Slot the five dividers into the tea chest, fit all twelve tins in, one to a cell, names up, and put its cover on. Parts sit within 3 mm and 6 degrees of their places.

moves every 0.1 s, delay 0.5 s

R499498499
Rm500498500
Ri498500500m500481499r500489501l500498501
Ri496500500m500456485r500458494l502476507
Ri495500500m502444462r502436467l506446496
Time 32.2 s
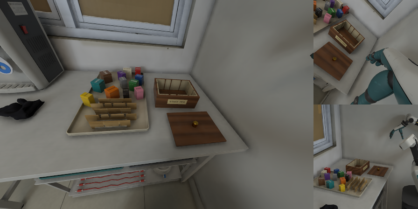C542 R581505287500600500474500597096t515488623i521606624m504606625r487607622l472604602e605494195 E484520

Rm502458456r503448447l507438468
Ri498500500m502482468r502476456l504462454
Rl502488462
Rm500499494l500500484
Rm500500496r500501495l501500494
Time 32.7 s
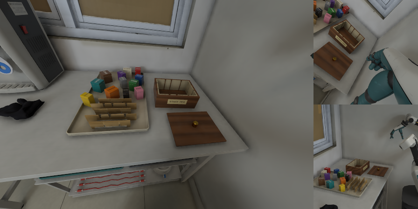C542 R581505287500600500474500597086t515488623i518605624m504573618r487578620l473590608e605494196 E484520

Rr500500498l500500498 B500505505
Rm500500498r500500498 B499517518
Rr500500498 B498532535
Rr500500498 B497545549
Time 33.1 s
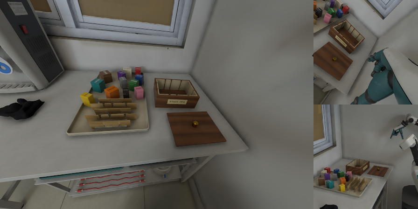C542 R581505287500600500474500597072t515488623i516605624m506544578r490540571l478539563e605494195 E484520

B497553558
B497555560
B497552557
B497542546
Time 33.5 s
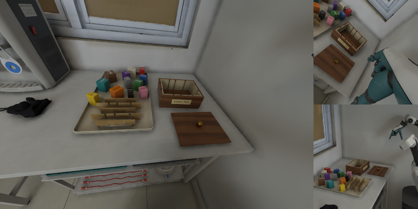C542 R580505287499600500474500597072t515488623i516605624m506544575r490540568l478539560e604494194 E484520

B498527530
B499512514
hold
hold
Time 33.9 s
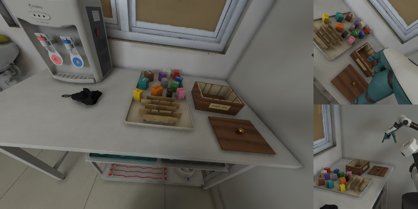C542 R581504287500600500474501597072t515488623i516605624m506544574r490540566l478539560e607494193 E484520

hold
hold
hold
hold
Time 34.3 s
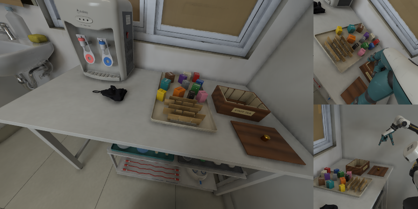C542 R582504287500600500474500597072t515488623i516605624m506544574r490540566l478539560e607495196 E484520

hold
hold
R499493497e503497500
R499485495501500500500e504489497
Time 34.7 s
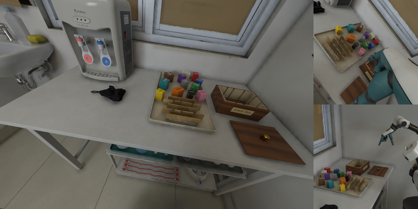C542 R581505287500600500474500597072t515488623i516605624m506544574r490540566l478539560e605494195 E484520

R500476495e506479496
R500471496501500500500e505472497
R499469498e503468497
R499473499e503469498
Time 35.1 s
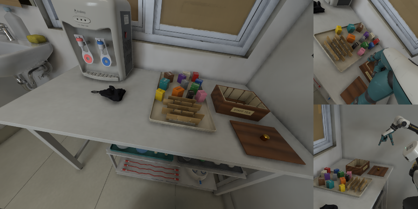C542 R581505287500600500474500597072t515488623i516605624m506544574r490540566l478539560e605494196 E484520

R499476500e505473499
R499478500e507476499
R499477499e506474499
R498478499e506475499
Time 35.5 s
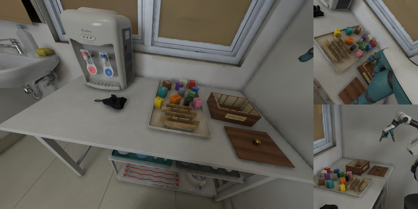C539 R579506292500600501473499596072t515488623i516605624m506544574r490540566l478539560e603497200 E484520

R498479500e506475500
R498479501e505474500
R498479501e504474501
R498483501500500500500e507477502
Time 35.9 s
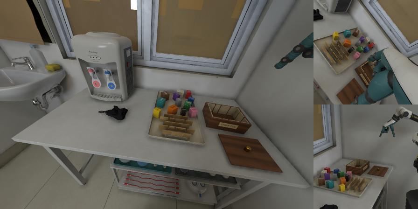C535 R577510300500600501473499596072t515488623i516605624m506544574r490540566l478539560e602498206 E484520

R498490502499500500500e510485504
hold
hold
hold
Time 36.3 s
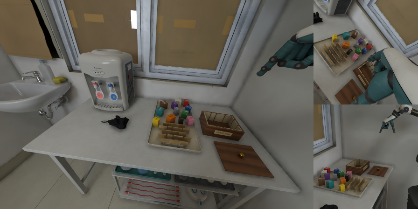C532 R575514307500600501472499596072t515488623i516605624m506544574r490540566l478539560e601499212 E484520

hold
hold
hold
R500498499
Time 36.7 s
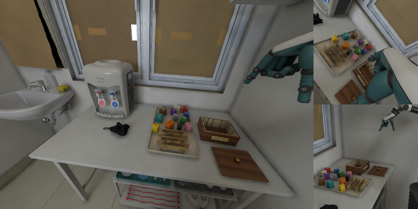C530 R573519312500600499472500596072t515488623i516605624m506544574r490540566l478539560e602499217 E484520

R500499500
R501500501500499499500
R502501502
R503502503500499499500
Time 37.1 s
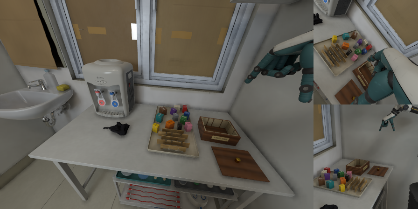C530 R573519311500600500472500596072t515488623i516605624m506544574r490540566l478539560e602499216 E484520

R505504504500499499500
R506505505500498499500
R507506505499498499500
R508507506499497498500
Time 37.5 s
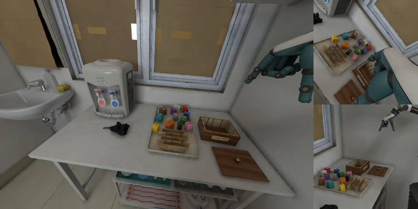C530 R574519312500600500472500596072t515488623i516605624m506544574r490540566l478539560e602499217 E484520

R509509508500497498500
R509511510500497498500
R510512511500497498500
R510513512500497497500
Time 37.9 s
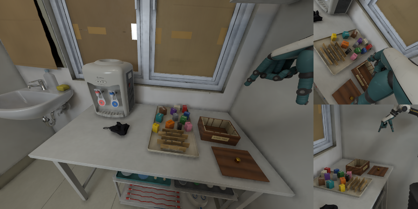C530 R577522314501600499470501595072t515488623i516605624m506544574r490540566l478539560e606502220 E484520

R509515513500497497500
R509516514500496498500
R509518515500496498500
R508519516500496498500
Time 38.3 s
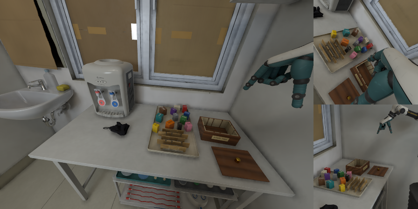C530 R581526318504600499466503594072t515488623i516605624m506544574r490540566l478539560e611508225 E484520

R507521517501496497500
R505521518501497497500
R503523519501497498500
R502524520500497498500
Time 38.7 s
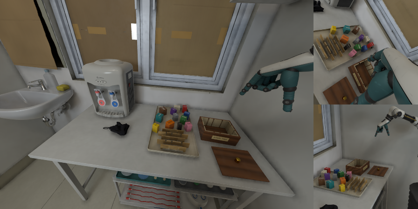C530 R586533324506600499461504592072t515488623i516605624m506544574r490540566l478539560e617517233 E484520

R500525521501497498500
R498526520501497497500e499542531
R495527521501497498500e495545532
R493528521501498498500e492542530
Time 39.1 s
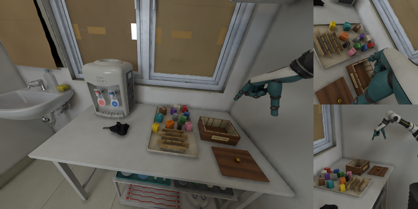C530 R589543331510600500457505590072t515488623i516605624m506544574r490540566l478539560e622531244 E484520

R490528520501498499500
R487528519501498499500
R485527518501498499500
R482528518
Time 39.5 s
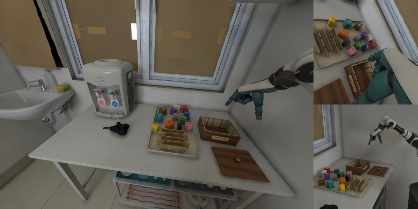C530 R589555340512599501453505588072t515488623i516605624m506544574r490540566l478539560e623547256 E484520

R480528516500499499500
R478528514
R475527513
R473526512500500500500
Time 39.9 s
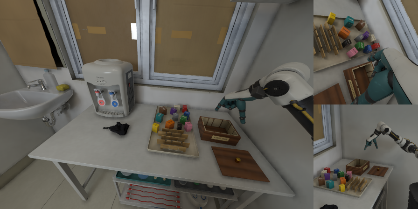C531 R585567348513599502450504587072t515488623i516605624m506544574r490540566l478539560e619563267 E484520

R472524511500501500500
R472523510500503501500
R472522509500505501500
R473522509500506501500
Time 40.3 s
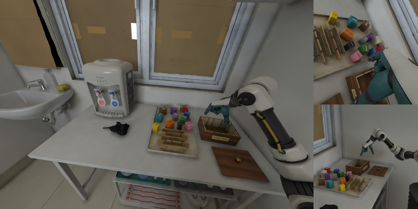C531 R577579355513599502449505586072t515488623i516605624m506544574r490540566l478539560e608581278 E484520

R474520509501508501500
R475519508502509501500
R476519506502511501500
R478517505502512500500
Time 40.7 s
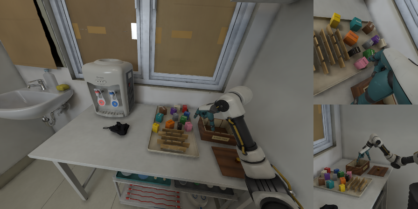C531 R566590360512599502452504587072t515488623i516605624m506544574r490540566l478539560e593596286 E484520

R479516504502512500500
R480514502501511499500
R482513499501511499500
R483511497501511499500
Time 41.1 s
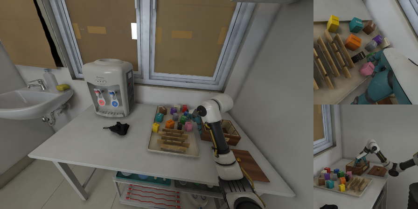C531 R556599364510599502462502593072t515488623i516605624m506544574r490540566l478539560e575607289 E484520

R484510496501510499500
R483509495500509498500
R484507494500509498500
R485506493500509498500
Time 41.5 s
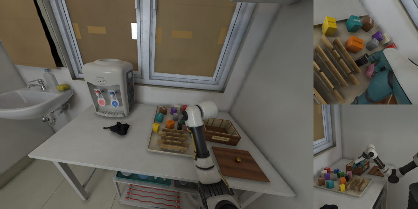C531 R548606365510599502478501598072t515488623i516605624m506544574r490540566l478539560e558615289 E484520

R487504493500508498500
R487503493500507498500
R488503492500506498500
R489502492500505498500
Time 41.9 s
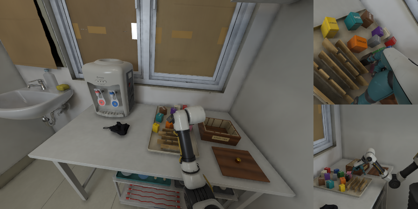C531 R542611364512599501492500600072t515488623i516605624m506544574r490540566l478539560e545619286 E484520

R491501493500504499500
R492501494500504499500
R493500494500503499500
R494499495500503499500
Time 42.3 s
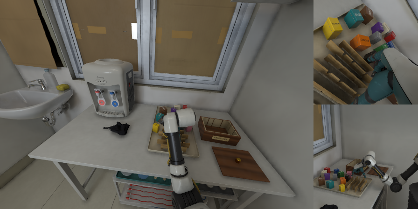C531 R537613362514599500503500600072t515488623i516605624m506544574r490540566l478539560e533621283 E484520

R495499496500502499500
R497499497
R498499498
hold
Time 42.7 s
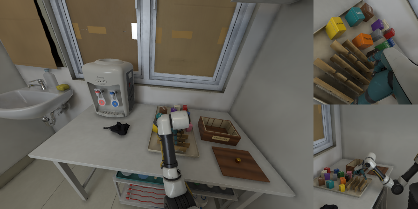C531 R533615359516599498510500600072t515488623i516605624m506544574r490540566l478539560e526621280 E484520

hold
hold
R499498499500501500500
R500500498t500508502i500493502
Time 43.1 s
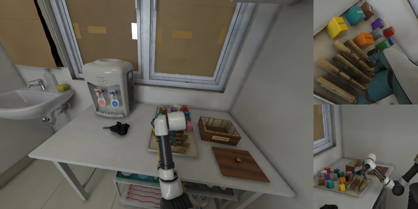C531 R532615358517599498512500599072t515488623i516605624m506544574r490540566l478539560e523621279 E484520

R501508497t500512501i500489501
R502516497t500511501i500488501
R502520497t500511500i500488500
R501519498t500504500i500495500
R500517498t500505500i500495500
R500513499t500504500i500495500
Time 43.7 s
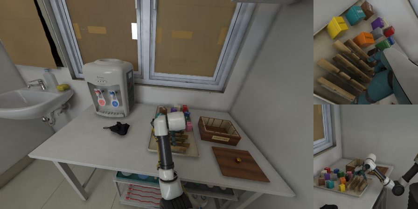C531 R532616358517599498513500599066t515492624i516602625m506544574r490540566l478539560e523621278 E484520

R500508499
Rt500504500i499500500
Rt500504500
Rt499500500i500498500
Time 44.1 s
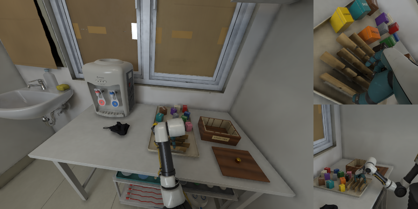C531 R533624357517599498513500599048t515503625i516589625m506544574r490540566l478539560e525625274 E484520

Rt500503500i501492500m500500499r500501499l501501499
Rt500508500i501487500m500500497r500500497l501501497
Rt501509500
R499498498t500510500m500500497r500500497l501500497
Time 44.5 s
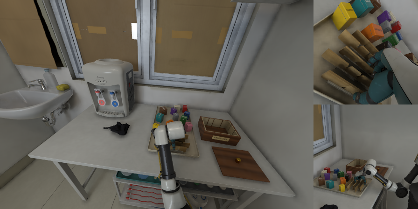C531 R533627357517599498513500599044t515507625i515588625m506544574r490540566l478539560e526627272 E484520

Rm500500497r500500497l501500498
Rm500500497r500500497l500500498
Rm500500497r500500497l500500498
Rt501507500i501490500m500500497r500500497l500500498
Rt501508500i501489500m501500497r500501497l500501498
Ri501488500m501500497l500501498
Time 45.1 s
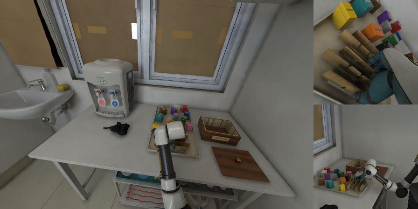C531 R533627357517599498513500599042t515508625i515586625m506544571r490540563l479540557e526627272 E484520

Rm500500497r500501498l500501498
Rm500501498r500501498
Rm500501498l500501499
Rr500501499
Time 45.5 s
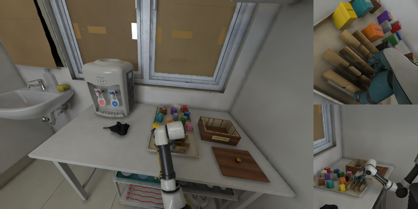C531 R533627357517599498513500599042t515508625i515586625m506544567r490540560l479540554e526627271 E484520

Rr500502499
hold
hold
hold
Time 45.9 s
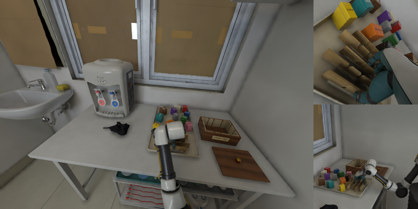C531 R533627357517599498513500599042t515508625i515586626m506544564r490541557l478541551e526627271 E484520

Rr499500500
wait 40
R499492499t500507500i500490500
R499480499t500508500i500489500
R499474499i500488499
R499481498
Rt501510499i501491499
Rt501510498i501492499
Rt500505500i500493501m499499512r501497510l501497509
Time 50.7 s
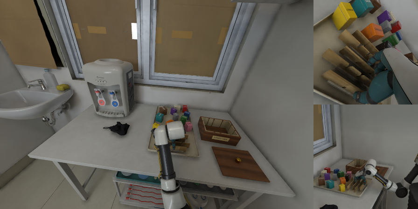C531 R533627357517599498513500599042t515509625i515586626m507545563r490543556l478542551e526626272 E484520

Rt499509500i499492501
Rt499499501i499502501
Rt500506499i500495499m500500501r500500501l500501501
R499496498t500504500i500497500m500500501r500500501l500501500
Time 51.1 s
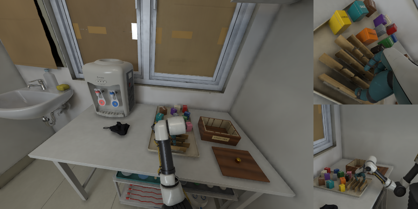C530 R533620357517599498513500599027t515517625i515574625m507545563r490543556l478542551e524624275 E484520

Rt500504500
Rt500503500m500500501
Ri500497499
Rt500501500i500499500
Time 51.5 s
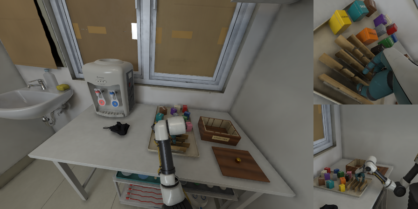C531 R533620357517599498513500599013t515527624i515566626m506543574r491540565l479539559e524624275 E484520

R499499499t500501500i500496499
R500505500500500499500t500506498i501493498m500500497r500501498l500500498
R500513500t500502500i500497500m500501500r499500500l500499500
R500517500t500503501i500498501m500500501
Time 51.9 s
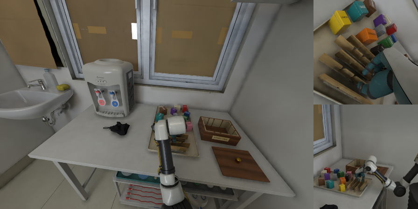C531 R533620357517599498513500599007t515531624i515562625m506543574r491540566l479540559e524624275 E484520

R500514499t500500501r500500501
R500509499t500503500i501496500
Rt500505500i501495500
Ri501495500
Rt500504501i500496500
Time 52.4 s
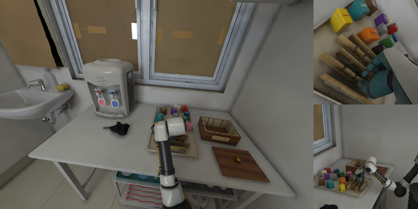C531 R533623357518598497513500599001t515534623i516557624m506543573r490540565l478539558e525625274 E484520

Rt500502499i500497499m500500499
Rt500506497i501493497m500500498r500500498l501501499
Rt501510496i502489496m500500497r500500497l501501497
R499493499i502491496m500500497
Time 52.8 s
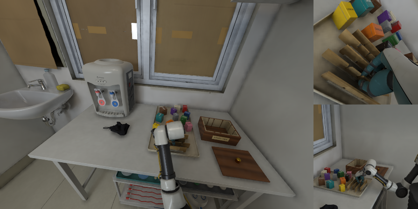C531 R533627357518598498513500599000t515536624i517555626m506543575r490540566l478539559e525627272 E484520

R499479498i501493497m500500497r500500497l501500497
R499465498m500500497r500500497l500500498
R500457498i501494497m500500497l500500498
R505457503i501495497m500500497r500500497l500500498
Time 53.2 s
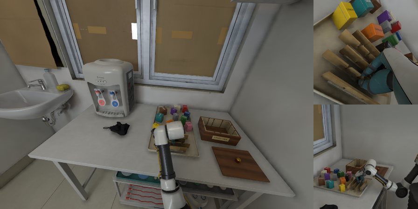C531 R533627357518598498513500599000t515537625i516552626m506543574r490540566l479539559e526627272 E484520

R519461512500500499500
R534469520i501495497m500500497r500501497l500501498
R546481525501501499500
R550490527502501499500i501495497m500500497l500501498
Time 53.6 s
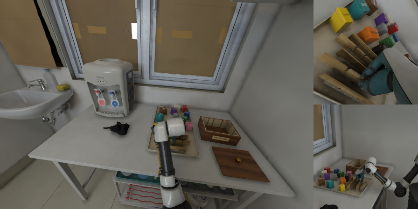C531 R533621357518598498513500599000t515536625i517550625m506543570r490540562l479539556e524624275 E484520

R552495527502501499500i501495497m500501498r499501498
R551497526502501499500
R552498525502502499500
R553498525503502499500m500501499r500502499l500501499
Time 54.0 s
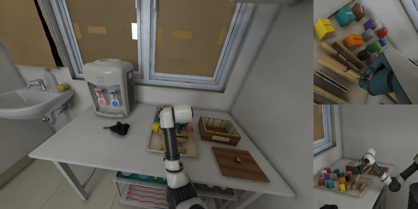C531 R540606362519598498513500599000t515536625i517550625m506543567r491540559l479540553e531616287 E484520

R554498524503502500500
R555498522503503500500
R555498521503503500500
R555498520503503500500
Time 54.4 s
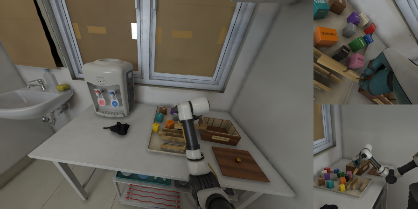C531 R561604373520598499514498599000t515536625i517550625m506544564r490541556l478541551e552611293 E484520

R555499519503503500500
R553500517503503501500
R545502514502503501500
R533502510502502500500
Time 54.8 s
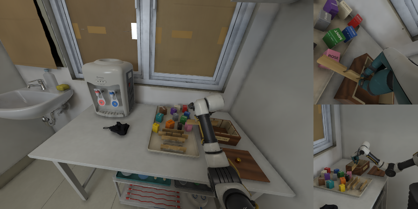C531 R584604384520598500518496598000t515536625i517550625m506545563r490543556l478542551e568603295 E484520

R516501505
Rt503511496
hold
hold
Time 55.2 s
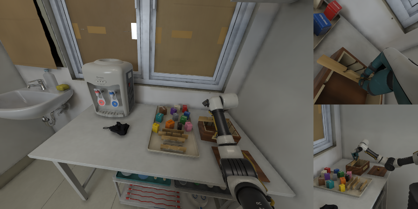C531 R606604392519598502522494597000t515536625i517550625m506545563r490543556l478542551e577594298 E484520

hold
hold
R500501500498503499500
R499503501495504498500
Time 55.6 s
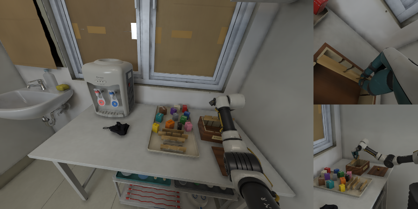C531 R615605395518598503524493597000t515536624i517550625m506545563r490543556l478542551e578589299 E484520

R498502501495504498500
R498500500497502498500
R499501499
R499504498499500499500
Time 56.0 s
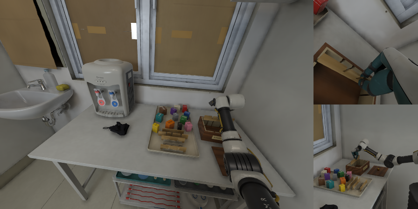C531 R615605395519598503524493597000t515536624i517550625m506545563r490543556l478542551e578589299 E484520

R499506498
R498506498500500499500
R498503499
R498501499501500501500i500496498
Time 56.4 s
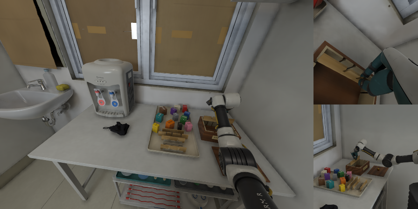C531 R615607395521598496528498596000t515536624i517550625m506545563r490543556l478542551e574586302 E484520

R500500498501500503500
R501501497501500505500
R501501498
hold
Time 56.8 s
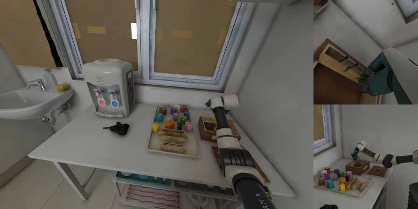C531 R615610395522597496528498596000t515536624i517550625m506545563r490543556l478542551e574587302 E484520

hold
hold
R499497498
hold
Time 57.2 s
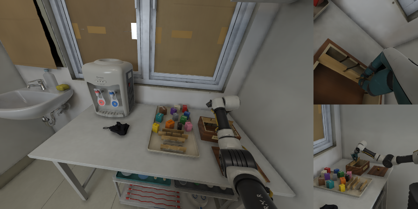C531 R615611395518598497528498596000t515536624i517550625m506545563r490543556l478542551e575587302 E484520

hold
R499497497
hold
hold
hold
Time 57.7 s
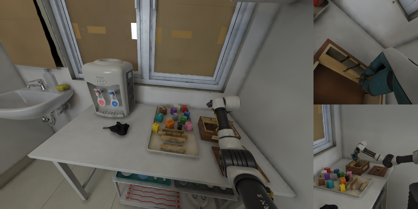C531 R615611396517598497528498596000t515536624i517550625m506545563r490543556l478542551e575587302 E484520

R500499498500500501500t503516495i501493497l500500501
R500500498501499502500t504523491i503486493m500500501r500500501
R500502498t504527488i504481490
R500505498t504529488i504480490
R499508498t504530487i504476488m500500499r500500499
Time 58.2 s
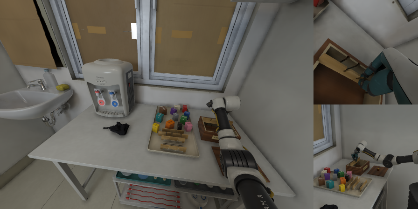C531 R615611395517598497528498596000t515536624i517550625m506545563r490543556l478542551e575587301 E484520

R498511498t505527489
R499513498
R499515499i505472487l501500499
R499513499
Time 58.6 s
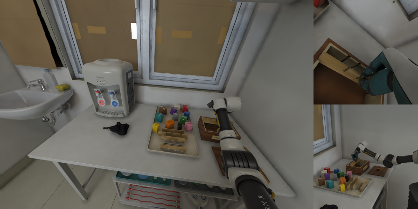C531 R615612395516599498528498596000t515539624i517552626m506545564r490543556l478542551e576588301 E484520

R499510499501500499500
R500510498506500498500
R499510497510500497500
R499509497508500498500i504475488
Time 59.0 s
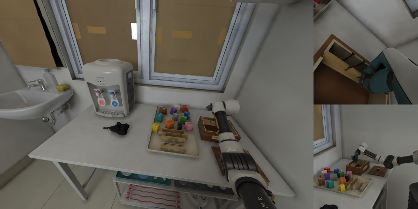C531 R615617395515599497528498596000t515540624i516552626m506545563r490543556l478542551e576590300 E484520

R499504498
R499500499
hold
hold
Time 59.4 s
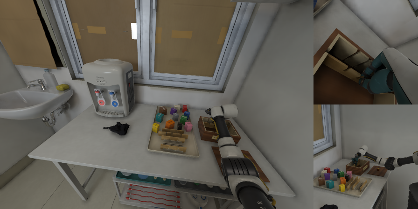C531 R615623395517598502528493596000t515539625i517551626m506545563r490543556l478542551e577594298 E484520

hold
Rt504522491i503481492
Rt501508498i501493498
Rt500499500i500501500
Rt500497500i500503500
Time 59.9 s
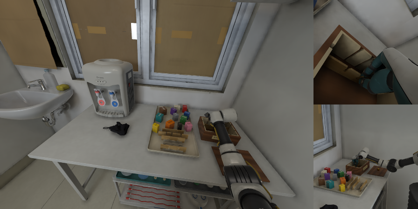C531 R615625395518598507528488595000t515539625i517551626m506545563r490543556l478542551e579599293 E484520

Rt500495500i499506501
R499498498t501493499i498514501m500499505r500498504l500499503
Ri498517500m500498507r500499503
Rt500499499i499509499m500499508r500498507l501498506
Rt500502500i500500499m500498504r500499504l500499503
Ri500497499m500499503
Rm500500502r500500502l500500502
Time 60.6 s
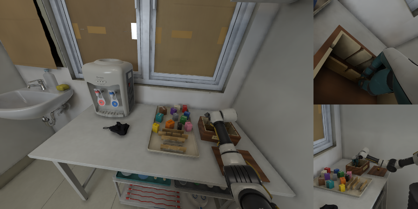C531 R615625395518598507528488595000t515534625i517552626m506545563r490543556l478542551e579599293 E484520

Ri500498500m500500502
Rm500501502r500500502
Rr500500502l500500502
R499495498
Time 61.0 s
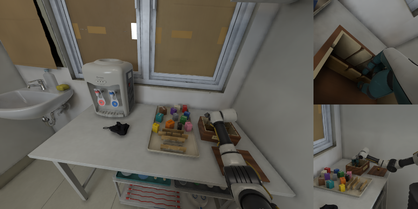C531 R615625395518598507527488595007t515531624i516564626m506543571r490541562l479540556e579599293 E484520

R499482498r500500502
R498468498500500499500t500499500i500501500m500500501
R491458497499500495500
R479460494497500490500
R458471490494500483500
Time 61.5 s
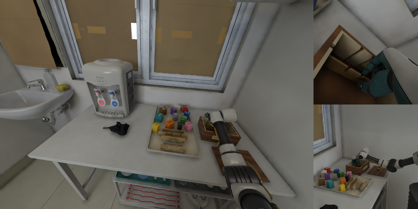C531 R615625395518598507527488595005t515532624i516561626m506543573r490540564l478540558e579599293 E484520

R442485486491500478500
R433495484491499479500
R432498483493498484500
R434499482495498491500
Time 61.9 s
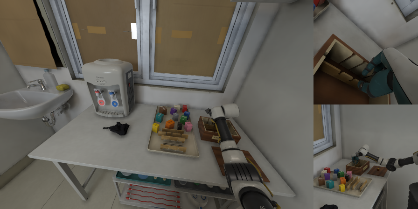C531 R614615395521598506527488595005t515532624i516561626m506543574r490540566l478540559e579597295 E484520

R435499482496497497500
R435499481497496505500
R436499481499496512500
R438501482500496519500
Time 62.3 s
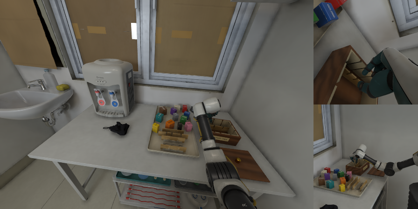C531 R595607390545589498524490597006t515531625i516562626m506543575r490540566l478540559e562603297 E484520

R441505483501496525500
R445515483501496530500
R454524485502496530500
R470528490501498521500
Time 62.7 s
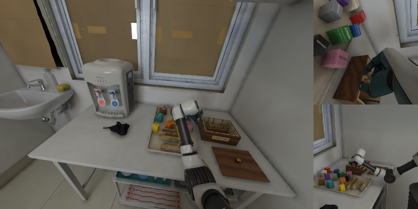C531 R569607383550586496519494598006t515531625i516562626m506543575r490540566l478540559e543609295 E484520

R485524495500499511500
R494514498
R498505499
hold
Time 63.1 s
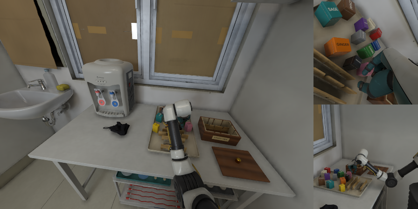C531 R544611376520598499515498599006t515531625i516562626m506543575r490540566l478540559e535613291 E484520

hold
hold
hold
hold
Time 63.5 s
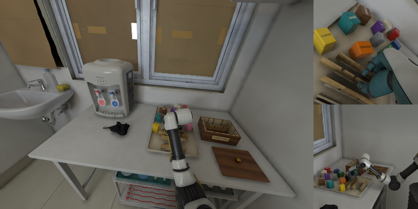C531 R535621374501600500513500599006t515531625i516562626m506543575r490540566l478540559e536619286 E484520

R500499500
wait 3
R499505499501500501500
R499512498t500506500i500495500
R499515498
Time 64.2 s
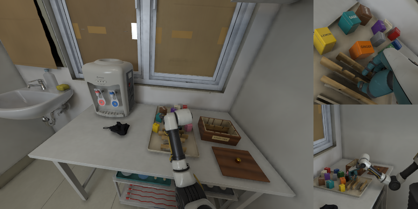C531 R535621374501600500513500599006t515531625i516562626m506543575r490540566l478540559e537619285 E484520

R499510499i500494500
R499506499t500505500i501494500
Rt500505500i501494500
Rt500505500i501495499
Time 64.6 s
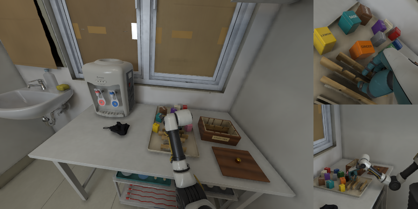C531 R535623374500600501513499599006t515531625i516562626m506543575r490540566l478540559e537619285 E484520

Rt500503498i501495498
Rt500508497i501492497m500500498r500500498l501500499
Rt501512495i501491496m500500497r500500497l501500497
Rm500500497
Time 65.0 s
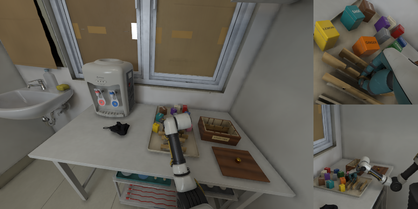C531 R535627374500600501513499599000t515538625i516555626m506543575r490540566l478540559e538621283 E484520

R499490499i501493497m500500497r500500497
R499476499m500500497r500500497l500500498
R499462499
R500457498t501512496m500500497r499500497l500501498
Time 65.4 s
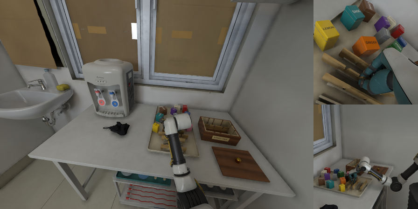C531 R535627374500600501513499599000t515537625i517552626m506543574r490540565l479540559e538621282 E484520

R509459500
R525462502500501500500t502512496m500500497r500500497l500501498
R542471503499502500500
R553482503500503500500m500500497r500501498l500501498
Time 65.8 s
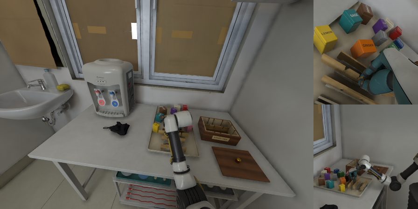C531 R535622374499600501513499599000t515537625i517551625m506543570r491540562l479540556e537620284 E484520

R558491504500503500500
R559496504500503500500
R559497504500504500500m500501498r500501499l500500499
R558498504500504500500
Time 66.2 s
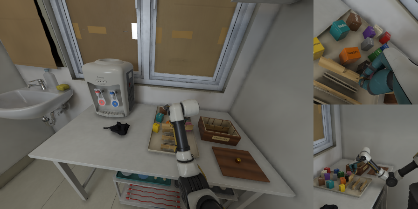C531 R542606375500600501514499599000t515537625i517551625m506543567r490540559l478541553e540613292 E484520

R558498504501503500500
R558498504501503500500i501494497m500501500r500501499
R559498504501503500500
R558498504500503500500
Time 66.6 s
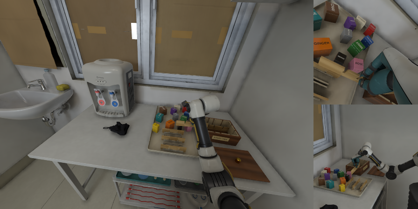C531 R565603377500600500518500598000t515537625i517551625m506544564r490541557l478542552e562608294 E484520

R553499504500503500500
R545500503501503500500
R531500502501502500500
R515498500
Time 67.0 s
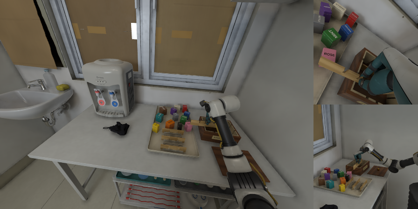C531 R589604379499600500523500597000t515537625i517551625m506545563r490542556l478542551e582602290 E484520

R503498499
hold
hold
Rt503513496i501495498
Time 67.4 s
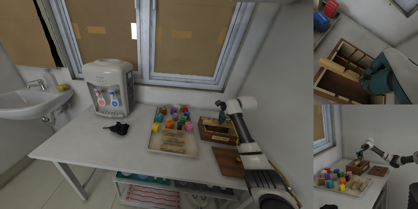C531 R610604381499600500526500596000t515537625i517551625m506545563r490543556l478542551e592594287 E484520

hold
hold
R500502499501501502500
R501506498502502504500
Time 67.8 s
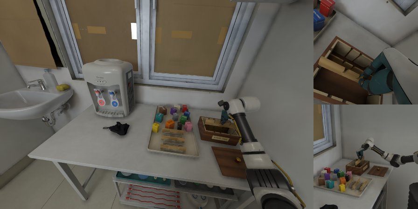C531 R612604382499600500527500596000t515537625i517551625m506545563r490543556l478542551e594593287 E484520

R502507498
R501507498501500502500
R499506498501500501500
R499505498
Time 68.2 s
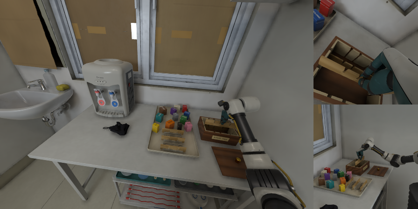C531 R612605382499600501527500596000t516537625i517551625m506545563r490543556l478542551e594593287 E484520

R500502498
R500501499500500499500
R499501499499500497500
R497502499499500495500
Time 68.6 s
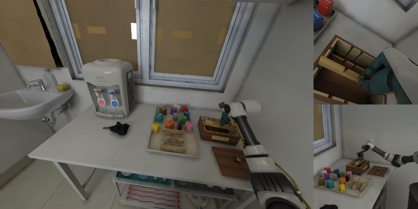C531 R613608382494600502528499596000t516537625i517551625m506545563r490543556l478542551e596593285 E484520

hold
hold
hold
hold
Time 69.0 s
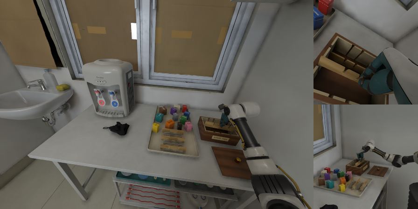C531 R613610382495600503528499596000t516537625i517551625m506545563r490543556l478542551e596594284 E484520

hold
R499499498t504521492i502489495r499500501
R499500498500500499500t505529487i504480490
R500502498
R499505499t505531487i504476489r500501499
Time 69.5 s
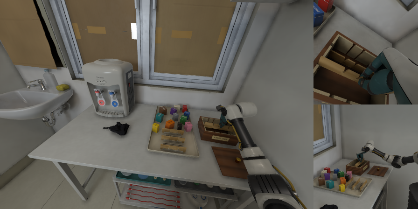C531 R613611382499600502528499596000t516537625i517551625m506545563r490543556l478542551e595596284 E484520

R499509499t505528488i505473488
R500511499
R499512499
R499511499
R500512499
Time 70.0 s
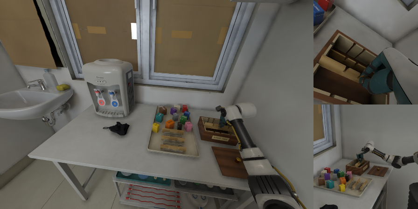C531 R613612381500600502528498596000t516541624i516553626m506545563r489542557l478542551e595596284 E484520

R500512499
R499512499
R500511499
R500509499
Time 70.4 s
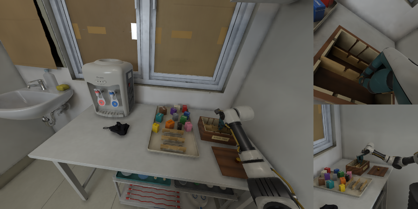C531 R613617382500600502528499596000t515540625i517552626m506545563r490543556l478542551e595598283 E484520

R499505499
hold
hold
hold
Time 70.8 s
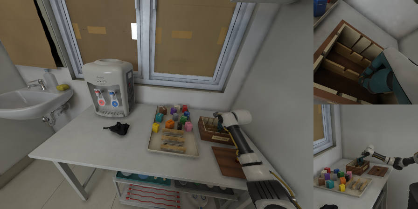C531 R613623381500600502528499596000t516539625i517552626m506545563r490543556l478542551e595600281 E484520

Rt503516494i502487495
Rt500499500i500501500
Rt500498500i500502500
Rt500496500i500503500
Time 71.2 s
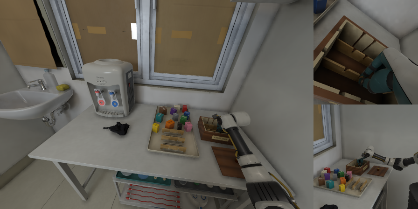C531 R613625381500600502528498596000t516539625i517552626m506545563r490543556l478542551e594601281 E484520

Rt500492500i499509500m500499503r500499502l500500501
Rt500493499m500500504r500500504l500499503
Rt500497499i499506499m500499507r500499504
Rt500501500i499501500m500500503r500497504l501498505
Rt500502500m500498505r500497504l501500503
Rm500499504r500499504l500500503
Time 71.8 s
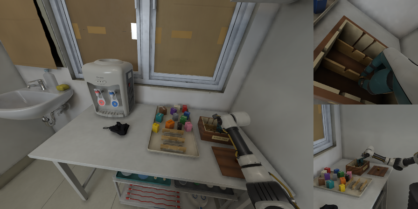C531 R613625381500600502528498596000t515536625i517554626m506545563r490543556l478542551e594601281 E484520

R500489499m500499504r500501503l500500502
R500475498r500500502
R495464497500496500500t500499500i500501500m500501502r500500502l501500501
R486459494498490500500l501500501
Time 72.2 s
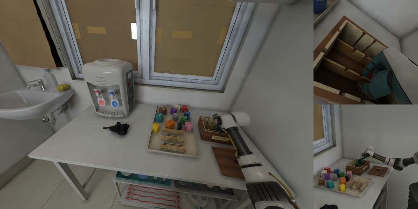C531 R612625381500600502528498596007t515531624i516562625m506544569r490542560l478540554e594601281 E484520

R473466489495481499500
R458478482493469498500
R449490475492461497500l500499501
R448495470493457497500
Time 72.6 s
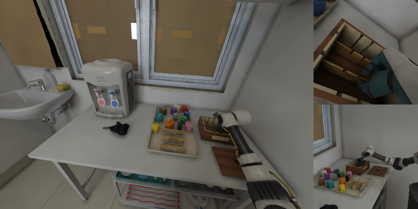C531 R613621381500600502528498596005t515532624i515561626m507543573r490541565l478540558e594599281 E484520

R451498466494456497500
R454499463496457497500
R455499459497456498500
R459499456498456499500
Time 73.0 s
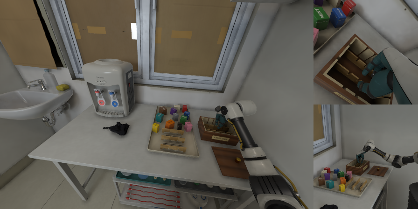C531 R603609377502600496503504600007t515531624i515562626m507544575r490540566l479540559e596595284 E484520

R462499453499456499500
R464499451499456500500
R467499449499457502500
R469499447498457503500
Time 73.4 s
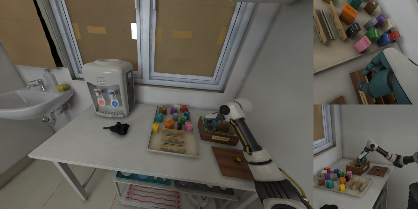C531 R583608364512599492446513583007t515531624i515562626m507544575r490540566l478539560e599595280 E484520

R472499445498458504500
R474499443497457505500
R477500441496457505500
R479502440495457505500
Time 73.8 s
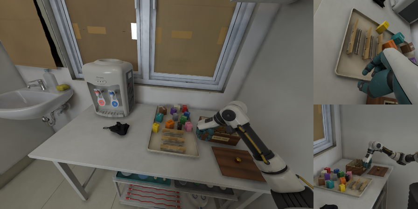C531 R568608347517598500408516537007t515531624i515562626m507544575r490540566l478539560e606592274 E484520

R481509442494460505500
R484519447493464504500
R488525459494473503500
R493524477496485502500
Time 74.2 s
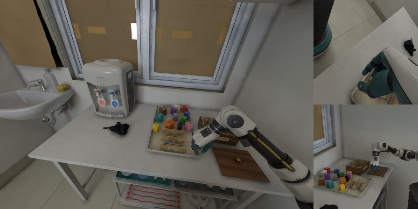C531 R556608325511599507403513477007t515531624i515562626m507544575r490540566l478539560e614583268 E484520

R497517490498494501500
R499508497
R499501499
hold
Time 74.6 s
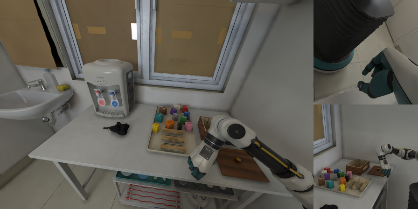C530 R548613302502600504431505428007t515531624i515562626m507544575r490540566l478539560e614585266 E484520

hold
B501498504
B504490514
B508480528
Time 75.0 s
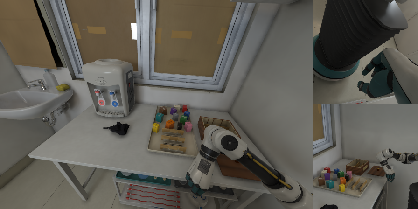C530 R547620296500600501441501419007t515531624i515562626m507544575r490540566l478539560e612593264 E484520

B513470542
B518461553
B521455563
B523451570
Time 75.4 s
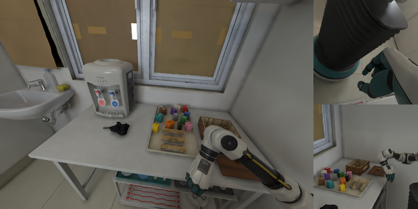C530 R547620296500600501441501419007t515531624i515562626m507544575r490540566l478539560e612593265 E484520

B524449573
B524449572
B522453568
B520457561
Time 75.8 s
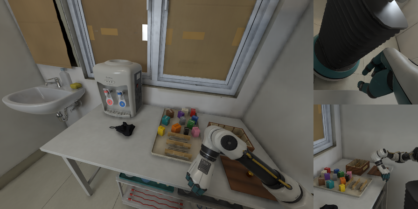C530 R548620297500600501441501419007t515531624i515562626m507544575r490540566l478539560e612593265 E484520

B516464551
B512473538
B507484523
B503494510
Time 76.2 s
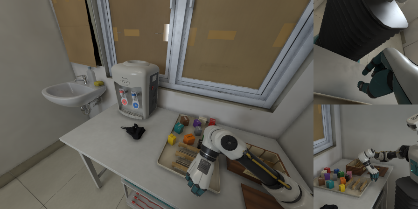C530 R547620296500600501441501419007t515531624i515562626m507544575r490540566l478539560e611593264 E484520

hold
hold
hold
hold
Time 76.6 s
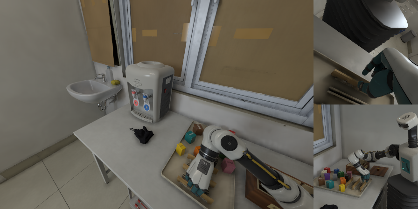C531 R546620295500600500441500419007t515531624i515562626m507544575r490540566l478539560e610593263 E484520

hold
hold
hold
E497502
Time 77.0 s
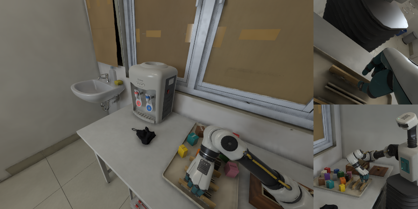C530 R547620296500600501441501419007t515531624i515562626m507544575r490540566l478539560e612593265 E484520

E479511
E453524
E430535
E427537
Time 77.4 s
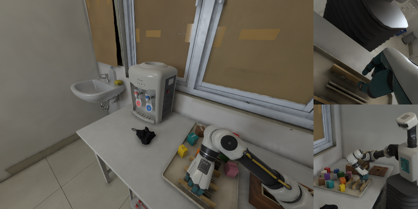C531 R547620296500600501441501419007t515531624i515562626m507544575r490540566l478539560e611593264 E484520

E446528
hold
hold
hold
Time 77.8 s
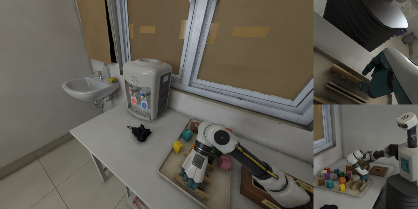C532 R542620300500600501447501415007t515531624i515562626m507544575r490540566l478539560e608592273 E480522

hold
hold
hold
R500506500
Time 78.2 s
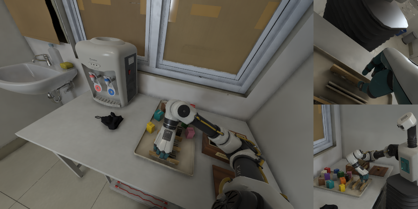C538 R521617309500600501470501405007t515531624i515562626m507544575r490540566l478539560e593590299 E465530

R499514500499500500500t500505500i501493500
R499516500
R499513499t500505500i501492500
R500507499t500505500i501493499
Rt500505500
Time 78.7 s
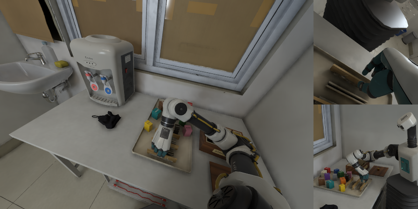C539 R520617309500600501471501404007t515531624i515562626m507544575r490540566l478539560e592589301 E464530

Rt500502500
Rt500505498i501493498m500500499l500500499
Rt501509496i502489496m500500497r500500497l501500497
Rt501510496i502488496
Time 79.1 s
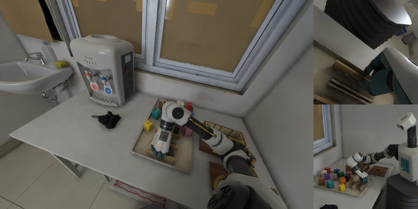C539 R520624309500600499471499404000t515536625i516555626m507544575r490540566l478539560e590595298 E464530

Rt501511497i502488496m500500497r500500497l501501497
R499490499t501511497m500500497r500500497l501501497
R499476499m500500497
R500464499m500500497r500500497l500500498
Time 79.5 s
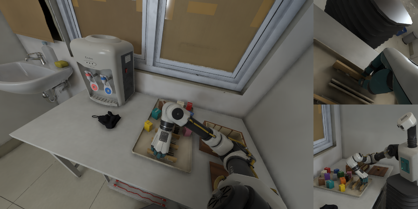C539 R520624310500600500471500404000t515537625i517553626m507544574r490540566l478539559e590596298 E464530

R500459499m500500497r500500497l500500498
R499460498
R499463498m500500497r500501497l500501498
R500474499
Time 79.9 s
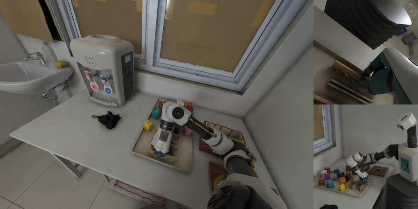C539 R520622309500600500471500404000t516537625i518551626m507544570r490540562l479540555e590595298 E464530

R500487499t502511496i501490496m500500497
hold
Rm500501498r500501499l500501499
R499498499i500492497
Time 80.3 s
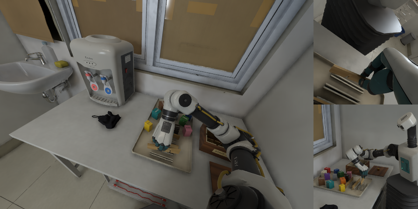C539 R520606309500600500471500404000t515537625i518551626m507544567r490540559l479540553e591584304 E464530

hold
Rt503513496i501494498r499502499 B500501499
B500506492
B499515478
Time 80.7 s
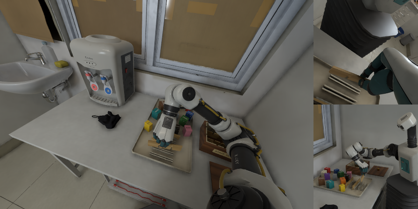C539 R520601309500600500471500404000t515536625i518549625m507544564r490541557l478541552e591581306 E464530

B499526463
B499536450
B498544439
B498548432
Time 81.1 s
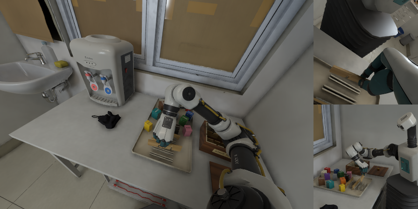C539 R520601309500600500471500404000t515536625i517550625m507545563r490543556l478542551e590582306 E464530

B499551428
B500550430
B500547434
B499541442
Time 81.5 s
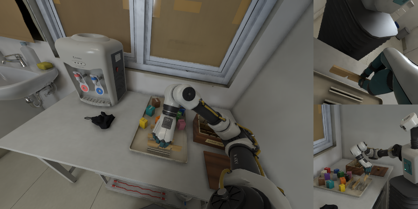C539 R520601309500600500471500404000t515536625i517550625m507545563r490543556l478542551e589582309 E464530

B499533454
B499523467
B499512482
hold
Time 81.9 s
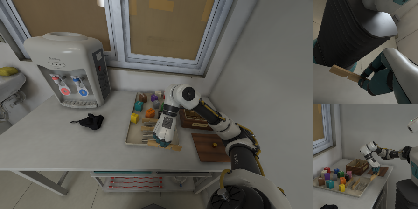C539 R520601310500600500471500404000t515537625i517550625m507545563r490543556l478542551e590582310 E464530

hold
hold
hold
R498496499t504513496
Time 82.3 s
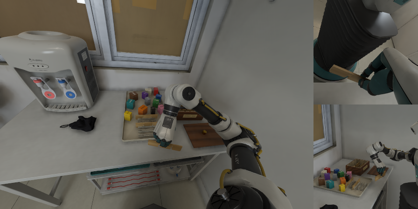C539 R521601310500600500471500404000t515537625i517550625m507545563r490543556l478542551e592581308 E464530

R500491512501503501500
R502486527502507502500
R503487541504512503500
R504491549505515504500
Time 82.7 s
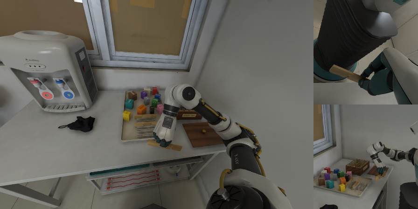C539 R520601309500600500471499404000t515537625i517550625m507545563r490543556l478542551e591581306 E464530

R505495554505517504500
R506497556505519504500
R507498555506522503500
R508498554506524502500
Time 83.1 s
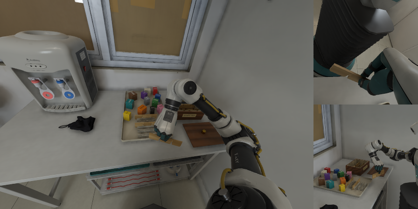C539 R521598317498600501465501406000t516537625i517551625m507545563r490543556l478542551e590580307 E464530

R510498554506527502500
R511498554506529502500
R512498553506533501500
R513498552505536500500
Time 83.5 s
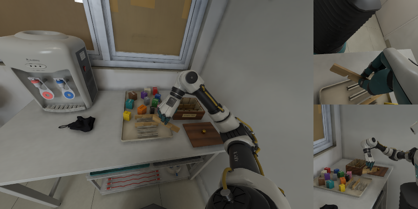C539 R523597340494599509442503418000t516537625i517551625m507545563r490543556l478542551e589580308 E464530

R515498548504538499500
R516498543503539499500
R516498537503539499500
R516498534503539499500
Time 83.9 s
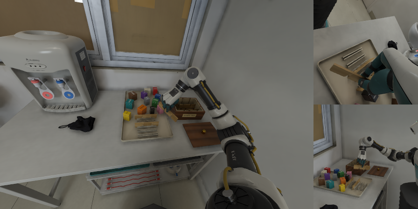C539 R527596363496598518416506446000t516537625i517551625m507545563r490543556l478542551e586580310 E464530

R517498530502539500500
R517498526501539500500
R518497523501540500500
R518498520500539501500
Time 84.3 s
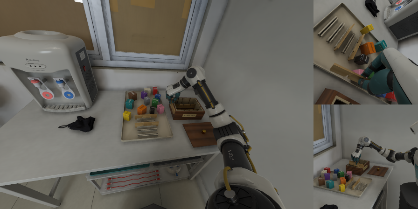C539 R534597382508598520400508497000t516537625i517551625m507545563r490543556l478542551e583582311 E464530

R519498517500539501500
R519498514500540501500
R519498511501539502500
R520497510501540502500
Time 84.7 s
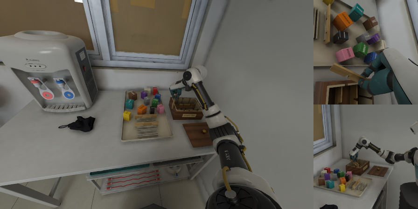C539 R542597394517597514413509549000t516537625i517551625m507545563r490543556l478542551e580585312 E464530

R520497508501539502500
R520498506502539502500
R521498504502539502500
R521498502502539502500
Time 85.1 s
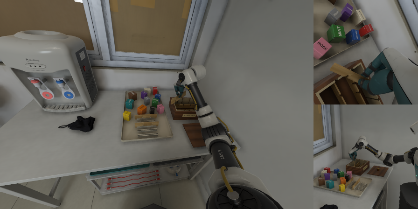C539 R550597401520598502452508588000t516537625i517551625m507545563r490543556l478542551e573588314 E464530

R521497500503539502500
R521498498504539502500
R521498497504539502500
R522498496504539501500
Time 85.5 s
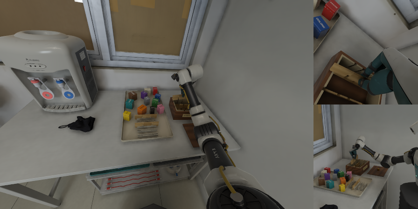C539 R558597405515599494505505600000t516537625i517551625m507545563r490543556l478542551e565590317 E464530

R522498494504539501500
R521498493505538500500
R521500491505539499500
R520503491505537499500
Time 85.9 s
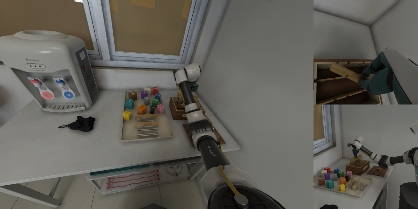C539 R567596405506599492556503583000t516537625i517551625m507545563r490543556l478542551e558589319 E464530

R516507492504530499500
R512509494503521499500
R506507495501511499500
hold
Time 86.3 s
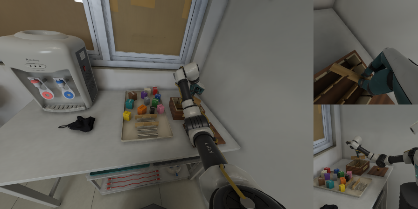C539 R576597404501600496591501541000t516537625i517551625m507545563r490543556l478542551e553585322 E464530

hold
R500498498
Rt502513495
hold
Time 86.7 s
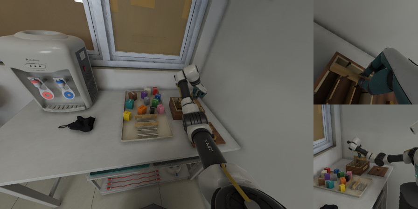C539 R582600402501600501600499504000t516537625i517551625m507545563r490543556l478542551e550581324 E464530

hold
hold
hold
R500497497
hold
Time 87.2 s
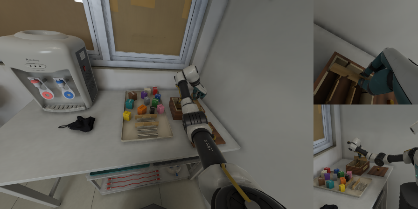C539 R582601401502600500600498503000t516537624i517551625m507545563r490543556l478542551e550581324 E464530

hold
hold
R500502499503502499500
R500505499505503497500
R500505499504503497500
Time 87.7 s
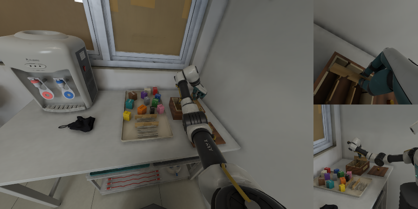C539 R582601401502600500600498503000t516537624i517551625m507545563r490543556l478542551e550581324 E464530

R500503499503502498500
R500503498
R500505497502500500500
R500505498
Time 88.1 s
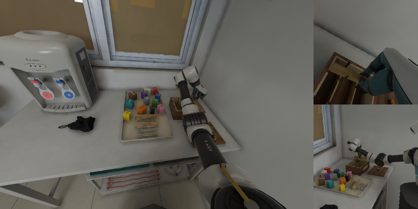C539 R583602401503600503600497501000t516537624i517551625m507545563r490543556l478542551e550582324 E464530

R500504498
R499502497
R499500497499500500500
R500500499497500500500
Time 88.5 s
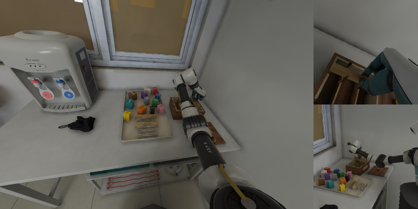C539 R583604402505600506600495499000t516537624i517551625m507545563r490543556l478542551e551585323 E464530

R500501501495500499500
R499501500496500499500
hold
hold
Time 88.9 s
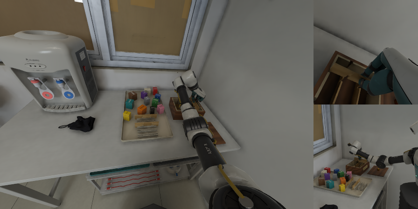C539 R583607401505600507600495499000t516537624i517551625m507545563r490543556l478542551e552587322 E464530

hold
R500498498500500499500t504519493i502485494m500500501r500500501l500500501
R499499498499500498500t505527488i504477489
R499502498t505528488
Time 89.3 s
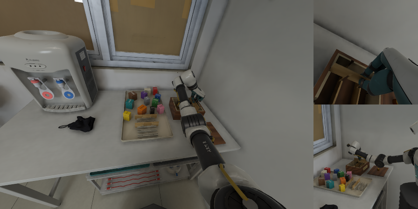C539 R583608402506600501600494499000t515537624i517551626m507545563r490543556l478542551e549584323 E464530

R499506498r500500499l501500500
R500509498m500500499
R500511498
R500511498t505525488i505475488
R500511498
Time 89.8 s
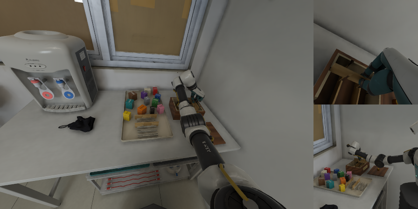C539 R583608402508600501600492499000t515538624i517550625m507545563r490543557l478542552e548584323 E464530

R500512498
R500512498
R500512498
R501511497
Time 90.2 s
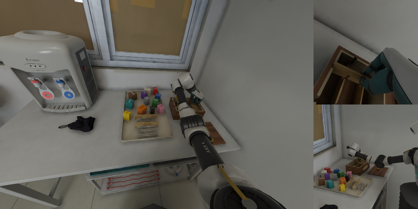C539 R583612402508600500600492499000t515540624i516552626m507545563r490543556l478542551e548585323 E464530

R500508497
R500504498
hold
hold
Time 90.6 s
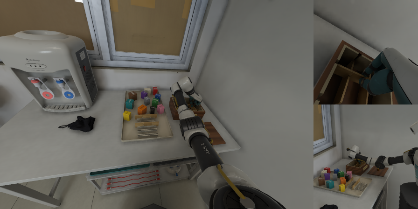C539 R583618402508600500600492499000t515539624i517552626m507545563r490543556l478542551e548587322 E464530

hold
Rt502513495i502487495
Rt499500500i500499500
Rt500498500i500502500
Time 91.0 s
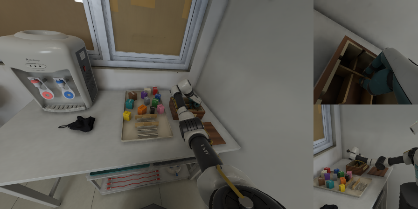C539 R583622402508600500600492499000t515539624i517552626m507545563r490543556l478542551e548589321 E464530

Rt500496500i499504500
Rt500494500i498513501m500499503r500499502l500499501
Rt501494500i498516500m500499506r500500504l500500503
Rt500496500i498514500r500499504l500499504
Rt501501500i500504499m500501505r500497504
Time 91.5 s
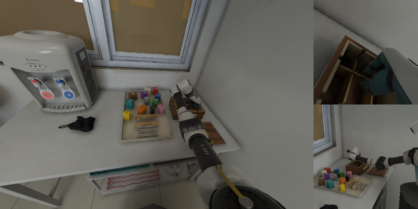C539 R583622402508600501600492499000t515537624i516553626m507545563r490543556l478542551e548589321 E464530

Rt500502500i501497499m500501504r500498504l501498505
Rm500500502r500499505l501498503
Rm500500502l501499503
Rt500501500m500500502
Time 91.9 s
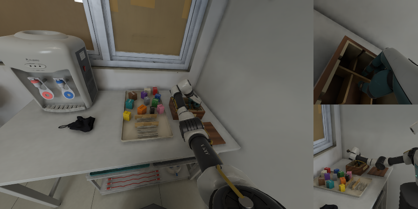C539 R583622402508600500600492499007t515531624i515562627m507544567r490542559l478541553e548589321 E464530

R500489498r500500501l500500501
R500475498l500500501
R496463498500498500500t500499500i500501500m500499501
R488459497499494500500
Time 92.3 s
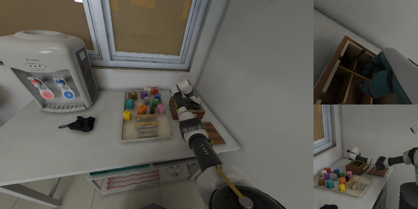C539 R583622402508600501600492499006t515532624i516562626m507545571r490540564l479539558e548589321 E464530

R472465496497488500500
R454478495494480500500t500499500
R440490493493474500500i499500500m499500501
R436495492493472499500
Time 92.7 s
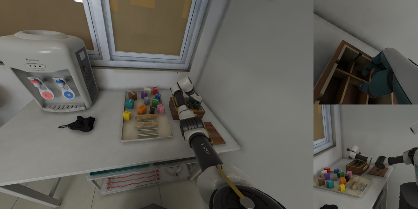C539 R582616402508600501600492500005t515533624i516561626m507545573r490540566l478539559e548587322 E464530

R435497491493472498500
R436498489493472498500
R437499487493472498500
R437499486494471497500
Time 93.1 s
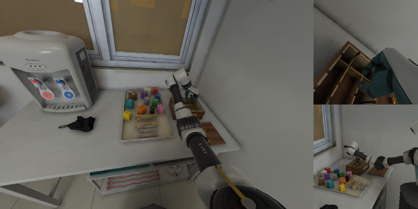C539 R569605401508600497597493521006t515532624i516562626m507544574r490540566l478539560e545587322 E464530

R437499484495471496500
R436498482495471496500
R437498480495471496500
R438499479495471496500
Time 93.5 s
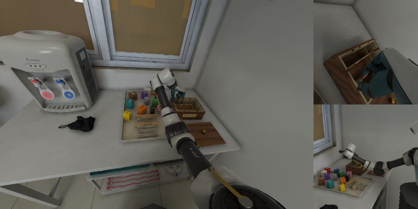C539 R543604397513599491581494558007t515531624i515562626m506544575r490540566l478539560e533595318 E464530

R440502477496472495500
R441506475497472495500
R452512478498476496500
R469516485499484498500
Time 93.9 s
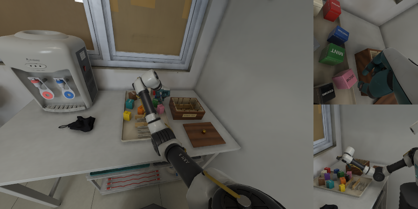C539 R517604391523597491551496586007t515531624i515562626m506544575r490540566l478539560e519600312 E464530

R484515491499492499500
R494508496
hold
hold
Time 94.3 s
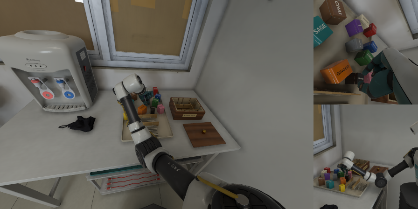C539 R493606382533594497512499599007t515531624i515562626m506544575r490540566l478539560e504604302 E464530

hold
hold
hold
R500498500
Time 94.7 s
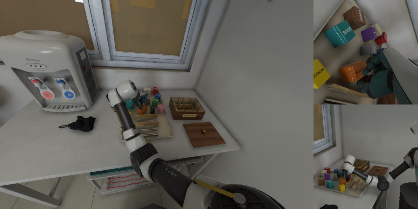C539 R487611379535594499502500600007t515531624i515562626m506544575r490540566l478539560e500608295 E464530

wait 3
B497498501
B490494506
B480488514
B470482521
B461476526
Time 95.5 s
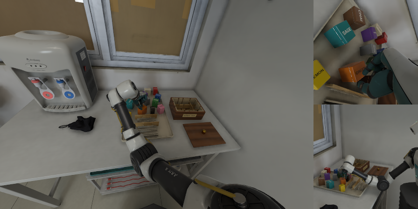C539 R487611380534594499502500600007t515531624i515562626m506544575r490540566l478539560e500607296 E464530

R502497498 B456473530
B454472531
B455472530
B459474528
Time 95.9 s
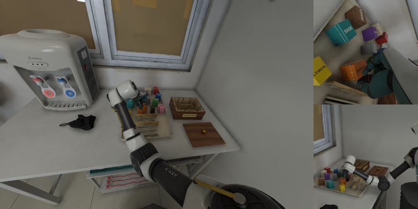C539 R488612379534594499502500600007t515531624i515562626m506544575r490540566l478539560e502607295 E464530

B465479524
B474484518
B484490512
hold
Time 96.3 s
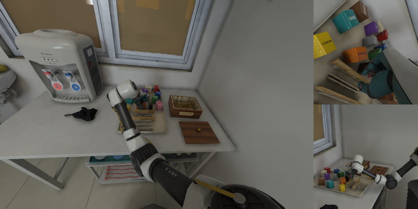C539 R487611380534594500502500600007t515531624i515562626m506544575r490540566l478539560e500608296 E464530

hold
R497511499 B500500500
R498519497
R501515496
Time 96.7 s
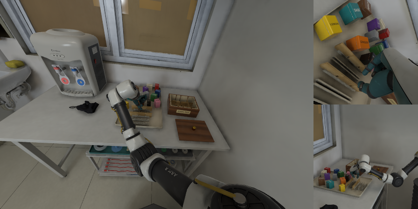C539 R486611380534594500502500600007t515531624i515562626m506544575r490540566l478539560e499607296 E464530

hold
hold
hold
hold
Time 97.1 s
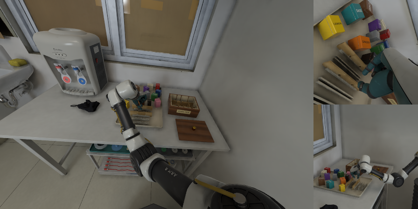C539 R487613380534594499502500600007t515531624i515562626m506544575r490540566l478539560e501608295 E464530

hold
R499498498
hold
hold
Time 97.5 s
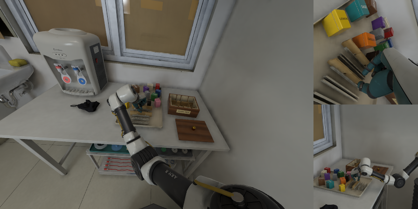C539 R486617379534594499502500600007t515531624i515562626m506544575r490540566l478539560e501610294 E464530

hold
R501506500
R501513501500499500500t500505500i501494500
R501516500
R500512499i501494500
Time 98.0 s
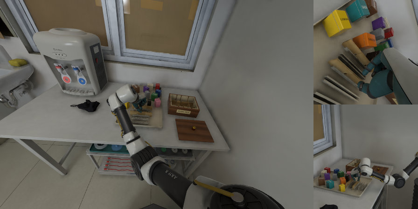C539 R486617379534594499502500600007t515531624i515562626m506544575r490540566l478539560e501610294 E464530

R500506499t500504500i501494500
R500501499t500504500i501494500
R500499499t500504500
Rt500501500i500496499
Rt501506498i501493498m501500498r500500499l500500499
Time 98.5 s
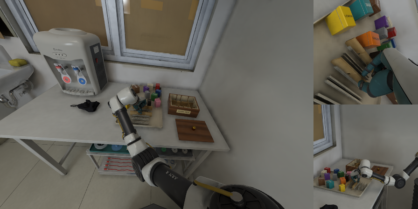C539 R486622380534594499501500600001t515534624i516558626m506544575r490540566l478539560e502611293 E464530

Rt501511496i501489496m501500497r500500497l501500497
hold
Rt501512496i502489496m500500497r500500497l501501497
R500496498m500500497r500500497l501501497
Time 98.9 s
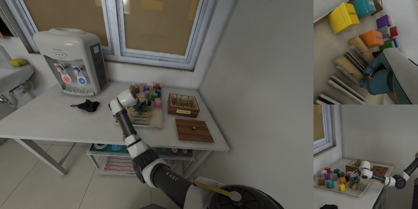C539 R486624380534594500501500600000t515537625i517553626m506544575r490540566l478539560e503612292 E464530

R500485498m500500497
R500472499m500500497r500500497l500500498
R499462499
R501460499500499500500m500500497r500501497l500500498
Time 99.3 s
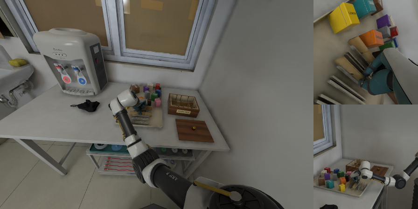C539 R486624380534594500501500600000t515538624i516552626m507544572r490540563l479539557e503612292 E464530

R511461503500494500500
R524465508500488500500m500500497r500501498l500501498
R537476512500481500500
R546485515501476500500
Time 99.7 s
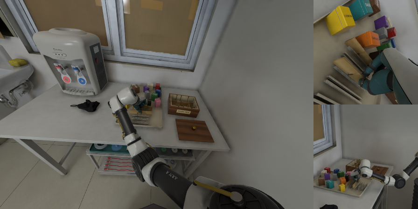C539 R487619380534594500501500600000t515538624i517552626m507544568r490540560l479540554e502611293 E464530

R551492517501473500500m500501498r500501499l500501499
R551495517501472501500
R550497517501472501500
R550498516501473501500t502511497r499501499
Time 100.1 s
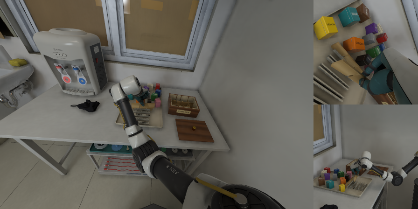C539 R491604382534594502493500600000t515538624i517552626m507544565r490541558l479540552e503606300 E464530

R548498515501474501500
R548498515500474502500
R548498516500474502500
R551498518500474502500
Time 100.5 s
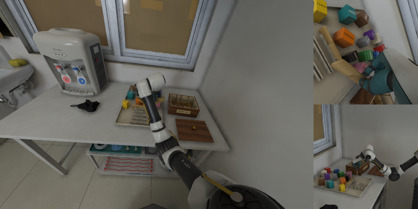C539 R510601389531594515458499591000t515538624i517552626m507545563r490542556l478542551e529609308 E464530

R552498518500474503500
R553498519500474503500
R547498517501476502500
R538500514501479502500
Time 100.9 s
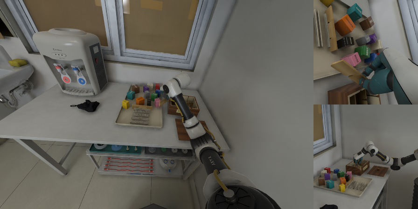C539 R529601396523594526427499568000t515538624i517552626m507545563r490543556l478542551e568599310 E464530

R524501507500486501500
R511500502500493500500
hold
hold
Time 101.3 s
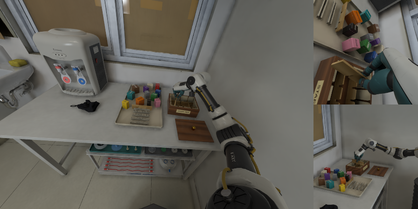C539 R550601405510594532407497537000t515538625i517552626m507545563r490543556l478542551e586581310 E464530

Rt503511496
hold
hold
hold
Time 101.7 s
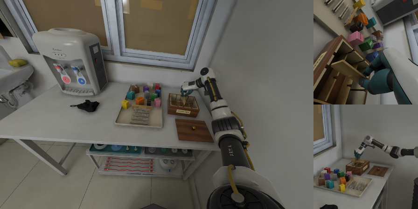C539 R561601409501594533401495516000t515538625i517552626m507545563r490543556l478542551e580577315 E464530

hold
hold
R500498497
hold
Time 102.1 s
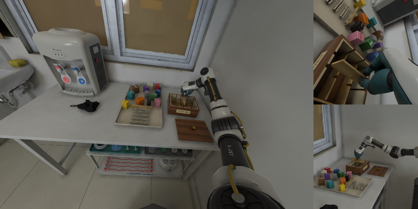C539 R561601409501594534401496516000t515539624i517552626m507545563r490543556l478542551e580577315 E464530

R500498497
hold
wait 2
R500500498499500503500
R501503499499501506500
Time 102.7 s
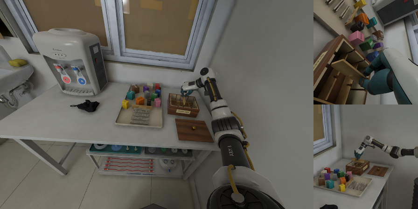C539 R561601409501594534401496516000t515538624i517552626m507545563r490543556l478542551e580577315 E464530

R501503499499501505500
R502502499499500503500
R500502498499500501500
R499505498499500501500
R499505498499500500500
R500504498499500500500
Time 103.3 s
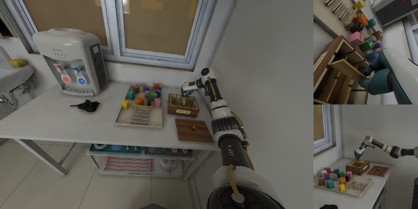C539 R561602409498595533402492517000t515538624i517552626m507545563r490543556l478542551e580577315 E464530

R500502499
R500500499502500500500
R500500497504500499500
R500502495506500499500
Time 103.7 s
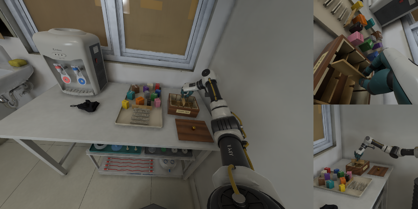C539 R561605409495595531402489517000t515538624i517552626m507545563r490543556l478542551e579577316 E464530

hold
hold
hold
hold
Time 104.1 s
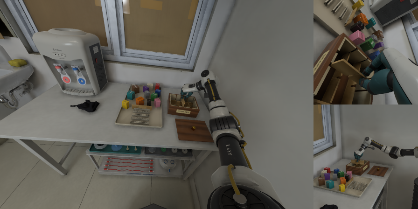C539 R561606410495595531402489517000t515538624i517552626m507545563r490543556l478542551e578577316 E464530

hold
R500498497t504518493i502483493m500500501r500500501l501500501
R500500497501500500500t505526488i504475488
R499503497i502474487
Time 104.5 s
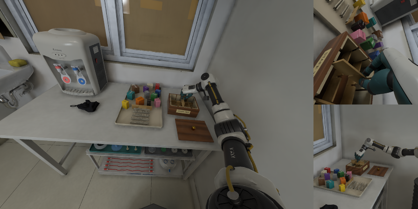C539 R561607409496593536402489517000t515538624i517552626m507545563r490543556l478542551e583578313 E464530

R499506497i498473486r500501499
R500508498t506524489m500500499l500500499
R501511499i504474488
R501513500
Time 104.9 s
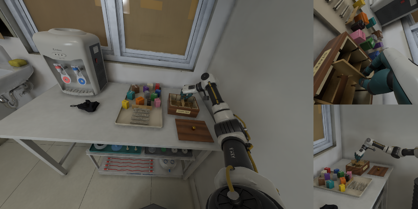C539 R561607409496593535402489517000t516539624i520552626m507545563r490543556l478542551e583578313 E464530

R500515500
R499514499t508525489
R500513499
R500517499
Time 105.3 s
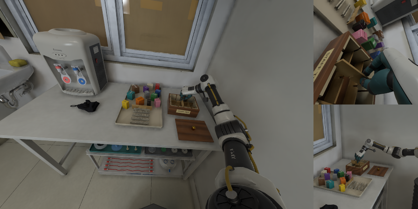C539 R561610409496593536402489516000t514540624i517552626m507545563r490543556l478542551e584579312 E464530

R500521500t505524490i505473487
R499521500
R499516499
R499511499
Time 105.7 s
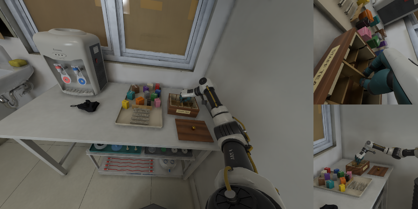C539 R561615409496593536402489516000t514539624i517551626m507545563r490543556l478542551e584581312 E464530

hold
hold
R499499500500500500500
hold
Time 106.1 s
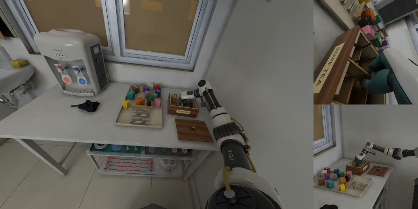C539 R561619410496593537402489516000t512539624i517551625m507545563r490543556l478542551e583582312 E464530

hold
hold
R499498498
hold
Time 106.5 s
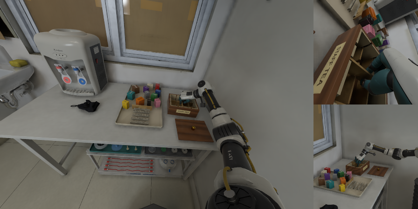C539 R561619410496593537402489516000t512539624i517551625m507545563r490543556l478542551e583583312 E464530

hold
hold
R499498498t505526489i505475487
hold
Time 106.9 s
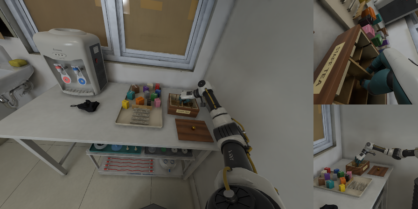C539 R561619410496593537402489517000t513538624i517550625m507545563r490543556l478542551e584582311 E464530

hold
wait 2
R500500498t503515495i503486494
R500506498499500500500t500501500i500499500
R500510498t499498500i498502500
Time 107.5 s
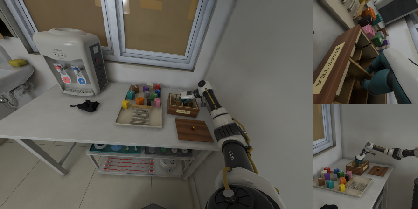C539 R561619409496593537402489517000t512538624i517550625m507545563r490543556l478542551e584582310 E464530

R499509498t500496500i494504500
Rt501493500i497509500m500500502r500499502l500499501
Rt503494499i498509499m500498508r500498504l500498504
Rt503497500r500497505l501497504
Rt502501500i499503500m499499513r500499506l501499505
hold
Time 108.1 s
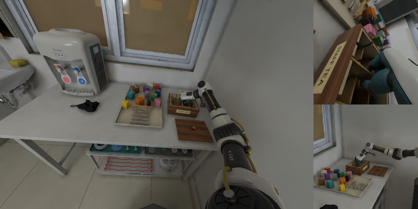C539 R561621409496593536402489517000t511537625i519552626m507545562r490543556l478542551e583583311 E464530

Rm499501511r500501504l500500502
R499498499t500505500i500495500r500499503l500500503
R498485499t500505500m500502506
R498474504498507499500t500505500i500495500
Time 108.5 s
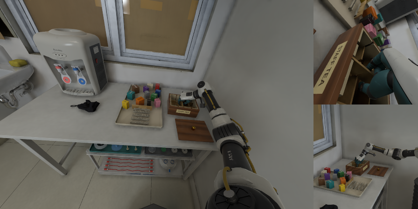C539 R561620410496593537402489517006t514530624i516560625m507543564r490541559l478540554e583583312 E464530

R499467511496520497500t500504500i500495500
R500473517494531496500t500499500i501495500
R500485521492538497500i501494500
R499497521492536498500t501507498i501493498m500500499
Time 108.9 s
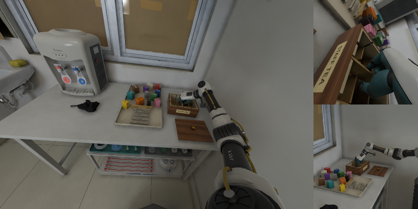C539 R561620410495593537402489517004t515533624i516561626m506542571r490541565l478539558e583583312 E464530

R499503517494530498500t502517495i503486494m500500497r500501498l501500498
R500504511496520498500t503526490i504479489r500500497
R501503504498510499500t502521493i502485493m500500497r500500497l501501497
Rt501509498i500497499m500500497r500500497
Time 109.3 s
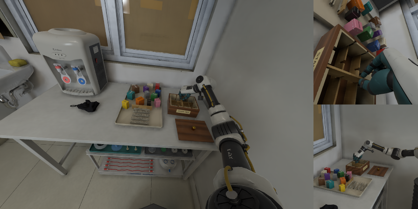C539 R562610413507595531409493540000t515537624i516555626m506544575r490540566l478539559e580582313 E464530

Rt501505499i500498499m500500497r500500497l501500498
Rt501504499i500497499m500500497r500500497l500500498
R498497497500501499500i501497499m500500497
R489489494501503499500t501501499i500501500m500500499r500501500
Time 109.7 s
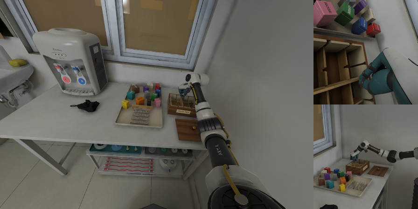C539 R562610420518597517433500574000t515539624i519548625m506544572r490540564l479540558e566584319 E464530

R476481490501506499500t500495499i498508501m500500504r500500503l500500502
R459481485501511499500t500490499i497514501m500500506r500500504
R445488481501515499500t500491500i498515501m500500506r500499503
R438495479501517498500r500500502l500500502
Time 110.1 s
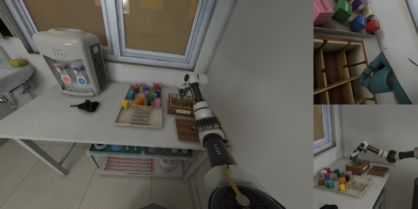C539 R562611421519597516435501576000t514540624i518550625m506544569r490540561l479540555e565584320 E464530

R436498478501518498500t501498500i500504499r500500502
R436499478501518497500l500500502
R436498478501518497500i499500500
R435498479501518497500t500501500i499500500
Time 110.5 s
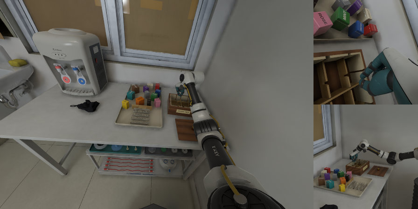C539 R553606418522596515442501581000t514536624i517555627m506544571r490540563l478540556e562588318 E464530

R436500479501517497500l500499501
R437504479500517497500
R440508480500516497500
R454513484500513498500l501500500
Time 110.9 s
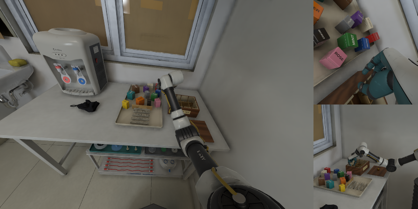C539 R528605409527596510464500593009t515530624i516564626m506544574r490540565l478540558e542599316 E464530

R472517489500508498500
R488513495
hold
hold
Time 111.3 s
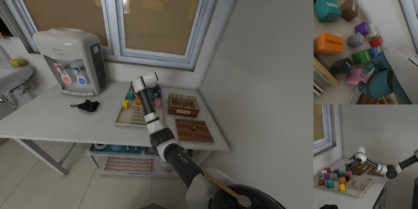C539 R503606401532595504488500599008t515531624i515564626m506544574r490540565l478539559e514600311 E464530

R500498498
hold
R500502498
R501510499
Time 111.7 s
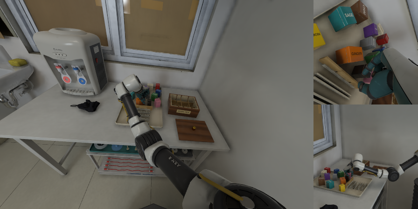C539 R489612396535594499501500600008t515531624i515564626m506544574r490540565l479539559e503598306 E464530

R501517499501501501500
R501519499
R500518499t500503500i500496500
R500515499
R500510498i500495500
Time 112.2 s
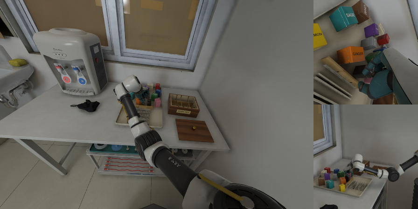C539 R489613396535594499501500600008t515531624i515564626m506544574r490540565l479539559e503599306 E464530

R500505498t500503500i501495500
Ri501495500
Rt500503501i501495500
Rt500503501i500495500
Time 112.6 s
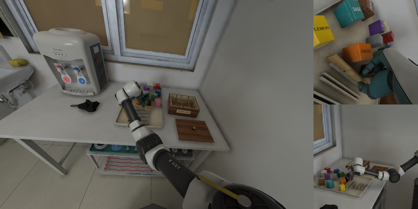C539 R490621396534594500502499600007t515531624i515563626m506544574r490540565l479539559e504602304 E464530

Rt500504500
Rt500506500i500498500
Rt500502499i501497499
Rt500506498i501491497m500500499
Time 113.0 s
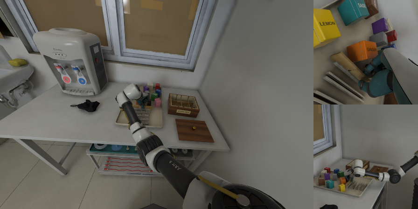C539 R490624396534594500502499600000t515535624i516557626m506544574r490540565l479539559e505603303 E464530

R500498499t501510496i502487496m500500497r500500497l500500497
R500498500t501512496
Rm500500497r500500497
Rt501511496m500500497r500500497l501501498
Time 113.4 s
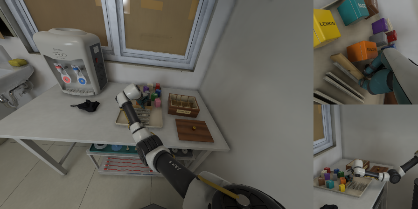C539 R490624396534594500502499600000t515538625i516554626m506544574r490540565l479539559e505603303 E464530

Rm500500497l501501498
Rm500500497r500500497l501501498
R500496498m500500497r500500497l500500498
R500485498
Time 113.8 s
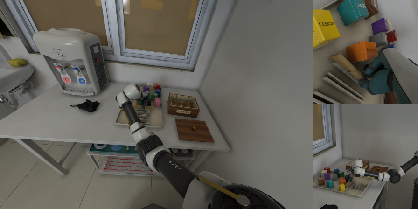C539 R490624396534594500502499600000t515538625i517552626m506544572r490540563l479539557e505603303 E464530

R500471498m500500497r500501498l500500498
R500460499
R502457499500498500500m500500497l500501498
R515460502500490500500m500501498r499501499
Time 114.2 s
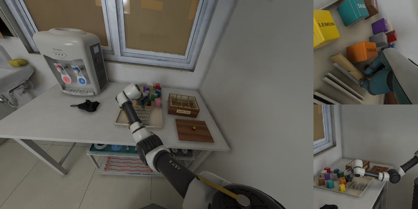C539 R490624397534594500502499600000t515538624i517552626m506544568r490540560l479540555e505603303 E464530

R531466506501480500500
R548477509501471501500
R556487510502465501500r500501499
R555494510502465501500
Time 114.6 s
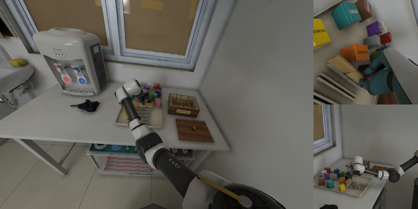C539 R490615396534594500502499600000t515538624i517552626m506544565r491540558l479540552e504600305 E464530

R550496510502467501500
R548498509501468502500
R548498509501468502500
R549498509501469503500
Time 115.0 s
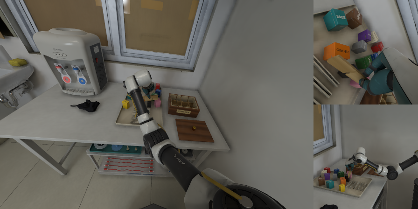C539 R501602399532594509477498597000t515538624i517552626m506545563r490541557l478541551e515600310 E464530

R551498510500468503500t503511497r500501499
R553499511500468503500
R547499511500472504500
R540499509500476503500
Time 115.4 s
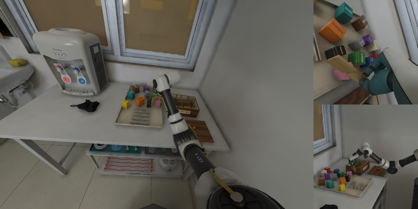C539 R521601405524594525434496575000t515538624i517552626m506545563r490542556l478541551e549601314 E464530

R526499504501482502500
R512499500
R503499498500497500500
hold
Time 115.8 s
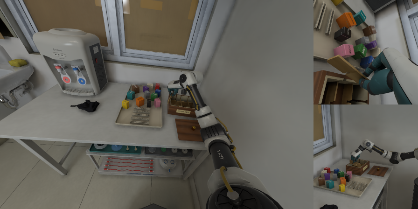C539 R541601410508594533408494539000t515538624i517552626m506545563r490543556l478541551e573587315 E464530

hold
hold
hold
hold
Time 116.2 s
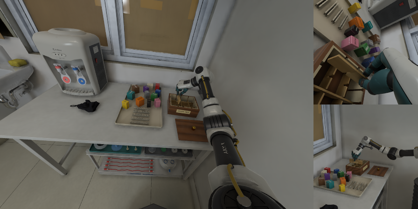C539 R552601412496594534402491514000t515538625i517552626m506545563r490543556l478541551e572578319 E464530

hold
R499498497
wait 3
R501501498499501499500
R501504498497501498500
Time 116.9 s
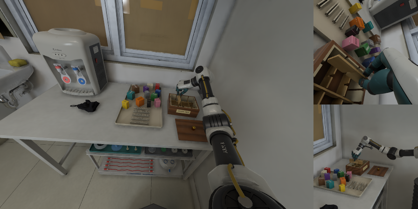C539 R552602413496594533401491514000t515538625i517552626m506545563r490543556l478541551e571578320 E464530

R499504498
R499501498498500499500
R500502498
R500504498499500500500
R499505498499500500500
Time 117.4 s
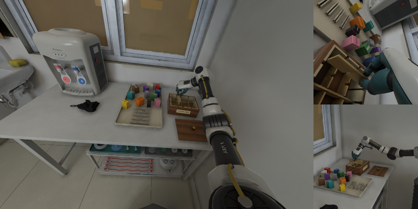C539 R553602412497595532401492515000t515538625i517552626m506545563r490543556l478541551e571578320 E464530

R499504499499500500500
R500502499
R500500498502500500500
R501501497504500500500
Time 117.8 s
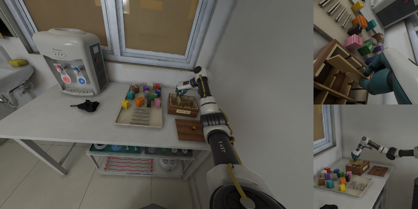C539 R553605413498595530401494515000t515538625i517552626m506545563r490543556l478541551e568577321 E464530

R501501496506500499500
R500500496
Rt503512496i502491497
hold
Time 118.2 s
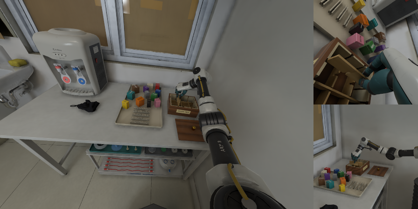C539 R553607413498596529401493515000t515538625i517552626m506545563r490543556l478541551e567577321 E464530

hold
R498499497501500499500t503518493i502483493r500500501
R497500497501500498500t504526489i504475488
R498502497501500498500t504526488i503474487
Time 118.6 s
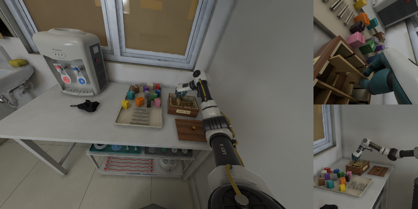C539 R553608413499594534401494515000t515538625i517552626m506545563r490543556l478541551e571580318 E464530

R499505497i501473486r499501500
R500508497i504474487
R500511498
R500512498
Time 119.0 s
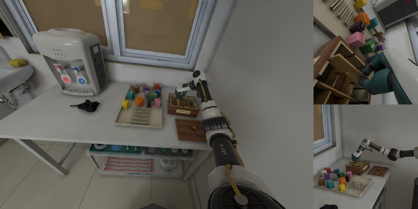C539 R552608413500594535401494515000t516539624i520552626m506545563r490543556l478541551e572581318 E464530

R499512498
R499513498
R499512498
R499512498
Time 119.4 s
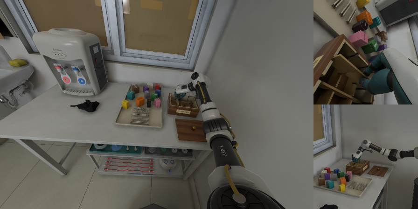C539 R552611412501594535401495515000t515540624i517552626m506545563r490543556l478541551e572582317 E464530

R499511498t507526488i505475488r500500499
R499508498
R499504498
R499501498
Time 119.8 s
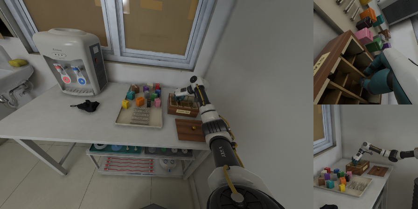C539 R552617413501594535401495515000t515539624i517551626m506545563r490543556l478541551e572584317 E464530

hold
hold
hold
Rt503514495i502487495
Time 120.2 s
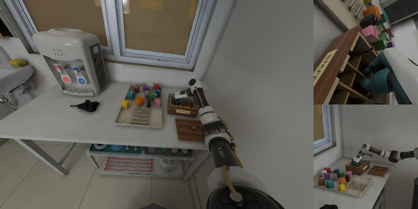C539 R552622413501594535401495515000t515539624i517551626m506545563r490543556l478541551e572586316 E464530

Rt499500500i500499500
Rt500498500i500502500
R499497498t501496500i500504500
Rt501494500i498513501m500499503r500499502l500499502
Rt501494499i498516500m500499506r501497503l501497503
Rt500496500i498514500m500498507r500499505l500498505
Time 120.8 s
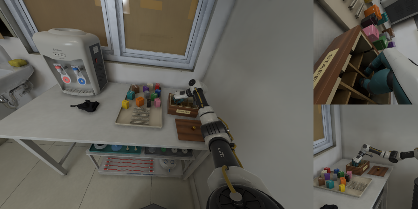C539 R552622413501594535401495514000t515539624i517552626m506545563r490543556l478541551e572586316 E464530

Rt500501500i500504499m500499506r500499503l500499503
Ri500497499m500500505r500500502l500500502
Rm500500502r500501503l501500502
Rm500500502r500501504
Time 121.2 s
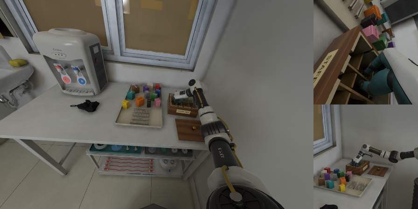C539 R552622412501594535401495514000t515534625i517553626m506545564r490543556l478541551e572586316 E464530

hold
R500490498r500500502l500500502
R500476498r500499501
R496464497500501500500t500488500i500512500m500501501
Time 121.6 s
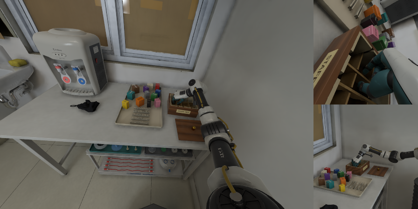C539 R552622412501594535401495514007t515531624i515564626m506543572r490541561l478539555e572586316 E464530

R488458496t500480500i500520500r500499501l500500501
R473464494499502500500r500499501
R455477492498504499500
R441489490498505499500
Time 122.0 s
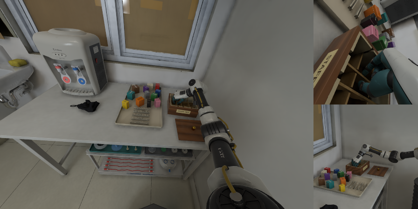C539 R552621412501594535401495514004t515532624i515561626m506543573r490542565l479539558e572586316 E464530

R437494489498506499500t500499500
R436497489498506500500
R436498489498506500500
R437498489498506500500
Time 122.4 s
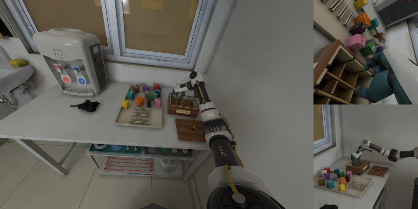C539 R547607412501594535401495516030t515516625i515578626m506544574r490541566l478539559e571583318 E464530

R437498490498506500500
R437498490498506500500
R438498489498505500500
R438498489498505499500
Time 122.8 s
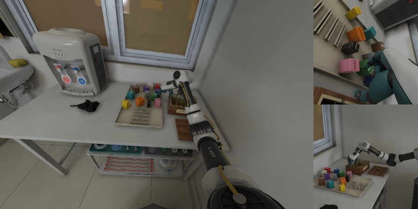C539 R523604408505595531403497524035t515512624i515581626m506544574r490540566l478539559e557591319 E464530

R437498489498506499500
R438501490498506500500
R439506490499506500500
R450512491499505500500
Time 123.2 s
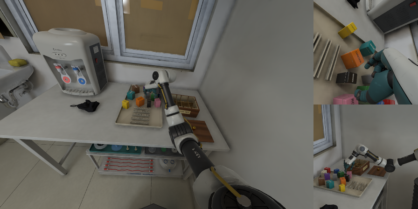C539 R497605404507596528405498533035t515513624i515581626m506544574r490540566l478539559e535595318 E464530

R466516493
R484515496
hold
hold
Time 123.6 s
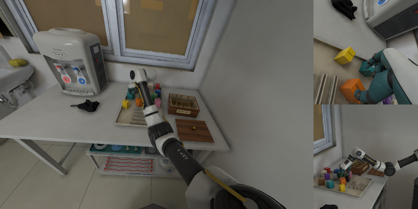C539 R472605400510597523408500540035t515513624i515581626m506544574r490540566l478539559e512593314 E464530

R500498498
hold
R500500499
R501506499500501500500
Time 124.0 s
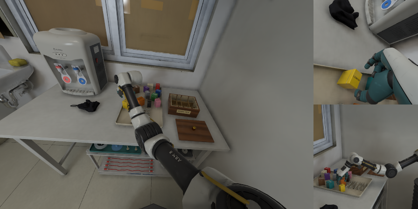C539 R457611398511597521410501544035t515513624i515581626m506544574r490540566l478539559e502591310 E464530

R502513498t500505500i500495500
R502515498
R501511498t500505500i500495500
R500506498t500504500i500495500
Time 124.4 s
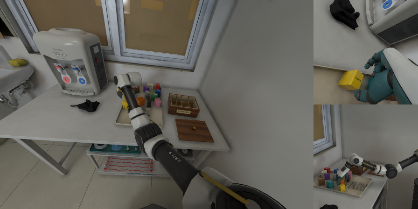C539 R456612398511597522410500544035t515513624i515581626m506544574r490540566l478539559e502591310 E464530

Rt500504500i500494500
Rt500504500
R500498499t500501500i500498500
Rt500505499i500494499m500500499r500500499
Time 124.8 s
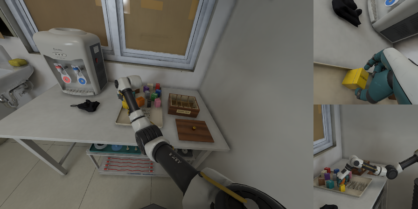C539 R457617398511597522411500545029t515516625i515577626m506544574r490540566l478539559e503594309 E464530

Rt501509498i501490498m500500497r500500497l501501498
Rt501512498i501488497
Rm500500497r500500497l501501497
Rt500512498i501488498m500500497r500500497
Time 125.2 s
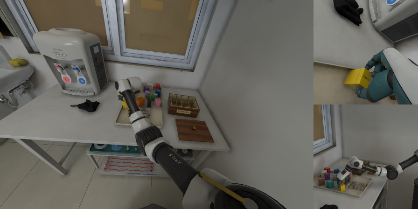C539 R457619398511597522411500545025t515519625i515573626m506544574r490540566l478539559e503594309 E464530

Ri501488498m500500497r500500497l500500498
Rm500500497r500500497l500500498
hold
Rm500500497r500501497l500501498
hold
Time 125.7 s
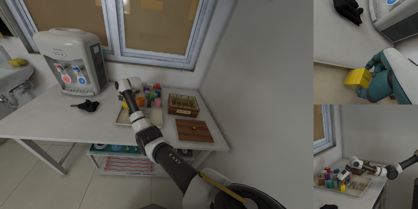C539 R457619398511597522411500545023t515520624i515572625m506544571r490540563l479540557e503594309 E464530

Rm500500497r500501498l500501498
R502488499
R504471499500501500500m500501497r500501498l500501498
R514456499500505500500
R530452499500510500500
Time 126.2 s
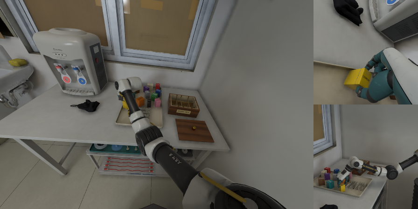C539 R457619398511597522411500545023t515520624i515572625m506544567r490541559l479540554e503594309 E464530

R547458499500516500500r499501499
R557469499500520500500
R561482499499522500500
R565489500499522500500
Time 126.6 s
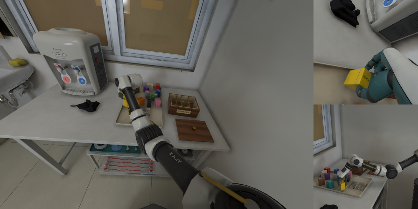C539 R458612398511597522411500546023t515520624i515572625m506545563r490542557l478542552e503593309 E464530

R567493500499523500500
R566496500500523499500
R566498499500523499500
R565499499500523499500
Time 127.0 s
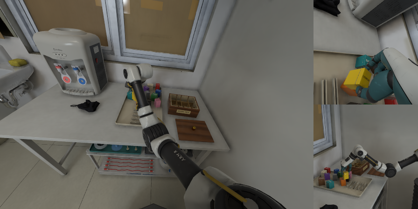C539 R478597398515597519424499565024t515520624i515572625m506545563r490542556l478542551e509593313 E464530

R566498499499523500500
R567498500499523500500
R566498500500523499500
R566500500500523499500
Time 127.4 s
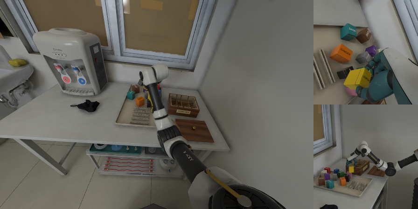C539 R505596398520597512449500586024t515520624i515572625m506545563r490543556l478542551e525598315 E464530

R559501499500521500500
R548503499500516500500
R531504499500511499500
R514502499
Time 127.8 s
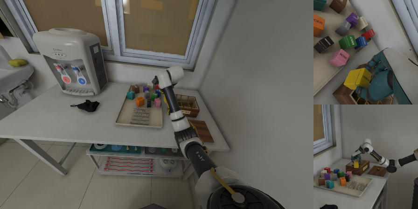C539 R532596398523597505479500598024t515520624i515572625m506545563r490543556l478542551e545599316 E464530

hold
hold
hold
hold
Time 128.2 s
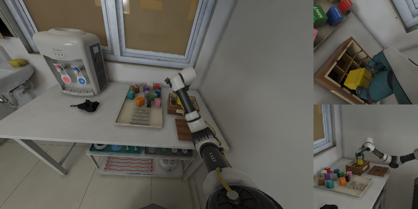C539 R554597398523597498506500600024t515520624i515572625m506545563r490543556l478542551e563596314 E464530

R499499498
R497500497
R497502497
R499503498
R500505499
R501507499
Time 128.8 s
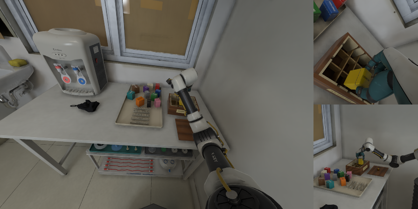C539 R556598398524597497509501600024t515520624i515572625m506545563r490543556l478542551e566596313 E464530

R500511499
R500514499
R499514498
R500513498
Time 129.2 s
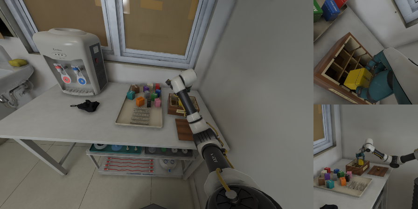C539 R556599398524597498508500600024t515520624i515572625m506545563r490543556l478542551e566597313 E464530

R500510498
R500508499
R499503499
hold
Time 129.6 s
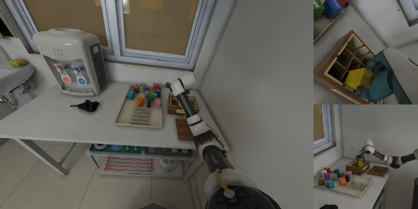C539 R556604398524597497508501600024t515520624i515572625m506545563r490543556l478542551e567598311 E464530

hold
hold
Rt501506499i501494499
Rt501500500i500499500
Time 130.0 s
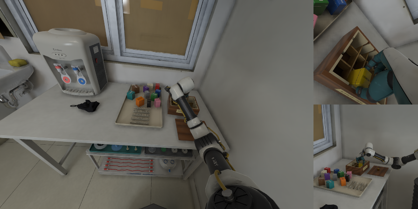C539 R556610398524597497508501600024t515520624i515572625m506545563r490543556l478542551e568600309 E464530

Rt500498500i500502500
Rt500496500i500504500
Rt500495500i500506500m500499503r500499502l500499501
Rt500495500m500499507r500498506l500500503
Rt500498500i500502500m500498507r500499505l500499503
Rm500499507r500499503l501498506
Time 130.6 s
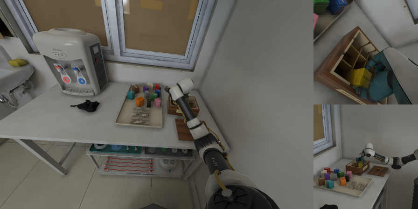C539 R556610398524597497508501600024t514519624i515572626m506545563r490543556l478542551e568601309 E464530

Rt501501500m500500505r500500502
Rr500500502l500500503
R493494500500498500500t500499500i500502500m500501502r500500502l500500502
R480489501500493500500t500498500m500500501r500500502
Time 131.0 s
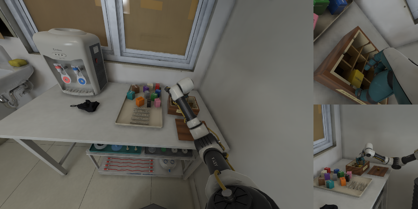C539 R556610398524597497508501600032t514514624i515578626m506544566r490541558l478541552e568601309 E464530

R463487504500488500500r500500502
R448490506500483500500r500500502
R440494507500480500500r500500502l501500501
R438496507501479500500
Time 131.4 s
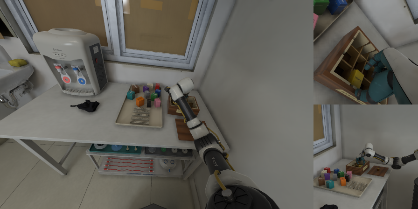C539 R556610398524597497508501600031t515514624i515578626m506543573r490541562l478540558e568601309 E464530

R438497507501479501500
R439498507501480501500
R439498508501480500500
R438498508501479500500
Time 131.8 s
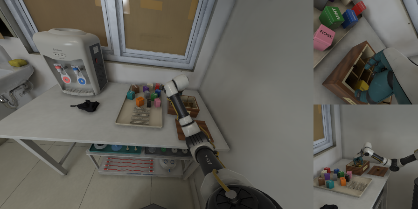C539 R542607400524597501493501600034t515513624i515580626m506543574r490541565l478539559e555602312 E464530

R438499507500479500500
R440502507500480501500
R448507506501482501500
R464512503501488501500
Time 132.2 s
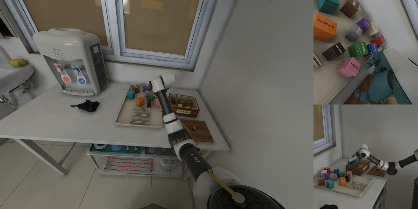C539 R517606404522597508465500594034t515513624i515580626m506543574r490541566l479539560e536602314 E464530

R480512501501493500500
R493506500
hold
hold
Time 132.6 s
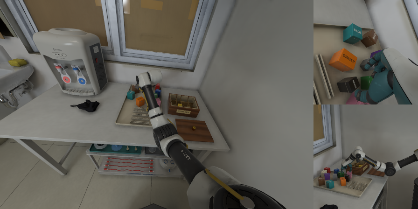C539 R492607408519597514439501579034t515513624i515580626m506543574r490541566l479539560e519595315 E464530

R500506499
R500514499500501501500t500505500i500495500
R500517499
R500512499t500505500i500495500
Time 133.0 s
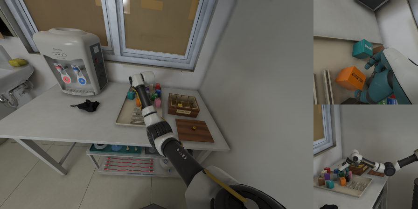C539 R482612409517597517430500571034t515513624i515580626m506543574r490541566l479539560e513592315 E464530

R500506499t500504500i500494500
Rt500504500i500494500
Rt500504500i500499500
Rt500501500i500497499
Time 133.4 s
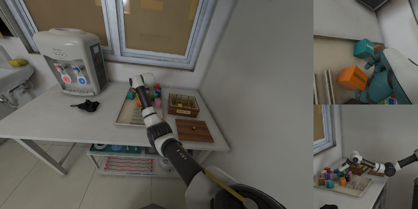C539 R482615410517597517430500571033t515513624i515580626m506543574r490541566l479539560e514594314 E464530

Rt501505499i501492498m500500499r500500499l500500499
Rt501509498i502487497m500500497r500500497l500500497
Rt501512498i502487498
R500489498i501489498m500500497r500500497l501500497
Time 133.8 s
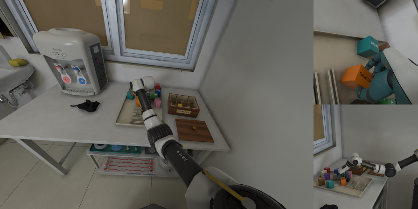C539 R482619410517597517430499572025t515518624i515573626m506543574r490541566l479539560e514595314 E464530

R500474498m500500497r500500497l501501498
R500460499m500500497l501501498
R501452498m500500497r500500497l500500498
R513455496500504500500
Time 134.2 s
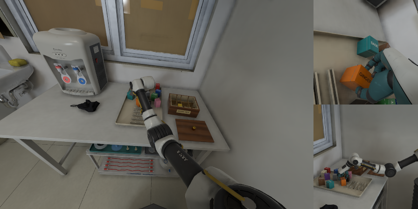C539 R482619410517597517430500572024t515519624i515572625m506543573r490541565l479539559e514595314 E464530

R534462494500510500500m500500497r500501497l500500498
R554476492500515500500
R563487490500517500500m500500497r500501498l500501498
R565494489499518500500
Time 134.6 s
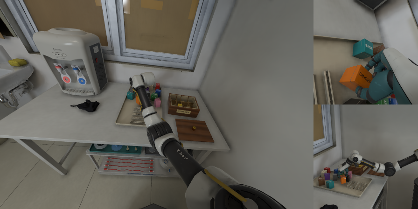C539 R482611410516597517430499572023t515519624i515571625m506543569r490541561l479540556e513592315 E464530

R565497489499519500500
R565498490500519499500m500501499r500501499l500501499
R566498490500519499500
R565498489500518500500
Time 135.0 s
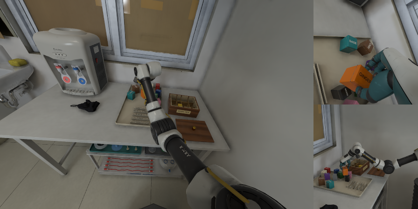C539 R494596408518597515439499580023t515519624i515571625m507543566r490541558l479540553e519590318 E464530

R566498489500519500500
R566498489499519500500
R565498490499518500500
R558501491500516500500
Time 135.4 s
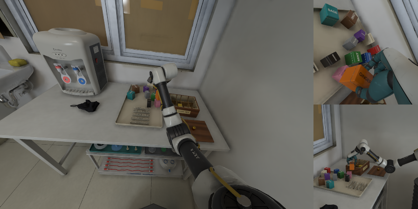C539 R521595404521597510462499593023t515519624i515571625m507544564r490542557l478541552e538597318 E464530

R546504492500513500500
R530504494500509500500
R513501496
R503499498
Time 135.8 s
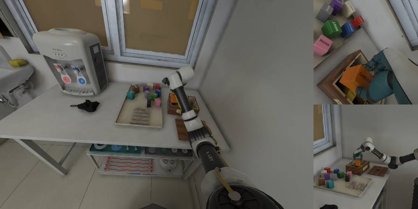C539 R548595400523597504488499599024t515519624i515571625m506544563r490542556l478542551e563596314 E464530

hold
hold
hold
R500499499499500499500
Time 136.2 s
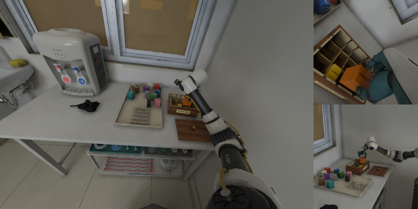C539 R567597397523597499507499600024t515519624i515571625m506544563r490542556l478542551e583588308 E464530

R500501499
R500503499
R501503498
R500504498
R500506498
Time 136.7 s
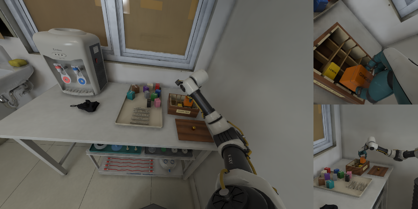C539 R568598397523597499508499600024t515519624i515571625m506544563r490542556l478542551e585587308 E464530

R500511499
R500514499
R499515499
R500513498
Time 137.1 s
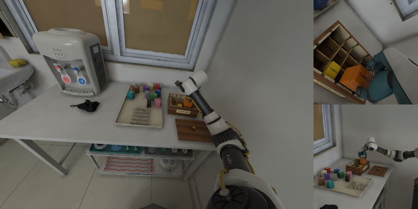C539 R568599397524597498508501600024t515519624i515571625m506544563r490542556l478542551e584588308 E464530

R500511498
R500509498
hold
hold
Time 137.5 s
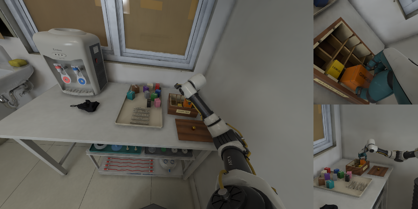C539 R568604397524597498508500600024t515519624i515571625m506544563r490542556l478542551e585589306 E464530

hold
R500499499t500509499i501492499r500501499
Rt500503500i500497500r500501500
Rt500499500i500501500r500499500
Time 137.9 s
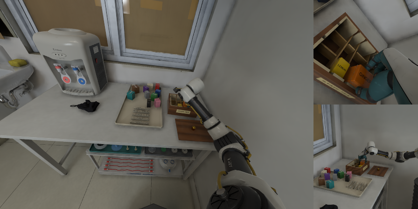C539 R568610397524597498508500600024t515519624i515571625m506544563r490542556l478542551e586591305 E464530

Rt500497500i500503500r500499500
Rt500495500i500504500
hold
hold
Rt501496500
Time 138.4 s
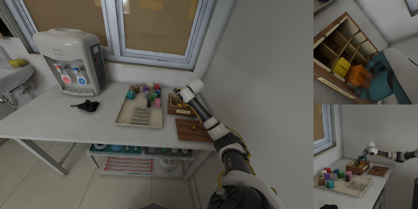C539 R568610397524597498508500600024t515519624i515572626m506544563r490543556l478542551e586591305 E464530

hold
hold
Rt501497500
R499498498
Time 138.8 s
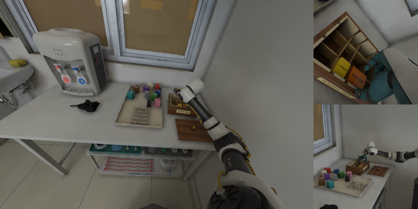C539 R568610397524597498508501600029t514516624i515576626m506544563r490542556l478542551e586591305 E464530

R497497498500499499500t501493500i500506500m500500502r500500502l500499501
R485492499500496499500t500492500i500510500m500499506r500497503l501498503
R470487499500492498500t500495500m500500506r500499506l501497504
R453487498501487497500m500500506r500499504l501499505
R442492498501484497500m500500505r500500503
R436496498501483497500m500499504r500500502l500500503
R437498498500483496500m500500503r500500502
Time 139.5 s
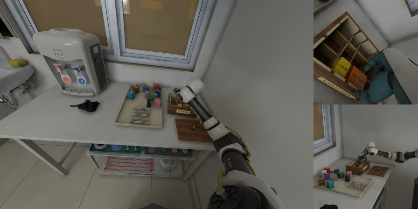C539 R568610397524597497507501600035t515511624i515577626m506544563r490542556l478542551e585591305 E464530

R437498498501483496500t500501500r500500502l500500502
R438498498501483496500r500500502
R437498498502483497500
R437498498502483497500r500500502
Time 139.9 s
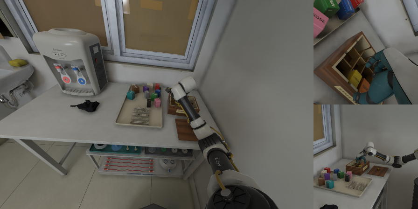C539 R551607397527596502491500600044t515506624i515586626m506544571r490540562l479539557e569600309 E464530

R437499498502483497500
R438499498502483497500
R438499498502483497500
R438498498502483498500
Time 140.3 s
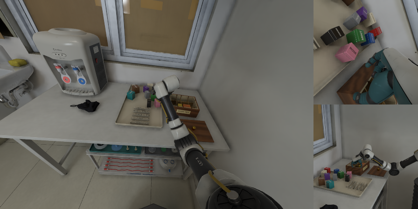C539 R525607397531594510467501594043t515507624i515586626m506544574r491540564l479539559e543607310 E464530

R437498497503482498500
R438499497503482498500
R440502498503483498500
R442505498503484498500
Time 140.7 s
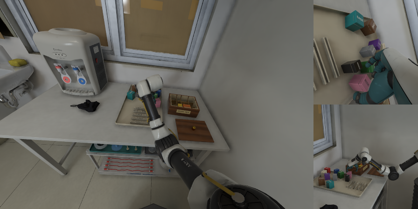C539 R500607397532593520446501584043t515507624i515586626m506544574r491540566l479539559e521606308 E464530

R455509498503488499500
R471512498502492500500
R486509498
hold
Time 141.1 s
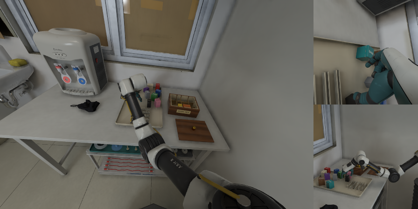C539 R474607397529591530427501568043t515507624i515586626m506544574r491540566l479539559e505601305 E464530

hold
hold
B501501499
B505503496
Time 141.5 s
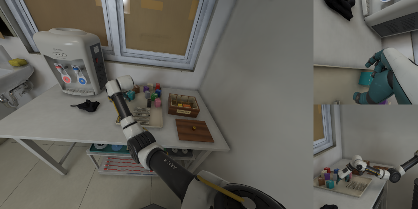C539 R456611397525589538416501554043t515507624i515586626m506544574r491540566l479539559e496597302 E464530

B512507491
R499499500500499500500 B518511486
B523514481
B528517478
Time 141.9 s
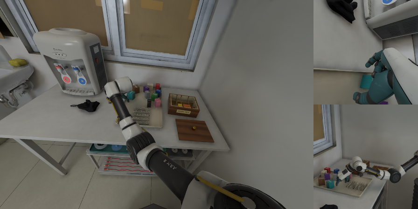C539 R454612397524589538415500553043t515507624i515586626m506544574r491540566l479539559e496597302 E464530

B533520474
B537521471
B541523468
B544525465
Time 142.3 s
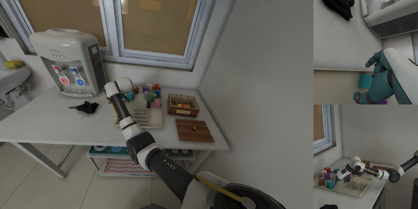C539 R453612397524589539415500553043t515507624i515586626m506544574r491540566l479539559e495597302 E464530

B545526464
B546527464
B547527463
B545526465
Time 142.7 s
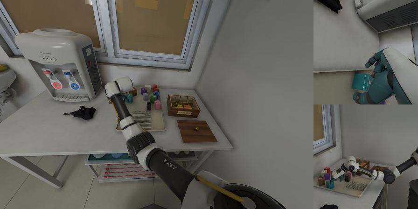C539 R454612398524589539415500552043t515507624i515586626m506544574r491540566l479539559e496597303 E464530

B544526466
B542524467
B539522469
B534520473
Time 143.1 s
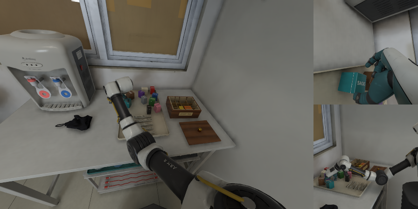C539 R454612397524589539415500552043t515507624i515586626m506544574r491540566l479539559e496597302 E464530

B530518476
B525515480
B519512485
B513508489
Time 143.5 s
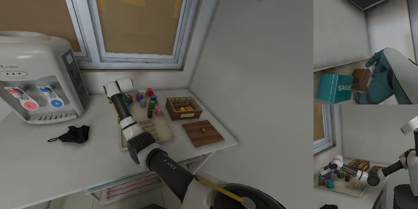C539 R455612397524589539415500552043t515507624i515586626m506544574r491540566l479539559e497597302 E464530

B507504494
hold
hold
hold
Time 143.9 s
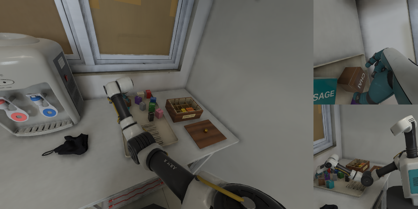C539 R455612397524589538415500552043t515507624i515586626m506544574r491540566l479539559e497597302 E464530

hold
hold
hold
hold
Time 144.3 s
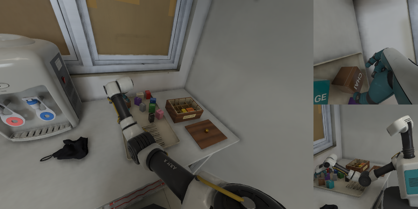C539 R455612397524589538415500552043t515507624i515586626m506544574r491540566l479539559e497597302 E464530

R502498503500501500500
R504498506500502500500
R503497505
hold
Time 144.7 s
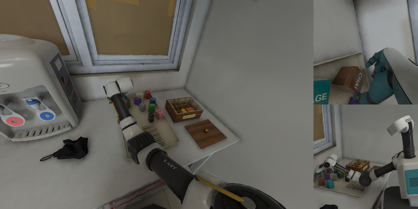C539 R454612397524589538415500552043t515507624i515586626m506544574r491540566l479539559e496597302 E464530

hold
hold
R501506497
R503513496501499500500t500505500i501496500
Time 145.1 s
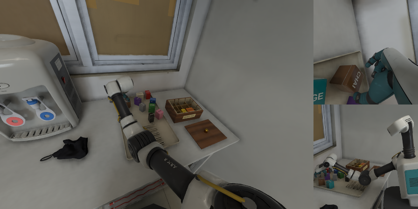C539 R455612399524589538416500554043t515507624i515586626m506544574r491540566l479539559e496596303 E464530

R503516496
R501512498t499505500i500496500
R500507499t500504500i500496500
Rt500504500i500496500
Rt500504500i500495500
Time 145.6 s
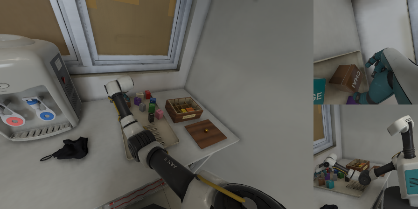C539 R455613399524589538416500554043t515507624i515586626m506544574r491540566l479539559e497596303 E464530

Rt500499500i500499500
Rt500504500i500495499m500500499r500500499
Rt501509499i501491499m500500497r500500497l500500498
Rt501512499i501489499l501500497
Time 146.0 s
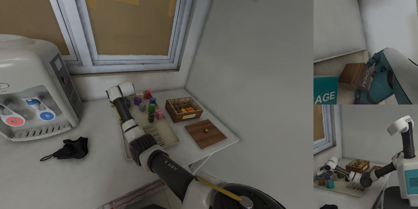C539 R456619399524589539415500553035t515512624i515582626m506544574r491540566l479539559e498600302 E464530

R501488498m500500497r500500497
R503471498t501513499i501488499m500500497r500500497l501501498
R514456499500497500500t500512499m500500497l500500498
R530453498500493500500m500500497r500500497l500500498
R547459498500490500500m500500497r499500497l500500498
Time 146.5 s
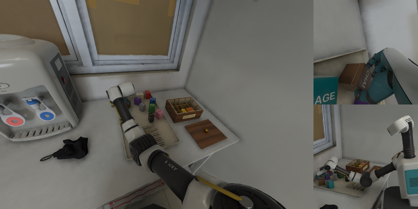C539 R456619399524589539415500553033t515514624i515579625m506544573r491540565l479539559e498600302 E464530

R558470498500487500500
R565480499500485500500m500500497r500501497l500501498
R567488499499485500500
R567493498499485500500
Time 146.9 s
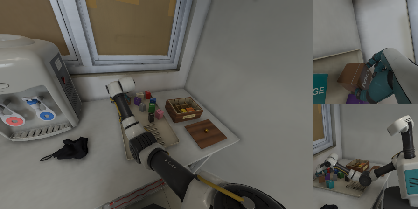C539 R458610399524589539415500552031t515515624i515579626m507544569r491540562l479540556e499597304 E464530

R568496498499485500500m500501498r499501499l500501498
R568498498500485500500
R569498498500484500500
R568498498499484500500r500502499
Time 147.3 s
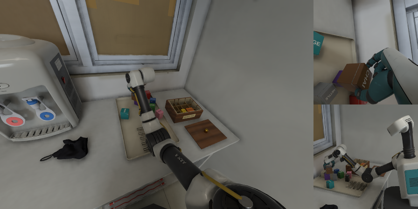C539 R480597399516589543407499537032t515515624i515579626m507544566r490540559l479540553e516599312 E464530

R568498498499485500500
R568498498499485501500
R568498498500485501500
R567497499500485500500
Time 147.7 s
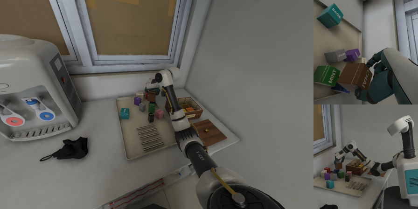C539 R506596399508589546401500517032t515515624i515579626m507545563r490541557l478542551e550598316 E464530

R567498499500486500500
R561501499500487500500
R548505498500489500500
R530505497499492500500
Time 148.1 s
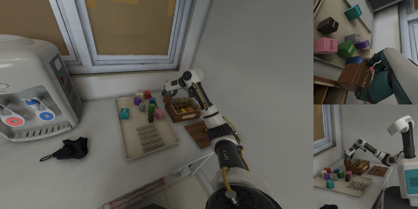C539 R533596398498589546400500494032t515515624i515579626m507545563r490543556l478542551e581584312 E464530

R513503497
hold
R499498497
hold
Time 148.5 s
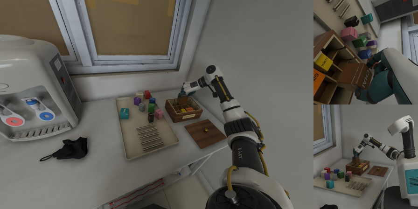C539 R560596399488589545403500475032t515515624i515579626m507545563r490543556l478542551e590572310 E464530

hold
hold
hold
hold
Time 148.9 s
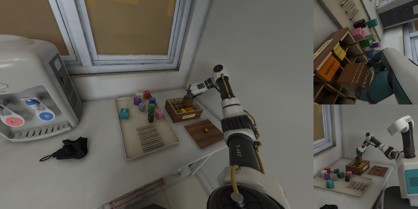C539 R568598399484589543405499468032t515515624i515579626m507545563r490543556l478542551e587571312 E464530

R499498497
hold
R499498497
hold
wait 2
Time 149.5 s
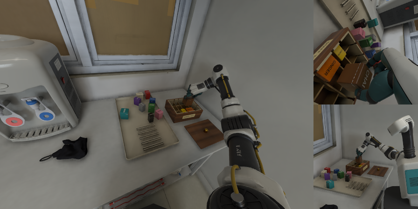C539 R568598399485589543405499468032t515515624i515579626m507545563r490543556l478542551e587571313 E464530

R501499498501500500500
R501501499502500500500
R501502499
R500502498
R500504498
R500507498
R500511497
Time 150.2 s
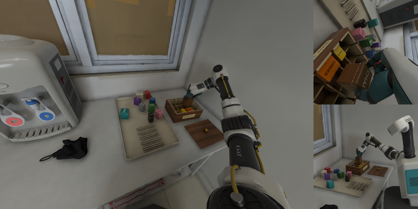C539 R568598399485589543405499468032t515515624i515579626m507545563r490543556l478542551e587571312 E464530

R499514497501500499500
R499514497
R500514497
R500514498
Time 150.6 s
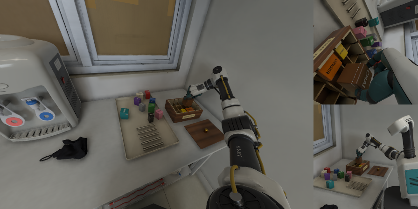C539 R568600399485588544405500468032t515515624i515579626m507545563r490543556l478542551e587572312 E464530

R500516498
R499516497
R499513497
R500508497
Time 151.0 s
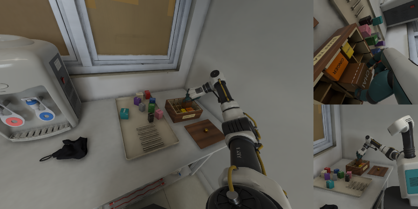C539 R568606399485588545405501468032t515515624i515579626m507545563r490543556l478542551e588574311 E464530

R500505498
hold
hold
hold
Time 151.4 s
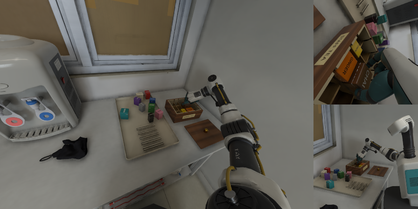C539 R568613399485588545405501468032t515515624i515579626m507545563r490543556l478542551e588576310 E464530

Rt501509499i500491499
Rt500503500i500497500
Rt500499500i500501500
Rt500497500i501503500
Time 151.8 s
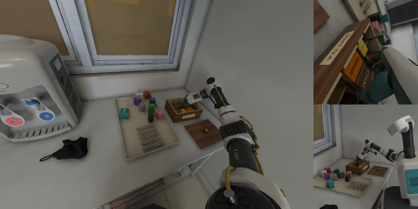C539 R568617399485588545405501468032t515515624i515579626m507545563r490543556l478542551e588577310 E464530

Rt500495500i500505500
Ri500504500
Rm500499503r500499502l500499502
Rm500499506r500499504l500499503
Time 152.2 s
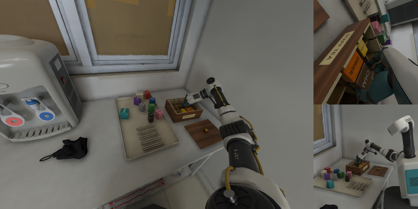C539 R568617399485588545405501468033t515514624i515579626m507545563r490543556l478542551e588577310 E464530

Rr500497505l501498506
Rm500500506r500499506l500500504
R499495497t500506500i500495500m500500507r500499507l501499506
R496483496t500502500i500499500m500500505r500500505
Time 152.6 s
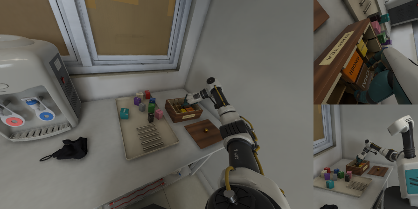C539 R568616400485588545405501468039t515510625i515584626m507545563r490543556l478542551e588577310 E464530

R490471495t500506500i500495500m500500501r500500501l501499501
R471471489499498499500t500503500i500495500m500500501r500500501l500500501
R451480482499497499500t500503500i500496500
R441490478499496498500t500503500i500495500r500500501l500500501
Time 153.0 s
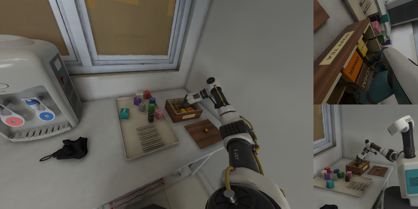C539 R568616400486588545405501468040t515509625i515584626m507544569r490540561l478540556e588577310 E464530

R440495475499496499500t500504500
R441497474499497500500t500500499i500498500
R442498472500497501500t500505499i500494499m500500499r500500499l500500499
R444498470500497501500t500502500i500500499m499500500l501500500
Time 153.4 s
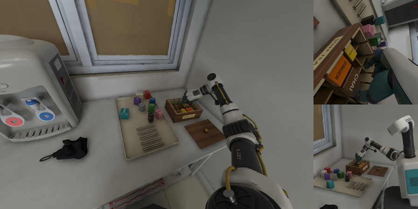C539 R563608398486588544406501467033t515514625i515579626m507544573r490540565l479539559e590575309 E464530

R444499468500496501500i500501500
R445501467500496502500
R449505467500497502500
R461511473499498502500
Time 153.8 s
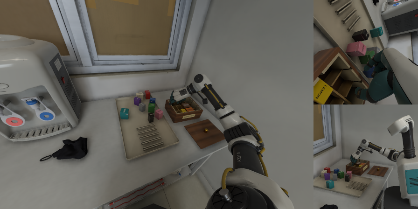C539 R539606389486589542407503462027t515517624i515575626m507544575r490540566l479539560e591578307 E464530

R476514482m501500500
R489509491500499501500
hold
R499499499
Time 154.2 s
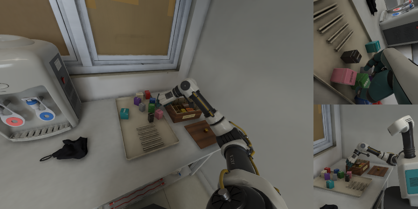C539 R516606377482589542409502458025t515519624i515575625m506544574r490540566l479539560e586587307 E464530

R500499499
hold
R500502499
R500510501500499500500
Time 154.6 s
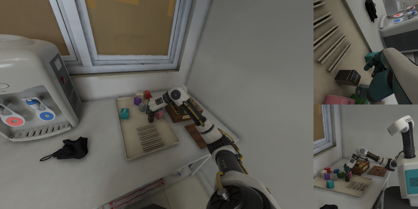C539 R504612369480589541410500456025t515519624i515575626m506544574r490540566l479539560e580597305 E464530

R501516501500498500500t500505500i500495500
R501516500
R500510499t500505500i500494500
Rt500504500i500494500
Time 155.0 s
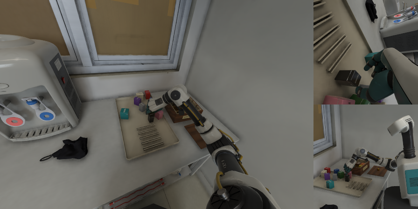C539 R504612369480589541410500456025t515519624i515575626m507544574r490540566l479539560e580597305 E464530

Rt500504500i500494500
Rt500504500i500494500
Rt500502499i500497499
Rt500507498i501493498m500500498r500500499l500500499
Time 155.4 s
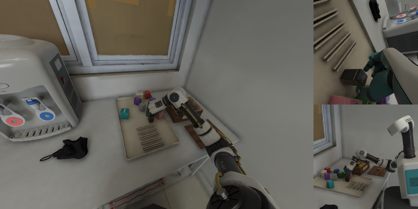C539 R505618369479589540411500454020t515522624i515572626m507544574r490540566l479539560e579599303 E464530

Rt500511497i501489496m500500497r500500497l500500497
Rt500512497i501489497m500500497
Rt501512497i502489497m500500497r500500497l501500497
R500498499i502489497m500500497r500500497l501500498
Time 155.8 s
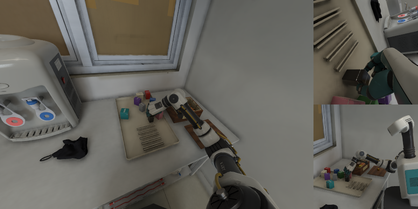C539 R504619369479589540411500454015t515525625i515567626m507544574r490540566l479539560e579600303 E464530

R500498500m500500497l500500498
Rm500500497r500500497l500500498
hold
Rm500500497r500501497l500501498
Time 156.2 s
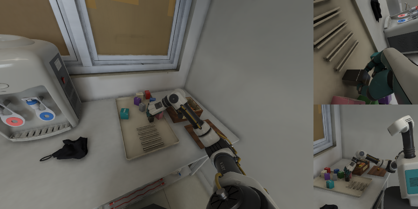C539 R504619369479589540411500454014t515526624i515566625m507544572r490540563l479539557e579600303 E464530

hold
R500496499m500500497l500501498
R500482499m500500497r499501498
R500467499
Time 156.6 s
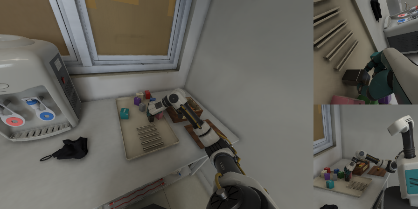C539 R504619370479589540411500454014t515526624i516566625m507544568r490540560l479539554e579600303 E464530

R500455499
R504454501m500501499r500502499l500501499
R519459513500502500500
R536469527500503499500
R548481537500504500500
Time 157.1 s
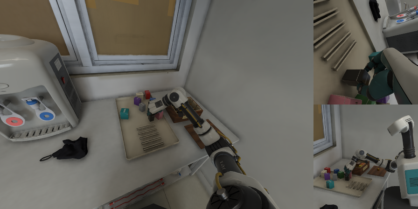C539 R505615370479589540411500455014t515526624i516566625m507544563r490541557l479541552e579599304 E464530

R552491539500504500500
R552496539500505500500
R551498539500505500500
R549499537501505499500
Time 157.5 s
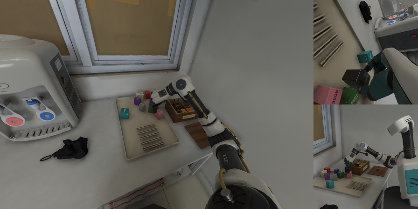C539 R510598374480589541410500456014t515526624i516566625m507545562r490543556l478542551e580591309 E464530

R546500535501504499500
R539502530501504499500
R531505524500503499500
R520504514
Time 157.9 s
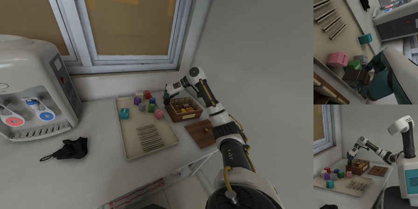C539 R531595390482589541408499462014t515526624i516566625m507545562r490543556l478542551e582582312 E464530

R507501504
hold
hold
hold
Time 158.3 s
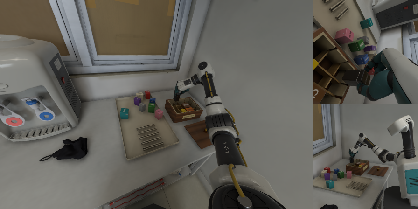C539 R549596405484589543406499467014t515526624i516566625m507545562r490543556l478542551e573576319 E464530

hold
hold
hold
R499498496
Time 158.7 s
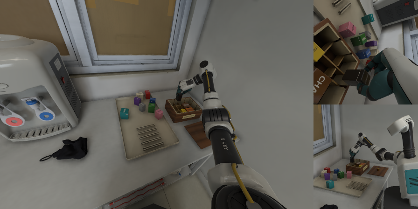C539 R553598407485589543405500468014t515526624i516566625m507545562r490543556l478542551e568572322 E464530

hold
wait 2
R501500496501500501500
R501502495502500501500
R501503496
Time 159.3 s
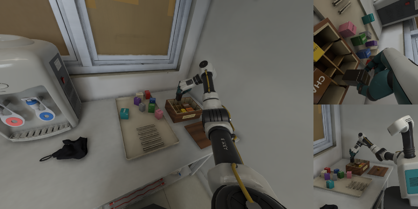C539 R553598407485589543405500468014t515526624i516566625m507545562r490543556l478542551e568572322 E464530

R500503497
R499505498
R499508497
R499511497
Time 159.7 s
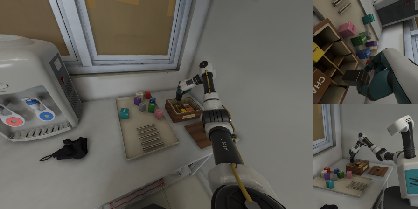C539 R553598407485589543405500468014t515526624i516566625m507545562r490543556l478542551e569573322 E464530

R500513497
R500514498
R500514498
R500515497
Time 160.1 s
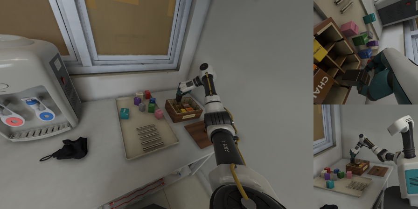C539 R553600407485588544405500468014t515526624i516566625m507545562r490543556l478542551e571575320 E464530

R499516497
R499515498
R499514497
R500509497
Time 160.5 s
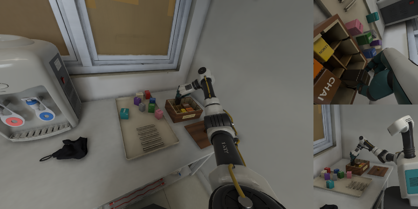C539 R553606407485588544405500468014t515526624i516566625m507545562r490543556l478542551e572577319 E464530

R500505497
hold
hold
hold
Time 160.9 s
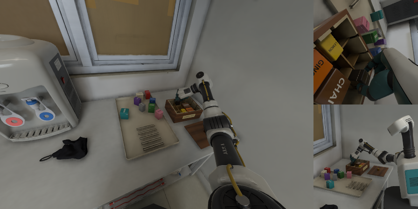C539 R553613407485588544405500468014t515526624i516566625m507545562r490543556l478542551e572579318 E464530

hold
hold
R500497498
hold
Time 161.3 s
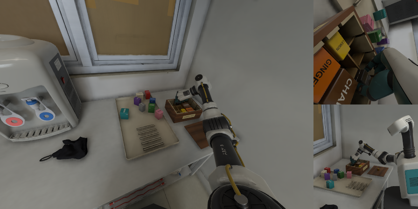C539 R553617407485588544405500468014t515526624i516566625m507545562r490543556l478542551e572581318 E464530

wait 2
Rt501506499i500494499
Rt500501500i500499500
Rt500498500i500502500
Rt500496500i501504500
hold
Ri500502500
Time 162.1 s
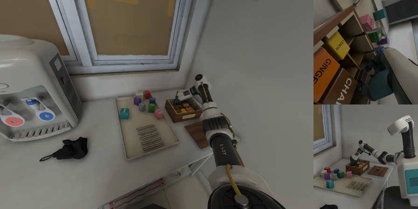C539 R553617407485588544405500468014t515526624i516566625m507545562r490543556l478542551e572580318 E464530

Rt500499500i500502500m500499505r500498504l500499504
Rm500498507r500499504l500499503
Rm500498508r500498507l501498506
R500497497m499500506r500500504l500499503
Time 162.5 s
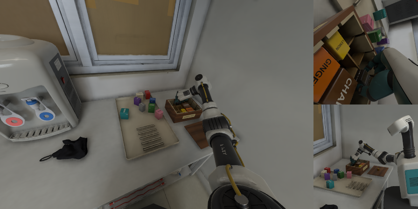C539 R553617407485588544405500468018t515524624i515569625m507545562r490543556l478542551e572580318 E464530

R499489497t500488500i500512500m499501505r500500504l500500503
R498474497t499487500i499513500r500500502l500500502
R487467494499502500500t500489500m500500502r500500502
R469472487498504499500
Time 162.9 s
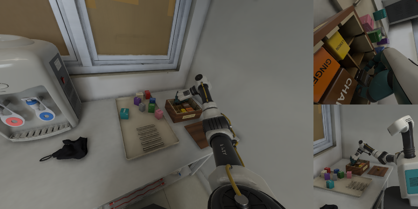C539 R553617407485588544405500468021t515522624i516572626m507544566r490542559l478541553e572580318 E464530

R453483481497504499500r500499501l501500501
R443490478496505499500r500499501
R439494477495505500500
R436497477495505500500r500500501
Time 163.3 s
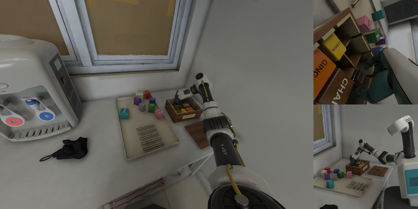C539 R553613407485588544405500468034t515514624i515581626m506544573r490541564l478540557e572579318 E464530

R437498477496506499500
R437497477496506499500
R437497477495506500500
R436497477495505500500
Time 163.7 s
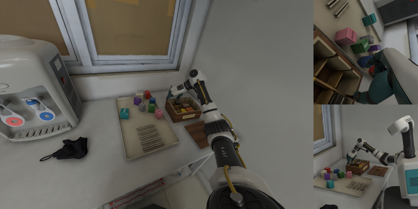C539 R536605401489590541404500473040t515509624i515585626m506543574r490540565l479539559e574585316 E464530

R436498476495505499500
R438497477496506499500
R438499477496506499500
R439504478496506499500
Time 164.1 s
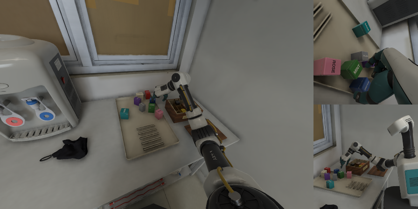C539 R511605391493593536402500481040t515509624i515585626m506543574r490540566l479540559e561595315 E464530

R444509479496505500500
R460515484497503500500
R478515491499502500500
R492510496
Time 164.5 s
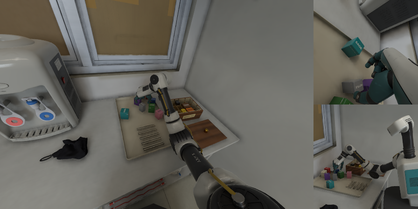C539 R485605382496595530401500489040t515509624i515585626m506543574r490540566l479540559e536602314 E464530

hold
hold
hold
hold
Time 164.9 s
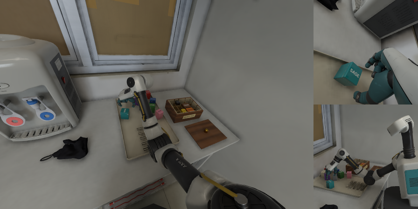C539 R464609374499597524400500496040t515509624i515585626m506543574r490540566l479540559e514605307 E464530

hold
R500499500
hold
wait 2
R499506499
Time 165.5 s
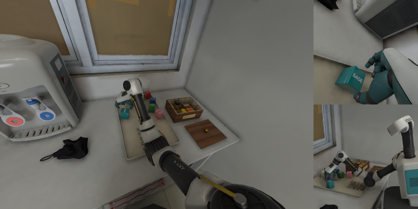C539 R462612374499597524400500497040t515509624i515585626m506543574r490540566l479540559e512606305 E464530

R499514498t499505500i500496500
R499517498
R499512499t500505500i500496500
Rt500504500i500495500
R500501498i500495500
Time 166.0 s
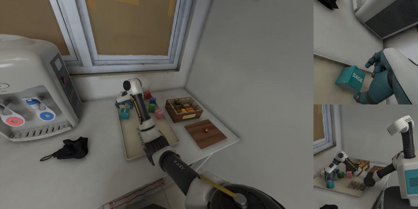C539 R462612374499597524400500497040t515509624i515585626m506543574r490540566l479540559e512606305 E464530

Rt500503500i500495500
Rt500504500i500499500
Rt501502500i501496500
Rt501507499i501492499m500500498r500500498l500500499
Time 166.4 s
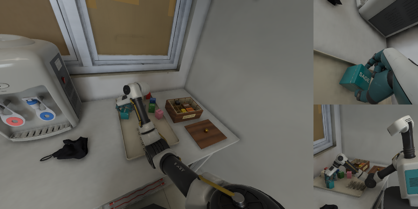C539 R461619374499597524400500497033t515514624i515581626m506543574r490540566l479540559e513608303 E464530

Rt501510499i501487498m500500497r500500497l500500497
R500490499m500500497
R501475499t501512498i501487498m500500497r500500497
R509461501500504500500m500500497r500500497l501501498
R523454504500510499500m500500497l501501498
R537458507500516499500m500500497r500500497l501501498
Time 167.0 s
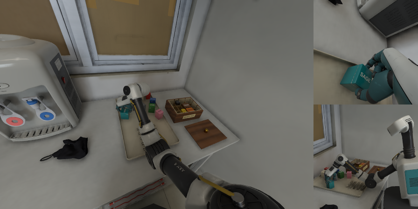C539 R461619374499597524400500497029t515516624i515577626m506543574r490540566l479540559e514609303 E464530

R546467510500520500500m500500497l500500498
R552478511500523500500m500500497r500501497l500500498
R555485512500524500500
R557490512500525500500m500501497r500501498l500501498
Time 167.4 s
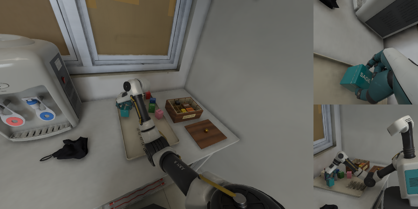C539 R463611374499597524400500499029t515516624i515576625m506543570r490540562l479540556e513606305 E464530

R558494512500525499500
R558496512500525499500r499501498
R557497512500525499500
R557498512500526500500
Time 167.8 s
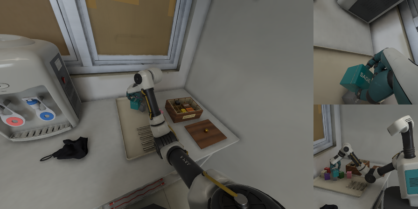C539 R480597378506597523403500525029t515516624i515576625m506544566r490540559l479541553e524604311 E464530

R557498512500526500500
R558499512500525500500
R558500512500525499500
R551501511500522499500
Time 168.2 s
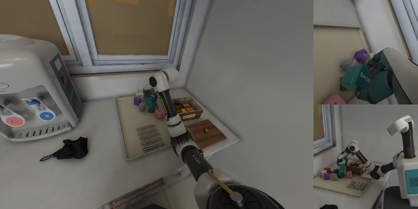C539 R504595384514597520418500557029t515516624i515576625m506545563r490541557l479541551e543603313 E464530

R539503508501517499500
R525504505501511499500
R511502501500505500500
hold
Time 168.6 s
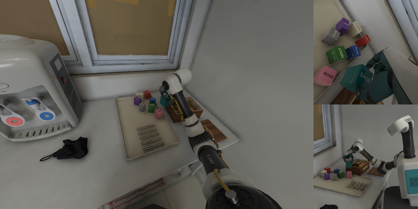C539 R528595389520597513444500583029t515516624i515576625m506545563r490542556l478542551e564599312 E464530

hold
R500498499
hold
hold
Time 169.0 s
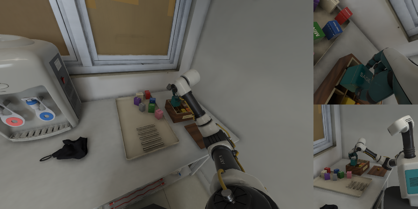C539 R545597393523597508467500594029t515516624i515576625m506545563r490542556l478542551e576594309 E464530

hold
R499499497501500499500
R499501496502500499500
R499502497502500499500
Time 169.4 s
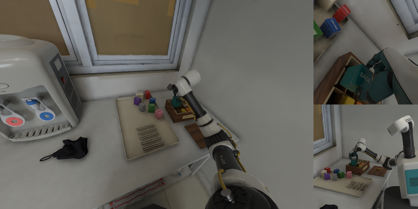C539 R546597393523597507468501595029t515516624i515576625m506545563r490542556l478542551e577593309 E464530

R500502498t500512498r500501500
R500505498
R500508498
R500511499
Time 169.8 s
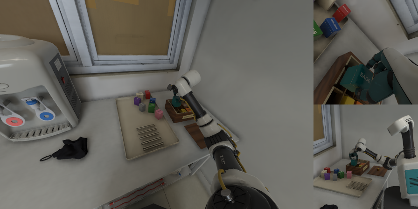C539 R546598393524597508468500595029t515516624i515576625m506545563r490542556l478542551e577593309 E464530

R500514499
R500514499
R500513499
R500514499
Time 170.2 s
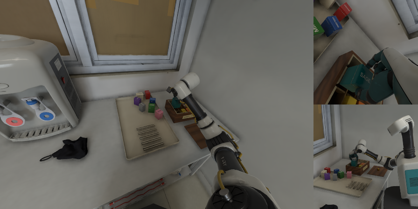C539 R546600393524597509468499595029t515516624i515576625m506545563r490543556l478542551e579594307 E464530

R499516498
R499516498
R500514499
R500509499
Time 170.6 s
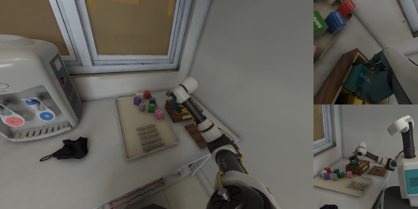C539 R546606393525597509468499595029t515516624i515576625m506545563r490543556l478542551e580596305 E464530

R500504499
R500501498
hold
hold
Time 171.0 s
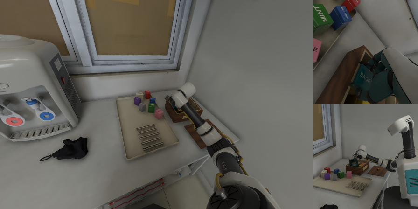C539 R546614393524597509468499595029t515516624i515576625m506545563r490543556l478542551e581598303 E464530

hold
hold
Rt500509499i501491499
Rt500503500i500497500
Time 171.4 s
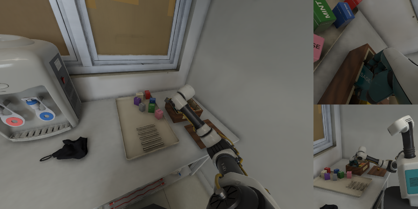C539 R546616393524597509468499595029t515516624i515576625m506545563r490543556l478542551e581600302 E464530

Rt500499500i500501500
Rt500497500i500503500
Rt500495500i500505500
hold
Rt500498500m500499503r500499502l500499501
Rm500500506r500497503l501497503
Rm500500506r500498506l500498505
Rm500500506r500499504
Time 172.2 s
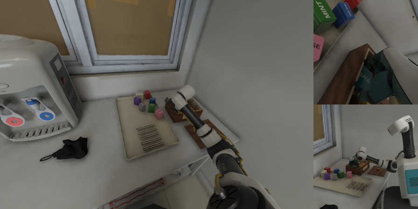C539 R546616393524597509468499595033t515514624i515579626m506545563r490543556l478542551e581600302 E464530

R499495499t500498500i500503500m500500505r500500503l500500502
R498482499m500499504r500500502l501500502
R493470500500498500500m500500503r500500502
R474469505500491500500r500500502
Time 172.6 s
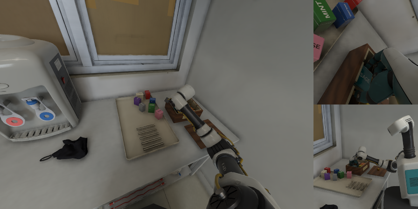C539 R546616393524597509468499595037t515511624i515582626m506544567r490540559l479539553e581600302 E464530

R452479510500484500500r500500502l500500502
R437488514499479500500r500500502
R435493514500478500500
R436496514500478500500r500500501
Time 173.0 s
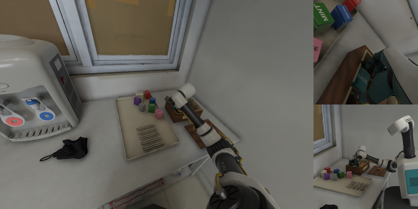C539 R545612393524597509467499595039t515510624i515584626m506543573r490540563l479539557e580599303 E464530

R436497513500478501500
R435498514500478501500
R436499514501479500500
R438502513501479500500
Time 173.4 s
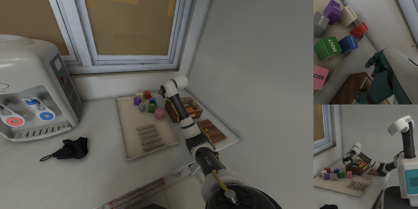C539 R526605398521597513447500585040t515509624i515585626m506544574r490540565l479539559e559603311 E464530

R441507512500480501500
R456514509500485501500
R473518505501491500500
R489512502501496500500
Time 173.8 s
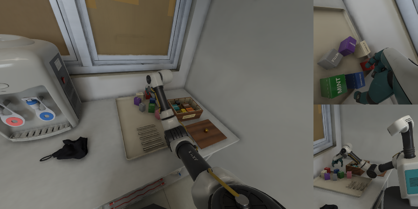C539 R500605404516597518423500564040t515509624i515585626m506544574r490540566l478539559e533599316 E464530

R497504500
hold
hold
R501506499
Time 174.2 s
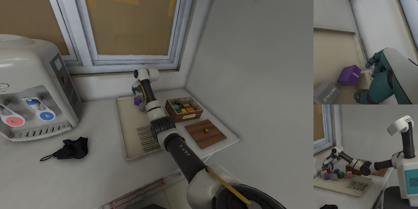C539 R478609409511597521410501544040t515509624i515585626m506544574r490540566l479539559e516588318 E464530

R501514499500500501500t500505500i500496500
R501517499
R501513499i500496500
R501506499t500504500i500495500
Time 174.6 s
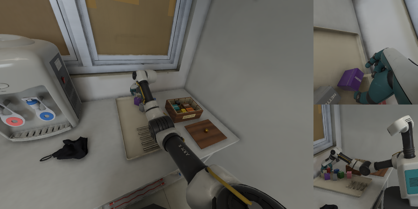C539 R476612410510597522409500541040t515509624i515585626m506544574r490540566l479539559e514587318 E464530

Ri500495500
Rt500503500i500495500
R500498498t500499500i501500500
Rt501503500i501495499
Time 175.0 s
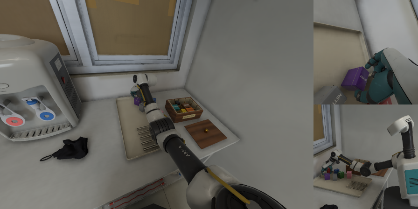C539 R477618410509597522409500541035t515513624i515581626m506544574r490540566l479539559e515589318 E464530

Rt501508500i501491499m500500497r500500498l500500498
Rt501512499i501488498r500500497l501500497
R500490498m500500497
R500476498t501512498i501487498m500500497r500500497l501501497
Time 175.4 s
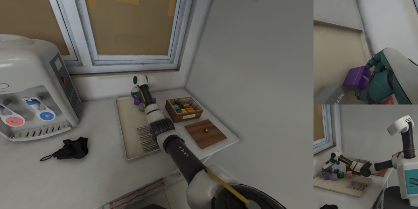C539 R477619410509597522409499541031t515515624i515578626m506544574r490540566l479539559e516590317 E464530

R500462499m500500497r500500497
R500455499m500500497l500501498
R510456496500504500500m500500497r500500497l500500498
R529463493500509500500
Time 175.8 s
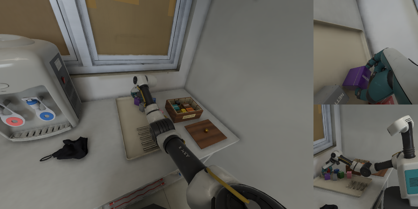C539 R477619410509597522409500542029t515516625i515576625m506544572r490540564l479539557e516590317 E464530

R547473491500513500500t500512498m500500497r500501497l500501498
R557484489500516500500
R560493488500518500500m500500497r500501498l500501498
R561498488500518500500
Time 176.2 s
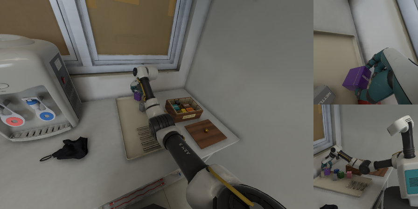C539 R477604410509597522409499542029t515516624i515576625m506544568r490540561l479540554e515585319 E464530

R562499488499518500500
R561499488499518500500m500501499r499501499l500501500
R561498488499518500500
R562498488500518500500
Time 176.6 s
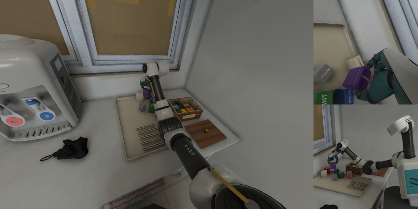C539 R496595406513597520419499559029t515516624i515576625m506544565r490541558l478541552e524589320 E464530

R562498488500518499500r500502499
R561499489500518500500
R555501490499517500500
R543504491500513500500
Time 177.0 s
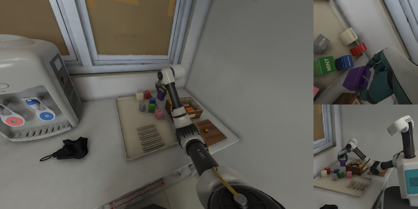C539 R521596402518597516437499577029t515516624i515576625m506545563r490541556l478542551e546596318 E464530

R526504493500508500500
R511501496
hold
R500498499
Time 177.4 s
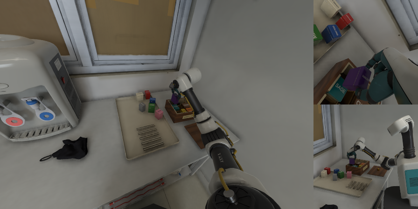C539 R547596398521597511458499591029t515516624i515576625m506545563r490543556l478542551e574593311 E464530

hold
hold
hold
hold
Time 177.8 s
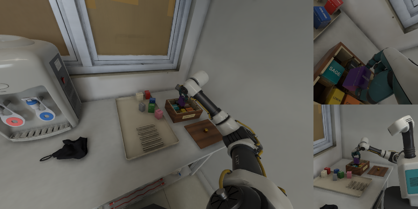C539 R556598396522597509468499595029t515516624i515576625m506545563r490543556l478542551e591582305 E464530

R499500499500501500500
R499501499
R499502499
R500502499500500499500
R500505499
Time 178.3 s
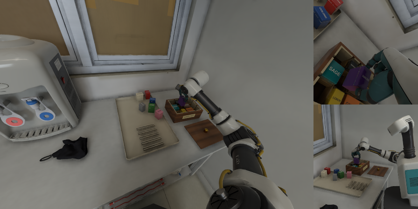C539 R556598396522597508468499595029t515516624i515576625m506545563r490543556l478542551e592581305 E464530

R500507499
R500511498
R500514498
R500514498
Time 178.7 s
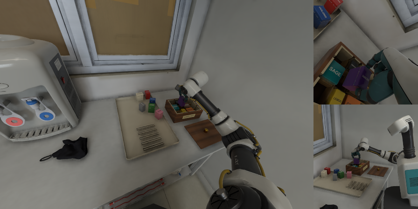C539 R556599396522597508468499595029t515516624i515576625m506545563r490543556l478542551e591582305 E464530

R500514499
R500514499
R500515499
R499509498
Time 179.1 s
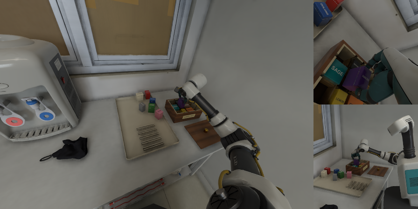C539 R556603396523597508468500595029t515516624i515576625m506545563r490543556l478542551e591584304 E464530

hold
R500498498
hold
hold
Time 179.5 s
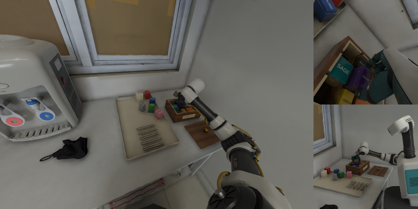C539 R556609396523597508468500595029t515516624i515576625m506545563r490543556l478542551e591586303 E464530

Rt500506499i501494499
Rt500499500i500499500
Rt500498500i500502500
Rt500496500i500504500
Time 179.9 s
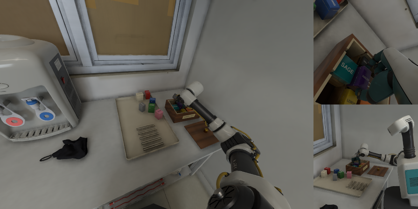C539 R556612396523597508468500595029t515516624i515576625m506545563r490543556l478542551e591587302 E464530

Ri500505500
Rt500497500
Rt500499500
hold
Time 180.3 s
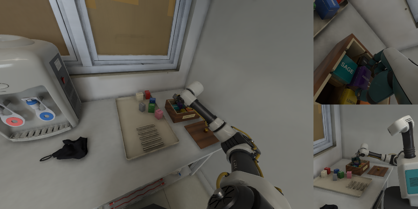C539 R556612396523597508468500595031t514514624i515576625m506545563r490543556l478542551e592587302 E464530

hold
R499497499
R494493499500503501500t501503500i501498500m500499512r500497510l501497508
R484485499500507502500t501507500i501493500m500499510r500497509
R472482499500512503500t501505500i500496500m500499509r500498509l501498507
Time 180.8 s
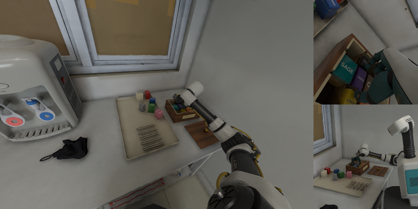C539 R556612396523597508468500595037t514511624i515581625m506545563r490543556l478542551e592587302 E464530

R460486498499517504500i500497500r500500503
R452491498499520504500t500507499i500493499m500500499r500500499l500500499
R446495498499522505500t500502500i500497500m500500501r500500501l500500501
R443496497500524505500t500499500i500502500r500500501
R442498496500525505500t500497501l500500501
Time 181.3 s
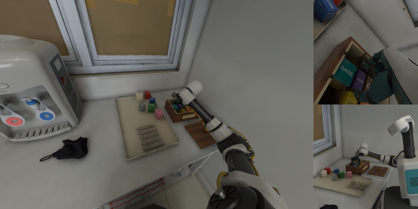C539 R553610396522597507473499596033t515513624i515579625m506543571r490540563l479539557e586591304 E464530

R441498497501526505500
R441498497501526505500
R442499497502525505500
R442502497503525505500
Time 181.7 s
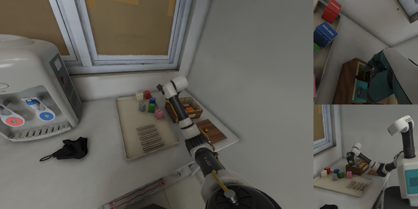C539 R535606396516599501499499600023t515520624i515572625m506543573r490540565l479539559e554604311 E464530

R447506497503522504500
R461511497503516503500
R477513497502510502500
R490509498501505501500
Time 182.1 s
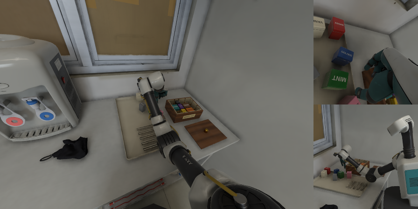C539 R512606395507600497535500594028t515517625i515577625m506543574r490540566l478539560e522603311 E464530

hold
hold
R500499499
R500506499
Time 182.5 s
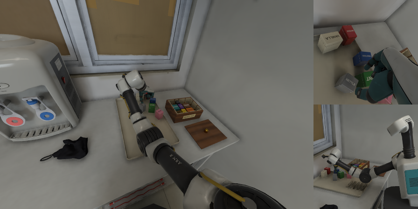C539 R491609394501600499561500579028t515517625i515577625m506543574r490540566l478539560e503595308 E464530

R499513498t500506500i500496501
R499515498
R499512498t500506500i500495500
R500506499t500505500i500494500
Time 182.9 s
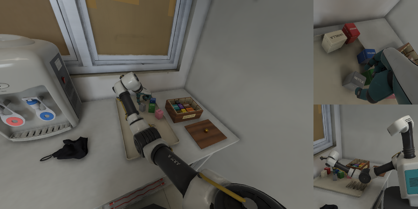C539 R488612394500600500565500576028t515517625i515577625m506543574r490540566l478539560e501595307 E464530

Rt500505500i500493500
hold
Rt500503499i500497499
Rt500507498i500493498m500500498r500500498l501500498
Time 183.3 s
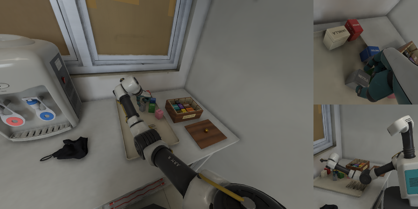C539 R487617394500600500565500576022t515522625i515574626m506543574r490540566l478539560e502597306 E464530

Rt501512497i501489497m500500497r500500497l501500497
Rt501512497i501488497m500500497
R500490498t501513497m500500497r500500497l501500497
R500476498m500500497r500500497
R500463499i502488497m500500497l501500498
R500456499m500500497r500500497l500500498
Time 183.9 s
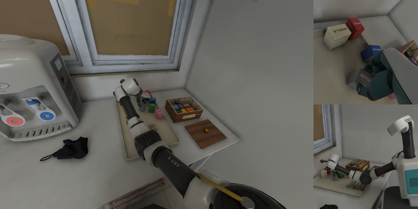C539 R487618394500600500565500576017t515524625i515569626m506543574r490540566l479539559e502598306 E464530

R510457501500497500500
R528462505500491500500t500512497m500500497r500501497l500500498
R545472509500486500500
R556484511500482500500m500500497r500501498l500501498
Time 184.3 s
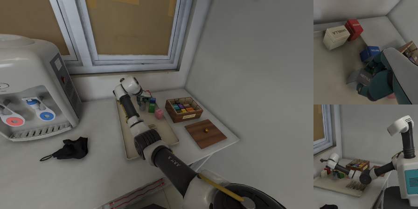C539 R488615394500600500565500576016t515525624i515569625m506543570r490540562l479539556e502597306 E464530

R559493512500481500500
R560496513500480500500
R560497513500480500500m500501499r499501499l500501499
R559497512500480500500
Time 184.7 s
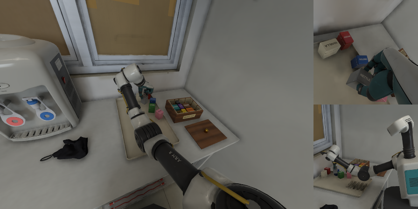C539 R492599396500600500560500580016t515525624i515569625m506543567r490540559l479539554e503591311 E464530

R560497512501480501500
R559497512500480501500t501512497m500501499r500501499l500501500
R559498512500480501500
R559498512500481501500
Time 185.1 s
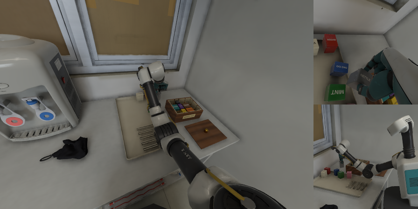C539 R516595401500600500538500593016t515525624i515569625m506543564r490541557l479540552e524595317 E464530

R561499512501481500500
R560499513501481501500
R554502511501482501500
R541505508501486501500
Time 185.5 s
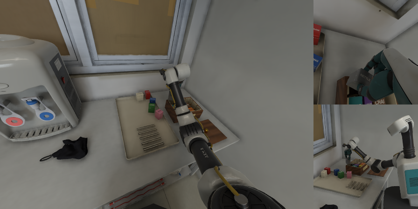C539 R540595407500600499510501600017t515525624i515569625m506545563r490542556l478541551e553593319 E464530

R526505504501491500500
R511502501
hold
hold
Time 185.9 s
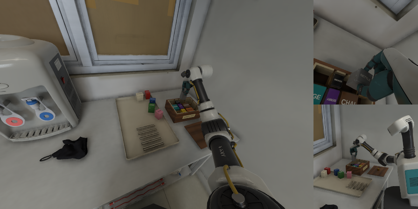C539 R564595412500600499482501598017t515525624i515569625m506545562r490543556l478542551e573582317 E464530

hold
Rt502512497
hold
hold
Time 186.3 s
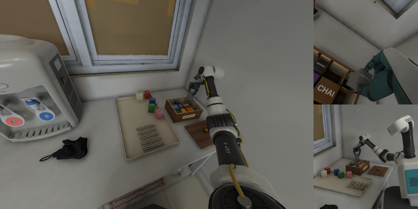C539 R576598415499600500468500595017t515525624i515569625m506545562r490543556l478542551e574576318 E464530

hold
hold
R499497497
hold
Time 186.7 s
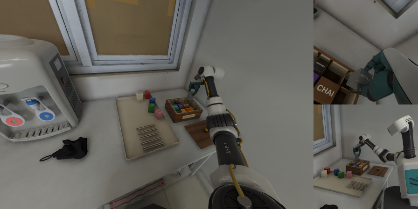C539 R577598415499600500468500595017t515525624i515569625m506545562r490543556l478542551e574576318 E464530

hold
hold
R499499498500499499500
R499500499501498499500
R498501499
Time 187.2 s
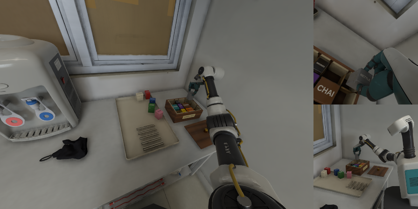C539 R576598415499600500468500595017t515525624i515569625m506545562r490543556l478542551e574576318 E464530

R499502498
R499504497
R500507497
R500511497
R500514498
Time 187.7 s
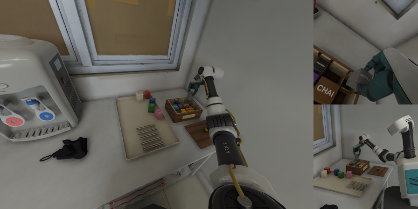C539 R576598416500600500466500594017t515525624i515569625m506545562r490543556l478542551e574576319 E464530

R500515498
R500513497
R500511497
R500508498
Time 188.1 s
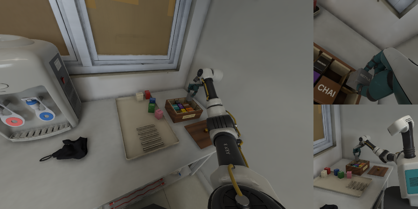C539 R576601415500600500466500594017t515525624i515569625m506545562r490543556l478542551e575577318 E464530

R499504498
hold
hold
hold
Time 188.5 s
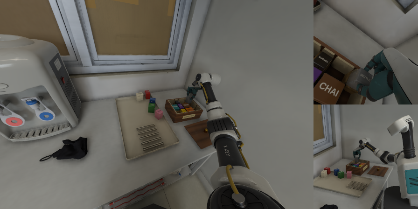C539 R576608415500600500466500594017t515525624i515569625m506545562r490543556l478542551e576580316 E464530

hold
Rt500506499i500494499
Rt500501500i500499500
Rt500498500i500502500
Rt500496500i500504500
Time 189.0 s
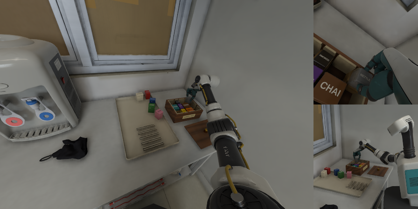C539 R576610415500600501466500594017t515525624i515569625m506545562r490543556l478542551e576581316 E464530

Rt500496500
Ri500503500m500500501r500500501
Rm500499505r500498503l500500503
Rm500499506r500498506l501498505
Rm500500506r500499504l500499503
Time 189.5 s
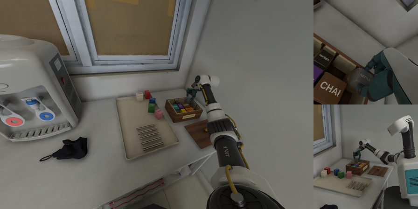C539 R576610415500600500466500594020t515523624i515571626m506545562r490543556l478542551e576581316 E464530

Rm500500506l501498504
R493494497500501499500t500497500i500503500m500499505r500500502l501499504
R481489497500503499500m500499504l501499503
R465487496500505500500i500502500r500500502l500500502
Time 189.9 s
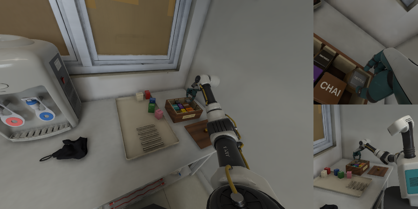C539 R576610416500600501466500594024t515520624i515574626m506544565r490541558l478542553e576581316 E464530

R451490496500507500500r500500502
R443495496500509500500r500500502
R439497496500509500500r500500502
R440498496500509500500
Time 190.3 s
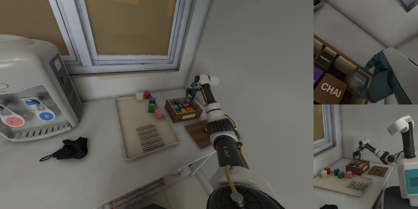C539 R574609415501600500467500594026t515519624i515576626m506544573r490541562l479539558e576581316 E464530

R440497496500509500500
R440498496500509500500
R440499496500509500500
R440501496500508500500
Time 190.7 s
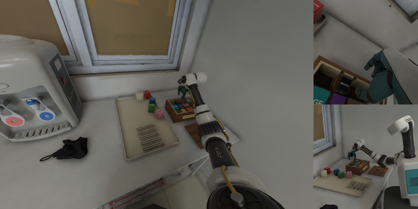C539 R554606414501600500477500597028t515517624i515577626m506543574r490541565l478539559e568587317 E464530

R442504496500508500500
R451509496500507500500
R466513497500505500500
R482512498500503500500
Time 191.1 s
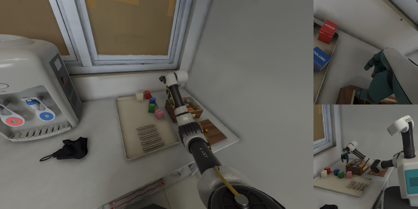C539 R530606413500600500490500600028t515517624i515577626m506543574r490541566l478539559e548594319 E464530

R494506498
R499500498
hold
hold
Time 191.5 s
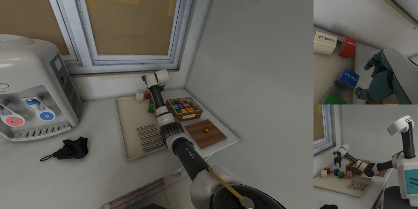C539 R509609412500600500501500600028t515517624i515577626m506543574r490541566l478539559e528595318 E464530

hold
hold
R500498500
hold
hold
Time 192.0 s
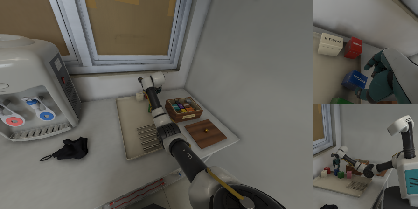C539 R506612412500600500503500600028t515517624i515577626m506543574r490541566l478539559e524595317 E464530

hold
R501505498
R500512498t500505500i500495500
R500515498
R500511498i500494500
R500505498t500504500i500494500
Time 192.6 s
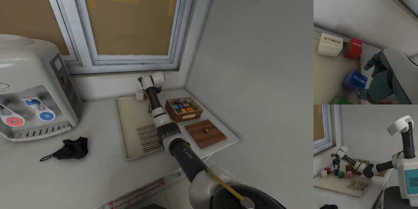C539 R506612413500600500503500600028t515517624i515577626m506543574r490541566l478539559e524595317 E464530

Rt500504500i500494500
Rt500504500i500494500
Rt500501500i500497499
Rt500505499i501493498m500500499r500500499l501500499
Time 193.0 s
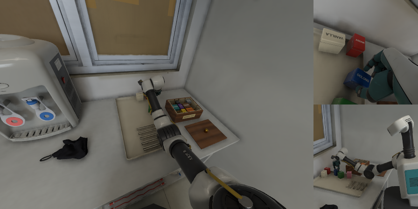C539 R506617412500600500503500600022t515521624i515573626m506543574r490541566l478539559e524597316 E464530

Rt501510498i502489497m500500497r500500497l501500497
Rt501512497i502489497
R500491498t501513497i501488497m500500497r500500497
R500478498m500500497r500500497l501500498
R500464499m500500497l501501498
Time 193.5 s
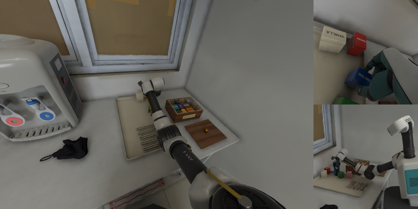C539 R506618412500600500503500600018t515523625i515569626m506543574r490541566l478539559e525598315 E464530

R500458499t501511497m500500497r500500497l500500498
R507457497500498500500m500500497l500500498
R521460493500494500500m500500497r500501497l500500498
R538469491500490500500
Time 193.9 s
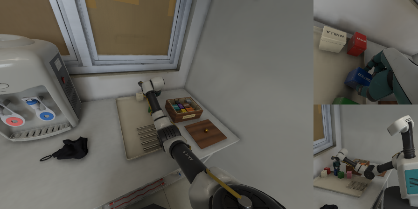C539 R506618412500600499503501600017t515524624i516568625m507543571r490540562l479539556e524598315 E464530

R551482489500487500500t500512498m500500497r500501498l500501498
R557492487500485500500
R558498486500484500500
R550501487499485500500m500501499r499501499l500501499
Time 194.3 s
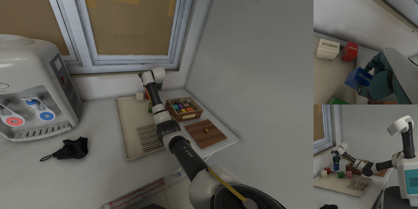C539 R507603412500600500502500600017t515524624i515568625m507544567r490540559l479540554e524591319 E464530

R539504489499488500500
R524504493500493501500
R511502496500497501500
hold
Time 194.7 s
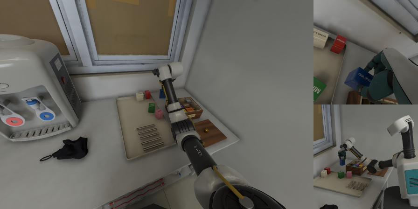C539 R525595408501600500485500599017t515524624i515568625m507544564r490541557l479541552e543592320 E464530

hold
hold
hold
R501499498499500500500
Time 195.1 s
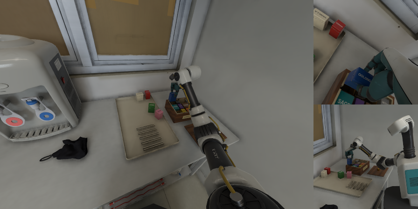C539 R541597405501600500469500595017t515524624i515568625m507545563r490542556l478542551e566590316 E464530

R500501498498500500500
R500502499498500500500
R500503499
R500505498
R500508498
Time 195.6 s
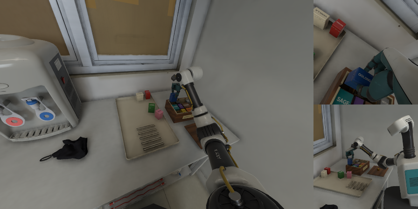C539 R542597404500600500468500595017t515524624i515568625m507545563r490542556l478542551e568590316 E464530

R500511498
R500513499
R500514499
R500513499
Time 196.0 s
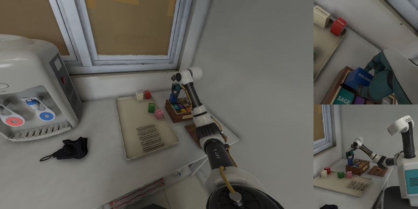C539 R542599404500600497468503595017t515524624i515568625m507545563r490542556l478542551e567590316 E464530

R500511498
R500507498
R500503498
hold
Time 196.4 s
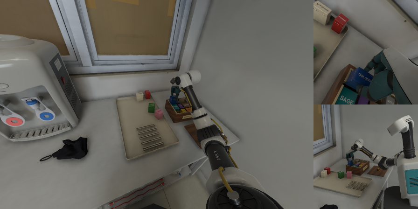C539 R542604404500600497468503595017t515524624i515568625m507545563r490542556l478542551e569592314 E464530

hold
hold
Rt500506499i501494499
Rt500501500i500499500
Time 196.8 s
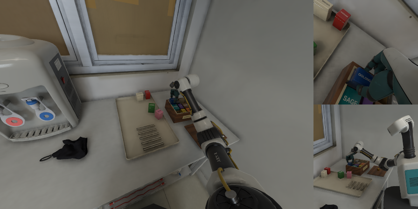C539 R542609404500600497468503595017t515524624i515568625m507545563r490542556l478542551e570594313 E464530

Rt500498500i500502500
Rt500496500i500504500
Rt500496500i500504500
Ri500504500m500500501
Rt500499500m500499505r500498503l500499501
Rm500499506r500498506l501498505
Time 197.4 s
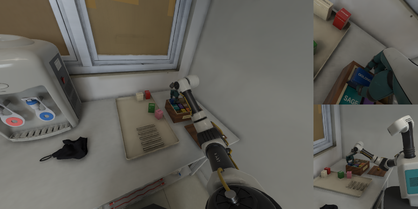C539 R542610404500600497468503595019t515523624i515569626m507545563r490542556l478542551e570594312 E464530

Rm500500507r500499505l500498504
Rm500500506r500500503
R492494500501500498500t500498500i500503500m500500505r500500502l501499503
R477488502502499495500l501499503
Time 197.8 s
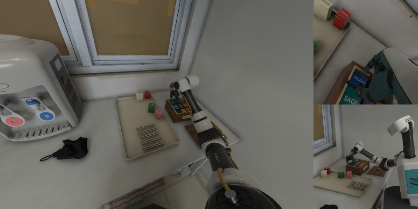C539 R542610404500600497468503595025t515519624i515573625m507544563r490542556l478542551e570594312 E464530

R459487505503498492500r500500502
R444491508504497490500m499500501r500500502l500500502
R436495509505497488500r500500502
R434497509506497487500m500500501r500500502
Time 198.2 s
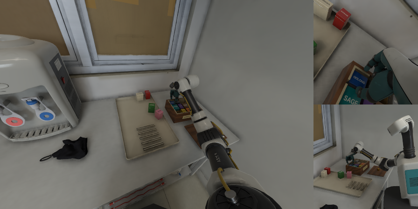C539 R542610404501600497468503595025t515519624i515574625m507544572r490540562l478539555e570594313 E464530

R434498508506497487500l501501501
R434498508506497487500
R434500509507497487500
R434503509507497487500
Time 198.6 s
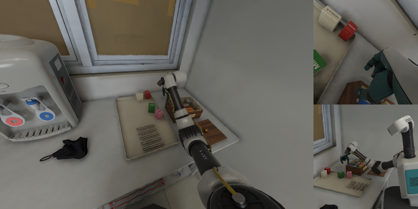C539 R525606408511599502465502594028t514517624i515577625m506543574r490540564l478538558e549597317 E464530

R443508507506497489500
R457513505505497492500
R476513502504498495500
R491507500
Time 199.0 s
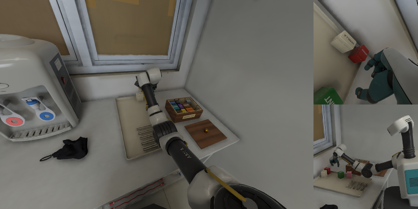C539 R499606412529595510462502593028t515517624i515577625m506543574r490540566l479539559e519593317 E464530

hold
hold
hold
hold
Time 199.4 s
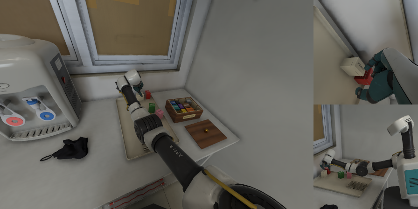C539 R479610416541589518459501591028t515517624i515577625m506543574r490540566l479539560e501582314 E464530

B501499500
B506493501
B514484503
B520478505
B518480504
B509489502
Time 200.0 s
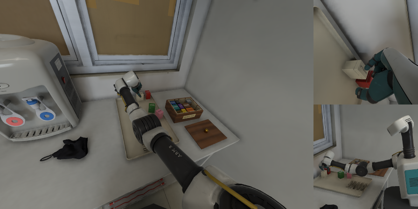C539 R478611416542589519458500591028t515517624i515577625m506543574r490540566l479539560e499582313 E464530

hold
hold
hold
hold
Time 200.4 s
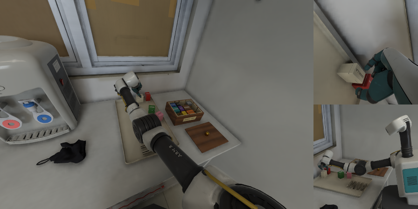C539 R478612417542589519458500591028t515517624i515577625m506543574r490540566l479539560e500581315 E464530

hold
hold
hold
hold
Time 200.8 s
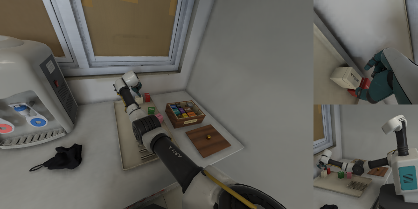C539 R478610415542589520458499591028t515517624i515577625m506543574r490540566l479539560e499582313 E464530

hold
hold
R501499498
R501500498
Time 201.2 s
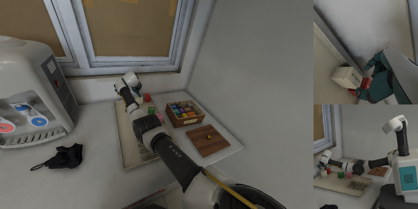C539 R478612416542589519458500591028t515517624i515577625m506543574r490540566l479539560e499581313 E464530

hold
R501498498
hold
hold
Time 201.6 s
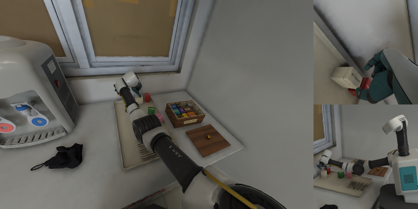C539 R478612416542589519458500591028t515517624i515577625m506543574r490540566l479539560e499582313 E464530

R500498498
R500502498500500501500
R500509497
R500514497t500505500i500495500
R500514497
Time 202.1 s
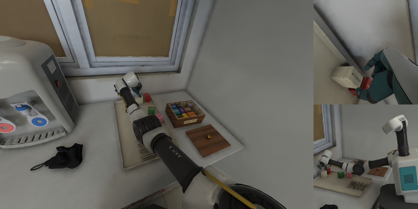C539 R478612416542589519458500591028t515517624i515577625m506543574r490540566l479539560e500582313 E464530

R500509497i500495500
Rt500504500i500494500
Rt500504500i500494500
R500498499t500504500i500494500
Rt500501500i500498500
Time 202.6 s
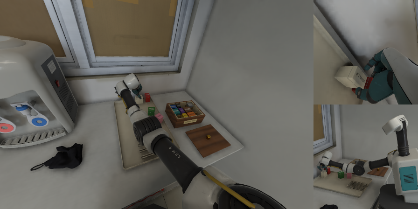C539 R478616416541589519458500591027t515518624i515576625m506543574r490540566l479539560e500584313 E464530

Rt501505499i501494499m500500499r500500499l500500499
Rt501509498i502489497m500500497r500500497l500500497
Rt501512497i502488496
Ri502488497m500500497r500500497
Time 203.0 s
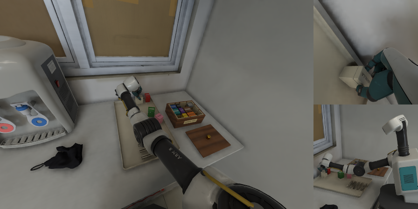C539 R478619415541589519458500591019t515523624i515570626m507543574r490540566l479539560e500585312 E464530

R500489498t501513497i501488497m500500497r500500497l501501498
R500474498m500500497l501501498
R500460498m500500497r500500497l501501498
R501453497m500500497r500501497l500500498
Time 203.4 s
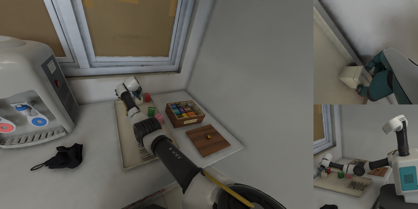C539 R478619416541589519458500591017t515524624i515568625m507544573r490540564l479539558e500585312 E464530

R513455495500501500500
R533463493m500500497r500501497l500500498
R552476490499502500500
R561487488499503500500m500500497r500501498l500501498
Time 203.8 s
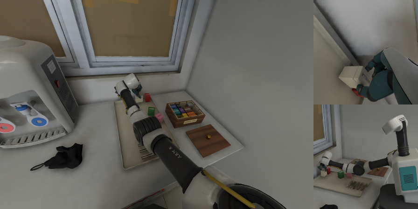C539 R478613415541589519458500591017t515524624i515568625m507544569r490540561l479540555e500584313 E464530

R564494487
R565497486500503500500
R566498486500503499500m500501499r500501499
R565499486499503499500
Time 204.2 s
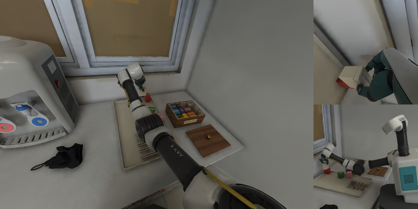C539 R487597414541589519459499591017t515524624i515568625m507544566r490541558l479540553e502582315 E464530

R565498487499503500500
R565498487
R565498487500503500500
R565499486
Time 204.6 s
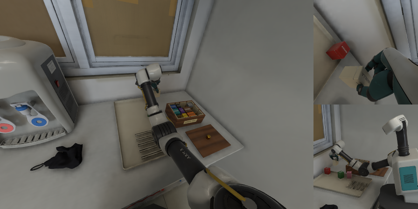C539 R513595409541589517463499593017t515524624i515568625m507544563r490542556l478541551e519594316 E464530

R559501487500503500500
R547504490
R531504493
R513501496
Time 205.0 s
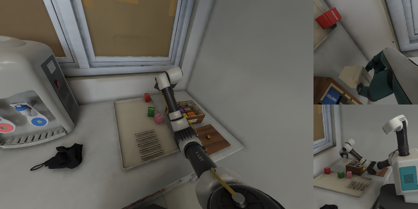C539 R539595404542589515466500594017t515524624i515568625m507545563r490543556l478541551e544599316 E464530

R503499498
hold
hold
hold
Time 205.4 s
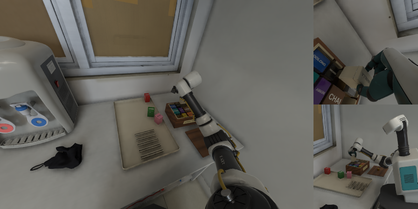C539 R561597400543589514469500595017t515524624i515568625m507545563r490543556l478541551e577594309 E464530

hold
R500499499499500499500
R500500500498500498500
R499502501
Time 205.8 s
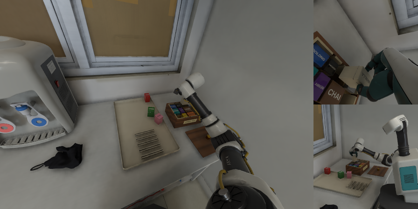C539 R563598400543589514469500595017t515524624i515568625m507545563r490543556l478541551e583590307 E464530

R499503500
R500504498
R501507498
R500511498
R500514499
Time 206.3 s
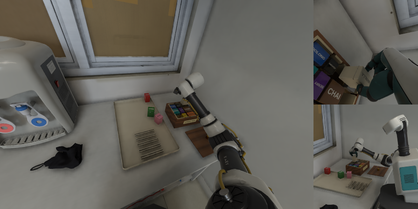C539 R563598400544589512469502595017t515524624i515568625m507545563r490543556l478541551e581591308 E464530

R499514499
R500513498
R500511498
R500507498
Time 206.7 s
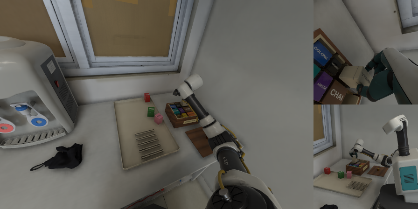C539 R563602400544589512469502595017t515524624i515568625m507545563r490543556l478541551e581592307 E464530

R499503499
R499500499
hold
hold
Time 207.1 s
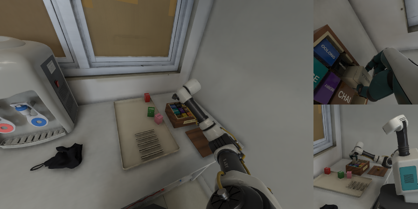C539 R563608400544589512469502595017t515524624i515568625m507545563r490543556l478541551e582595305 E464530

hold
Rt500506499i501494499
Rt501500500i500499500
Rt500498500i500502500
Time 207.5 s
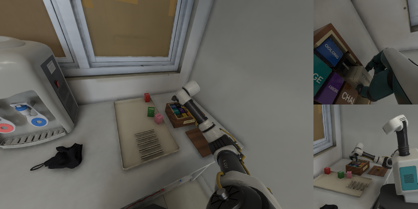C539 R563610400544589512469502595017t515524624i515568625m507545563r490543556l478541551e582596304 E464530

Rt500496500i500504500
hold
Ri500503500m500500501r500500501
Ri500502500m500499505r500497503l501498503
Rm500499506r500498506l500498505
Rm500500506r500499504l500498504
Rm499500506r500500503
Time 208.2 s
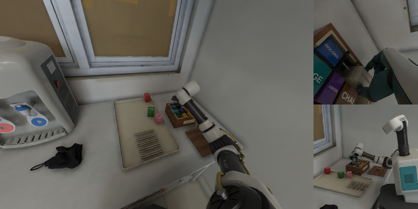C539 R563610400544589512469502595021t515522624i514571625m507545563r490543556l478541551e582596304 E464530

R494494502499505503500t500495500i500505500m499500505r500500502l501500502
R482487507498514509500m500500504
R466485513498523516500m500500502r500500502
R453489517499530522500r500500502l500500502
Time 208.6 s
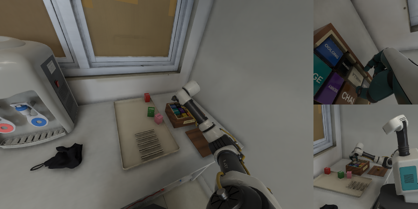C539 R563610400544589512469502595024t515520624i514574625m507544567r490540559l479540554e582596304 E464530

R447493518501535525500
R447495518504536526500r500500502l500500502
R447497517508537525500
R447498516511537524500
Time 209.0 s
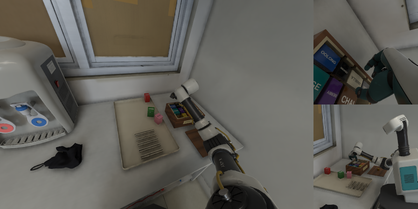C539 R560608402540591507477502597029t515517624i515578625m506544573r490540562l479539557e573598308 E464530

R445499516514537523500
R445499516517537521500
R446501514519535518500
R448504513521534515500
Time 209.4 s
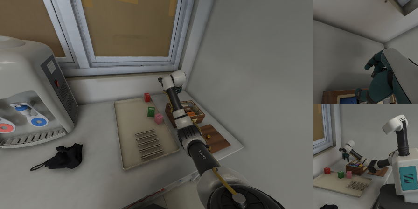C539 R539606409507600497523501597031t515515624i514579625m506544574r490540565l479539559e545596317 E464530

R452508511520531512500
R462514508516524508500
R477514504511515504500
R490509501506507502500
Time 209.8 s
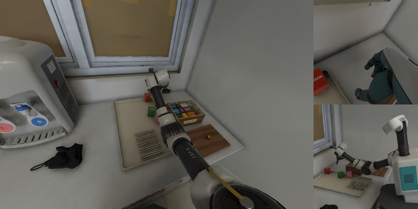C539 R516606417478596520569501573031t515515624i514579625m506544574r490540565l479539560e526595317 E464530

hold
hold
hold
hold
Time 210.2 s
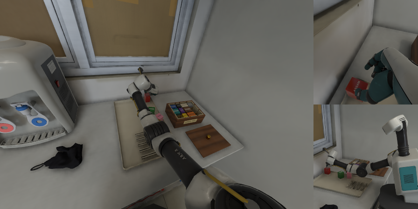C539 R497610423478582553592500538031t515515624i514579625m506544574r490540565l479539560e509591314 E464530

R500506499
R500513499t500505500i500495500
R501515499500499500500
R500511498t500505500i500495500
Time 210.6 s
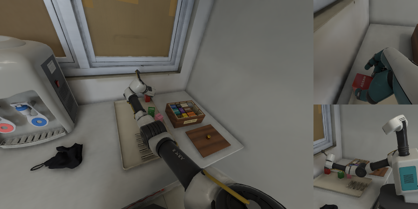C539 R494612424480579558595500533031t515515624i514579625m506544574r490540565l479539560e507590313 E464530

R500506498t500504500i500494500
R500501498t500504500
Rt500504500i500494500
Rt500501500i500497500
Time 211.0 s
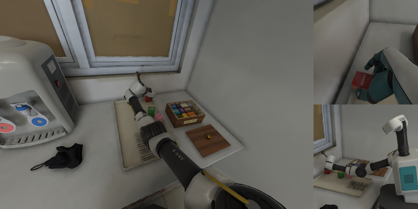C539 R494616424480579558595500533028t515517624i515577625m506543574r490540565l479539560e507591313 E464530

Rt500505499i501493499m500500499r500500499l500500499
Rt501509498i502489497m500500497r500500497l500500497
Rt501511498i502488497l501500497
R500490498t501513497i501488497m500500497r500500497
R500478498m500500497r500500497l501501498
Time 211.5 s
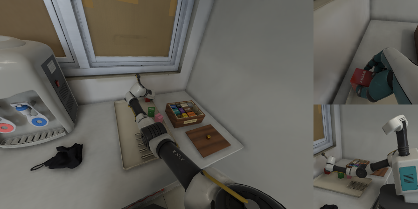C539 R495619424480579558594500533021t515521625i515571626m506543574r490540565l479539560e507592313 E464530

R502463499500499500500m500500497l501500498
R506453501500497500500t501512498m500500497r499500497l500500498
R516453505500491500500m500500497r499500497l500500498
R528463510500483500500
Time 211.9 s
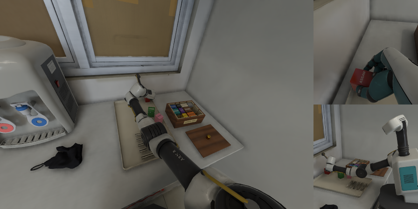C539 R495619424480579558594500533020t515521624i516569625m506543571r491540563l479539557e507592312 E464530

R535477513500479500500t501513498m500500497r500501498l500501498
R533488513500480500500
R523495508500485500500
R510497502t501512498m500501498r500501499l500501499
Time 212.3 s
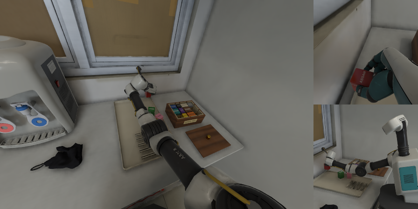C539 R496604425478579557593500536020t515522624i515570625m506543567r490540560l479539554e508589314 E464530

hold
hold
Rm500501500r500501499l500501499
B500500499
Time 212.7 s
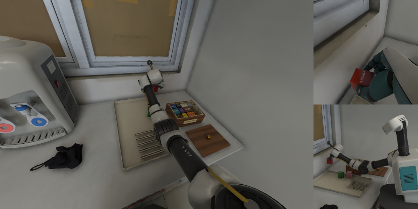C539 R508597430463579549580500560020t515522624i515570625m506544564r490541557l479540552e520591318 E464530

B496503491
B490509476
B484515459
B479520445
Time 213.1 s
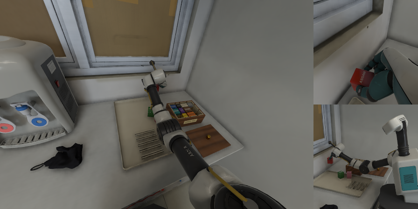C539 R509596431462579548578500563020t515522625i514570625m506545563r490542557l478541552e523591319 E464530

B476523437
B474524433
R499498500 B475523436
B478521443
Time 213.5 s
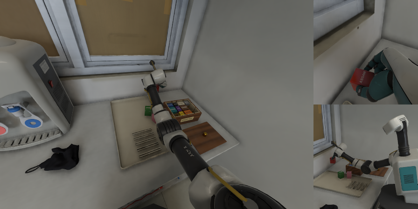C539 R510597430462579547578500562021t515522625i514570625m506545563r490542556l478542551e522591319 E464530

R499499500 B483517453
B488511468
B495505486
hold
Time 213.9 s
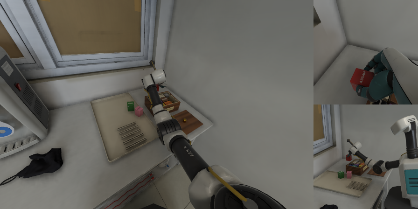C539 R509596430462579548578500563021t515522625i514570625m506545563r490542556l478542551e521591321 E464530

hold
hold
hold
hold
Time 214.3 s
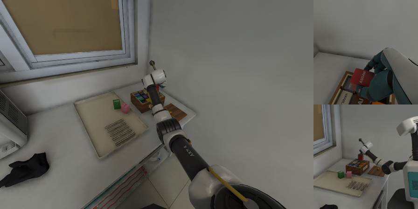C539 R509596431461579548578500563021t515522625i514570625m506545563r490542556l478542551e523591321 E464530

hold
hold
hold
hold
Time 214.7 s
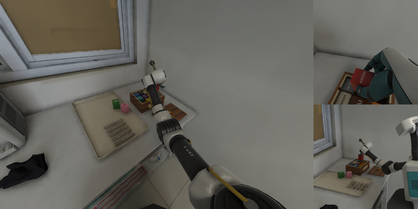C539 R510597431462579547578500563021t515522625i514570625m506545563r490542556l478542551e523591318 E464530

hold
R501500498
R502502499
R503502499
hold
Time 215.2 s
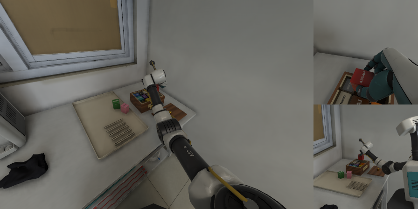C539 R510597431462579548578500563021t515522625i514570625m506545563r490542556l478542551e523591319 E464530

hold
Rt500513497r499501500
hold
hold
R499498499
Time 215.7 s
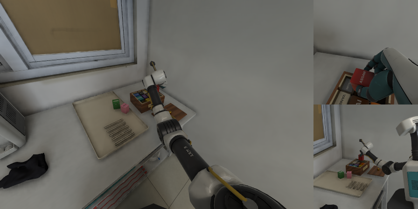C539 R510598431462579548578500563021t515522625i514570625m506545563r490542556l478542551e524592319 E464530

R497499500500499500500
R496500500500498500500
R497502500
R499503499
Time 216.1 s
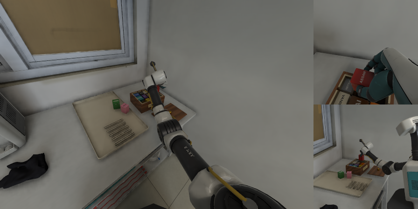C539 R510598431462579548578500563021t514522624i514570625m506545563r490543556l478542551e524592319 E464530

R500503498
R500503498
R500503498
R500504498
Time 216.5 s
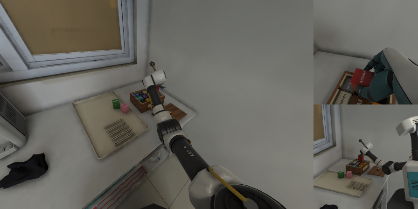C539 R509598431461579547577500564021t514522624i514570625m506545563r489543556l478542551e524591319 E464530

R500504498
R500504499
R500504499
R500503498
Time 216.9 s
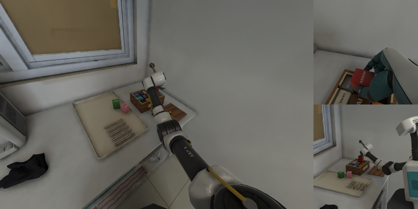C539 R509601431461579547577500564021t514522624i514570625m506545563r489543556l478542551e524592318 E464530

R500504498
R500503498
R500503498
R500503498t502512498
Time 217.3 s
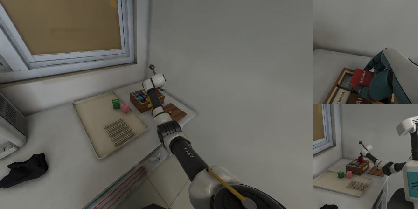C539 R509603432461579547577500564021t514522624i514570625m506545563r489543556l478542551e524593318 E464530

R500504498
R500504499
R500504499
R500504498
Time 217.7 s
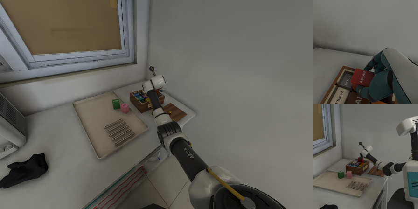C539 R509606431461579547577500564021t514522624i514570625m506545563r489543556l478542551e524594317 E464530

R500504498
R500502498
hold
hold
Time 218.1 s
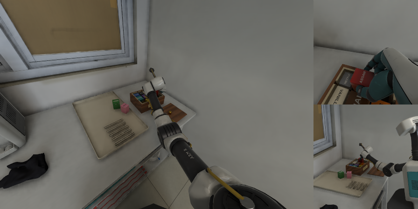C539 R509608432461579547577500564021t515522624i514570625m506545563r489543556l478542551e525595317 E464530

Rt500509499i501493499
Rt500502500i500498500
Rt500498500i500502500
Rt500496500i500503500
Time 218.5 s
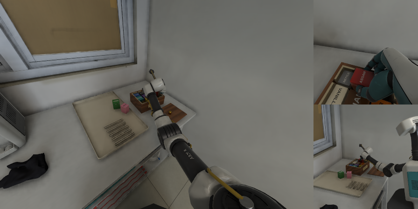C539 R509610431461579547577500564021t515522624i515570625m506545563r489543556l478542551e525596316 E464530

Rt500496500i500505500
hold
hold
Ri500502500
hold
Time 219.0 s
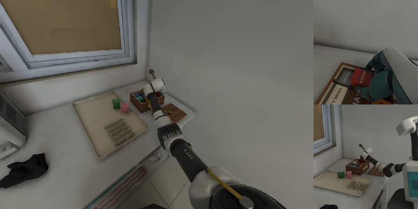C539 R509610431461579547577500564022t515520625i514571625m506545563r489543556l478542551e525596316 E464530

hold
hold
hold
R496495497500498499500t501496500i500506500m500499504r500499502l500499501
R484489491498492498500i500507500m500499506r500500504l501498505
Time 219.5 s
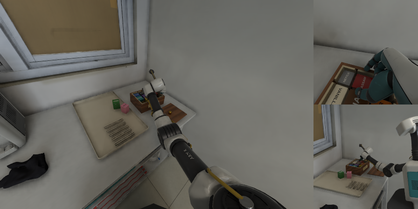C539 R509610431461579547577500564029t515516625i515575625m506545563r489543556l478542551e525596316 E464530

R470485484497485496500t500497500i500505500m500500506r500499504l500499503
R456487478495478494500i501501500m500500506r500498506l501498505
R448493474495473493500m500499505l500500503
R444495473495471492500i500499500m500499504r500500503
R443497472495470491500r500500502l500500502
R443497472497470491500m500500501r500500502
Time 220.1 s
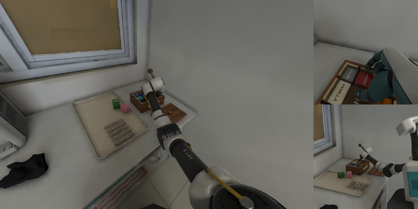C539 R505608429459581542572500569034t515513625i515581625m506544567r490542559l478541554e524596316 E464530

R442497471498471491500m500500501
R443498471499471490500l501500501
R442498471499471490500r500500501
R442502471500471490500
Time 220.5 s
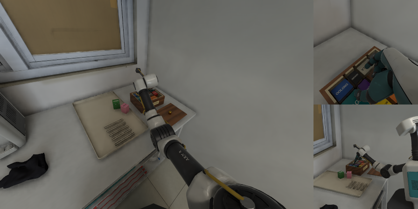C539 R484606419456588520541500591034t515513625i515581625m506543573r490541564l478540557e517596314 E464530

R447505473501473492500
R460511479502479494500l500499501
R476512487502487496500
R490508493
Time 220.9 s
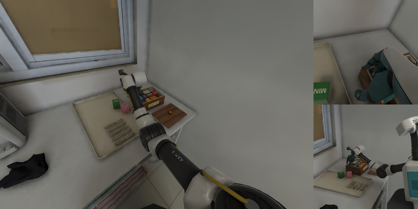C539 R461607407465594501501499600034t515513625i515581625m506543574r490541565l478540559e506592312 E464530

R497501497
hold
hold
R504505500
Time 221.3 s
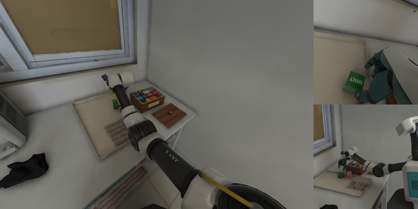C539 R442611397477597492468500595034t515513625i515581625m506543574r490540566l479539560e496586309 E464530

R506512501499500501500t500505500i500495500
R506515500
R502512499i500495500
R500507498t500505500i500495500
Ri500495500
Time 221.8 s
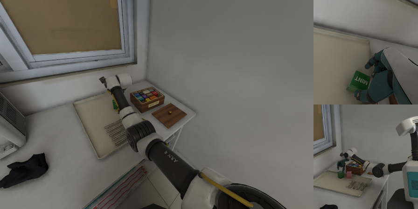C539 R441612396478597492465500594034t515513625i515581625m506543574r490540566l478539560e495586308 E464530

Rt500505500i500495500
Rt500501500i500498500
Rt501505499i501494499m500500499r500500499l501501499
Rt501510498i502490498m500500497r500500497l501500497
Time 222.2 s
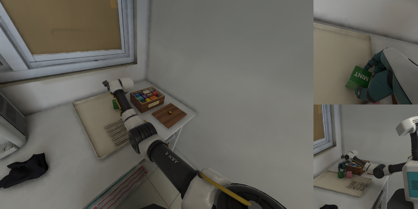C539 R442618397477597491465500594027t515517625i515576625m506543574r490540566l478539560e496589308 E464530

Rt501512497i502488497
R500489498i501489498m500500497r500500497l501500497
R500474498t501512498i501488498m500500497r500500497l501501497
R500459499m500500497
R500453498m500500497r500500497l500500498
R513455499500498499500m500500497r500501497l500500498
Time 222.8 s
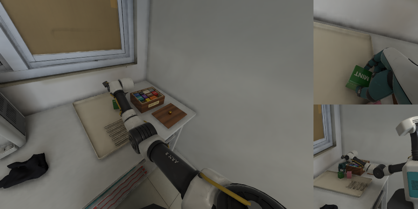C539 R442619397477597491465500594023t515520625i516573625m506543572r490540564l479539558e497589308 E464530

R535464501500493500500
R555475503500489500500m500500497r500501497l500501498
R565487503500487500500
R566494503500487500500
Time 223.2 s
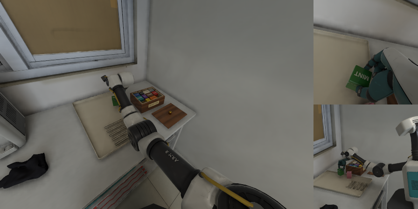C539 R442608397477597491465500594022t515521624i515573625m506544569r490540561l479540555e496586309 E464530

R566499502499487500500m500501498r500501499l500501499
R560501502499488500500
R548504501500490500500
R531504500500493500500m500501499r500501499
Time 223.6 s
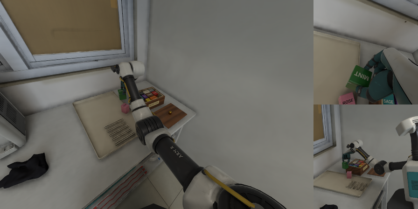C539 R458595398478597489456500590022t515521624i515573625m506544565r490541558l479540553e502584314 E464530

R514502499
hold
hold
hold
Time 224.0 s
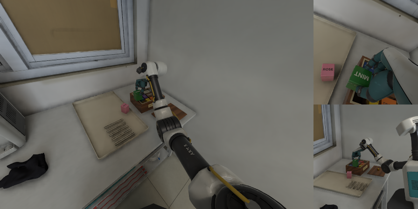C539 R483596399480597485441500581023t515521624i515573625m506545563r490542557l478541551e523589320 E464530

hold
R502498499
R504499500500501501500
R504500500
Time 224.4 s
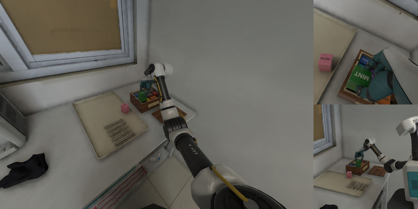C539 R488597399481597484437500578023t515521624i515573625m506545562r490543556l478541551e530589321 E464530

R504500500
R503499500
R501500499
R500502499
R499504498
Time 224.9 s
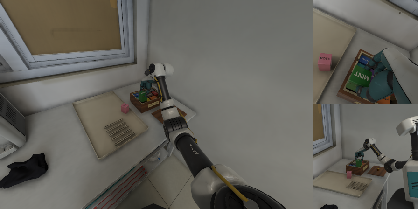C539 R489597400481597484438500578023t515521624i515573625m506545562r490543556l478541551e531589321 E464530

R500504498
R500504498
R500503499
R500504499
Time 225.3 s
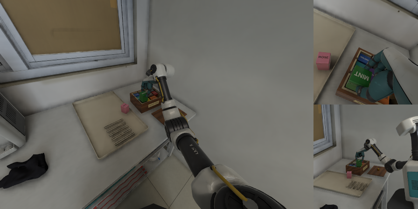C539 R490598400480597484438500579023t515521624i515573625m506545562r490543556l478541551e532589321 E464530

R500504498
R500504498
R500503498
R500504498
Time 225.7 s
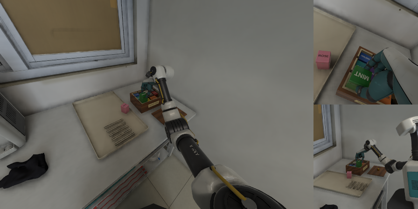C539 R490601400480597484438500579023t515521624i515573625m506545562r490543556l478541551e532591320 E464530

R500504499
R500504499
R500504498
R500504498
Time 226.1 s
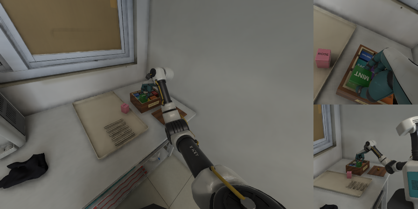C539 R490603400480597484438500579023t515521624i515573625m506545562r490543556l478541551e533592320 E464530

R500504498
R500504499
R500504499
R500503498
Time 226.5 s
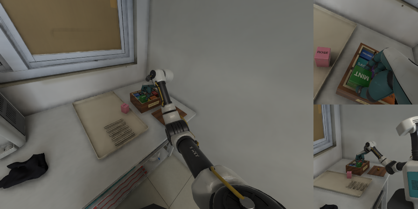C539 R490606400480597484438500579023t515521624i515573625m506545562r490543556l478541551e533593319 E464530

R500503498
hold
hold
hold
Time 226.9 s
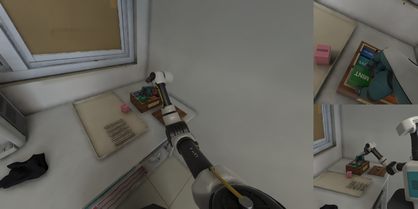C539 R490608400480597484438500579023t515521624i515573625m506545562r490543556l478541551e534594319 E464530

Rt501507499i501492499
Rt500501500i500499500
Rt500498500i500502500
Rt500496500i500504500
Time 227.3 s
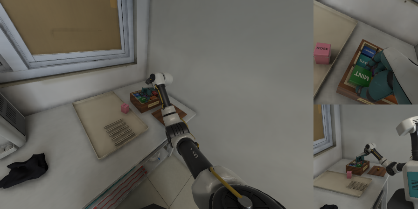C539 R490610400480597484438500579023t516521624i515573625m506545562r490543556l478541551e534595318 E464530

Rt500495500i500504500
hold
Rm500499504r500498502l500499502
Rm500499505r500497503l500499504
Rm500499505
Rr500500502l501499502
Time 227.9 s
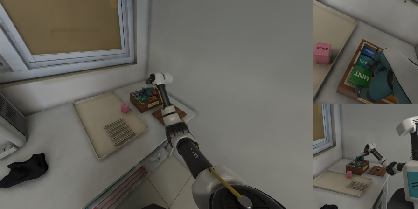C539 R490610400480597484438500579026t516519625i515575626m506545562r490543556l478541551e534595318 E464530

R495495496502499499500t500497500i500503500m500499504r500500502l501499502
R483489492505495495500m500499505r500501504l501499503
R468486485509489491500m500500505l500499504
R453488479513483486500r500500504l500500502
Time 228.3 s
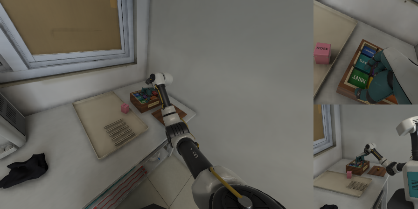C539 R490610400480597484438500579031t516515625i515578626m506544566r490541558l478540553e534595318 E464530

R445494474517480484500l500500502
R442500473519479484500m500500501
R448506475518481487500r500500502
R463512482514486491500
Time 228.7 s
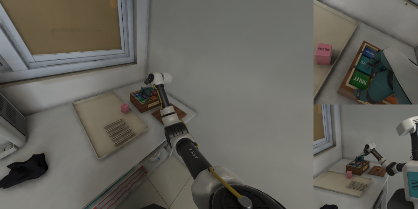C539 R488609399483598487436499577033t515513625i515580626m506543571r490540561l479539556e531595318 E464530

R479514489509492495500
R492507495
R498501498501499500500
hold
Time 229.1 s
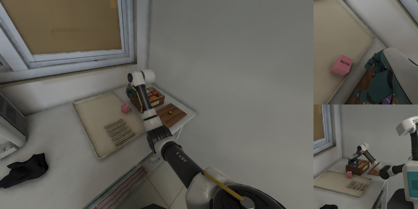C539 R468607391504600507418499558035t515512625i515581626m506544574r490540565l478539559e511597311 E464530

hold
R500506498
R501513498t500505500i500495500
R501517499
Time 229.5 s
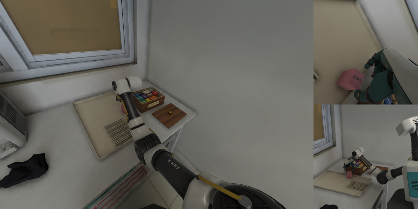C539 R458612387511597522411500546035t515512625i515581626m506544574r490540566l479539560e503601304 E464530

R501513499i500495500
R500507498t500504500i500494500
Rt500504500i500494500
Rt500504500i500494500
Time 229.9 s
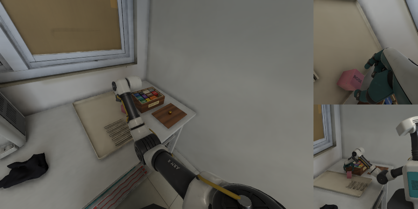C539 R458613387511597522411499545035t515512625i515581626m506544574r490540566l479539560e503602303 E464530

R500498499t500501500i500498500
Rt500505499i501494499m500500499r500500499l500500499
Rt500510498i501490497m500500497r500500497l501500497
Rt500512498i501487497
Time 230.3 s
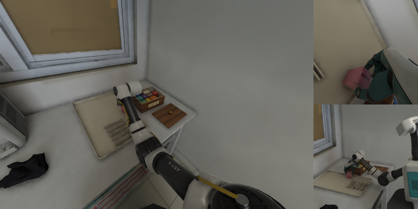C539 R458619387511597522411500545027t516517625i515575626m506544574r490540566l479539560e504604302 E464530

R501489499m500500497r500500497
R502472500t501513498m500500497r500500497l501500497
R509457505500502500500m500500497
R521451512500504499500m500500497r500500497
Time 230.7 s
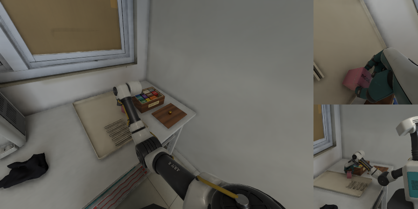C539 R458619387511597522411499545024t516519625i516572626m506544574r490540566l478539559e504604302 E464530

R535457520500507499500m500500497r499500497l500500498
R545466527500510500500
R551479530500511500500m500500497r500501497l500501498
R553488531500511500500
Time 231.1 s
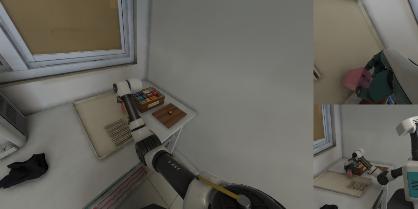C539 R459612387510597522411499546023t515519625i515571625m506544569r491540562l479539556e504603303 E464530

R554494531500511500500
R553496531500512500500m500501498r499501499l500501499
R554497532501512500500
R554499532501511500500
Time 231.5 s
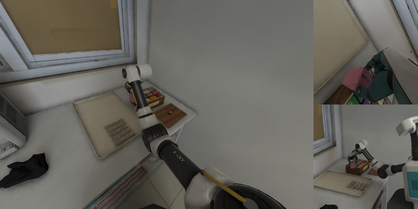C539 R474597397514597520417500555023t515519625i515571625m506544566r490540559l479539553e509594312 E464530

R549501528501510500500r500501499l500501499
R539504522500509500500
R524504513
R511501505501502499500
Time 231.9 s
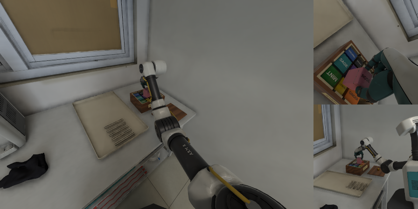C539 R496595410517597517427501568023t515519625i515571625m506544563r490541557l479541552e521588320 E464530

R502498500501501499500
hold
hold
hold
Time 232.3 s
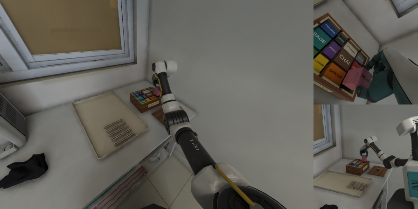C539 R514597421518597514437501577024t515519625i515571625m506545563r490542556l478542551e530582324 E464530

R500500497
R499502496500500499500
R500503496
R499502497
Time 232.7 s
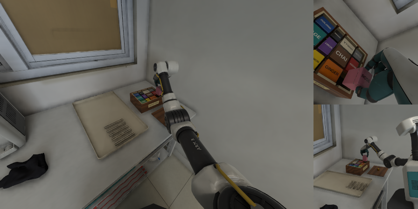C539 R516597422519597515438500578024t515519625i515571625m506545563r490542556l478542551e531580325 E464530

R500504498
R500507499
R500512499
R500514498
R500515498
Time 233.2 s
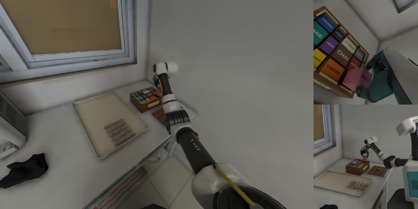C539 R516599421520597515438501578024t515519625i515571625m506545563r490542556l478542551e531582324 E464530

R500513498
R500511498
R500508498
R500504498
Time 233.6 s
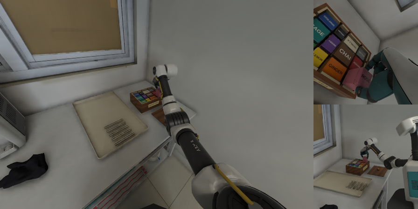C539 R516602422520597515438501578024t515519625i515571625m506545563r490542556l478542551e531583324 E464530

hold
hold
Rt500509498i501491498r500501500
Rt500503500i500497500
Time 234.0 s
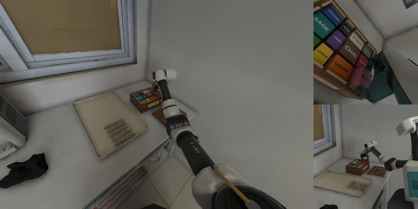C539 R516609421520597515438501578024t515519625i515571625m506545563r490542556l478542551e532587322 E464530

Rt500499500i500501500r500499500
Rt500497500i500503500r500499500
Rt500495500i500504500
hold
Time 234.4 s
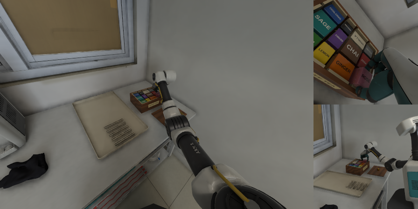C539 R516610422520597515438501578023t515520624i515572625m506545563r490542556l478542551e532587322 E464530

Rt500496500
Rt501497500i500501500
Rt501497500
hold
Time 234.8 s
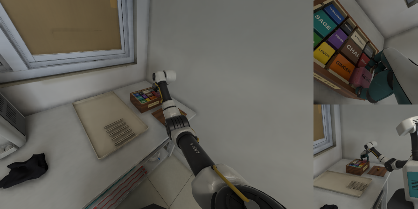C539 R516610422520597515438501578026t515518624i515574625m506545563r490542556l478542551e532587322 E464530

Rt501500500i500501500m500499502r500500502l500499501
Rt500502500m500499506r500500504l500498503
R499496498m500498507r500499503l501498506
R499492498m500499507r500499506
R499487499m500500505
R500489499m500501504r500500504l500500502
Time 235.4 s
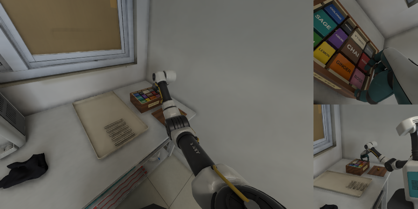C539 R516611421520597515438501578033t515513624i515577626m506545563r490542556l478542551e532587322 E464530

Rr500500502l500500502
Rr500500502
Rl500500502
hold
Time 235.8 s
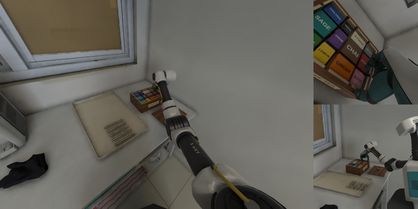C539 R516610421520597515438501578031t515514624i515578626m506543570r490541560l479539556e532587322 E464530

Ri501502500m500500501
Rt499494501i502509501m499501512
Rt499485501i504518501m498510532
Rt500477499i506520500m499539547
Rt500479498i506518498m501559538
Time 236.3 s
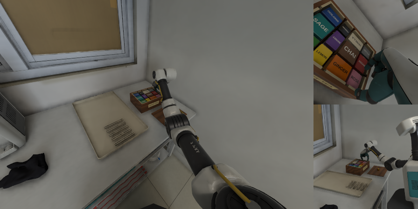C539 R516607422520597515438501578031t515515624i515578626m506544574r490540565l479539559e532586323 E464530

Ri505511498m502545519
Rm502529502
hold
hold
R509494486497510504500t500512501i500484501m500488500
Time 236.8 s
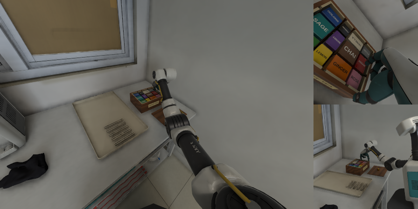C539 R516607422520597515438501578059t515501625i519595627m505554607r490540566l478539560e532586323 E464530

R518492473495521509500t500517501m500487500
R528493463494530513500t500516501i500486501m500487500
R532496457494535516500t500513500i500488500m500488500
R534499455495537517500t500515500i500487500m500488500
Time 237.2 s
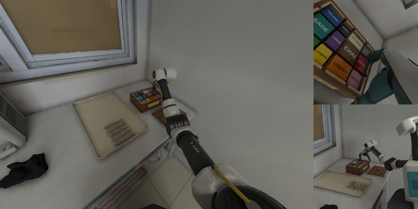C539 R516607422520597515438501578096t515488623i523606624m507604625r490540566l478539560e532586323 E464530

R533502456497536517500t500514500i500489500m500488500
R529508460499532515500i500495500m500488500
R525516464500528513500t500502500i500495500m500495500
R519522470501523511500t500502500m500495500
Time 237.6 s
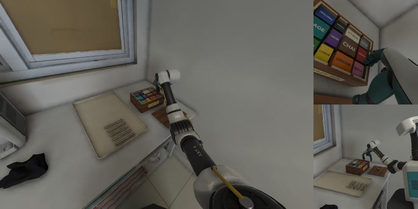C539 R522606413512599506459500591073t515503624i523590625m507593625r490540566l478539560e541594319 E464530

R512524480500514507500i500498500m500499500
R505520489500506504500t500499500i500499500
R501511496t501502500i500498500m500499500
R500503498500501500500t500501500i500499500
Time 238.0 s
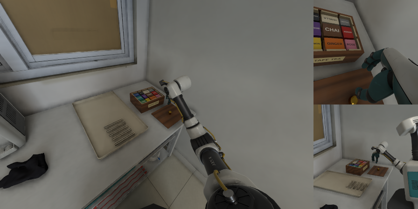C539 R534608396490599502507499600044t515518624i523577625m507578625r490540566l478539560e568602308 E464530

R500498499t500503500i500499500
Rt500501500
Rt500499500
R499504500t500499500i500501500
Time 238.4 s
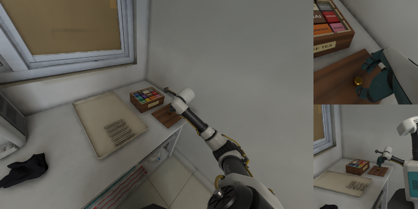C539 R539617388480598506529500596039t515520624i523574625m507574625r490540566l478539560e587598299 E464530

R498512502t500502500i500498500m500498500
R498517502500499500500t500505500i500495500m500495500
R499516501
R500510499t500504500i500495500m500495500
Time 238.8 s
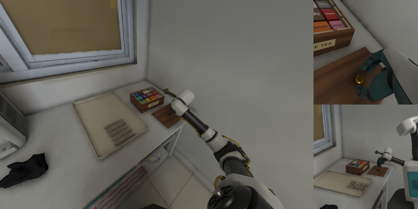C539 R539618387480598506530500595037t515521624i523573625m507573625r490540566l478539560e587598298 E464530

Rt500504500i500495500m500495500
R500499499t500504500i500495500m500495500
Rt500504500i500495500m500495500
Rt500504500i500495500m500495500
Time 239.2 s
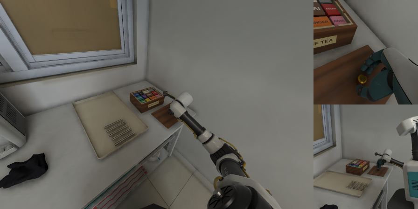C539 R538624388480598506529500596031t515523624i523570625m506570625r490540566l478539560e584602297 E464530

Rt500504500i500495500m500495500
Rt500501500i500498500m500499500
Rt501508497i499496498m500497498r500500499l500500499
Rt501516495i499493497m499494497r500500497l500500497
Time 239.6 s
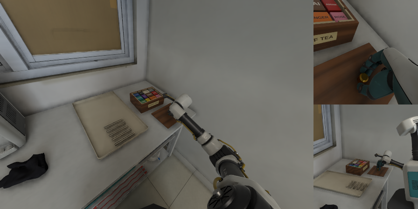C539 R538626388480598506529500596021t515528624i523564625m506564625r490540566l478539560e584604296 E464530

Rt502520493i499491496m499491496l501500497
Rr500500497
Rt502519494i498490497r500500497l501501498
R500495499l501500498
R500485499r500500497l500500498
R499473499r500500497l500500498
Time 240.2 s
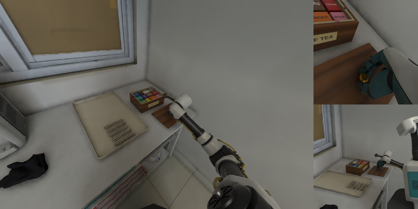C539 R538626388480598506529500596015t515530624i523561625m506561625r490540564l478539559e583604296 E464530

R499466499
R500465498i498489496m500491496r499501498l500501498
R500465498
R499465500
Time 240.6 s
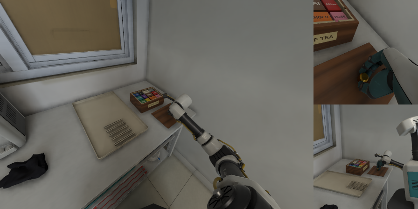C539 R539626388480598506529500596014t515532624i524561625m506560625r490540561l479540555e584604296 E464530

R492466504500501500500r500501499l500501498
R484470509500502500500
R473480514500502500500
R465489519500503500500r500501499
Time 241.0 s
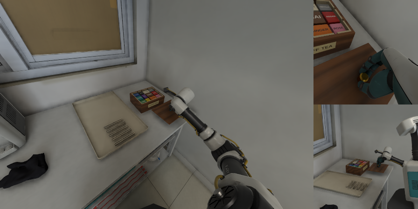C539 R538615388480598506529500596014t515532624i524561626m506560625r490540558l479540553e585598300 E464530

R460495521500503500500
R461497521500503499500
R465499518
R472500514501502499500
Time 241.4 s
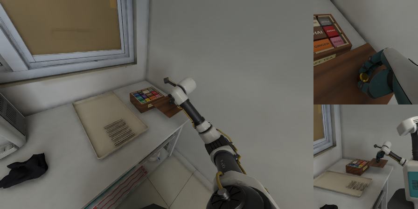C539 R535602391480598506530500595014t515532624i524561625m506560625r490542557l478542551e575599306 E464530

R484500507
R494499502
hold
hold
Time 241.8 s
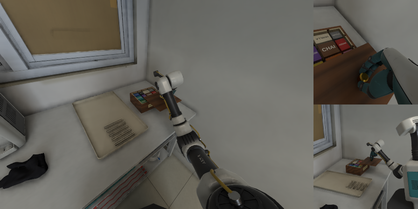C539 R522600399480598506534501594014t515532624i524561625m506560625r490542556l478542551e545603313 E464530

hold
R491497506501501500500
R482497514
R475497519502501500500
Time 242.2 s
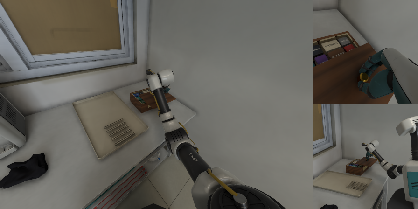C539 R514601403481598507536500593014t515532624i524561625m506560625r490542556l478542551e534601314 E464530

R474498520503501499500
R473498520503501499500
R474499520503501499500
R477501518
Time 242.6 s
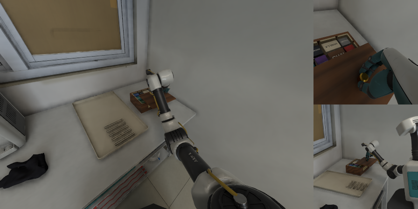C539 R513601404481598508536500593014t515532624i524561625m506560625r490542556l478542551e532601315 E464530

R482503514502501499500
R490502507
R496499502
hold
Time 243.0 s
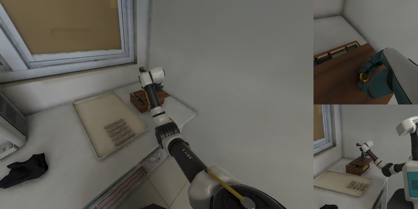C539 R503601413482598510537497593014t515532624i524561625m506560625r490542556l478542551e521594317 E464530

R500496498501500501500
hold
hold
hold
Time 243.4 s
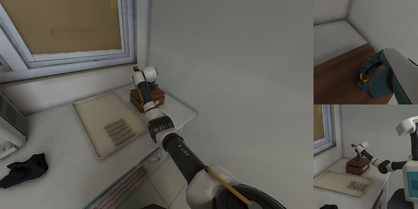C539 R495603419483598512538495592014t515532624i524561625m506560625r490542556l478542551e514587318 E464530

R500499499
R501501499500500499500
R501503498
R500503498
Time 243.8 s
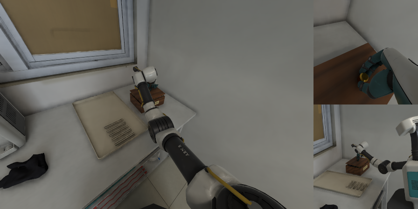C539 R495603420482598513538495592014t515532624i524561625m506560625r490542556l478542551e514587318 E464530

R499501498
R499499497501500500500
R498498496
R497497496
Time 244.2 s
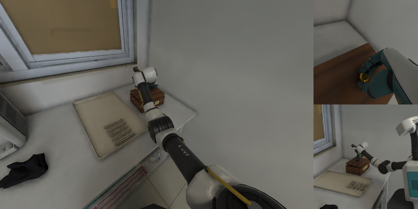C539 R495604420483598513538495592014t515532624i524561625m506560625r490542556l478542551e514587318 E464530

R498498497500500502500
R501498497499500503500
R502499496
R503498496
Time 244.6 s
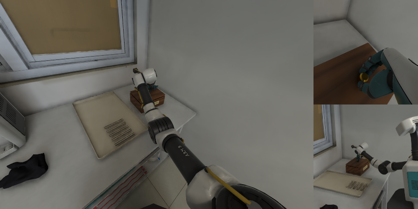C539 R495606420483598513538494592014t515532624i524561625m506560625r490542556l478542551e514588317 E464530

hold
R501497497499500499500
R501499498498500498500
R500500499497500498500
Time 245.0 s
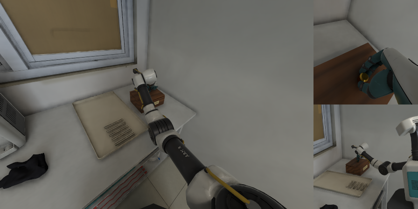C539 R495606419481597513538495592014t515532624i524561625m506560625r490542556l478542551e515589317 E464530

R500500500498500498500
R500498500499500499500
R500497500
hold
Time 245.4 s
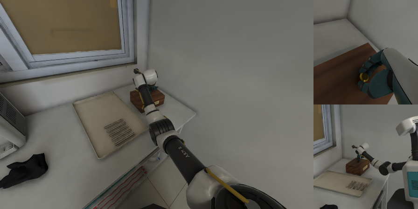C539 R495607418481597512538496592014t515532624i524561625m506560625r490542556l478542551e515590317 E464530

hold
hold
R500498498t501509497i499494498m500496498
Rt501500500i500499500m500499500
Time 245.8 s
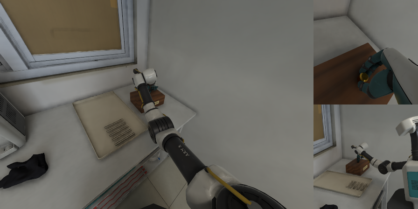C539 R495608419483598509538498592014t515532624i524561625m506560625r490542556l478542551e514587318 E464530

Rt500498500i500502500m500502500
Rt500496500i500504500m500504500
Rt500490500i500511500m500511500r500499502l500499501
Ri500511500m500511500r500497503l501498505
Rt500494500i500507500m500507500r500498506l500499504
Rt500499500l501498504
Rr500500503l500499504
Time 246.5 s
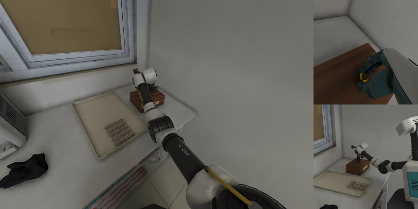C539 R495608419483598509538498592017t515530624i524562626m506561625r490542556l478542551e514587318 E464530

Rr500500502l501499504
Rr500500502
R500497499r500500502
R500490499r500500502l500500501
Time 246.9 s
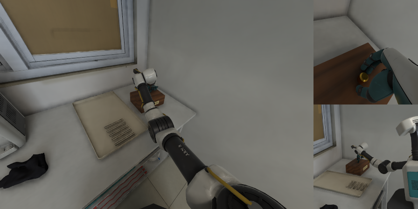C539 R495608419483598509538498592037t515521624i524573626m506572625r490540559l478540554e514587318 E464530

R500479498r500500502
R500465497t500490500i500509500m500509500
R500454496
R500450490t500492500m500508500
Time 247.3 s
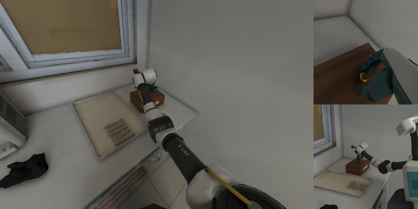C539 R495608419483598509538498592036t515521624i524573626m506572625r490540563l479539558e514587318 E464530

R501454480
R502467472
R502483470
R502495476
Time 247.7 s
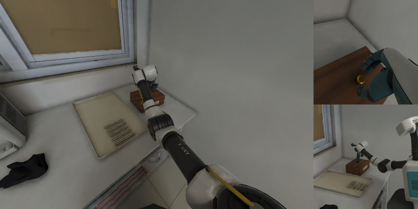C539 R495601419483598509538498592039t515520624i524574626m506574625r490540566l479539559e513584319 E464530

R501499487
hold
hold
hold
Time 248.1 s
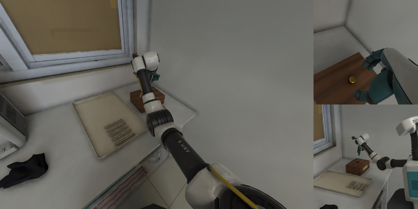C539 R496583413483598510538498592055t515512624i524582626m506582625r490540566l479539559e512580320 E464530

hold
hold
hold
hold
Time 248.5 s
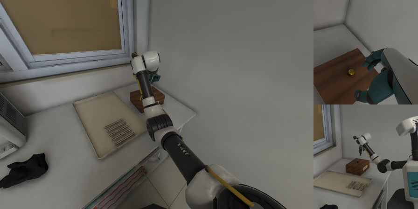C539 R496582407483598509538498592055t515512624i524582626m506582625r490540566l479539559e512585318 E464530

hold
hold
hold
hold
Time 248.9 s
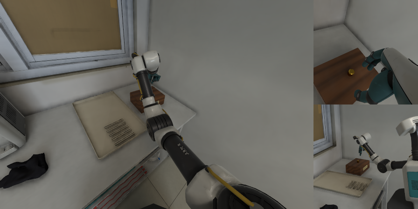C539 R496582407483598509538498592055t515512624i524582626m506582625r490540566l479539559e512585318 E464530

hold
hold
hold
hold
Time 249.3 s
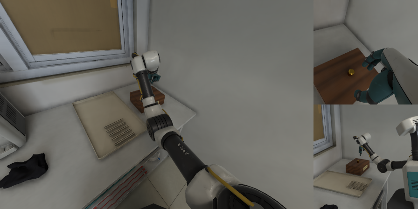C539 R496583407483598509538498592055t515512624i524582626m506582625r490540566l479539559e512585318 E464530

done
